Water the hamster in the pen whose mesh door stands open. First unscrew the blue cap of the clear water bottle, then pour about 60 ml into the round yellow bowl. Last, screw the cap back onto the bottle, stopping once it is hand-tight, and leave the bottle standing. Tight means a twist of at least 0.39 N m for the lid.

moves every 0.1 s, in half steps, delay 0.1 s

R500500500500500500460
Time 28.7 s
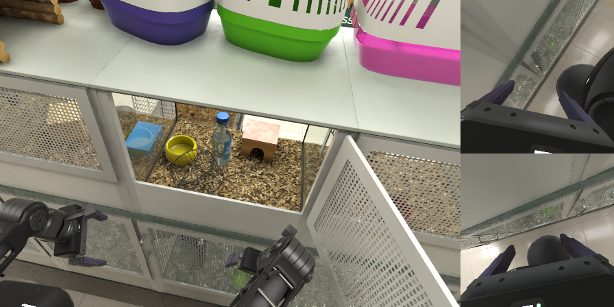C546 R522691327483594530594524477110e481624241 L423691345523592531518527406110e387630243

R487498507505486506460
R468494519513466513460
R456490527520456516500
R451486529524454516460
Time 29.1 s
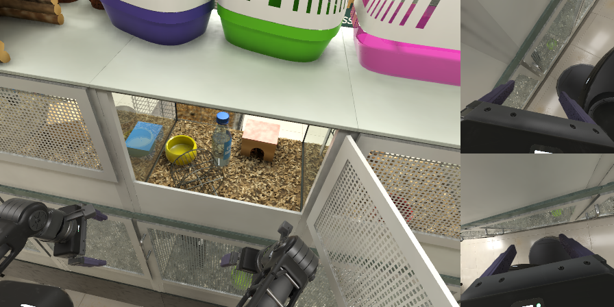C546 R518690330472590533595531495101e486623239 L423691345523592531518527406110e387630243

R449480527528454515460e576492476
R446472526532456515466e574498474
R442462522536460514500
R438448518539464510500
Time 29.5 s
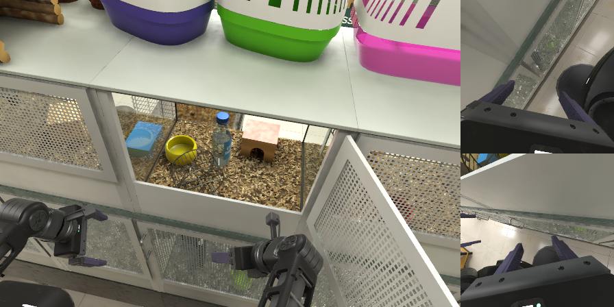C546 R506685336451578538586538534065e502621235 L423691345523592531518527405110e387630243

R437426512539472504500
R440402506536484500500e506526445
R452388507534496497500e498530444
R469382515532504495500
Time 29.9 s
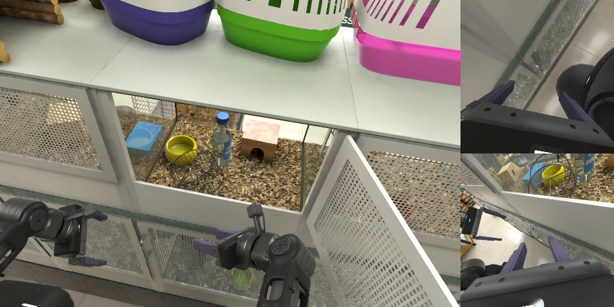C546 R492666338442565549577525558054e505625226 L423691345523592531518527405110e387630243

R486386542534506499500
R501398572539502504500
R518418597541500506500
R532442613539502506500
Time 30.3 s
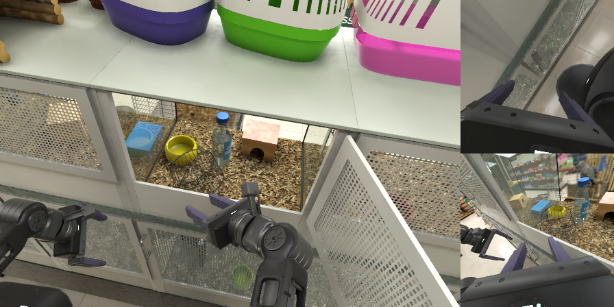C546 R490642349444550566579508561054e506626224 L423691345523592531518528406110e387631243

R540462621533510507500
R545476624525518508500
R547488624521524508500
R549496624517530508500
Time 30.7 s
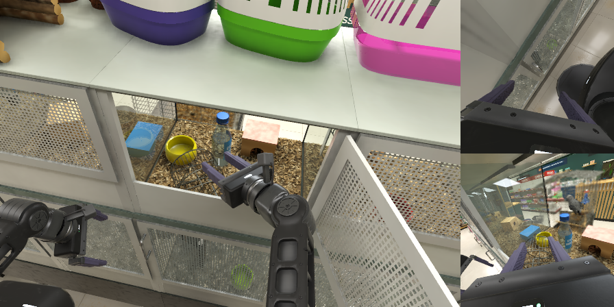C546 R498634376448531580584499555054e518621237 L423691345523592531518528406110e387631242

R540502615513528509500
R526508602509524507500
R515508569505516506500
R507504527
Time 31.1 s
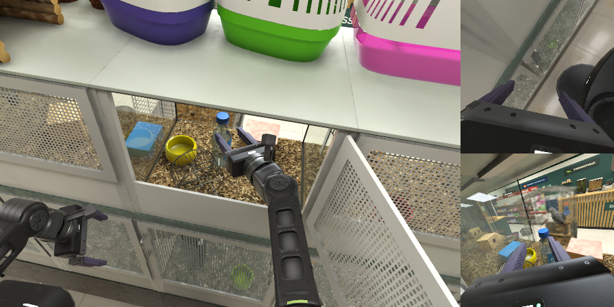C546 R505635399462522590592500539054e527618252 L423691345523592531518528406110e387631242

R502502504
hold
hold
hold
R495508527
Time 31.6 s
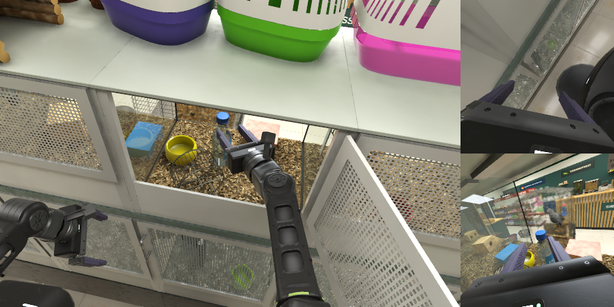C546 R506635401463521591593500537054e529618254 L423691345523592531518527406110e387631243

R489516553
R488522564
R488520562
R486514556
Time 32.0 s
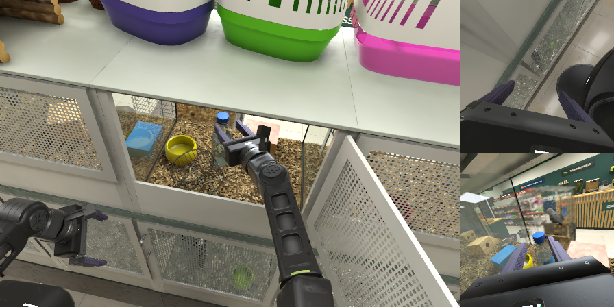C546 R504638410463522590593500537054e534619264 L423691345523592531518528406110e387631242

R483512550
R486510540502502500500
R489506529
R491502515
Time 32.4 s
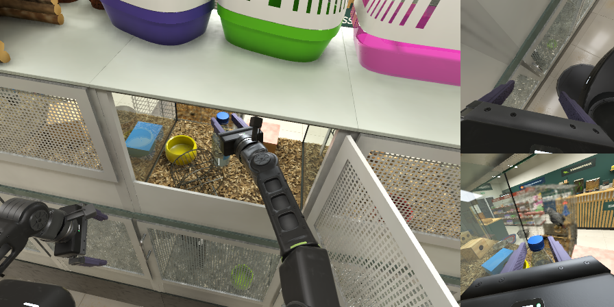C546 R501642422464522591593500537054e538622276 L423691345523592531518527406110e387631242

hold
hold
R500498498500500500492
R500498498
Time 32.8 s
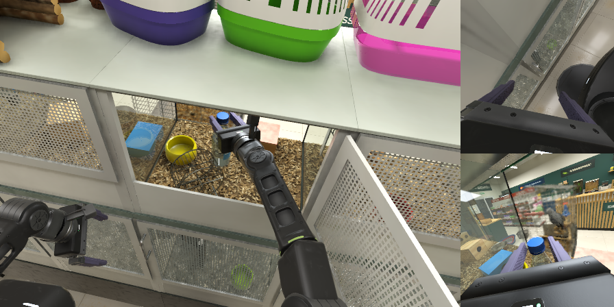C546 R500642424464521591593500537054e538623278 L423691345523592531518527405110e387631242

hold
hold
hold
R500498498500500500492
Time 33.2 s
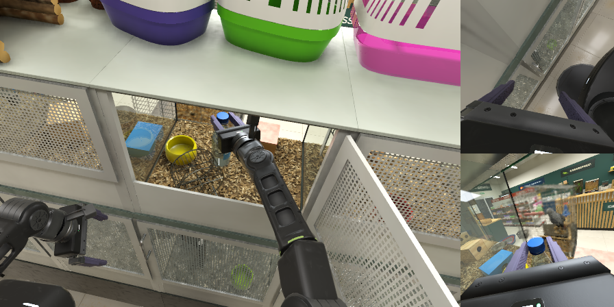C546 R500642424464521591593500537046e538623278 L423691345523592531518527405110e387631243

hold
R500498498500500500492
hold
hold
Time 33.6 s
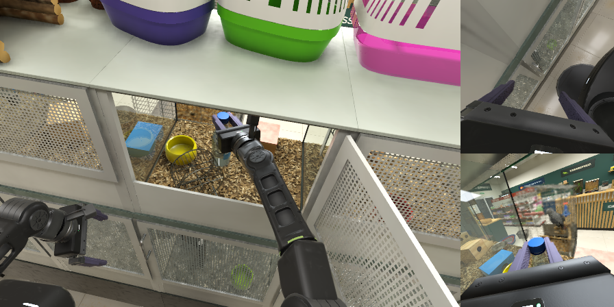C546 R500642424464521591593500537034e538623278 L423691345523592531518527405110e387631243

R502498500500500500492
hold
hold
R500500498
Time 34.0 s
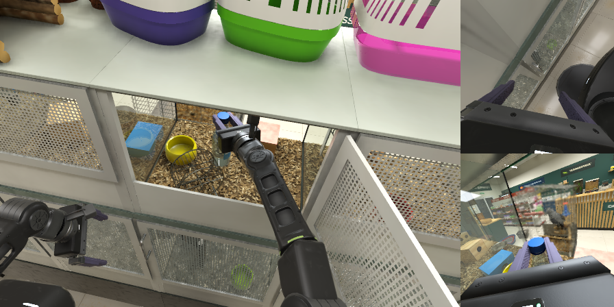C546 R500642424464522591593500537034e538623278 L423691345523592531518527405110e387631243

hold
hold
R505476491502502498500 L523486486509534509460
R512454481501502494500 L544472473520568520460
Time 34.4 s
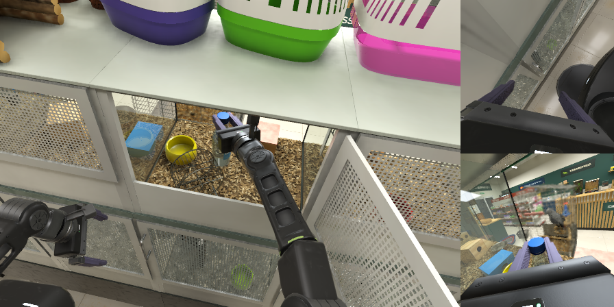C546 R500642424464522591593500537034e538623278 L423690345523592531514528405110e387631243

R522446458505506489500 L547466469525580524460
R532456438507508487500 L546464473524580522460
R535466428507508485500 L546462479524580522460
R532474424506508483500 L545464483527578523466
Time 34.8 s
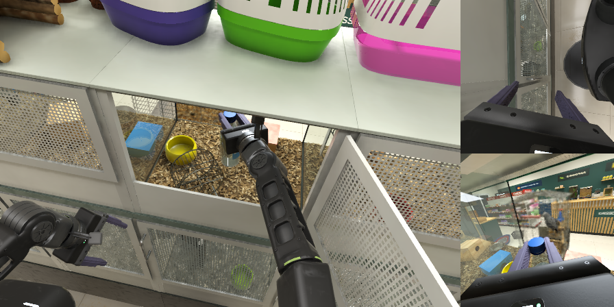C546 R506632414470521593594491532034e535620268 L434683339526591533453542422086e378635243

R528476423507506485500 L543464488526578521500e459504536
R522474421507502487500 L541462490526578521500
R512468422507500489500 L542462496528578523500
R504460423507498489500 L540462498530578523500
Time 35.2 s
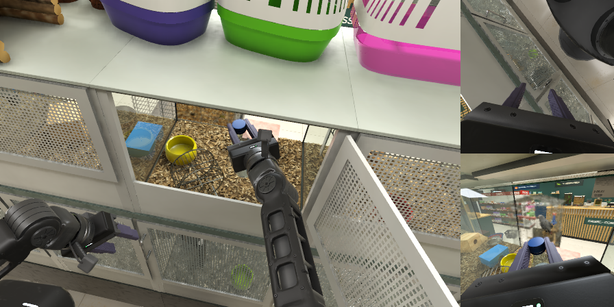C546 R511627396476519595594480528034e530619250 L443675337531589535413541473057e370635250

R499454428505496491500 L540462500530576523500
R493450430506492495500 L538460502530576523500
R487446433506490497500 L537460504530576523500
R483444433504490498500 L537462504532576523500
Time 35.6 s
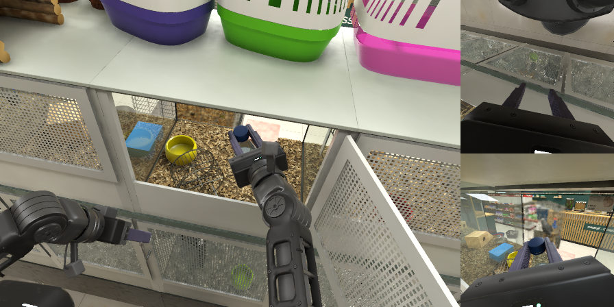C546 R511617380473516595592474531034e525623235 L452666337535587536409522536057e367633260

R479444434504488496500 L537464504534576523500
R477446432504486498500 L535462507534576523500
R477450430502484498500 L535464507534574523500
R477456428500484496500 L535466507536574522500e504490540
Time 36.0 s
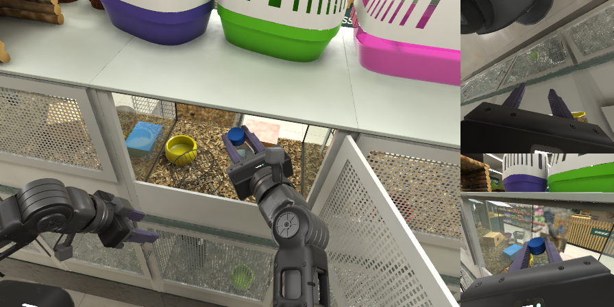C546 R507606365464515592588473538034e522626226 L460658339541584535444493582057e367630269

R480472424497482494500 L535466505536576522500
R482492419495478492500 L532468503536576522500
R490522425491478489500 L534470503536574522500
R499550436487480487500 L534472501538574520500
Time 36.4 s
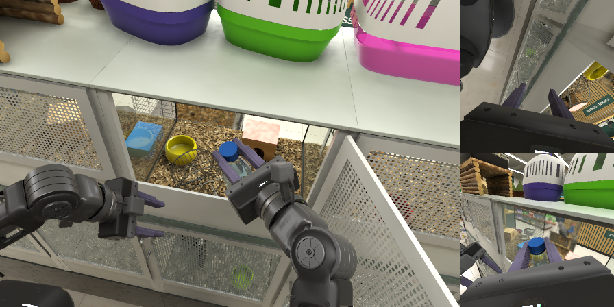C546 R503602348453520586580470551034e522630219 L468650339546582533500462593057e369628277

R503570449486482485500 L532474499538574520500
R502578458486484483500 L532476495540574520500
R501582466488486481500 L533478491540574520500
R499584472488486479500 L533480489538574520500
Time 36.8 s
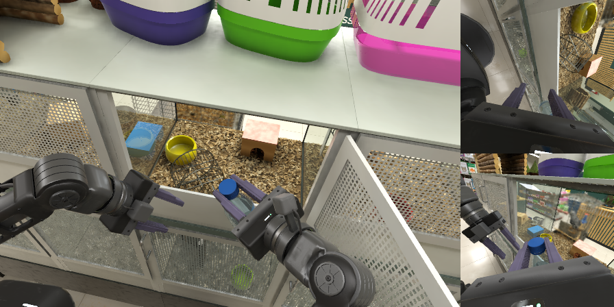C546 R503618337446534577570468564034e523635213 L475645339551581530554443562057e373626282

R494586477490484479500 L533484485538574518500
R486584479492482479500 L532488481540574516500
R476580482494480479500 L534490474540576516500
R467576487496480478500 L533492470540576516500
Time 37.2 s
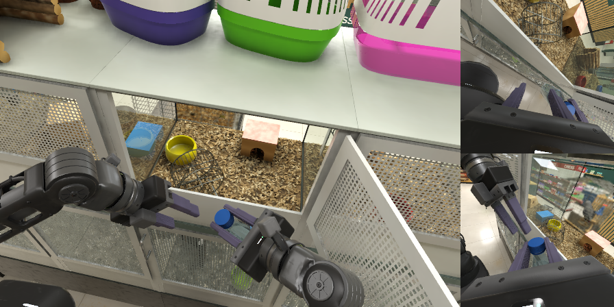C546 R501637332443547567556463574034e524637211 L483642335555580524582443504057e377624286

R461564494498480478500 L535496466538576514500
R461546496500482482500 L533498465535570512500
R478524498501490490500 L520500476523544508500
R494504499
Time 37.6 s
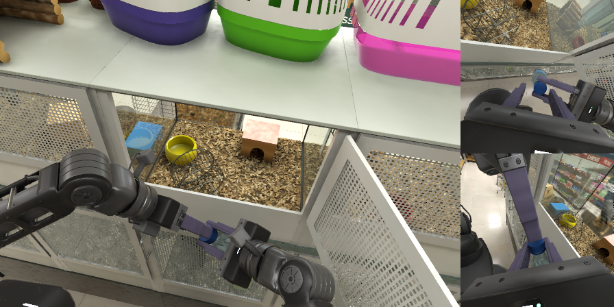C546 R493650331441556558540457581034e526638211 L490641327557581516574459447057e381622287

hold
R500498500500500498500
R500498500
R500498500502500498500
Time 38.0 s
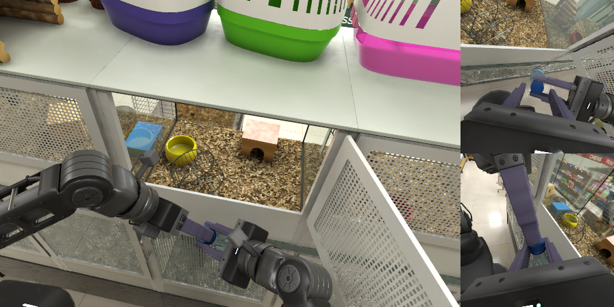C546 R493650331441557558539458582034e526638211 L490641327557581516573460445057e381622288

L502502500
L510516501500502500500
L519530504
L521532506498500500500
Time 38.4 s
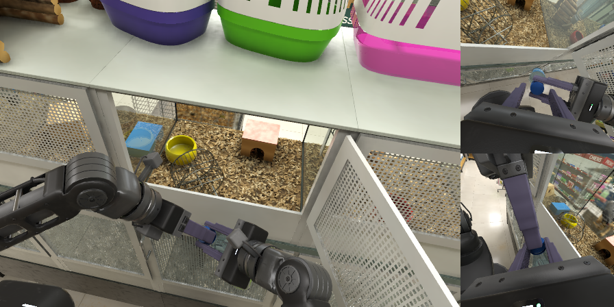C546 R493650331441556558539457581034e526638211 L493644327557581515572460444057e382621288

L517526504
L508512503
hold
hold
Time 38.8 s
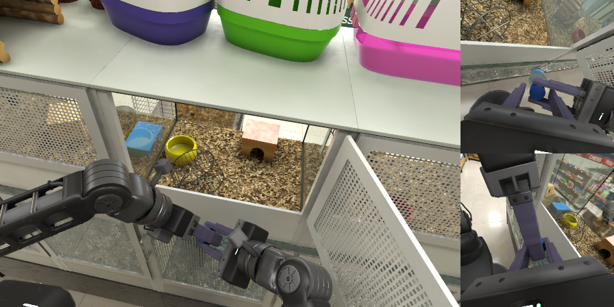C546 R493650331441556558539457581034e526638211 L495648328557581515573459445057e383621288

L498500498500500500460
L498500498500500500460
L500500500500500500460
L500498500
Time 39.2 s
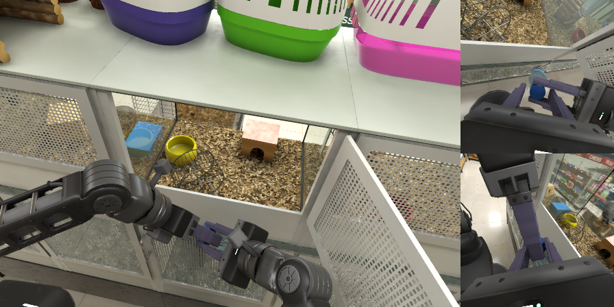C546 R493650331441556558539457581034e526638211 L495648328557581515573459445055e383621288

L498498500500500500460
L498500500500500500460
hold
hold
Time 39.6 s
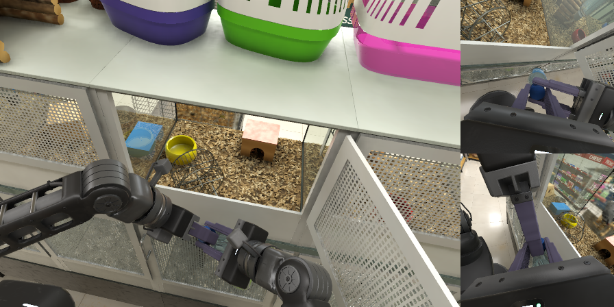C546 R493650331441556558539457581034e526638211 L495648328557581515573459445035e383621288

hold
hold
hold
hold
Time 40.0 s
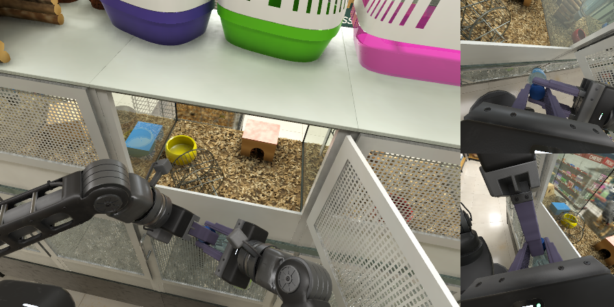C546 R493650331441556558539457581034e526638211 L495648328557581515573459445035e383621288

R500498500500500500540
R500498500500500500540
R500498500500500498540
R500498500500500498540
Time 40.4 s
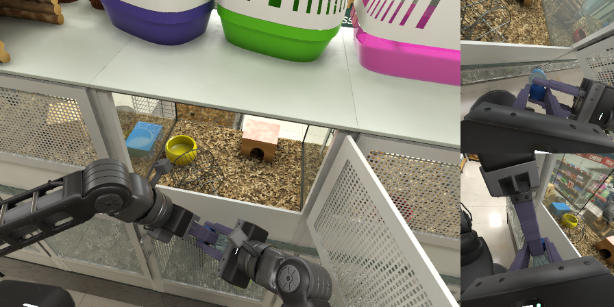C546 R493650331441556558539457582034e526638211 L495648328556581515573460445035e383621288

R500498500500500498540
R500500498500500500534
hold
hold
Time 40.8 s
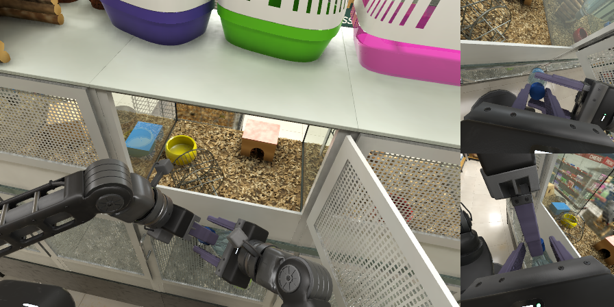C546 R493650331441556558539457581064e526638211 L495649328555582515573460445035e384621288

hold
hold
R502506502
R517532510502504498500
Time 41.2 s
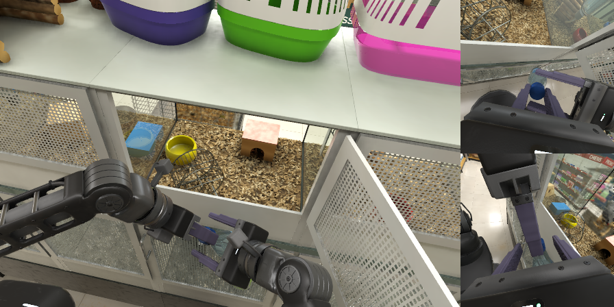C546 R493651331441556558539457581075e526638211 L495648328556582515573460445035e384621288

R532556517504508498500
R536564520504508500500
R536566520502508500500
R534562519502508498500
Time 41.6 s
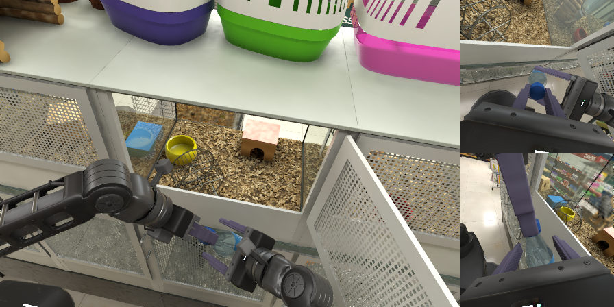C546 R500662334444555562543455578075e526639210 L495648328556582515573460445035e384621288

R530550515504506498500
R517528508502504498500
hold
hold
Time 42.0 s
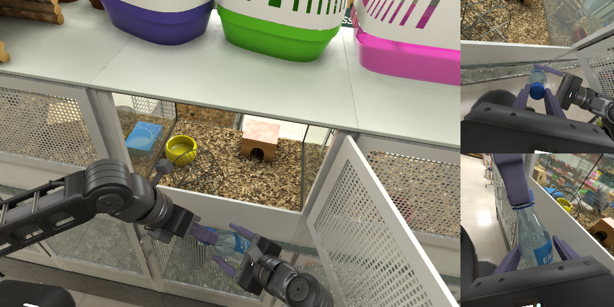C546 R505671337447555565545453576075e527639210 L495648328556582515573460445035e384621288

R498498498500500500492
hold
hold
hold
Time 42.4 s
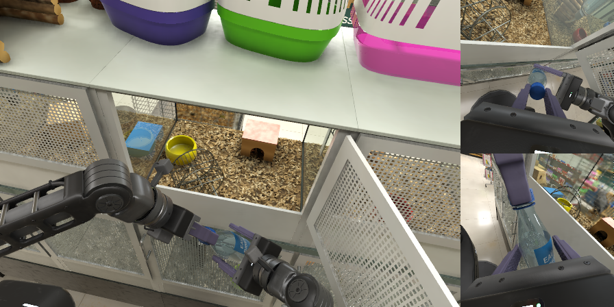C546 R505671337447555565545453576073e527639210 L495648328556582515573460445035e384621288

R498500500500500500492
hold
R500500500500500500492
hold
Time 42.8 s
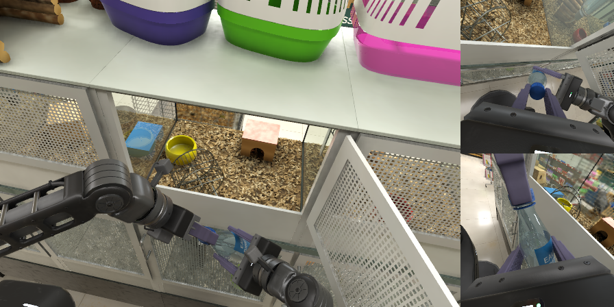C546 R505671337447555565545453576061e527639210 L495648328556582515573460445035e384621288

hold
hold
R498498500500500500492 L498496498491486495500
L498496498479470492500
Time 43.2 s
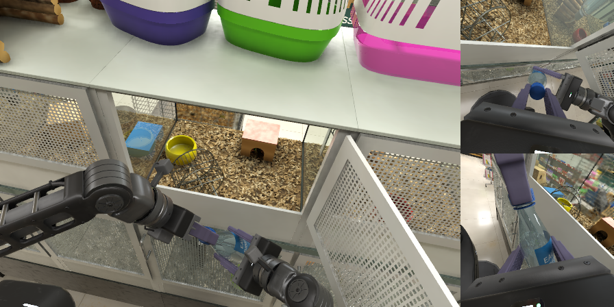C546 R505671337447555565545453576061e527639210 L495648328556582515574460446035e384621288

L500496500467452489500
L500496500456438486500
L498496500448424483500
L498496498442416484500
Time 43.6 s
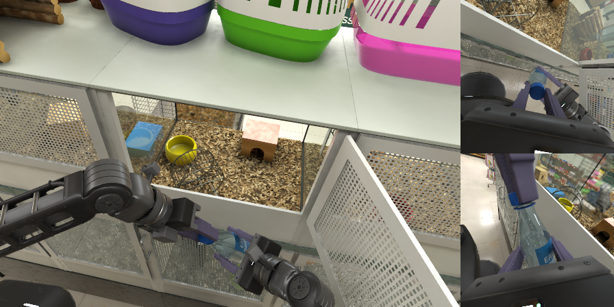C546 R505671337446555564544454577060e527639210 L495648328556581515583445489035e384621288

L498498498440414484500
L498498498440414484500
L498498498440414484500
L498498498438414486500
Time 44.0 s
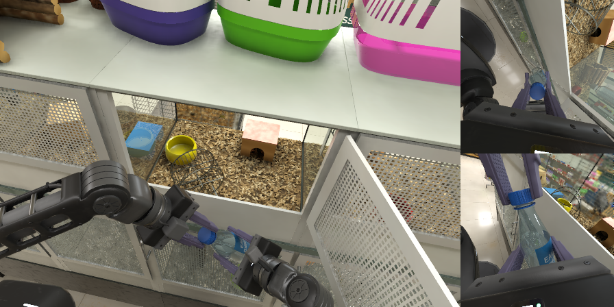C546 R505671337447555565545454576060e527639210 L495648328557581516557447563035e383621287

L498498498438416486500
L498498498438416486500
L498498498438416486500e503500506
L498498496436416484500
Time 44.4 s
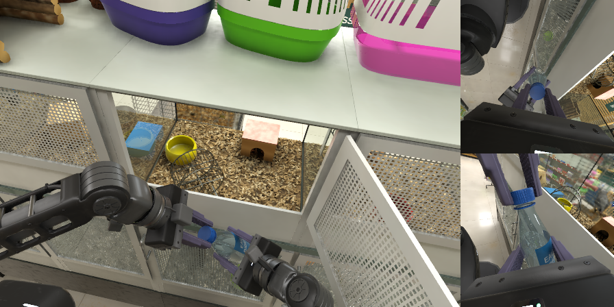C546 R505671337447555564546455576060e527639210 L495648328557580517496483598035e383621286

L498498496436416484500
L498498496436416484500
L498498496436418484500
L498498496436418484500
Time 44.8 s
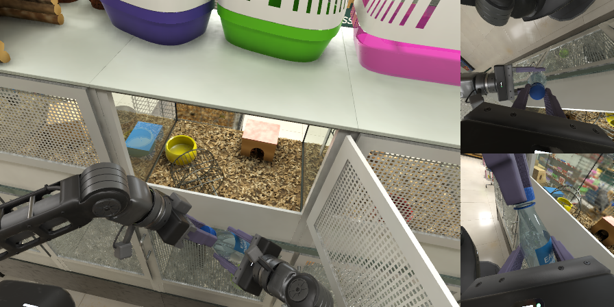C546 R505671337447555564546455576060e526639210 L495648328557581518437528572035e383621286

L500498496436416482500
L500498496436416482500
L500498496436418482500
L500498496438418482500
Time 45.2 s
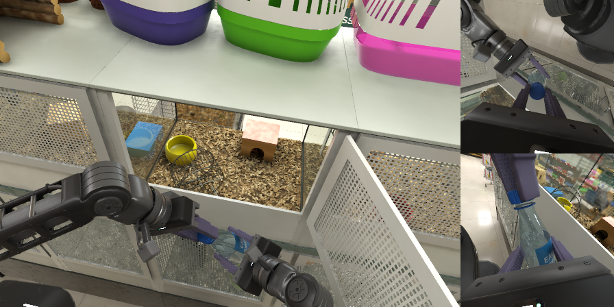C546 R505671337447555565546454576060e526639210 L495648328556581517417556501035e384621285

L498498496438416482500
L498498496442422482500
L500498496463452488500
hold
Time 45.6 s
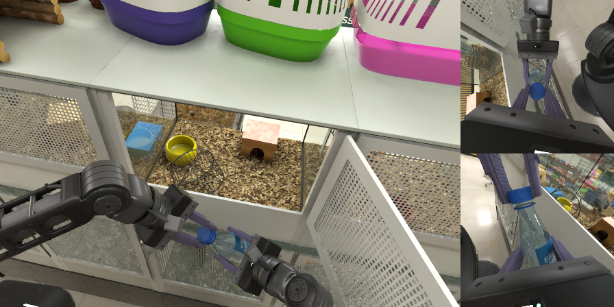C546 R505671337447555565545454576060e526639210 L495648328556581516445552434035e384620285

L500498498496500498500
hold
L500498498494498499500
L500496496479474494500
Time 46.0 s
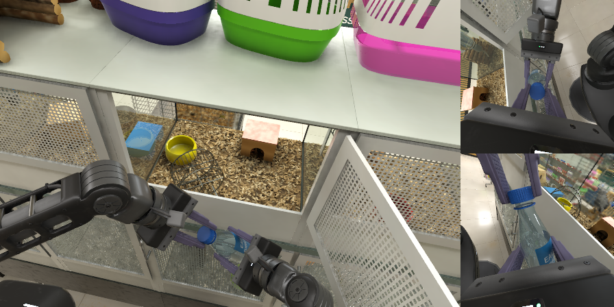C546 R505671337447555565545454576060e526639210 L495648328556581516448550431035e384620284

L498496496465454490500
L493492495467456489500
L491486495475468492500
L494492499486484497500
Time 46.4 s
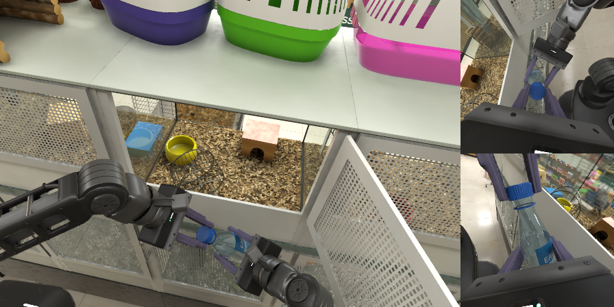C546 R505671337447555565545453576060e527639210 L494646328556581516474535410035e384620284

L498498500496496498500
hold
L498498500
R500498500 L498496500
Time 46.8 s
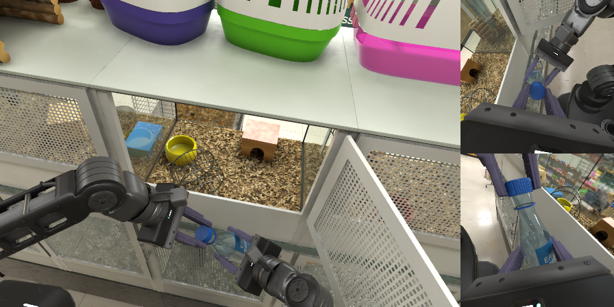C546 R505671337447555565545453576060e527639210 L494646327557581515478532408035e384621284

L490486499
R500494500 L481478496
R504470498502502500500 L481478496
R508442495504506500500 L488484497
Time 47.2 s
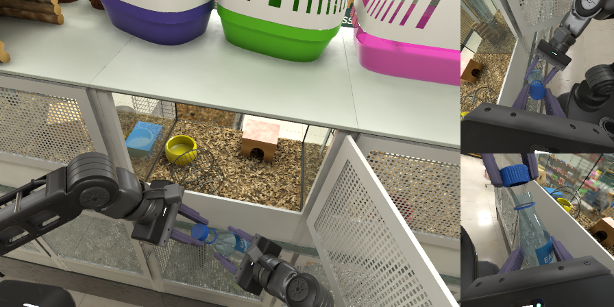C546 R505670337447555565545454576060e527639210 L491642327557581515478532408035e383621283

R512416499508506501500 L494490499
R510404503510506501500
R505392514512506503500e505492510
R496388524509506507500 L506522495
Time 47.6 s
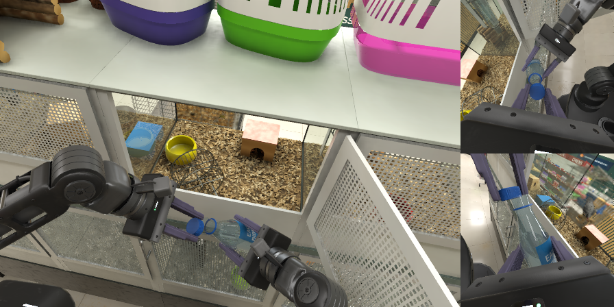C546 R508655337452553570546447571061e524640209 L489637327559579517480534408035e382621283

R488384543513504513500
R500500498500500500492 L500500500500500500500
R499512490496502502500 L502506498498502502500
hold
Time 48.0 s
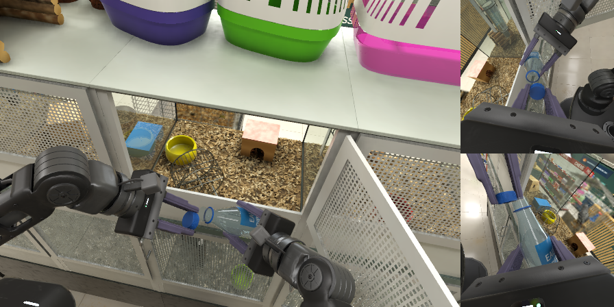C546 R509649338454554570538441571062e526637212 L487634329562576522485538409035e379622280

hold
hold
R498496500500502504492 L500500498
hold
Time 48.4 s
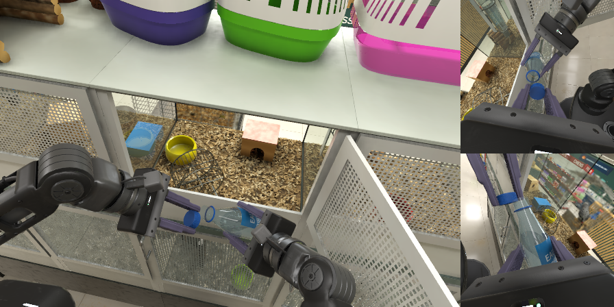C546 R510647339453553571542443570061e525637212 L488634329561576521484538409035e380622281

hold
hold
hold
hold
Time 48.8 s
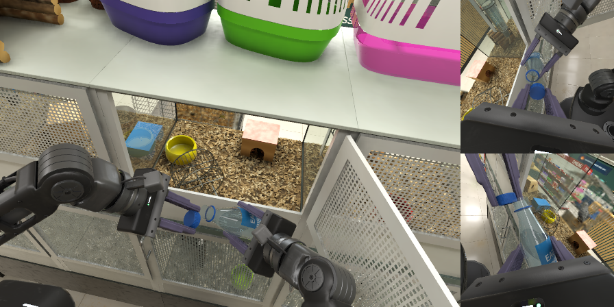C546 R510647339453553571543443570061e525637212 L488634329561576521484538409035e380622281

hold
hold
hold
hold
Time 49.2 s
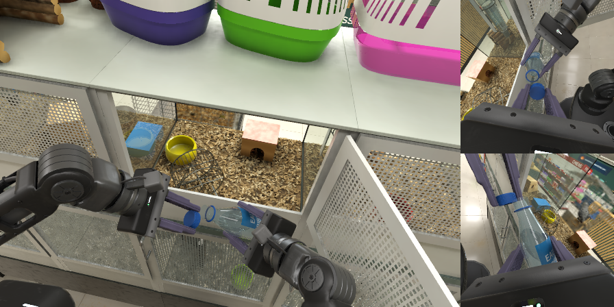C546 R510647339453552571543443570061e525637212 L488634329561576521484538409035e380622281

hold
hold
hold
hold
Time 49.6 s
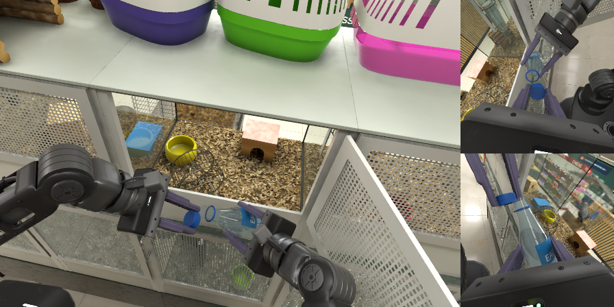C546 R510647339453552571543443570061e525637212 L488634329561576521484538409035e380622281

hold
hold
hold
hold
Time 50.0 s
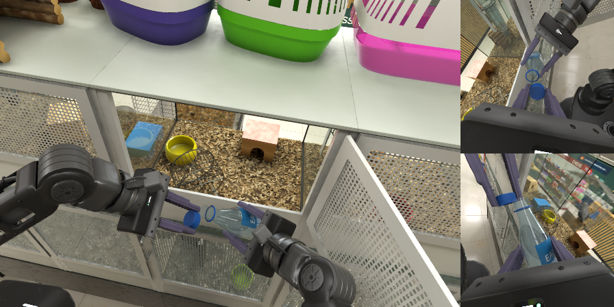C546 R510647339453552571543443570061e525637212 L488634329561576521484538409035e380622281

hold
hold
hold
hold
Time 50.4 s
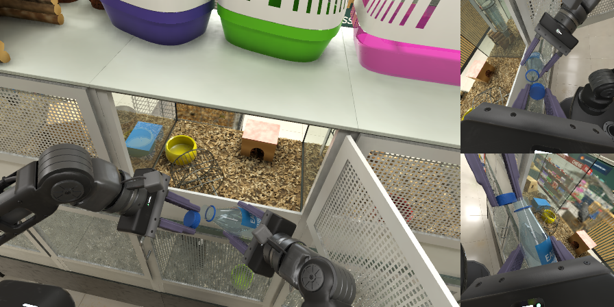C546 R510647339453552571543443570061e525637212 L488634329561576521484538409035e380622281

hold
hold
hold
hold
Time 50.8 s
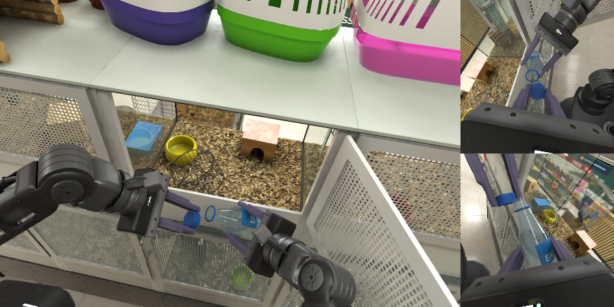C546 R510647339453552571543443570061e525637212 L488634329561576521484538409035e380622281

hold
hold
hold
hold
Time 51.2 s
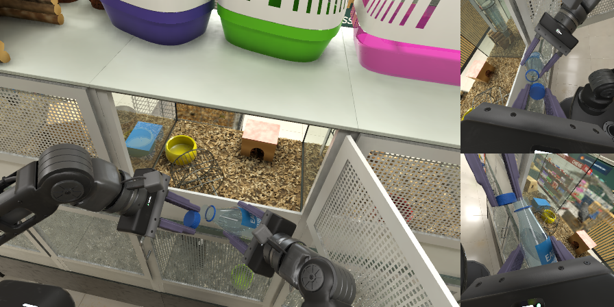C546 R510647339453552571543443570061e525637212 L488634329561576521484538409035e380622281

hold
hold
hold
hold
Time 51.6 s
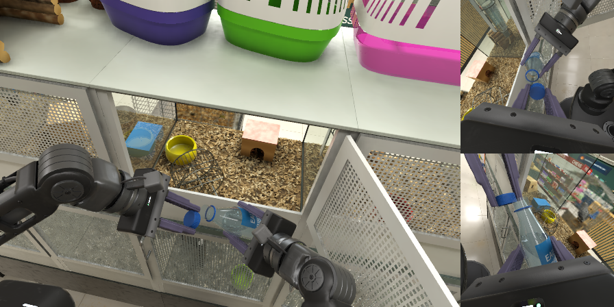C546 R510647339453552571543443570061e525637212 L488634329561576521484538409035e380622281

hold
hold
hold
hold
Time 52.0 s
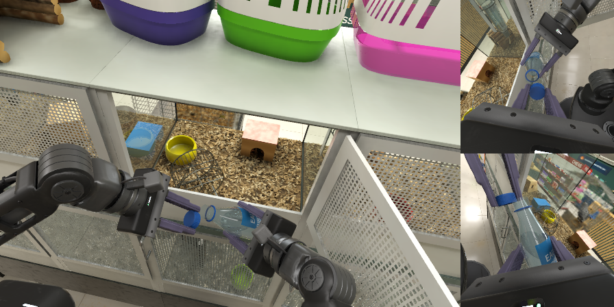C546 R510647339453552571543443570061e525637212 L488634329561576521484538409035e380622281

hold
hold
hold
hold
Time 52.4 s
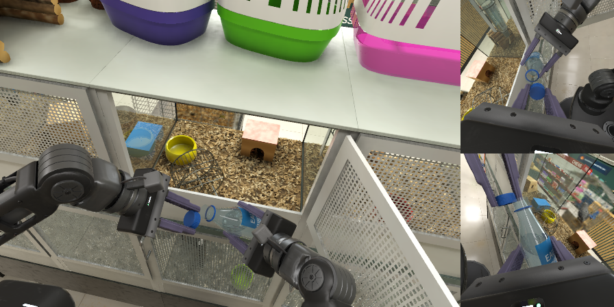C546 R510647339453552571543443570061e525637212 L488634329561576521484538409035e380622281

hold
hold
hold
hold
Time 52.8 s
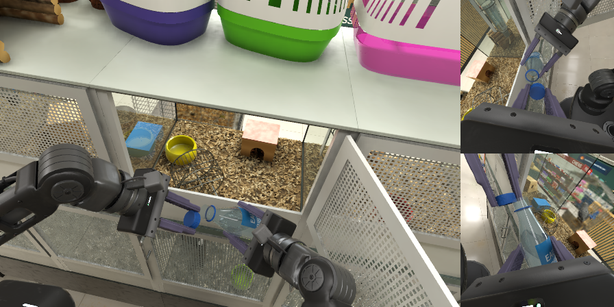C546 R510647339453552571543443570061e525637212 L488634329561576521484538409035e380622281

hold
hold
hold
hold
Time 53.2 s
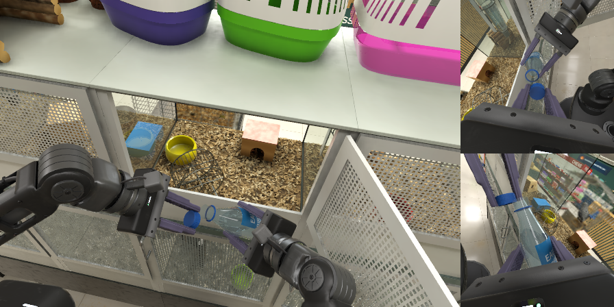C546 R510647339453552571543443570061e525637212 L488634329561576521484538409035e380622281

hold
hold
hold
hold
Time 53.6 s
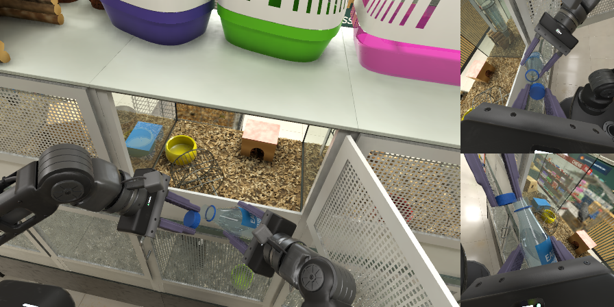C546 R510647339453552571543443570061e525637212 L488634329561576521484538409035e380622281

hold
hold
hold
hold
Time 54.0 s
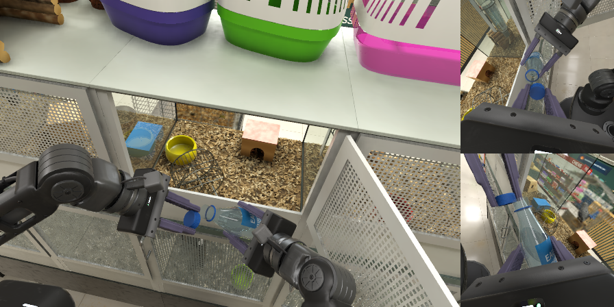C546 R510647339453552571543443570061e525637212 L488634329561576521484538409035e380622281

hold
hold
hold
hold
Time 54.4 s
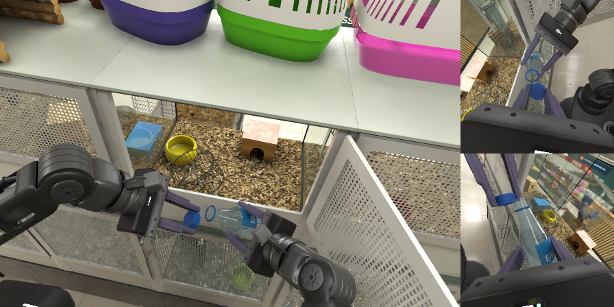C546 R510647339453552571543443570061e525637212 L488634329561576521484538409035e380622281

hold
hold
hold
hold
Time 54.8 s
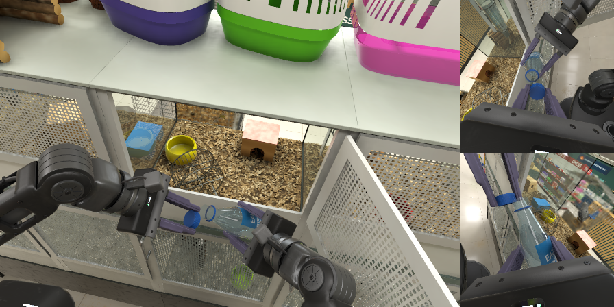C546 R510647339453552571543443570061e525637212 L488634329561576521484538409035e380622281

hold
hold
hold
hold
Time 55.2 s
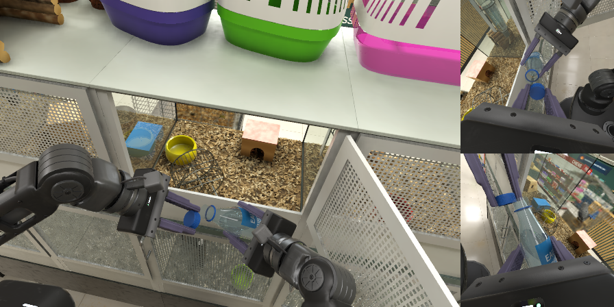C546 R510647339453552571543443570061e525637212 L488634329561576521484538409035e380622281

hold
hold
hold
hold
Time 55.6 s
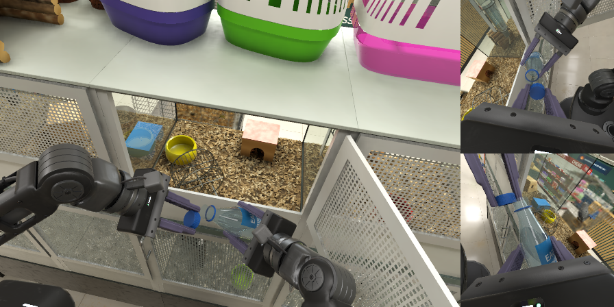C546 R510647339453552571543443570061e525637212 L488634329561576521484538409035e380622281

hold
hold
hold
hold
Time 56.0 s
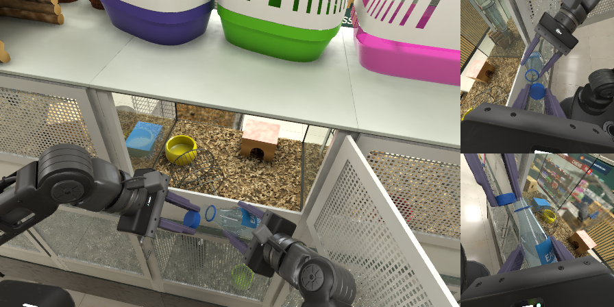C546 R510647339453552571543443570061e525637212 L488634329561576521484538409035e380622281

hold
hold
hold
hold
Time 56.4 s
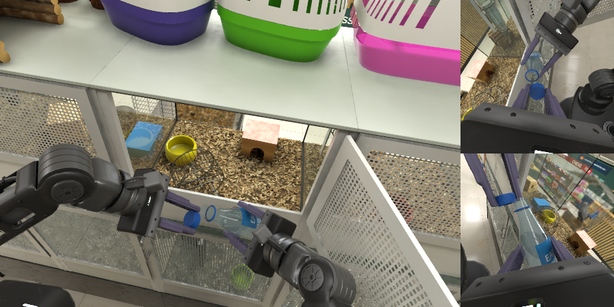C546 R510647339453552571543443570061e525637212 L488634329561576521484538409035e380622281

hold
hold
hold
hold
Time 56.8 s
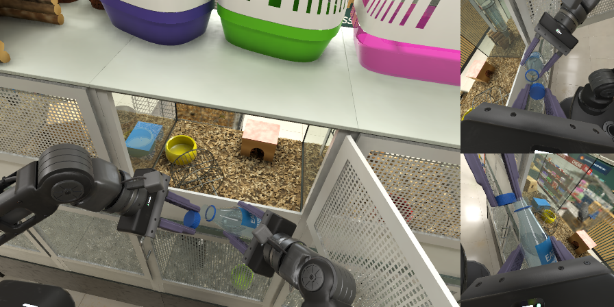C546 R510647339453552571543443570061e525637212 L488634329561576521484538409035e380622281

hold
hold
hold
hold
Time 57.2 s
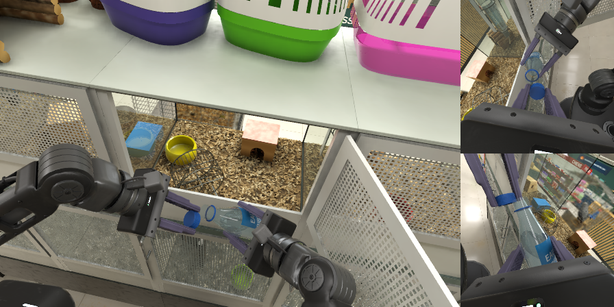C546 R510647339453552571543443570061e525637212 L488634329561576521484538409035e380622281

hold
hold
hold
hold
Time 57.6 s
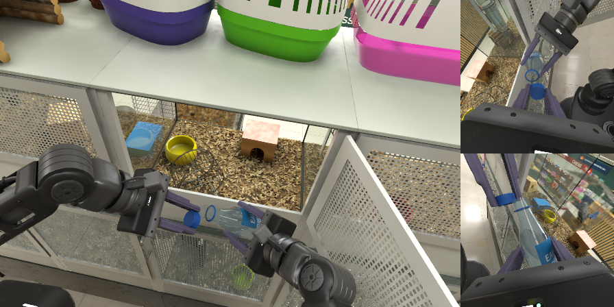C546 R510647339453552571543443570061e525637212 L488634329561576521484538409035e380622281

hold
hold
hold
hold
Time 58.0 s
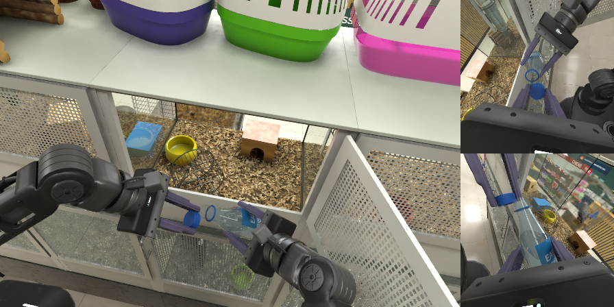C546 R510647339453552571543443570061e525637212 L488634329561576521484538409035e380622281

hold
hold
hold
hold
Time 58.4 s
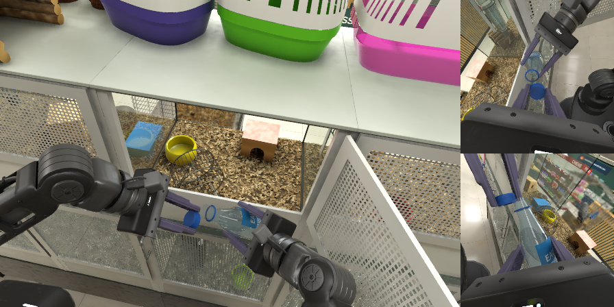C546 R510647339453552571543443570061e525637212 L488634329561576521484538409035e380622281

hold
hold
hold
hold
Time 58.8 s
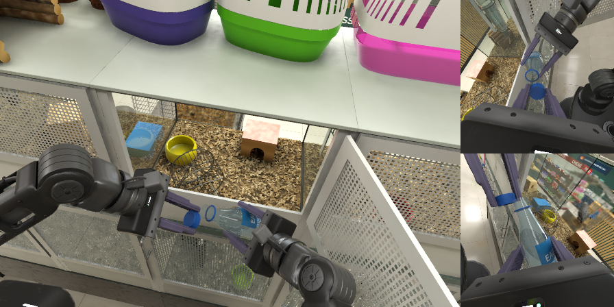C546 R510647339453552571543443570061e525637212 L488634329561576521484538409035e380622281

hold
hold
hold
hold
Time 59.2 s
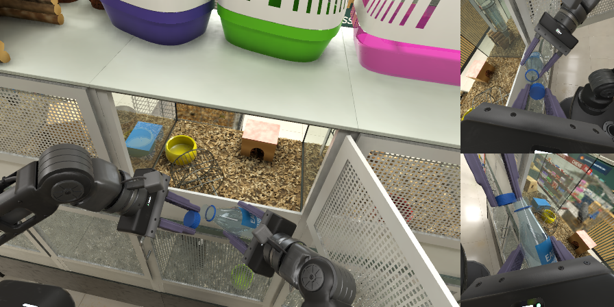C546 R510647339453552571543443570061e525637212 L488634329561576521484538409035e380622281

hold
hold
hold
hold
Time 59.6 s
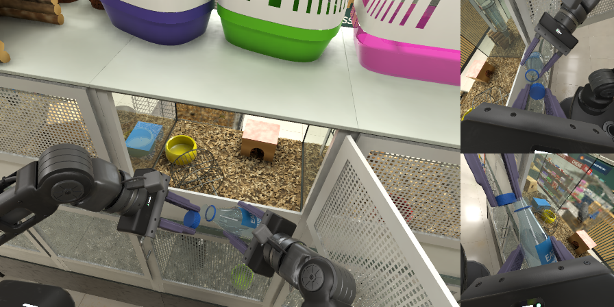C546 R510647339453552571543443570061e525637212 L488634329561576521484538409035e380622281

hold
hold
hold
hold
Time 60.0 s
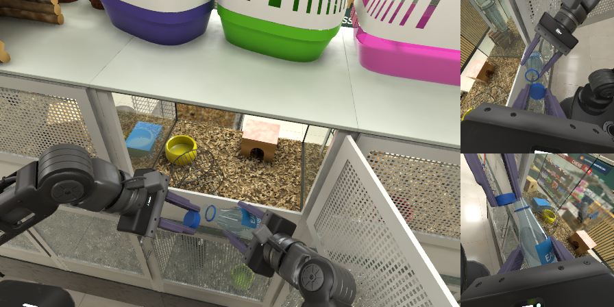C546 R510647339453552571543443570061e525637212 L488634329561576521484538409035e380622281

hold
hold
hold
hold
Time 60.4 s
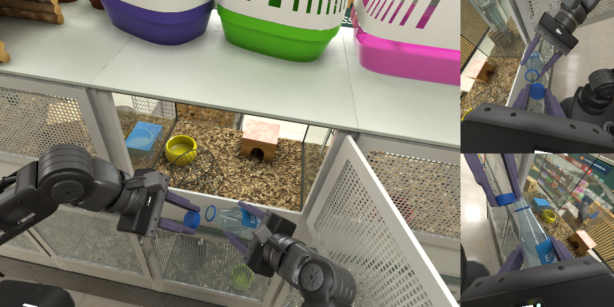C546 R510647339453552571543443570061e525637212 L488634329561576521484538409035e380622281

hold
hold
hold
hold
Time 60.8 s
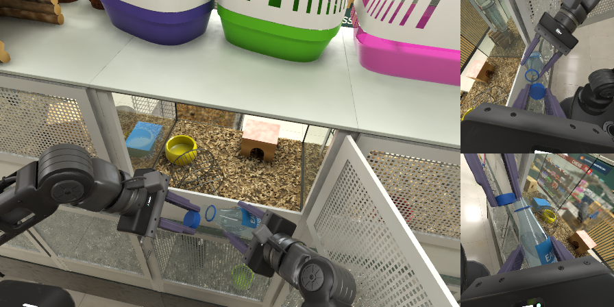C546 R510647339453552571543443570061e525637212 L488634329561576521484538409035e380622281

hold
hold
hold
hold
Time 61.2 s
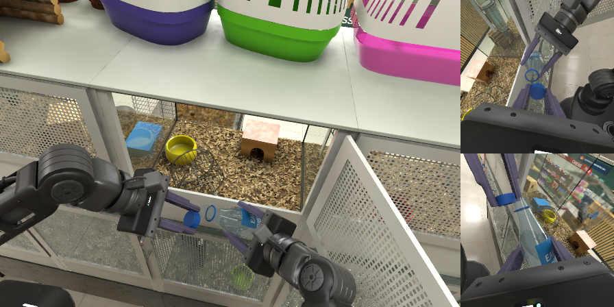C546 R510647339453552571543443570061e525637212 L488634329561576521484538409035e380622281

hold
hold
hold
hold
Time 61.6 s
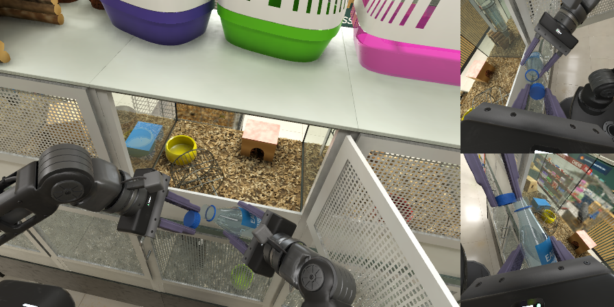C546 R510647339453552571543443570061e525637212 L488634329561576521484538409035e380622281

hold
hold
hold
hold
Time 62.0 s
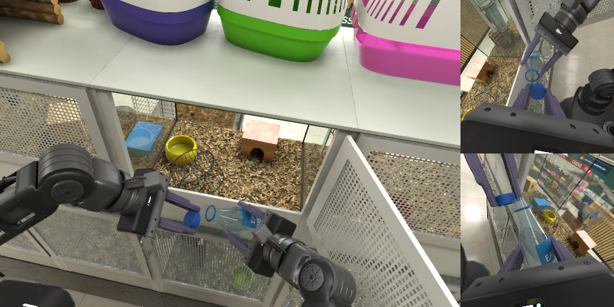C546 R510647339453552571543443570061e525637212 L488634329561576521484538409035e380622281

hold
hold
hold
hold
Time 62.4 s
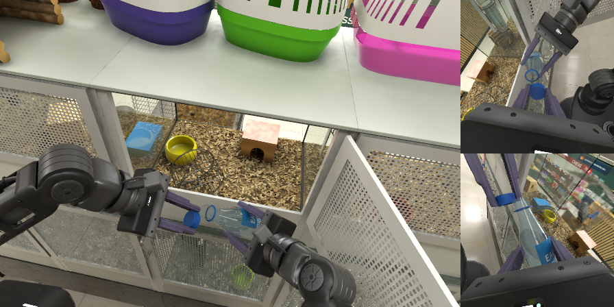C546 R510647339453552571543443570061e525637212 L488634329561576521484538409035e380622281

hold
hold
hold
hold
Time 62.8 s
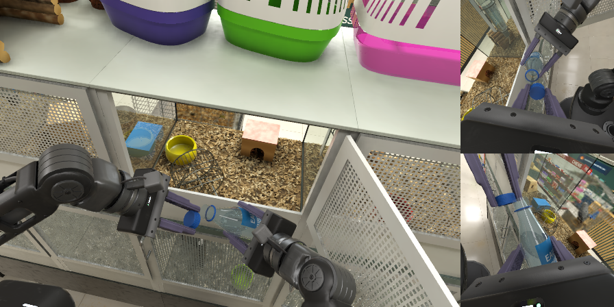C546 R510647339453552571543443570061e525637212 L488634329561576521484538409035e380622281

hold
hold
hold
hold
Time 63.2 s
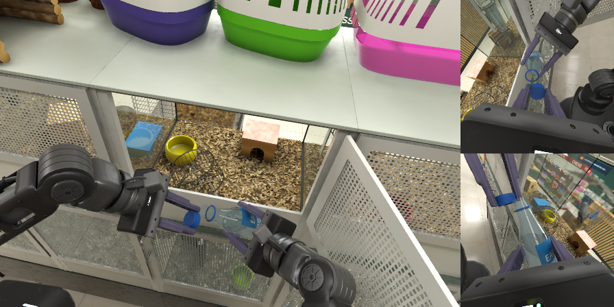C546 R510647339453552571543443570061e525637212 L488634329561576521484538409035e380622281

hold
hold
hold
hold
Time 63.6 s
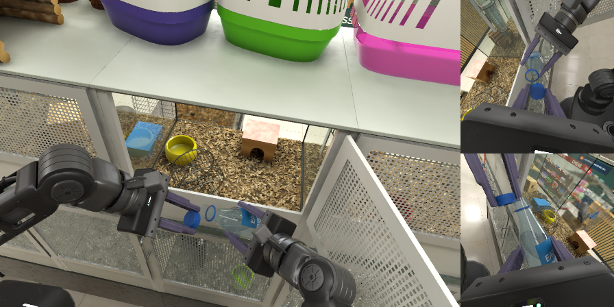C546 R510647339453552571543443570061e525637212 L488634329561576521484538409035e380622281

hold
hold
hold
hold
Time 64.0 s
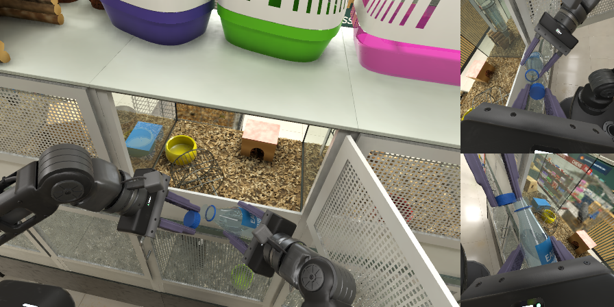C546 R510647339453552571543443570061e525637212 L488634329561576521484538409035e380622281

hold
hold
hold
hold
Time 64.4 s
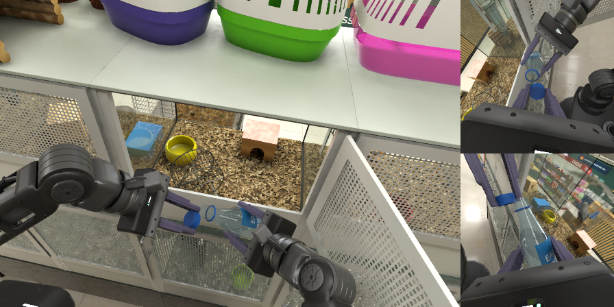C546 R510647339453552571543443570061e525637212 L488634329561576521484538409035e380622281

hold
hold
hold
hold
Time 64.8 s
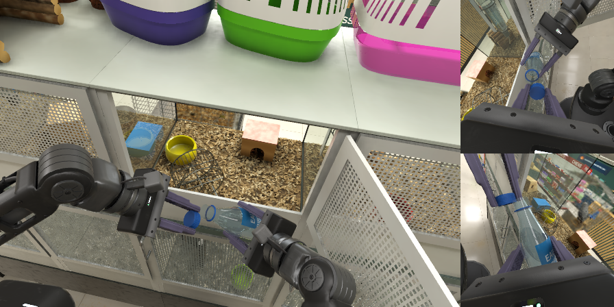C546 R510647339453552571543443570061e525637212 L488634329561576521484538409035e380622281

hold
hold
hold
hold
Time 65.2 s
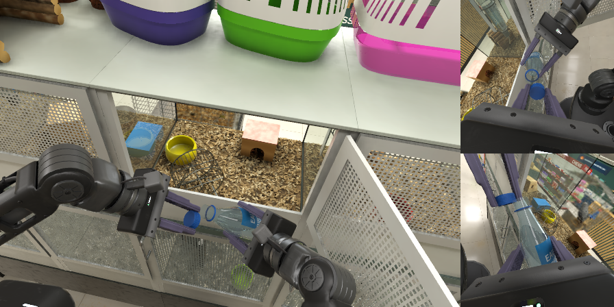C546 R510647339453552571543443570061e525637212 L488634329561576521484538409035e380622281

hold
hold
hold
hold
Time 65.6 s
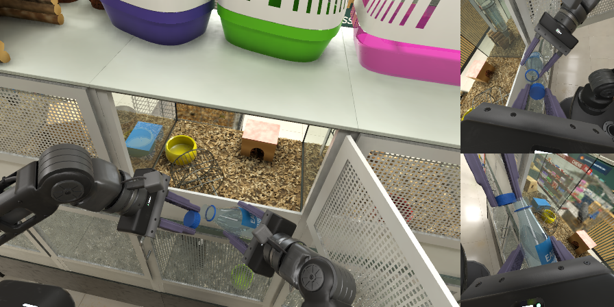C546 R510647339453552571543443570061e525637212 L488634329561576521484538409035e380622281

hold
hold
hold
hold
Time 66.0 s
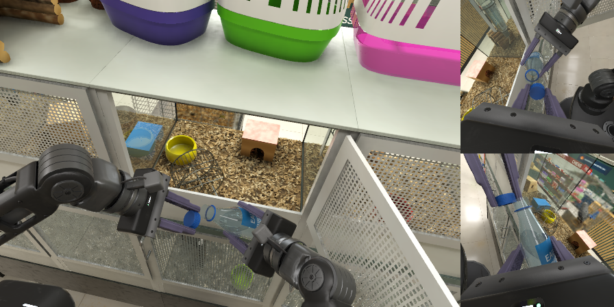C546 R510647339453552571543443570061e525637212 L488634329561576521484538409035e380622281

hold
hold
hold
hold
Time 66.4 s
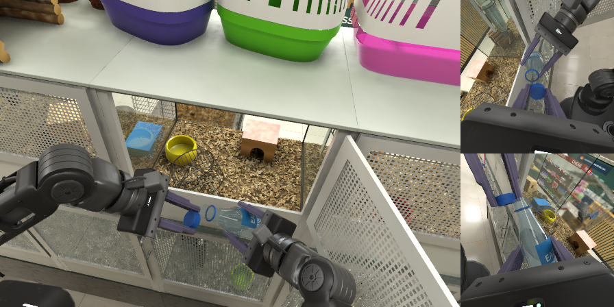C546 R510647339453552571543443570061e525637212 L488634329561576521484538409035e380622281

hold
hold
hold
hold
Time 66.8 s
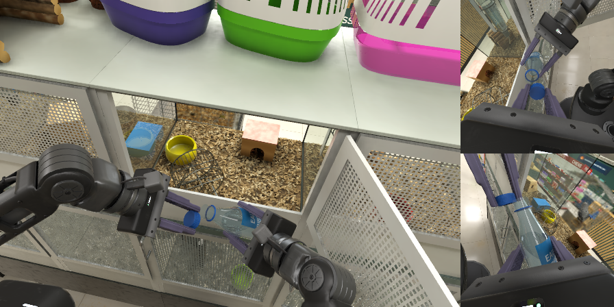C546 R510647339453552571543443570061e525637212 L488634329561576521484538409035e380622281

hold
hold
hold
hold
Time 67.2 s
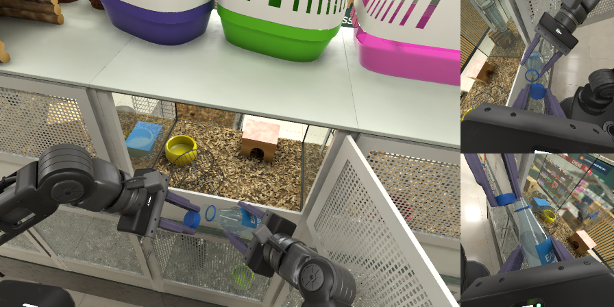C546 R510647339453552571543443570061e525637212 L488634329561576521484538409035e380622281

hold
hold
hold
hold
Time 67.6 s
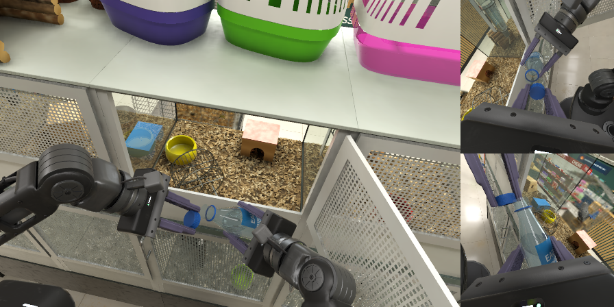C546 R510647339453552571543443570061e525637212 L488634329561576521484538409035e380622281

hold
hold
L470510503
L438520506
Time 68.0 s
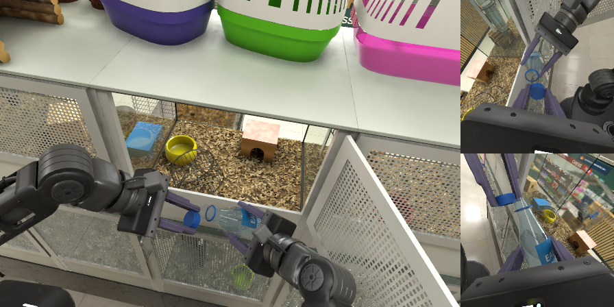C546 R510647339453552571543443570061e525637212 L487635329561577521484537409035e380622281

L419524510
L417526510
L423526510
L433524509e462530478
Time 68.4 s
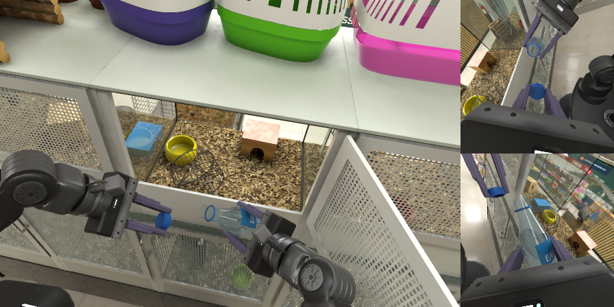C546 R509647339453552571543443570061e526637212 L470640331562576521485538409035e370628274

L458514506
hold
hold
hold
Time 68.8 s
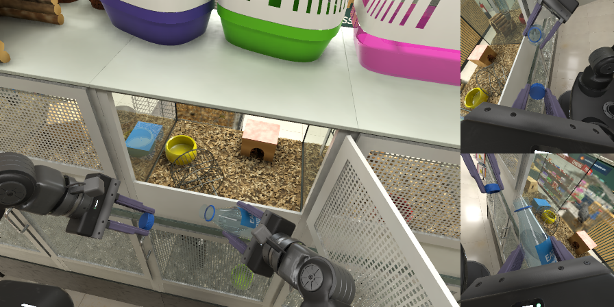C546 R509647339453552571543443570061e525637212 L463643332561576521484538409035e365632271

hold
hold
hold
hold
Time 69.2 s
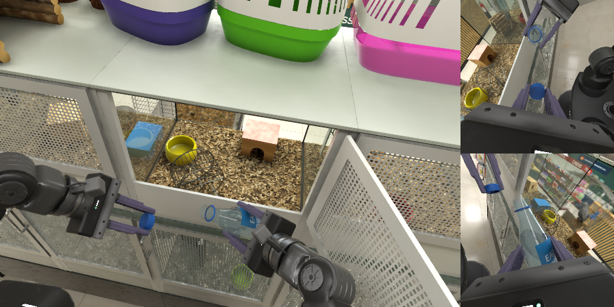C546 R509647339453552571543443570061e525637212 L463643333561576521484538409035e365632271

hold
hold
hold
hold
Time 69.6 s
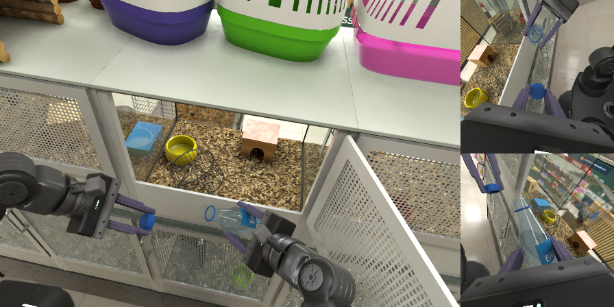C546 R509647339453552571543443570061e525637212 L463643332561576521484538409035e365632271

hold
hold
hold
hold
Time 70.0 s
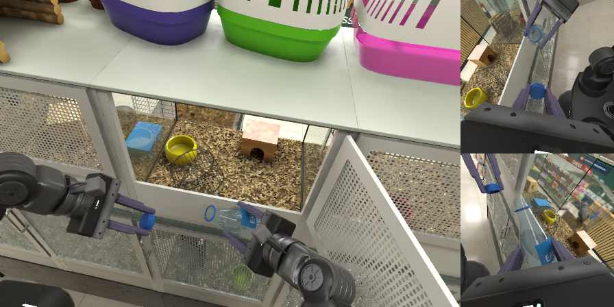C546 R509647339453552571543443570061e525637212 L463643332561576521484538409035e365632271

hold
hold
hold
hold
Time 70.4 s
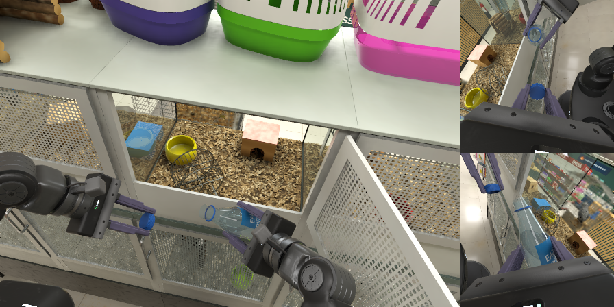C546 R509647339453552571543443570061e525637212 L463643332561576521484538409035e365632271

hold
hold
hold
hold
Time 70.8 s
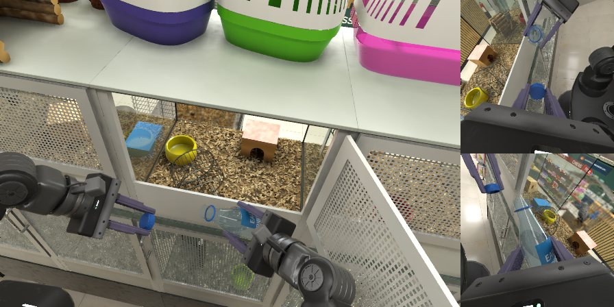C546 R509647339453552571543443570061e525637212 L463643332561576521484538409035e365632271

hold
hold
hold
hold
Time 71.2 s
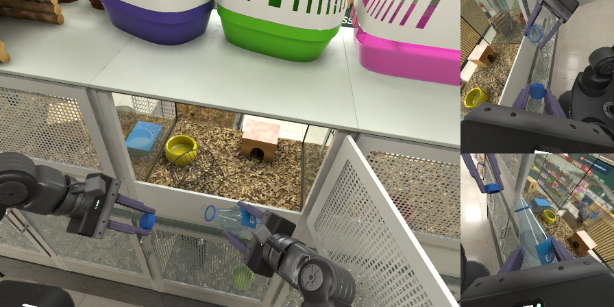C546 R509647339453552571543443570061e525637212 L463643332561576521484538409035e365632271

hold
hold
hold
hold
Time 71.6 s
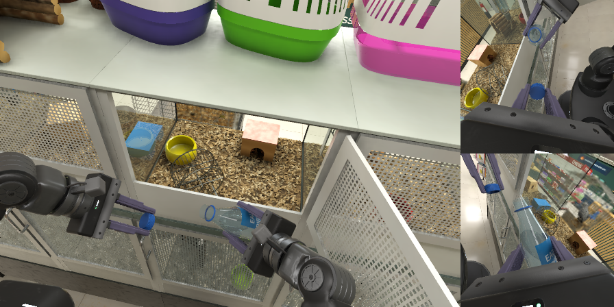C546 R509647339453552571543443570061e525637212 L463643332561576521484538409035e365632271

hold
hold
hold
hold
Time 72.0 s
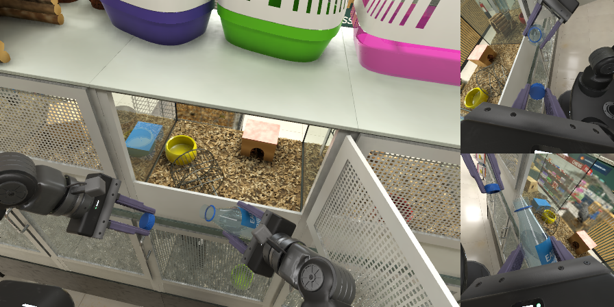C546 R509647339453552571543443570061e525637212 L463643332561576521484538409035e365632271

hold
hold
hold
hold
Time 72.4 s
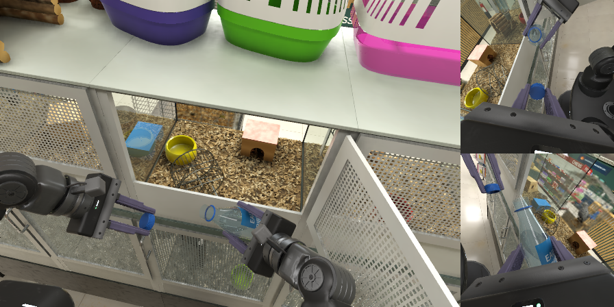C546 R509647339453552571543443570061e525637212 L463643332561576521484538409035e365632271

hold
hold
hold
hold
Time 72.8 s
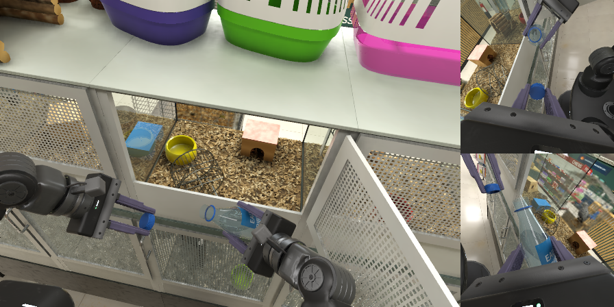C546 R509647339453552571543443570061e525637212 L463643332561576521484538409035e365632271

hold
hold
hold
hold
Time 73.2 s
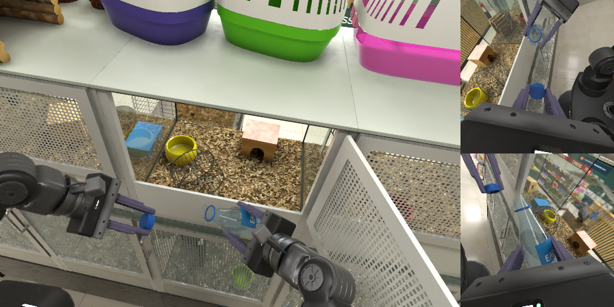C546 R509647339453552571543443570061e525637212 L463643332561576521484538409035e365632271

hold
R492478505502498498500
R483456514504498498500
R477444528508498499500 L498500500
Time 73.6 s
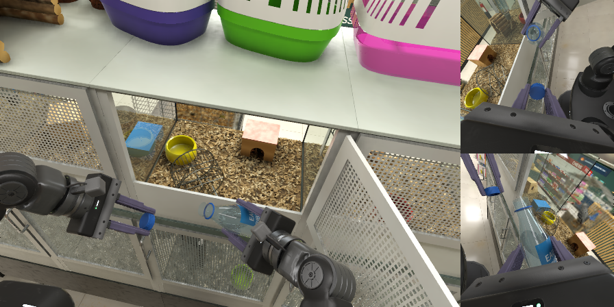C546 R508644340453552571542442570061e526636213 L463643332561576521484538409035e365632271

R474440543510496501500
R478446559510496499500
R481458574510498499500
R486474582510498499500
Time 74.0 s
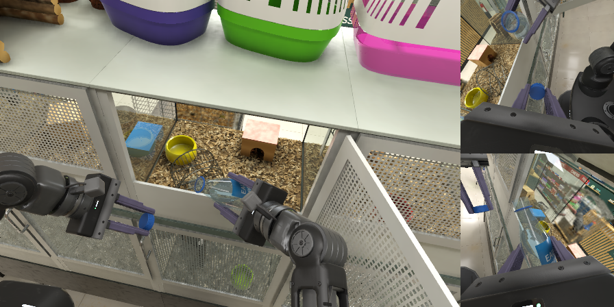C546 R503632351451548573540438567061e528630221 L463643332561576521484538409035e365632271

R489486586510498497500
R491494587508498497500
R493502587508498497500
R493508585508498497500
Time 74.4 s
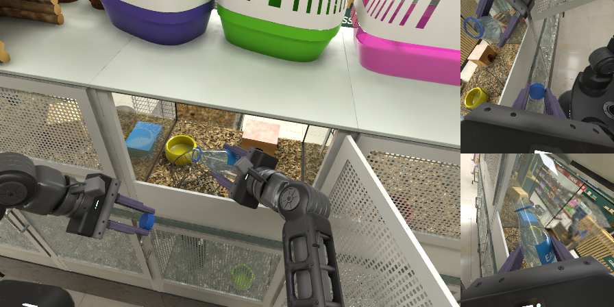C546 R500630370450545574537434565061e531623236 L463643333561576521484538409035e365632271

R492510583506498497500
R492512583506498495500
R490512583505496493500
R486512584505494493500
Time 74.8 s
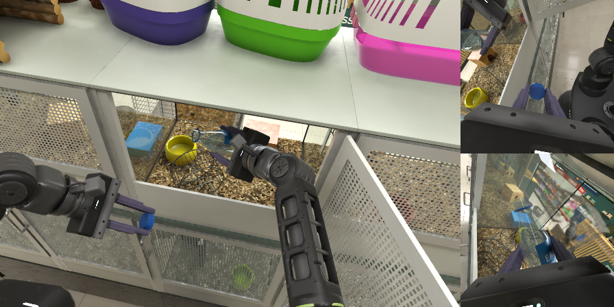C546 R498633390450543575534430563061e534620253 L463643333561576521484538409035e365632271

R484514582505494493500
R482516580503492494500
R480516580503492494500
R480522578503492492500
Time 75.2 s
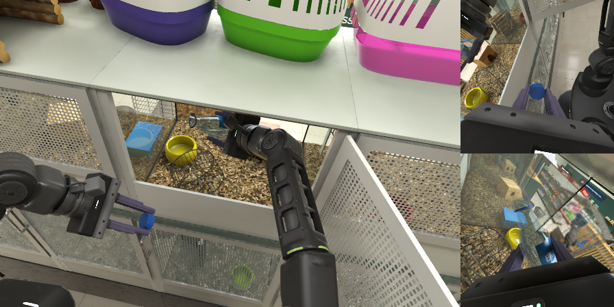C546 R495636408447544573527428564061e535620273 L463643333561576521484538409035e365632271

R479528574503490492500
R481534572501490492500
R485542570499492490500
R490552561499494490500
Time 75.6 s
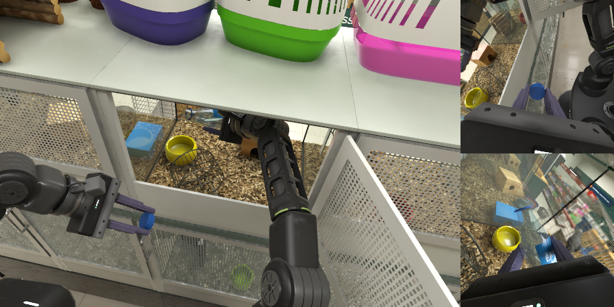C546 R490644426445548569517426565061e533625293 L463643333561576521484538409035e365632271

R494560555499494492500
R499564546497496492500
R504564538495496490500
R505558530497498492500
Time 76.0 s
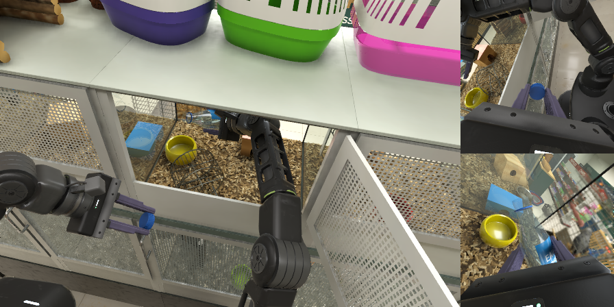C546 R489658438445553565510427568061e530634309 L463643333561576521484538409035e365632271

R506552523497500494500
R508544515497500494500
R507534511497500494500
R505518506
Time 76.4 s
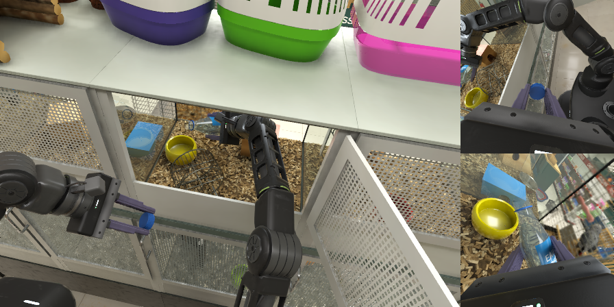C546 R490670443447557563506429570061e529640316 L463643333561576521484538409035e365632271

hold
hold
hold
hold
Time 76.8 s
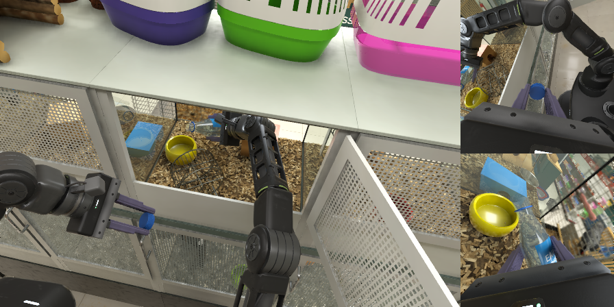C546 R490672444447558562505429570061e528641317 L463643333561576521484538409035e365632271

hold
R501494494
hold
hold
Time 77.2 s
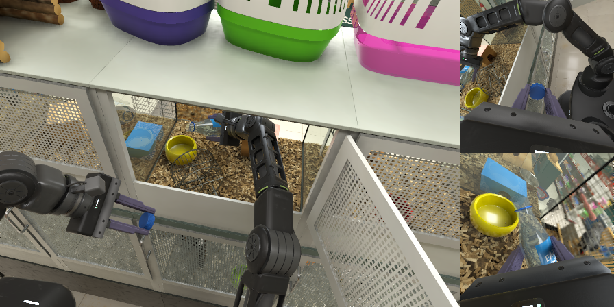C546 R490671444447558562505429570061e529640317 L463643333561576521484538409035e365632271

hold
hold
R500496498
hold
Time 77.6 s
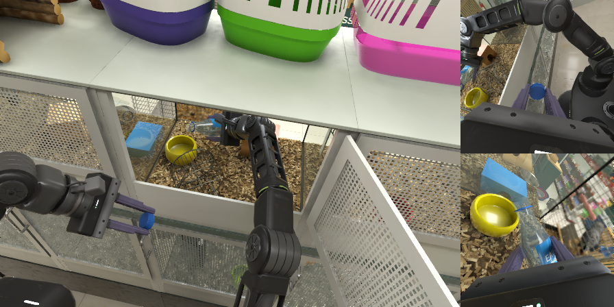C546 R490671444447558562505429570061e529640317 L463643333561576521484538409035e365632271

hold
hold
hold
hold
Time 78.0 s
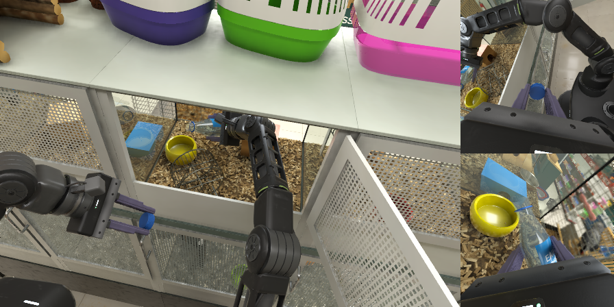C546 R490671444447558562505429570061e528640317 L463643333561576521484538409035e365632271

hold
hold
hold
hold
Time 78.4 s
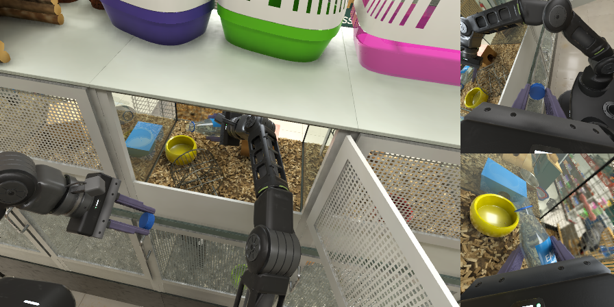C546 R490671444447558562505429570061e528640317 L463643333561576521484538409035e365632271

R500500496505498491500
R500502496510498481500
R500504496512500477500
R502502496512500477500
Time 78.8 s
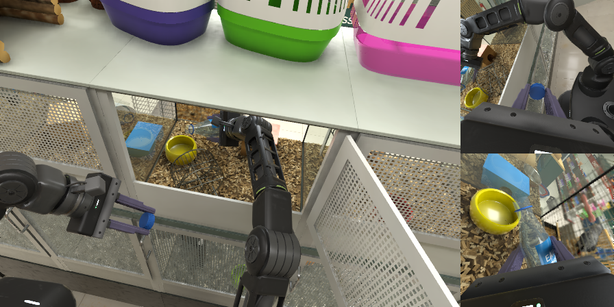C546 R490672444452559565498426567061e528639315 L463643333561576521484538409035e365632271

R502500496510500481500
R502500498509500485500
R504498498505500489500
R502498498503500494500
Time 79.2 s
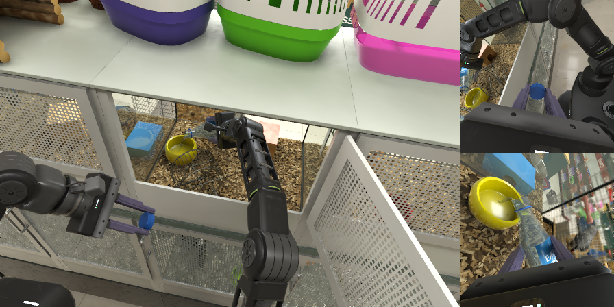C546 R490673444460561569488422562061e526635312 L463643333561576521484538409035e365632271

R500498498504500496500
R500498498502500496500
R502496496502500496500
R502498496502500496500
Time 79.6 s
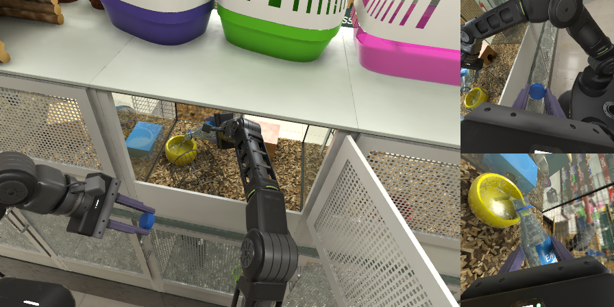C546 R490673444462561570485422560061e525635312 L463643333561576521484538409035e365632271

R502498498502500496500
R502496498504500496500
hold
R500496496502500498500
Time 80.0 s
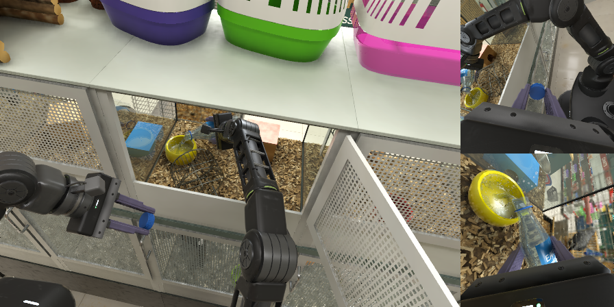C546 R491674444464561571483421559061e525634311 L463643333561576521484538409035e365632271

R500496496496500504500
R500494496493500515500
R500492498490500521500
R500492496488500523500
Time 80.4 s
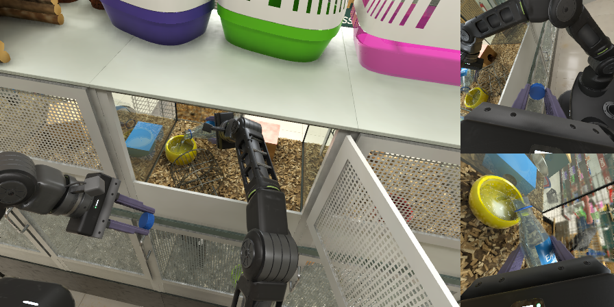C546 R490673443460561568488422562061e525635312 L463643333561576521484538409035e365632271

R498494496493500515500
hold
hold
hold
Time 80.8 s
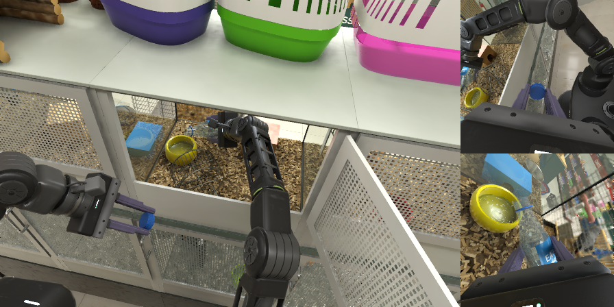C546 R490673443454560566495425565061e527637314 L463643333561576521484538409035e365632271

hold
hold
hold
R502498498
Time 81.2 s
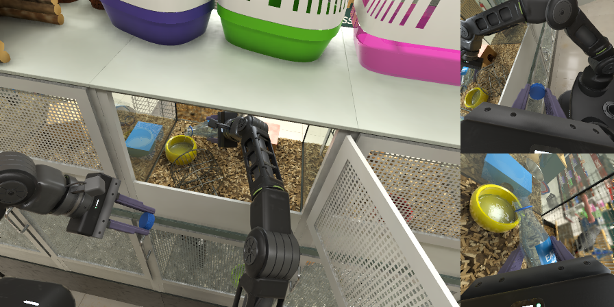C546 R490673443454560566495424565061e527637314 L463643333561576521484538409035e365632271

hold
R500498498
hold
hold
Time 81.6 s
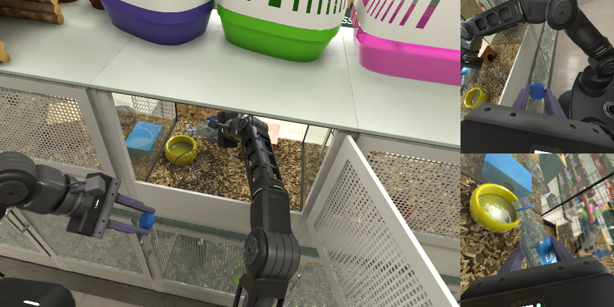C546 R490673443454560566495424565061e527637314 L463643333561576521484538409035e365632271

hold
hold
hold
hold
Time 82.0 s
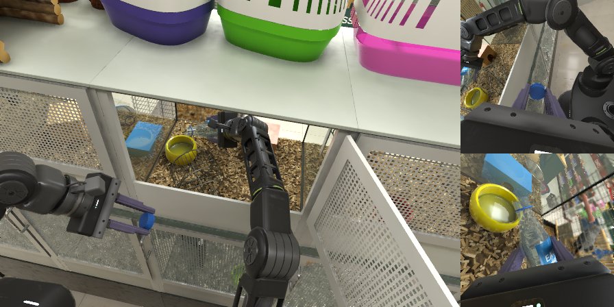C546 R490673443454560566495424565061e527637314 L463643333561576521484538409035e365632271

hold
hold
hold
hold
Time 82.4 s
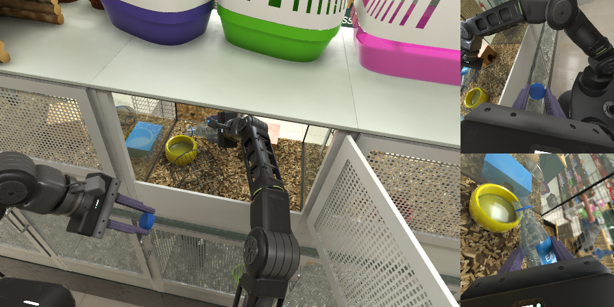C546 R490673443454560566495424565061e527637314 L463643333561576521484538409035e365632271

hold
hold
hold
hold
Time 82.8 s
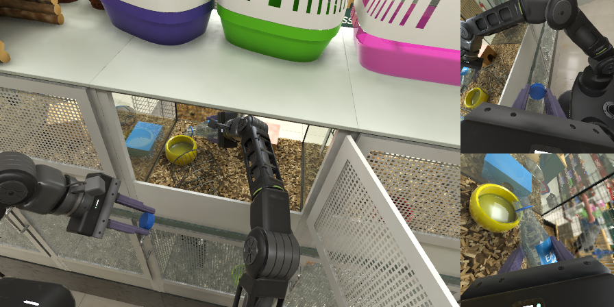C546 R490673443454560566495424565061e527637314 L463643333561576521484538409035e365632271

hold
hold
hold
hold
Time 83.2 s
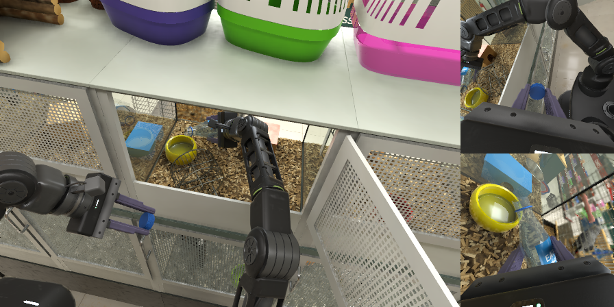C546 R490673443454560566495424565061e527637314 L463643333561576521484538409035e365632271

hold
hold
hold
hold
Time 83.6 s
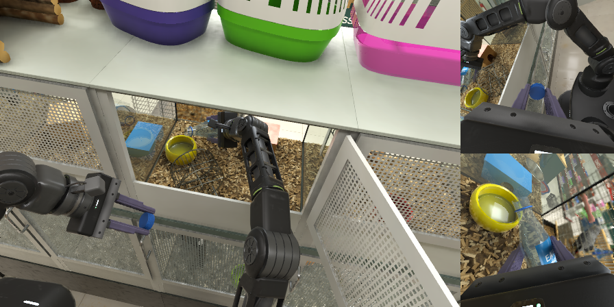C546 R490673443454560566495424565061e527637314 L463643333561576521484538409035e365632271

hold
hold
hold
hold
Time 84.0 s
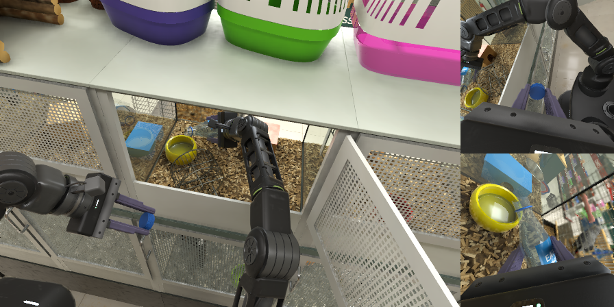C546 R490673443454560566495424565061e527637314 L463643333561576521484538409035e365632271

hold
hold
hold
hold
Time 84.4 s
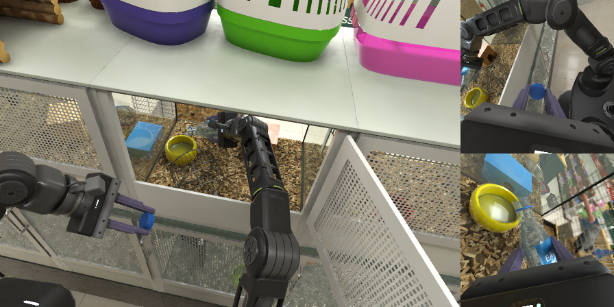C546 R490673443454560566495424565061e527637314 L463643333561576521484538409035e365632271

hold
hold
hold
hold
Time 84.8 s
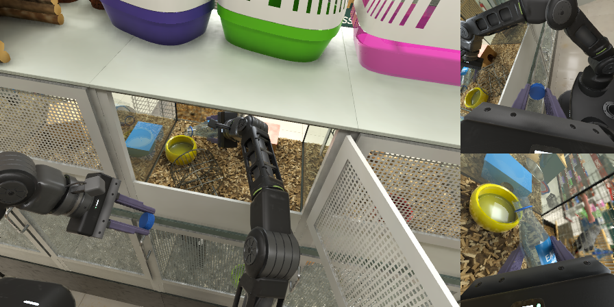C546 R490673443454560566495424565061e527637314 L463643333561576521484538409035e365632271

hold
hold
hold
hold
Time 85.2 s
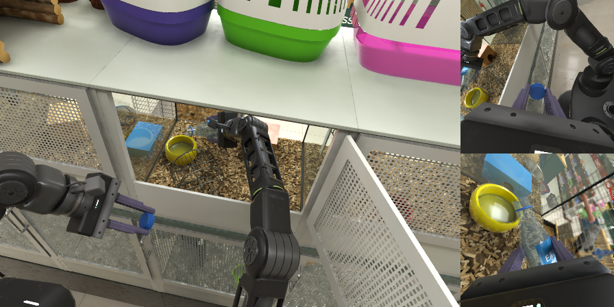C546 R490673443454560566495424565061e527637314 L463643333561576521484538409035e365632271

hold
hold
hold
hold
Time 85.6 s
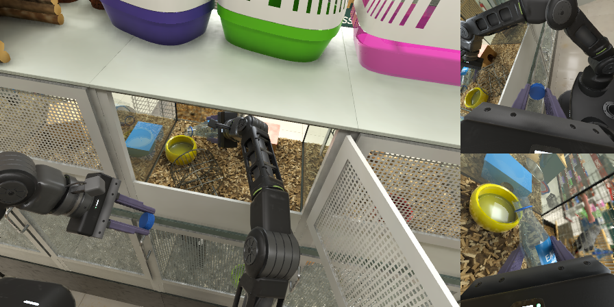C546 R490673443454560566495424565061e527637314 L463643333561576521484538409035e365632271

R497460486505500506500
R495424474507502511500
R499410452506504516500
R501414436504504518500
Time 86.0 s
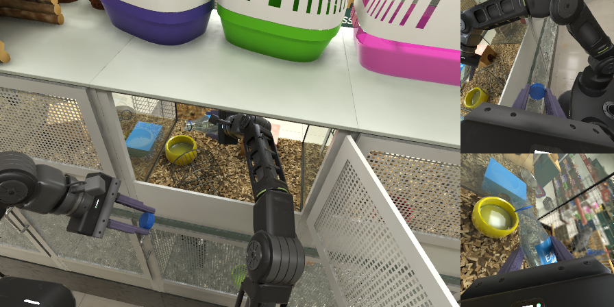C546 R489663440452555568501422563061e528635311 L463643333561576521484538409035e365632271

R508420425504504516500
R510428419502506516500
R511434412500506516500
R513438410499506514500
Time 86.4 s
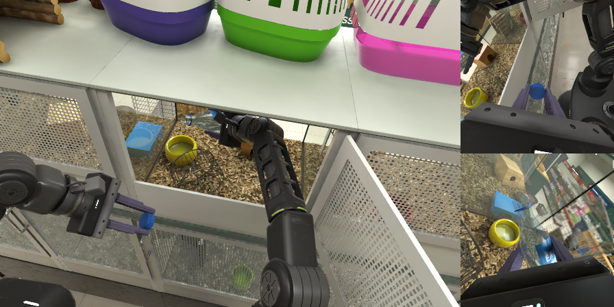C546 R491646423448547572514422561061e532625293 L463643333561576521484538409035e365632271

R515442408499506514500
R515446406497506514500
R514450404497506512500
R514454402497506510500
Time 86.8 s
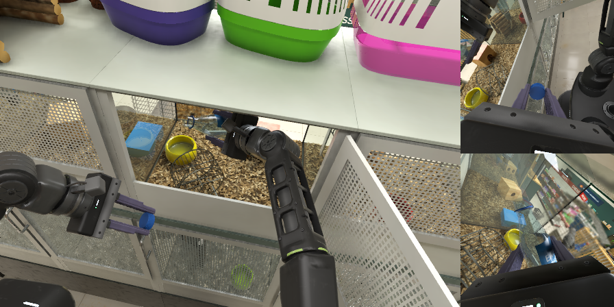C546 R494634403447541574526425561061e535620272 L463643333561576521484537409035e365632271

R514458400497508510500
R516462398495508509500
R514470396495506509500
R512478396493508509500
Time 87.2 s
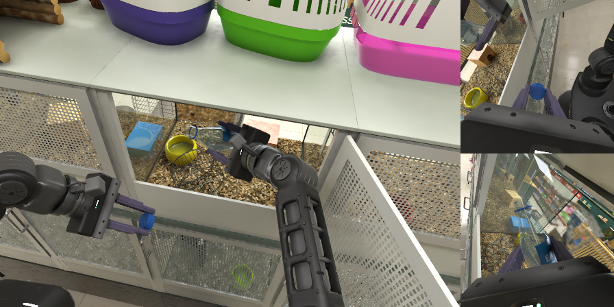C546 R498625381449539576536429560061e534620250 L463643333561576521484538409035e365632271

R507492395489508509500
R501508395485508510500
R494534404479508510500
R486560419475508509500
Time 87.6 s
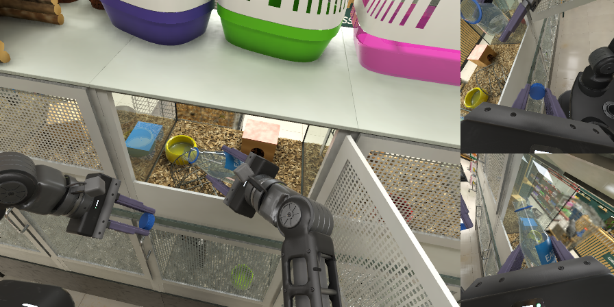C546 R499625358451542576546438563061e529626230 L463643332561576521484538409035e365632271

R478584442473506507500
R474598460472506505500
R475604476476504504500
R480606482478500504500e505508491
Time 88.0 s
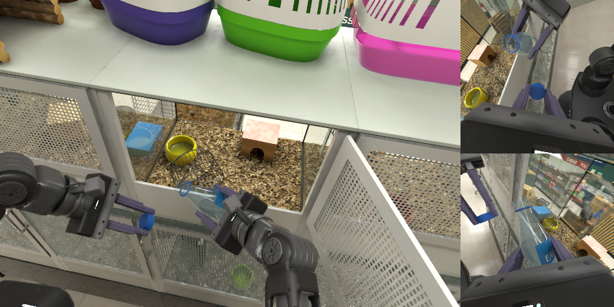C546 R494644347452553570553454571061e524631219 L463643332561576521484538409035e365632271

R486604483482496506500e516506496
R496600482489492507500 L506500499
R515588470497488510500 L523504492498498504500
R528570457507484513500 L543506484495498509500
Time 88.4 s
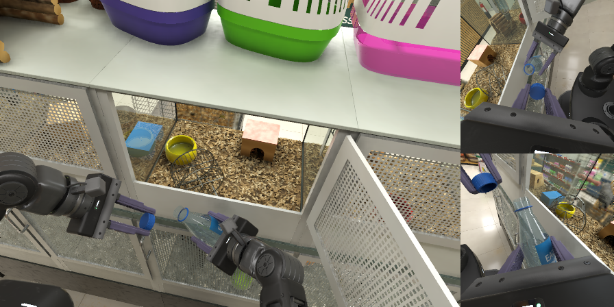C546 R492667343446557562552465578061e526633217 L464643332561577521484537409035e365632271

R536540454514482515500 L558508478493498511500
R534514460513486511500 L564510475493498511500
R522502478509492505500 L564512477493498511500
L558516480493498509500
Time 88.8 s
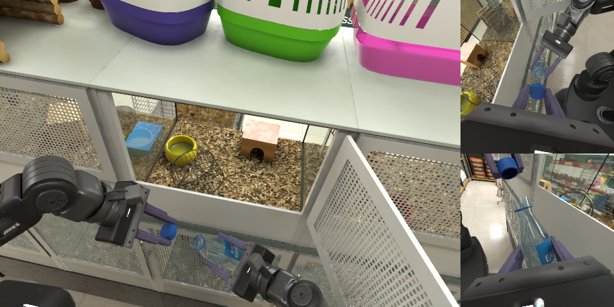C546 R499675334434545560547462580061e532641210 L477645327553583518483531407035e373626276

L545524491494500505500
L530530501
L514520503
hold
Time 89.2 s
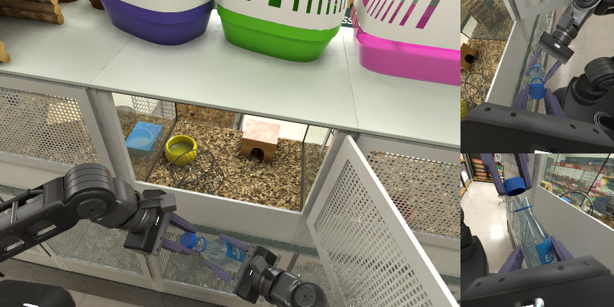C546 R499675333433545560546462580061e532642209 L486651326550585515482528406035e380622281

hold
hold
hold
hold
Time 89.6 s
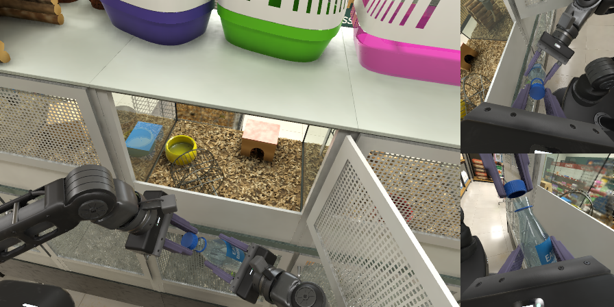C546 R499675333433545560546462580061e532642209 L486651326551585516482528406035e380622281

R498500502
hold
R500498500
hold
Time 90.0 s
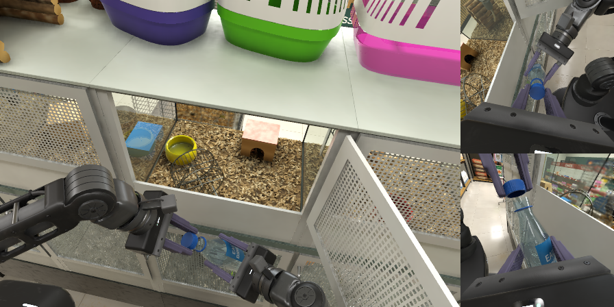C546 R499675334433545560546462580061e532641210 L486651326551585516482528406035e380622281

hold
hold
hold
hold
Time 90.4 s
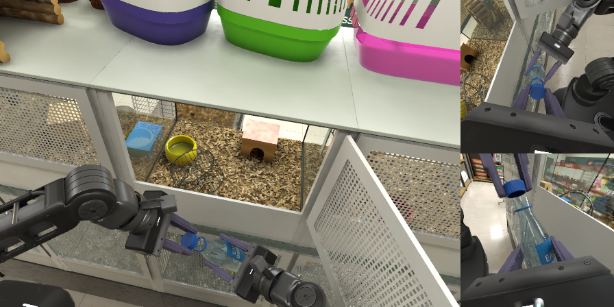C546 R499675334433545560546462580061e532641210 L486651326551585516482528406035e380622281

hold
hold
hold
hold
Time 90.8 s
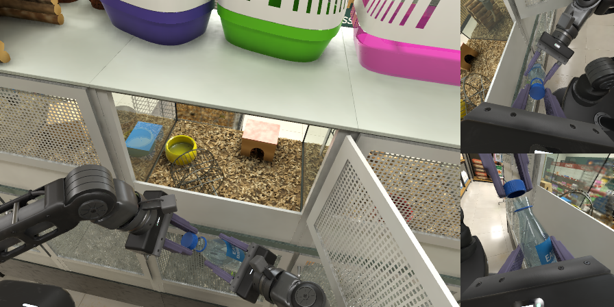C546 R499675334433545560546462580061e532641210 L486651326551585516482528406035e380622281

hold
hold
hold
hold
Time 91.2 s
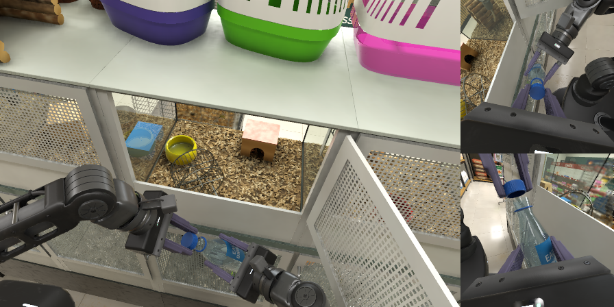C546 R499675334433545560546462580061e532641210 L486651326551585516482528406035e380622281

L506502503500498502500
L513506507500498504500
L513510505
L508510503
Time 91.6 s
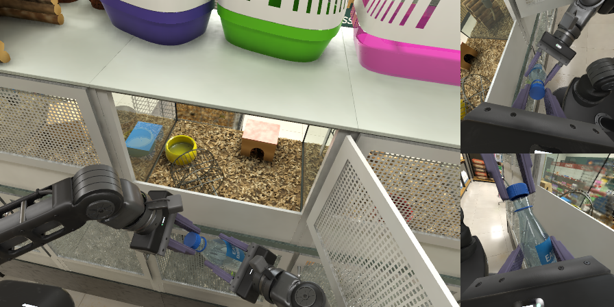C546 R499675334433545560546462580061e532641210 L488652327549586516483528405035e382621282

L504506502
hold
hold
L498500500
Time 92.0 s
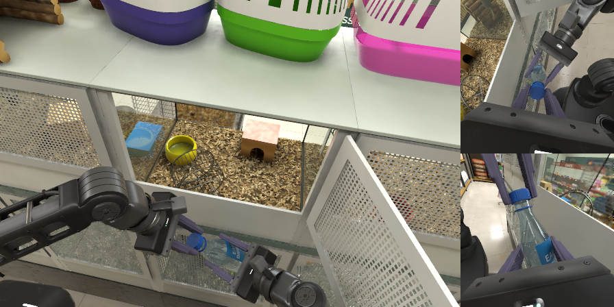C546 R499675334433545560546462580061e532641210 L489653327549586516483528406035e383621282

hold
hold
hold
hold
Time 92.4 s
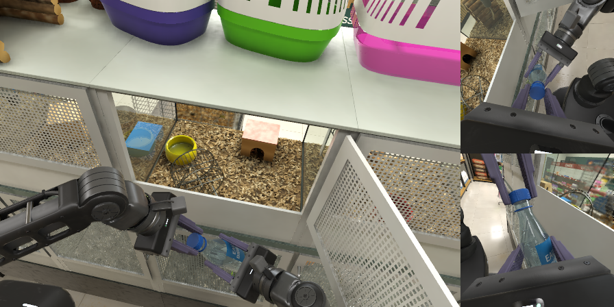C546 R499675334433545560546462580061e532641210 L489653327549586516483528406035e383621282

L504506502
L508512501502504502500
L506508501514518503500
L504504502528538503500
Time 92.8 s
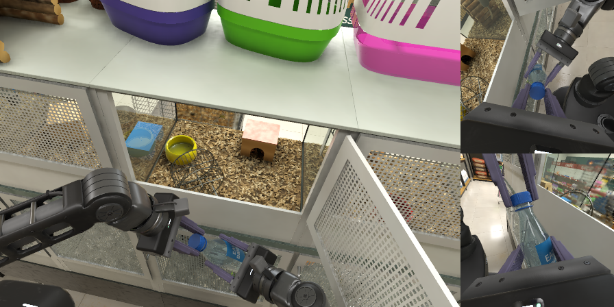C546 R499676334433545560546462580061e532641210 L490654327549586516479529407035e383621283

L502504500547560507500
L502504500561578508500
L502502500565586509500
L502502500567588511500e466518497
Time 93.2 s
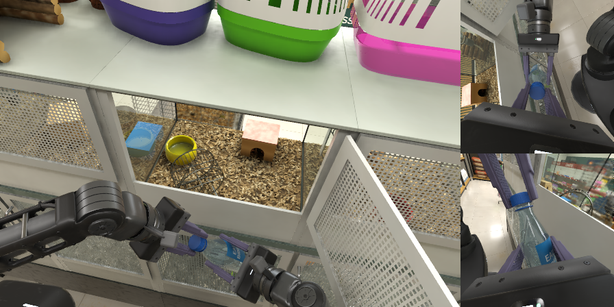C546 R499676334434545560546461580061e532641210 L490654327553582523439555444035e380622281

L502502500567590509500
R496496500 L502502500567590509500
L502502498565588509500
L502502498565588509500
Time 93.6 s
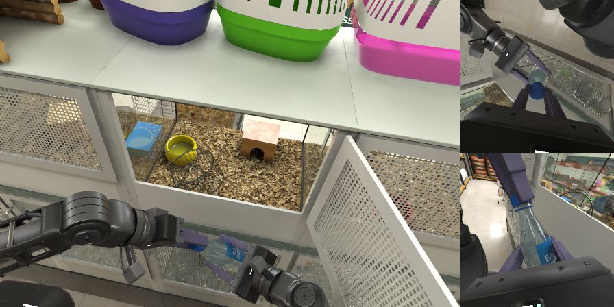C546 R499676334434545560546461580061e532642209 L490654327562575525421557524035e373626280

L502502498565590509500
L502502498567590511500e477516528
L502500496567590511500
L502500496565590511500
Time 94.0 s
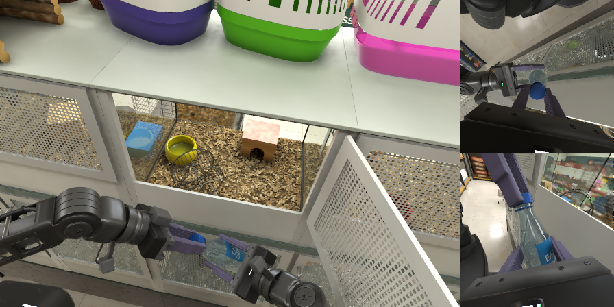C546 R499676334434545560546461580061e532642209 L490655327569570518457521588035e368629284

L502502498565588511500
L502502496565588511500
L500502496565590511500e508500539
L500502498565590511500
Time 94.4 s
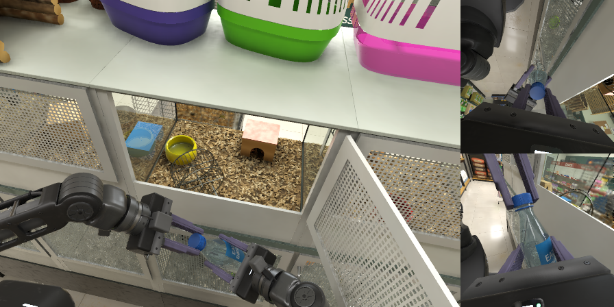C546 R499676334434545560546462580061e532642209 L490655327571571506521471593035e367630291

L500502498565588511500
L500502496566588513500
L500502496566588513500
L500502498564584514500e530488517
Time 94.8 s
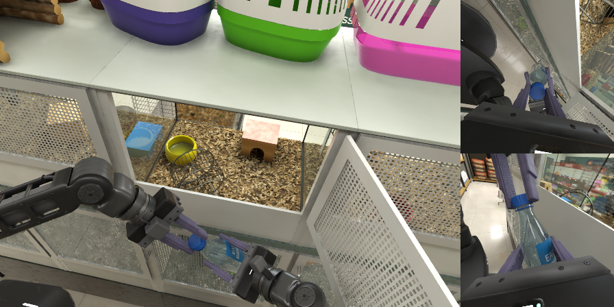C546 R499675334433544560546462580061e532641209 L490655327565576498572440536035e371629297

R500498500500500498500 L500502498553572511500
L500502500541556508500
L498500498531542507500
L498500498522530504500e511490489
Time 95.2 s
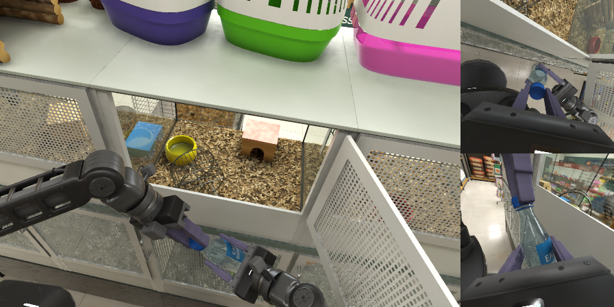C546 R499675334435545561547461579060e532642209 L490655327558582497579443477035e376626299

L498502498512516503500
L498502498506508501500
hold
hold
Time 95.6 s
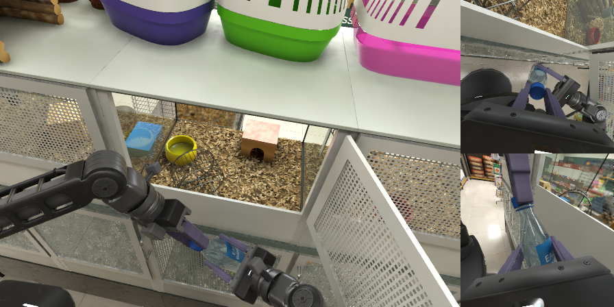C546 R499676334435545561547460579060e531642208 L490655327556583498577446466035e378625298

hold
hold
hold
hold
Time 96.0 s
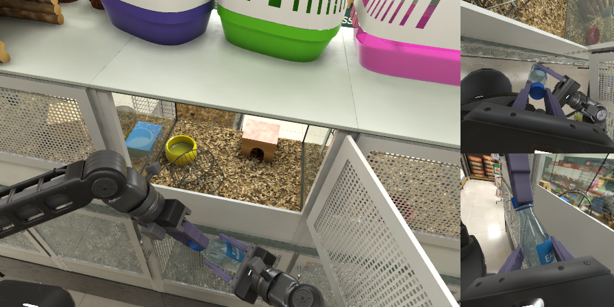C546 R499676334435545561547460579060e531642209 L490655327556583498577446466035e378625298

hold
hold
R498498498496496502518
hold
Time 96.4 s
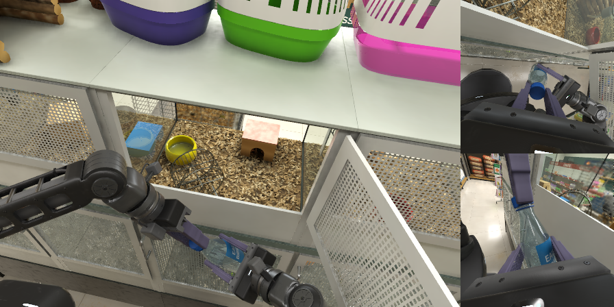C546 R499676334435545561547461579060e531642209 L490655327556583498577446466035e378625298

hold
R500498498
hold
hold
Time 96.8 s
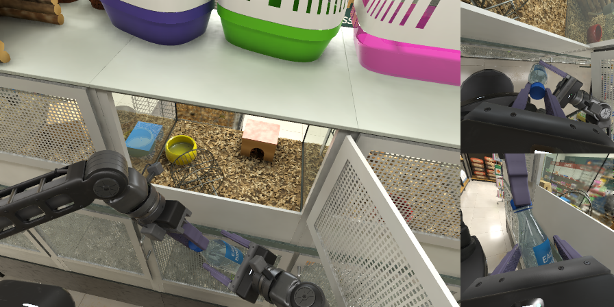C546 R499675334434545560547462580078e532642209 L490655327555583498577448464035e378625298

R489486495496496496500
R473462489489490487500
R464448486484486482500
R460444484484484480500
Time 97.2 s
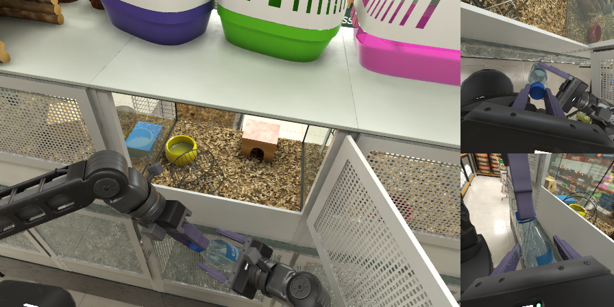C546 R495670332434552554540464584078e531639211 L490655327555583498577448464035e378625298

R462444484484484480492
R466448485484486484500 L500496500
R475462490489490489500
R489484495495494494500
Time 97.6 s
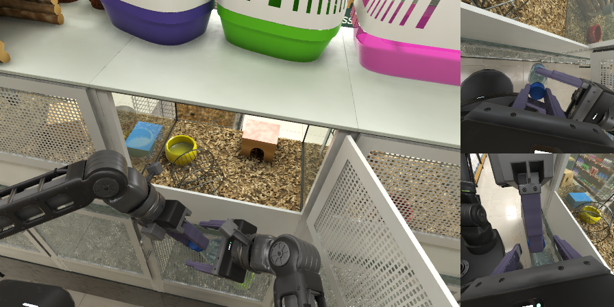C546 R488658329438567540526470592078e530632219 L490655327555583498577448464035e378625298

R498496498500498500492
R500498500502500502492
R500500500500500500492
R498500498500500500492
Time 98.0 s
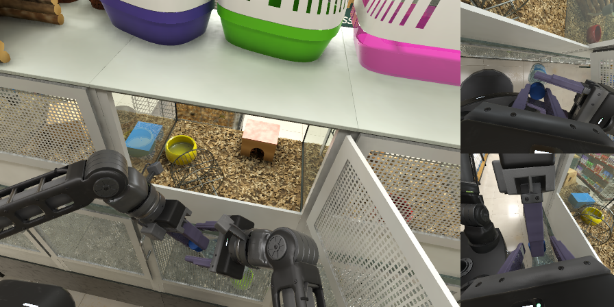C546 R487657329438568538524470592059e530631221 L490655327555583498577448464035e378625298

R498500500500500500492
R500498500500500500492
R500498500500500500492
R500500498500500500492
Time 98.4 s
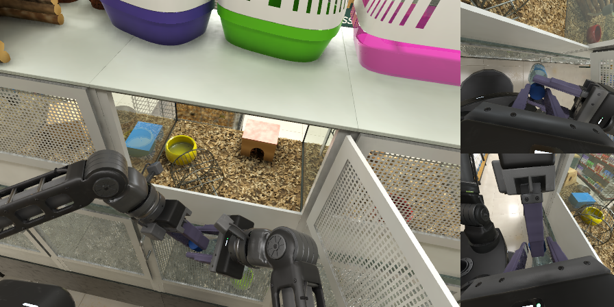C546 R487657329438568538524471593043e530631221 L490655327555583498577448464035e378625298

R500500498500500500492
R500500500500500500492
R498500500500500500492
hold
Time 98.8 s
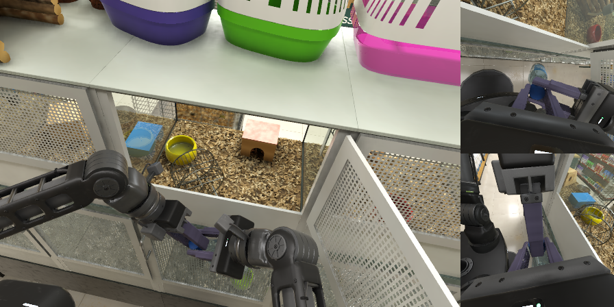C546 R487657329438568538524470592034e530631221 L490655327555583498577448464035e378625298

R498498498500500500492
hold
hold
R500500498
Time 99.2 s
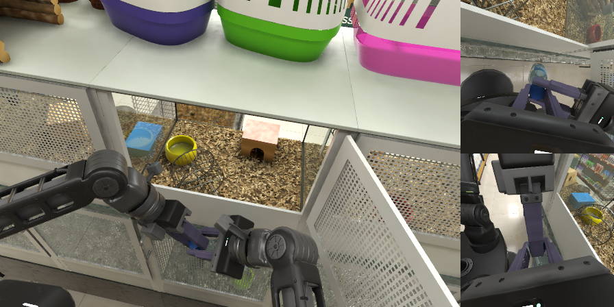C546 R487657329438568538524470592034e530631221 L490655327555583498577448464035e378625298

hold
hold
hold
hold
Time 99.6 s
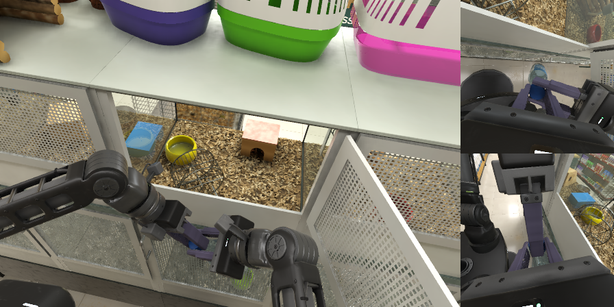C546 R487657329438568538524470592034e530631221 L490655327555583498577448464035e378625298

hold
hold
L500498502500500498520
hold
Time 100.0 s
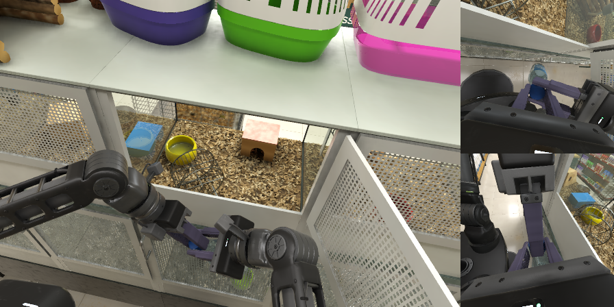C546 R487657329438568538524471592034e530631221 L490655327555583498577448464035e378625298

hold
hold
hold
hold
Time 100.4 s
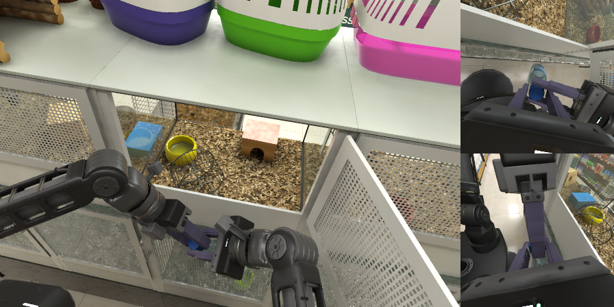C546 R487658329437568538524471593034e530631221 L490655327556583498577447464048e379625298

hold
L488486499
L468464499502498498500
L448466503508494495500
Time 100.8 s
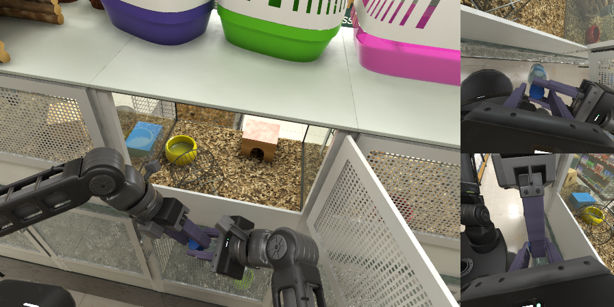C546 R487657329437568538524471593034e530631221 L488653327556583498577447464055e378625298

L430486507517488490500
R508484503500506504500 L421502510523484486500
R523464508501514512500 L419506510524484483500
R533444511502520516500 L423508510523484486500
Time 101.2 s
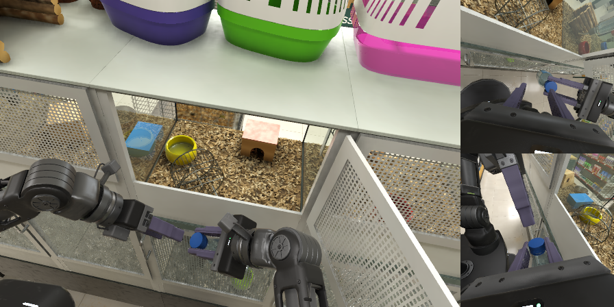C546 R489655329436566540528472592034e530631221 L473650329563576514575444464055e362637300

R531428513504524520500 L429510509521484488500e432574463
R524418518508526521500 L450508507515488492500e456550460
R518412520512526521500 L480502502508496497500e484518478
R514408523514526519500
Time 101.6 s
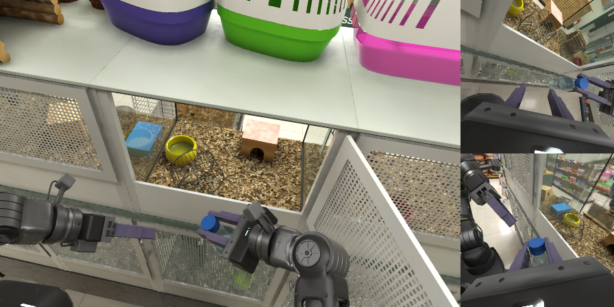C546 R494639333435554554549474584034e528632218 L460652331568567531574443464055e347653293

R508408523516524518500
R503406528520522518500
R501402532522524518500
R502404540522524518500e492498503
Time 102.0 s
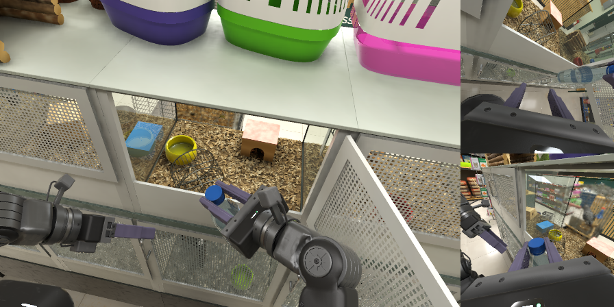C546 R496618339440537571566473570034e525633217 L460652331567567531574443464055e346653293

R505410552522524516500
R517434569520524514500
R529468586517526510500
R535504591513526505500
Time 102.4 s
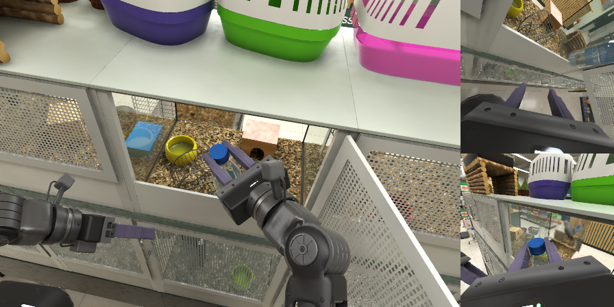C546 R498602352451519585581473552034e523630220 L460651331567567531574443464055e346653293

R537534589508524501500
R537552585504522502500
R532560581500518500500
R526562580498514500500
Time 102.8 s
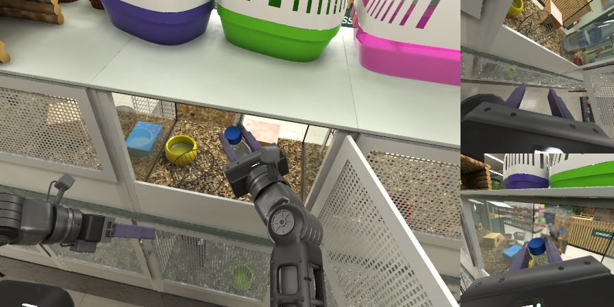C546 R506609372467514593589472536034e523626226 L460652331567567531574443464055e346653293

R522562582496512502500
R515558585494510505500
R505554588495506507500
R495546589493502511500 L500500498
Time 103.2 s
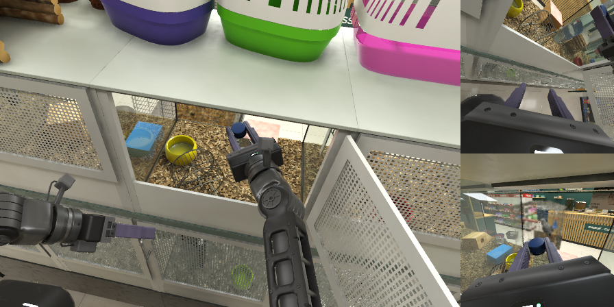C546 R510622390474516595593476529034e527621239 L460652331567567531574443464055e346653293

R485540592491500513500
R475532591491496515500
R467530590492492517500
R466534578494492517500
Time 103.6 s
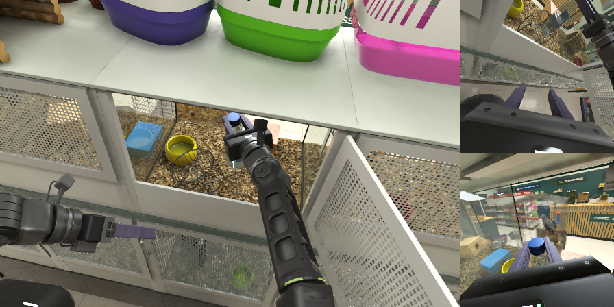C546 R505632413469520593594491533034e534620266 L460652331567567531574443464055e346653293

R466540562493492515500
R472540539495492511500
R484538518
R496526502500498502500
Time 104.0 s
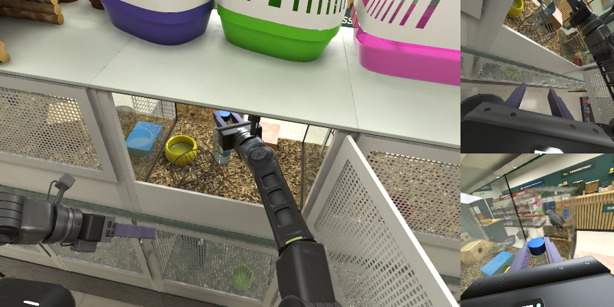C546 R500640424464521591593500537034e536622277 L460652331567567531574443464055e346653293

R498512496
hold
hold
R500504498
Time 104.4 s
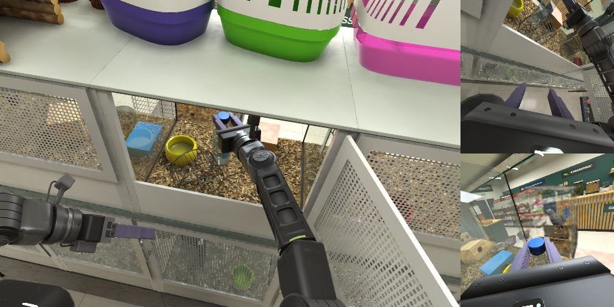C546 R500642424463520591593500537034e538622278 L460652331567567531574443464055e346653293

hold
hold
L502498496
hold
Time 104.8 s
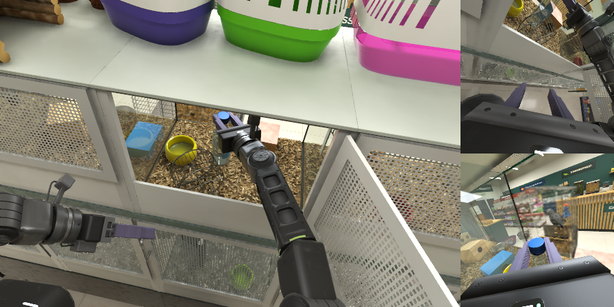C546 R500642424463520591593500537034e538622278 L460652331567567531574443464055e346653293

hold
hold
hold
hold
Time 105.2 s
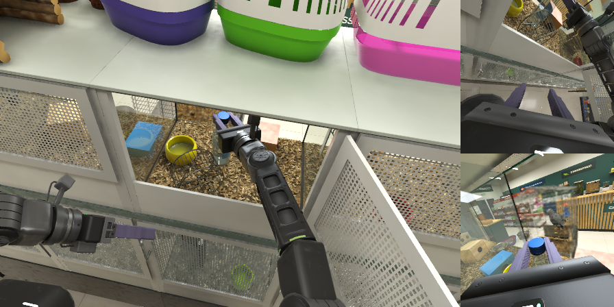C546 R500642424463520591593500537034e538622278 L460652331567567531574443464055e346653293

hold
hold
hold
R498504498498500500524
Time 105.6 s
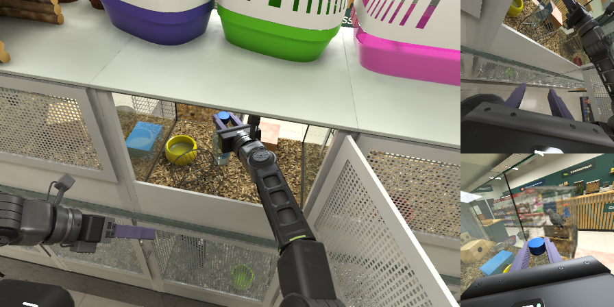C546 R500642424463520591593500537034e538622278 L460652331567567531574443464055e346653293

hold
hold
L500498498
hold
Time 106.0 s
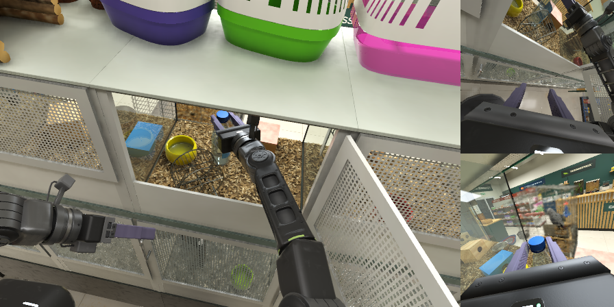C546 R500642424464521591593500537048e537622278 L460652331567567531574443464055e346653293

R502500498
R502500496
R508494479
R517486454
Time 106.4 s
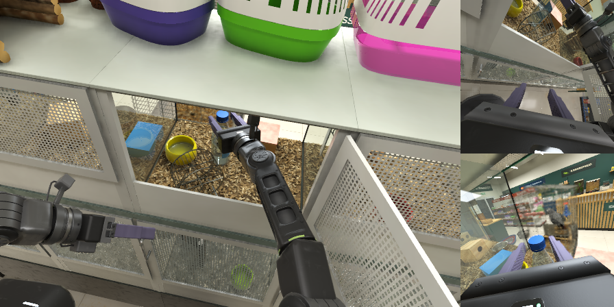C546 R500642423463521591593500537058e537622278 L460651331567567531574443464055e346653293

R519478430500500502500
R518472416
R515472410498500500500
R513476410498498498500
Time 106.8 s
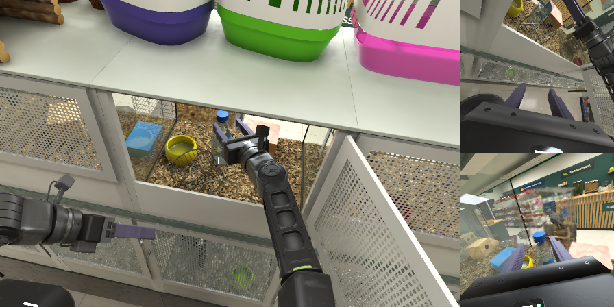C546 R504637408464520591593501537058e534619264 L460651331567567531574443464055e346653293

R499484408496492496500
R482492405491484495500
R472500406489478493500
R468504407489476493500
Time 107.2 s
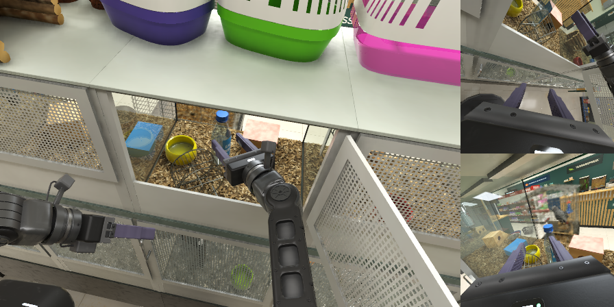C546 R503634387457525587590500544058e526619246 L460651331567567531574443464055e346653293

R466508407487478493500
R464512405485480493500
R469514415483484496500
R474516426483488496500
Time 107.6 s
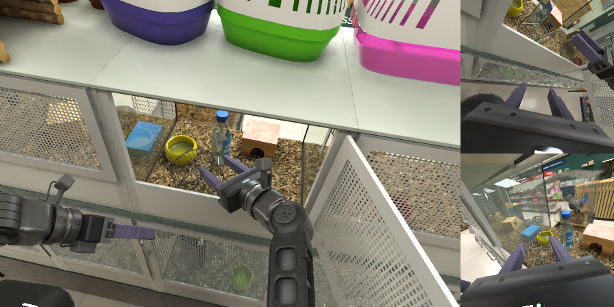C546 R495636367446534577582501557058e519622233 L460651331567567531574443464055e346653293

R485512453488494497500
R494506481
hold
hold
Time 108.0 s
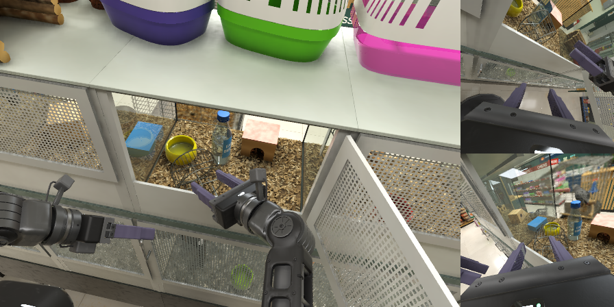C546 R492638359444540573580504560058e515624227 L460651331567567531574443464055e346653293

hold
hold
hold
hold
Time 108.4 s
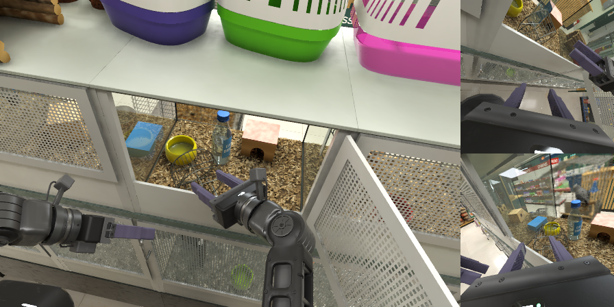C546 R492638359444540573580504560058e516624228 L460651331567567531574443464055e346653293

hold
hold
hold
hold
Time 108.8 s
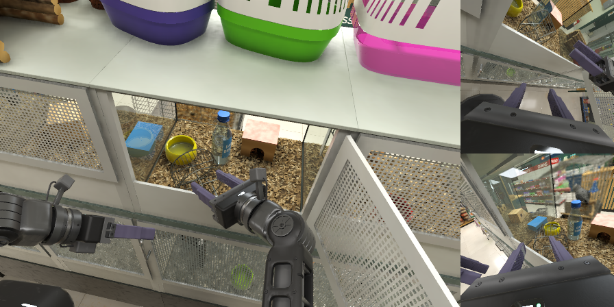C546 R492638359444540573580504560058e516624228 L460651331567567531574443464055e346653293

hold
hold
hold
hold
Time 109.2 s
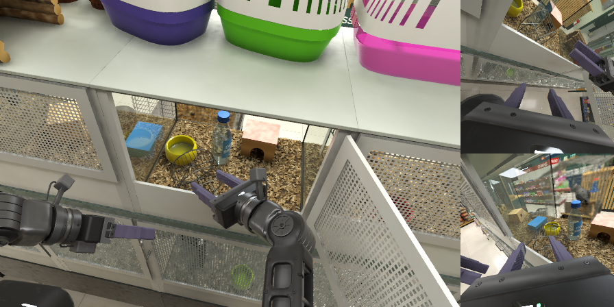C546 R492638359444540573580504560058e516624228 L460651331567567531574443464055e346653293

hold
hold
hold
hold
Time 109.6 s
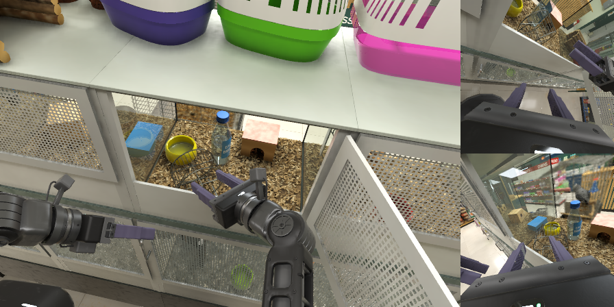C546 R492638359444540573580504560058e516624228 L460651331567567531574443464055e346653293

hold
hold
hold
hold
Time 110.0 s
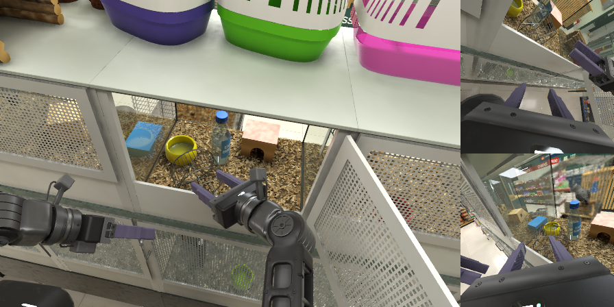C546 R492638359444540573580504560058e516624228 L460651331567567531574443464055e346653293

hold
hold
hold
hold
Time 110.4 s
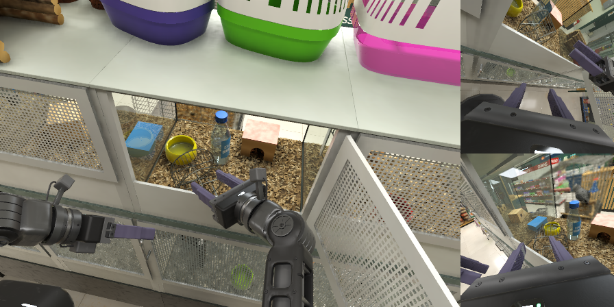C546 R492638359444540573580504560058e516624228 L460651331567567531574443464055e346653293

hold
hold
hold
hold
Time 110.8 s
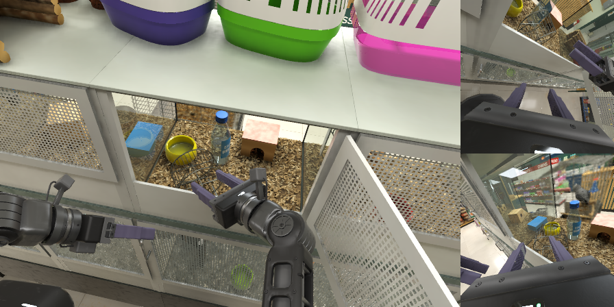C546 R492638359444540573580504560058e516624228 L460651331567567531574443464055e346653293

hold
hold
hold
hold
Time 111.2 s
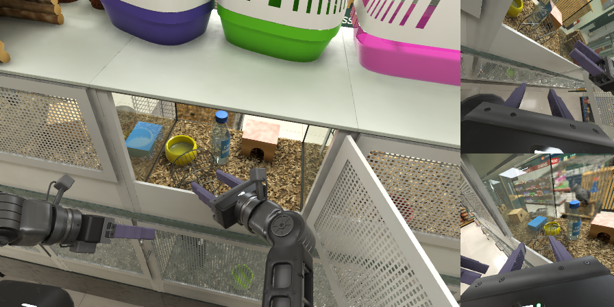C546 R492638359444540573580504560058e516624228 L460651331567567531574443464055e346653293

hold
hold
hold
hold
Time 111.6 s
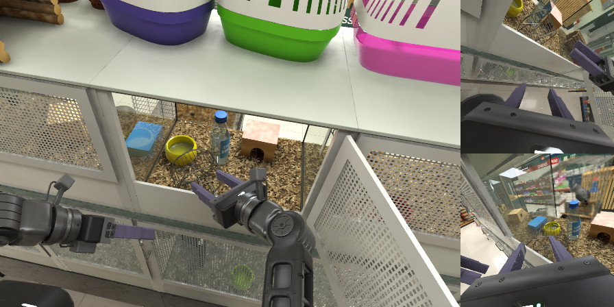C546 R492638359444540573580504560058e516624228 L460651331567567531574443464055e346653293

hold
hold
hold
hold
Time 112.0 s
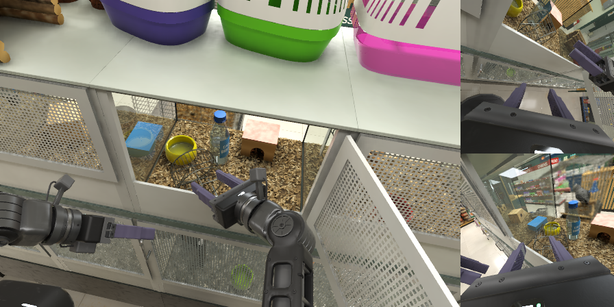C546 R492638359444540573580504560058e516624228 L460651331567567531574443464055e346653293

hold
hold
hold
hold
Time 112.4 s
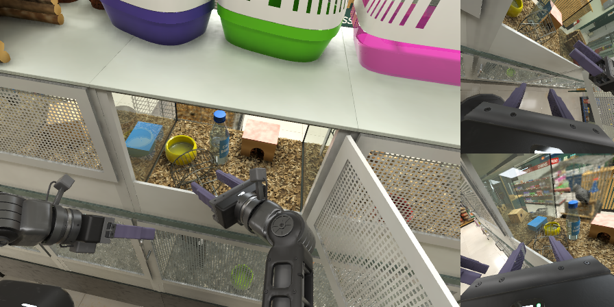C546 R492638359444540573580504560058e516624228 L460651331567567531574443464055e346653293

hold
hold
hold
hold
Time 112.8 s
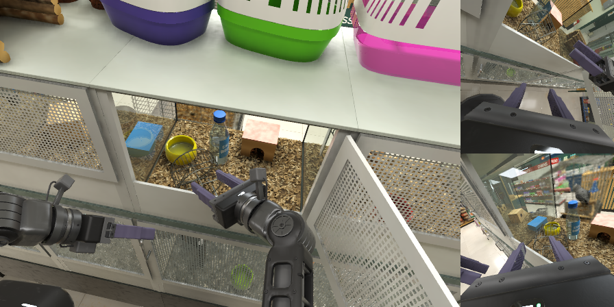C546 R492638359444540573580504560058e516624228 L460651331567567531574443464055e346653293

hold
hold
hold
hold
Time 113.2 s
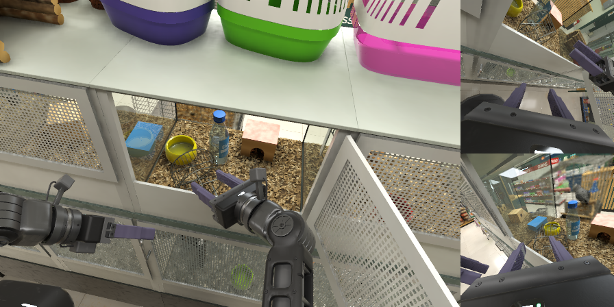C546 R492638359444540573580504560058e516624228 L460651331567567531574443464055e346653293

hold
hold
hold
hold
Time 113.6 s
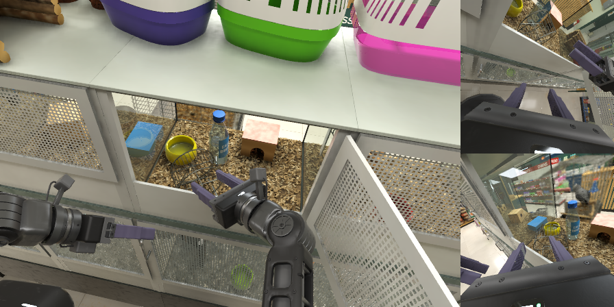C546 R492638359444540573580504560058e516624228 L460651331567567531574443464055e346653293

hold
hold
hold
hold
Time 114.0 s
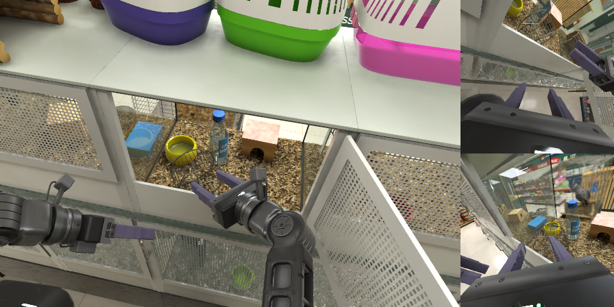C546 R492638359444540573580504560058e516624228 L460651331567567531574443464055e346653293

hold
hold
hold
hold
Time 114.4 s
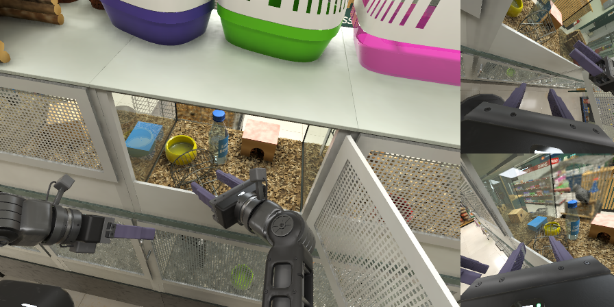C546 R492638359444540573580504560058e516624228 L460651331567567531574443464055e346653293

hold
hold
hold
hold
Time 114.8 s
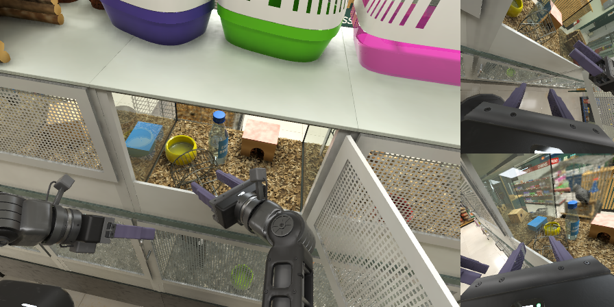C546 R492638359444540573580504560058e516624228 L460651331567567531574443464055e346653293

hold
hold
hold
hold
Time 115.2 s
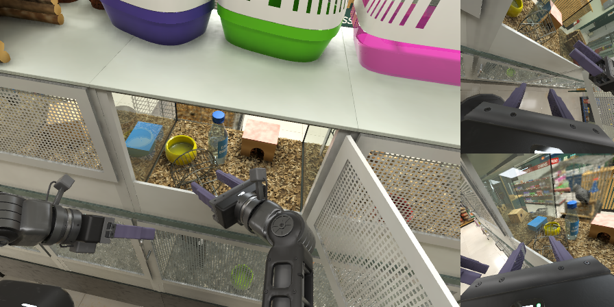C546 R492638359444540573580504560058e516624228 L460651331567567531574443464055e346653293

hold
hold
hold
hold
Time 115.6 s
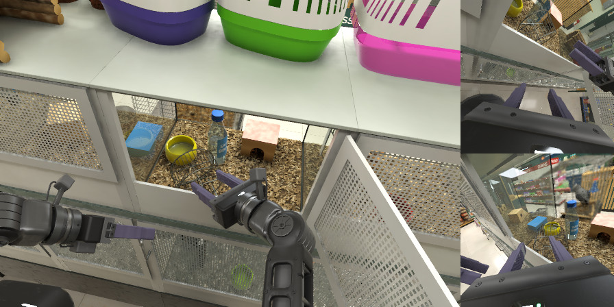C546 R492638359444540573580504560058e516624228 L460651331567567531574443464055e346653293

hold
hold
hold
hold
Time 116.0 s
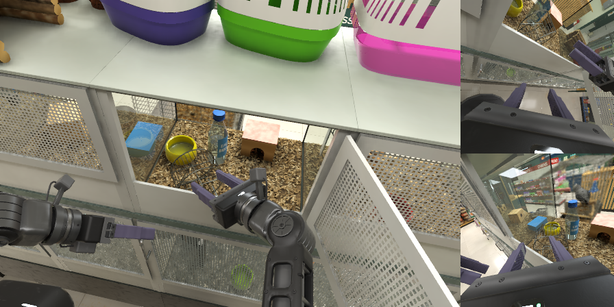C546 R492638359444540573580504560058e516624228 L460651331567567531574443464055e346653293

hold
hold
hold
hold
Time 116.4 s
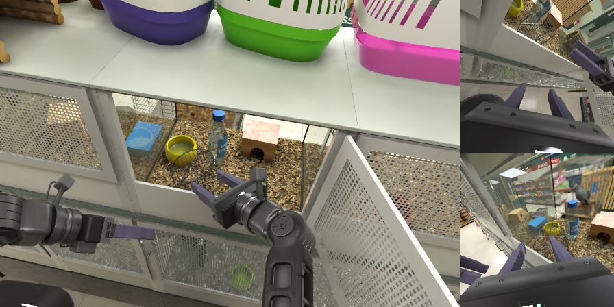C546 R492638359444540573580504560058e516624228 L460651331567567531574443464055e346653293

hold
hold
hold
hold
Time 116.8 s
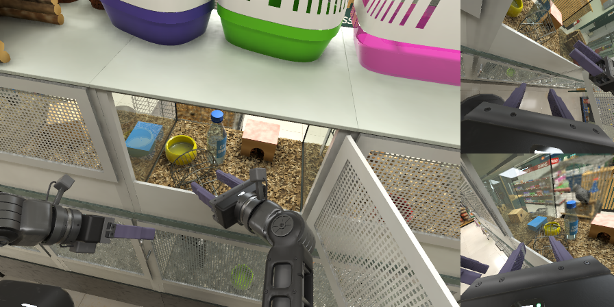C546 R492638359444540573580504560058e516624228 L460651331567567531574443464055e346653293

hold
hold
hold
hold
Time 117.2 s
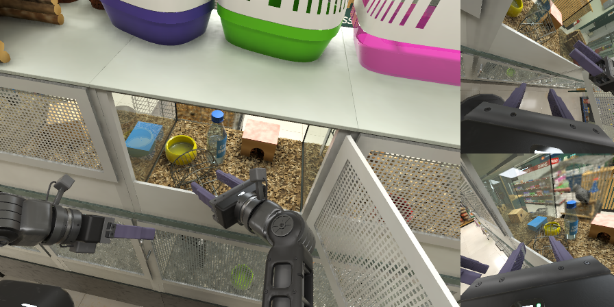C546 R492638359444540573580504560058e516624228 L460651331567567531574443464055e346653293

hold
hold
hold
hold
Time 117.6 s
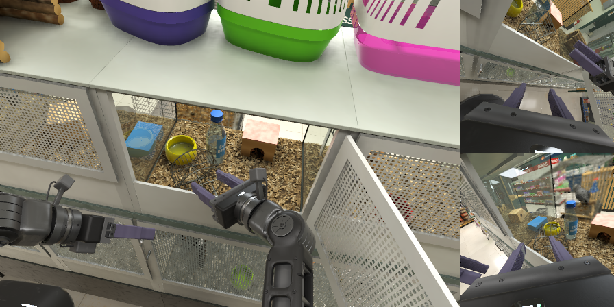C546 R492638359444540573580504560058e516624228 L460651331567567531574443464055e346653293

hold
hold
hold
hold
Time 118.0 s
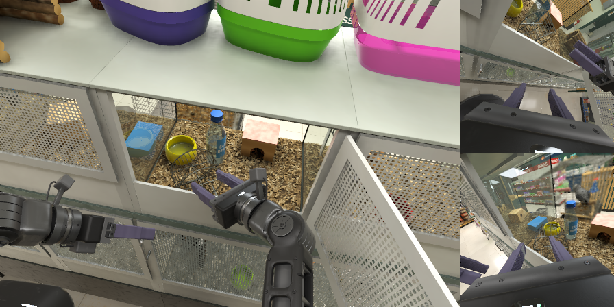C546 R492638359444540573580504560058e516624228 L460651331567567531574443464055e346653293

hold
hold
hold
hold
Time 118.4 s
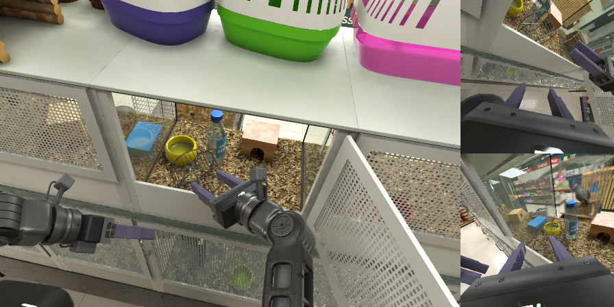C546 R492638359444540573580504560058e516624228 L460651331567567531574443464055e346653293

hold
hold
hold
hold
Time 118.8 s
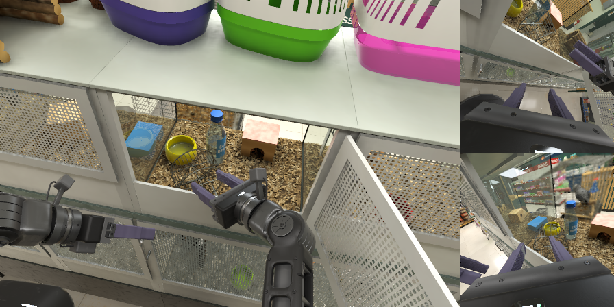C546 R492638359444540573580504560058e516624228 L460651331567567531574443464055e346653293

hold
hold
hold
hold
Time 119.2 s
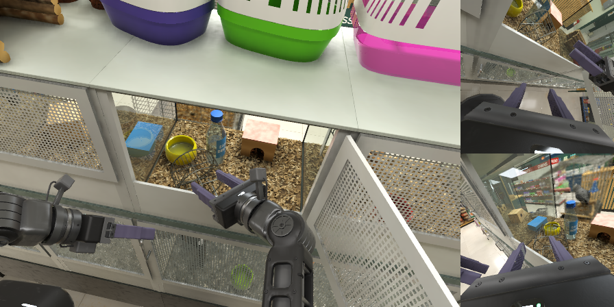C546 R492638359444540573580504560058e516624228 L460651331567567531574443464055e346653293

hold
hold
hold
hold
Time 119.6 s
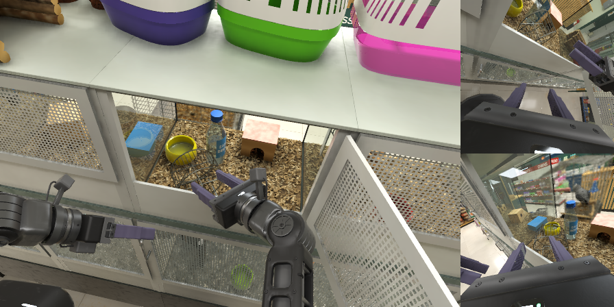C546 R492638359444540573580504560058e516624228 L460651331567567531574443464055e346653293

hold
hold
hold
hold
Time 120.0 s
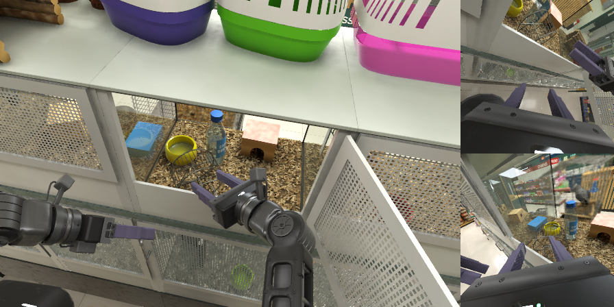C546 R492638359444540573580504560058e516624228 L460651331567567531574443464055e346653293

hold
hold
hold
hold
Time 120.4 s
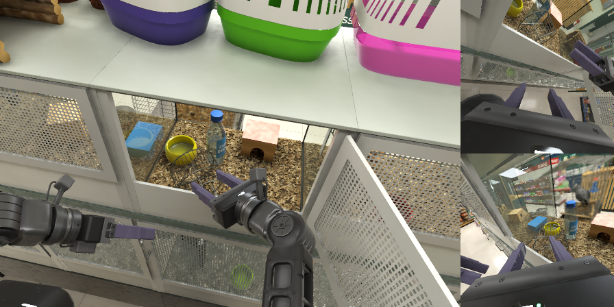C546 R492638359444540573580504560058e516624228 L460651331567567531574443464055e346653293

hold
hold
hold
hold
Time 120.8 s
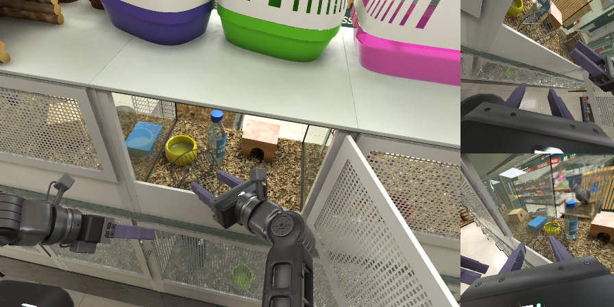C546 R492638359444540573580504560058e516624228 L460651331567567531574443464055e346653293

hold
hold
hold
hold
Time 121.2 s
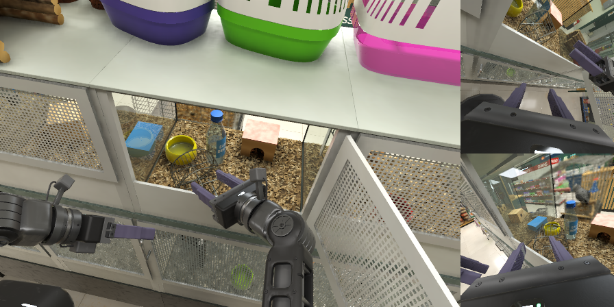C546 R492638359444540573580504560058e516624228 L460651331567567531574443464055e346653293

hold
hold
hold
hold
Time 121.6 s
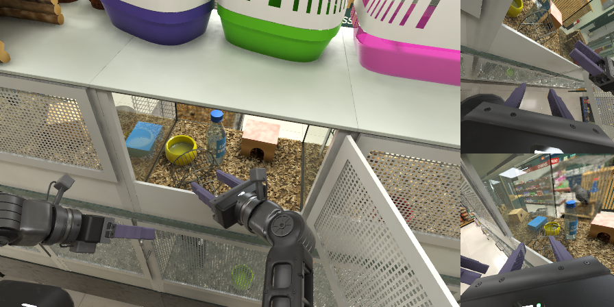C546 R492638359444540573580504560058e516624228 L460651331567567531574443464055e346653293

hold
hold
hold
hold
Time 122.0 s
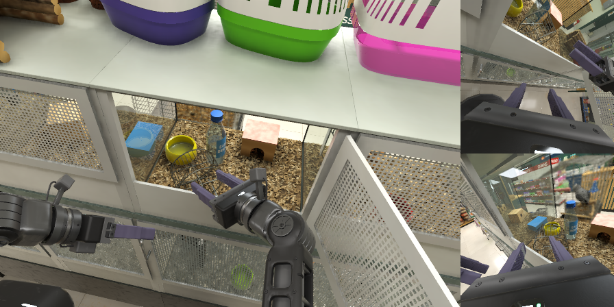C546 R492638359444540573580504560058e516624228 L460651331567567531574443464055e346653293

hold
hold
hold
hold
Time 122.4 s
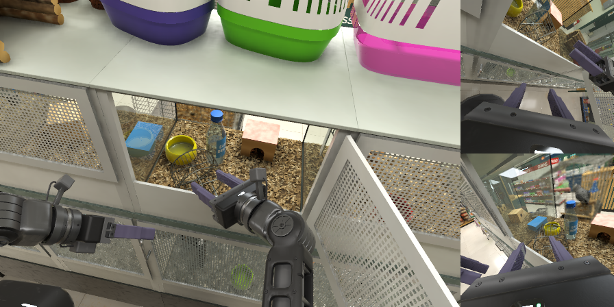C546 R492638359444540573580504560058e516624228 L460651331567567531574443464055e346653293

hold
hold
hold
hold
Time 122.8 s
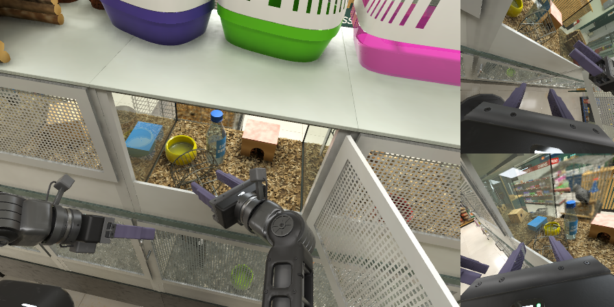C546 R492638359444540573580504560058e516624228 L460651331567567531574443464055e346653293

done
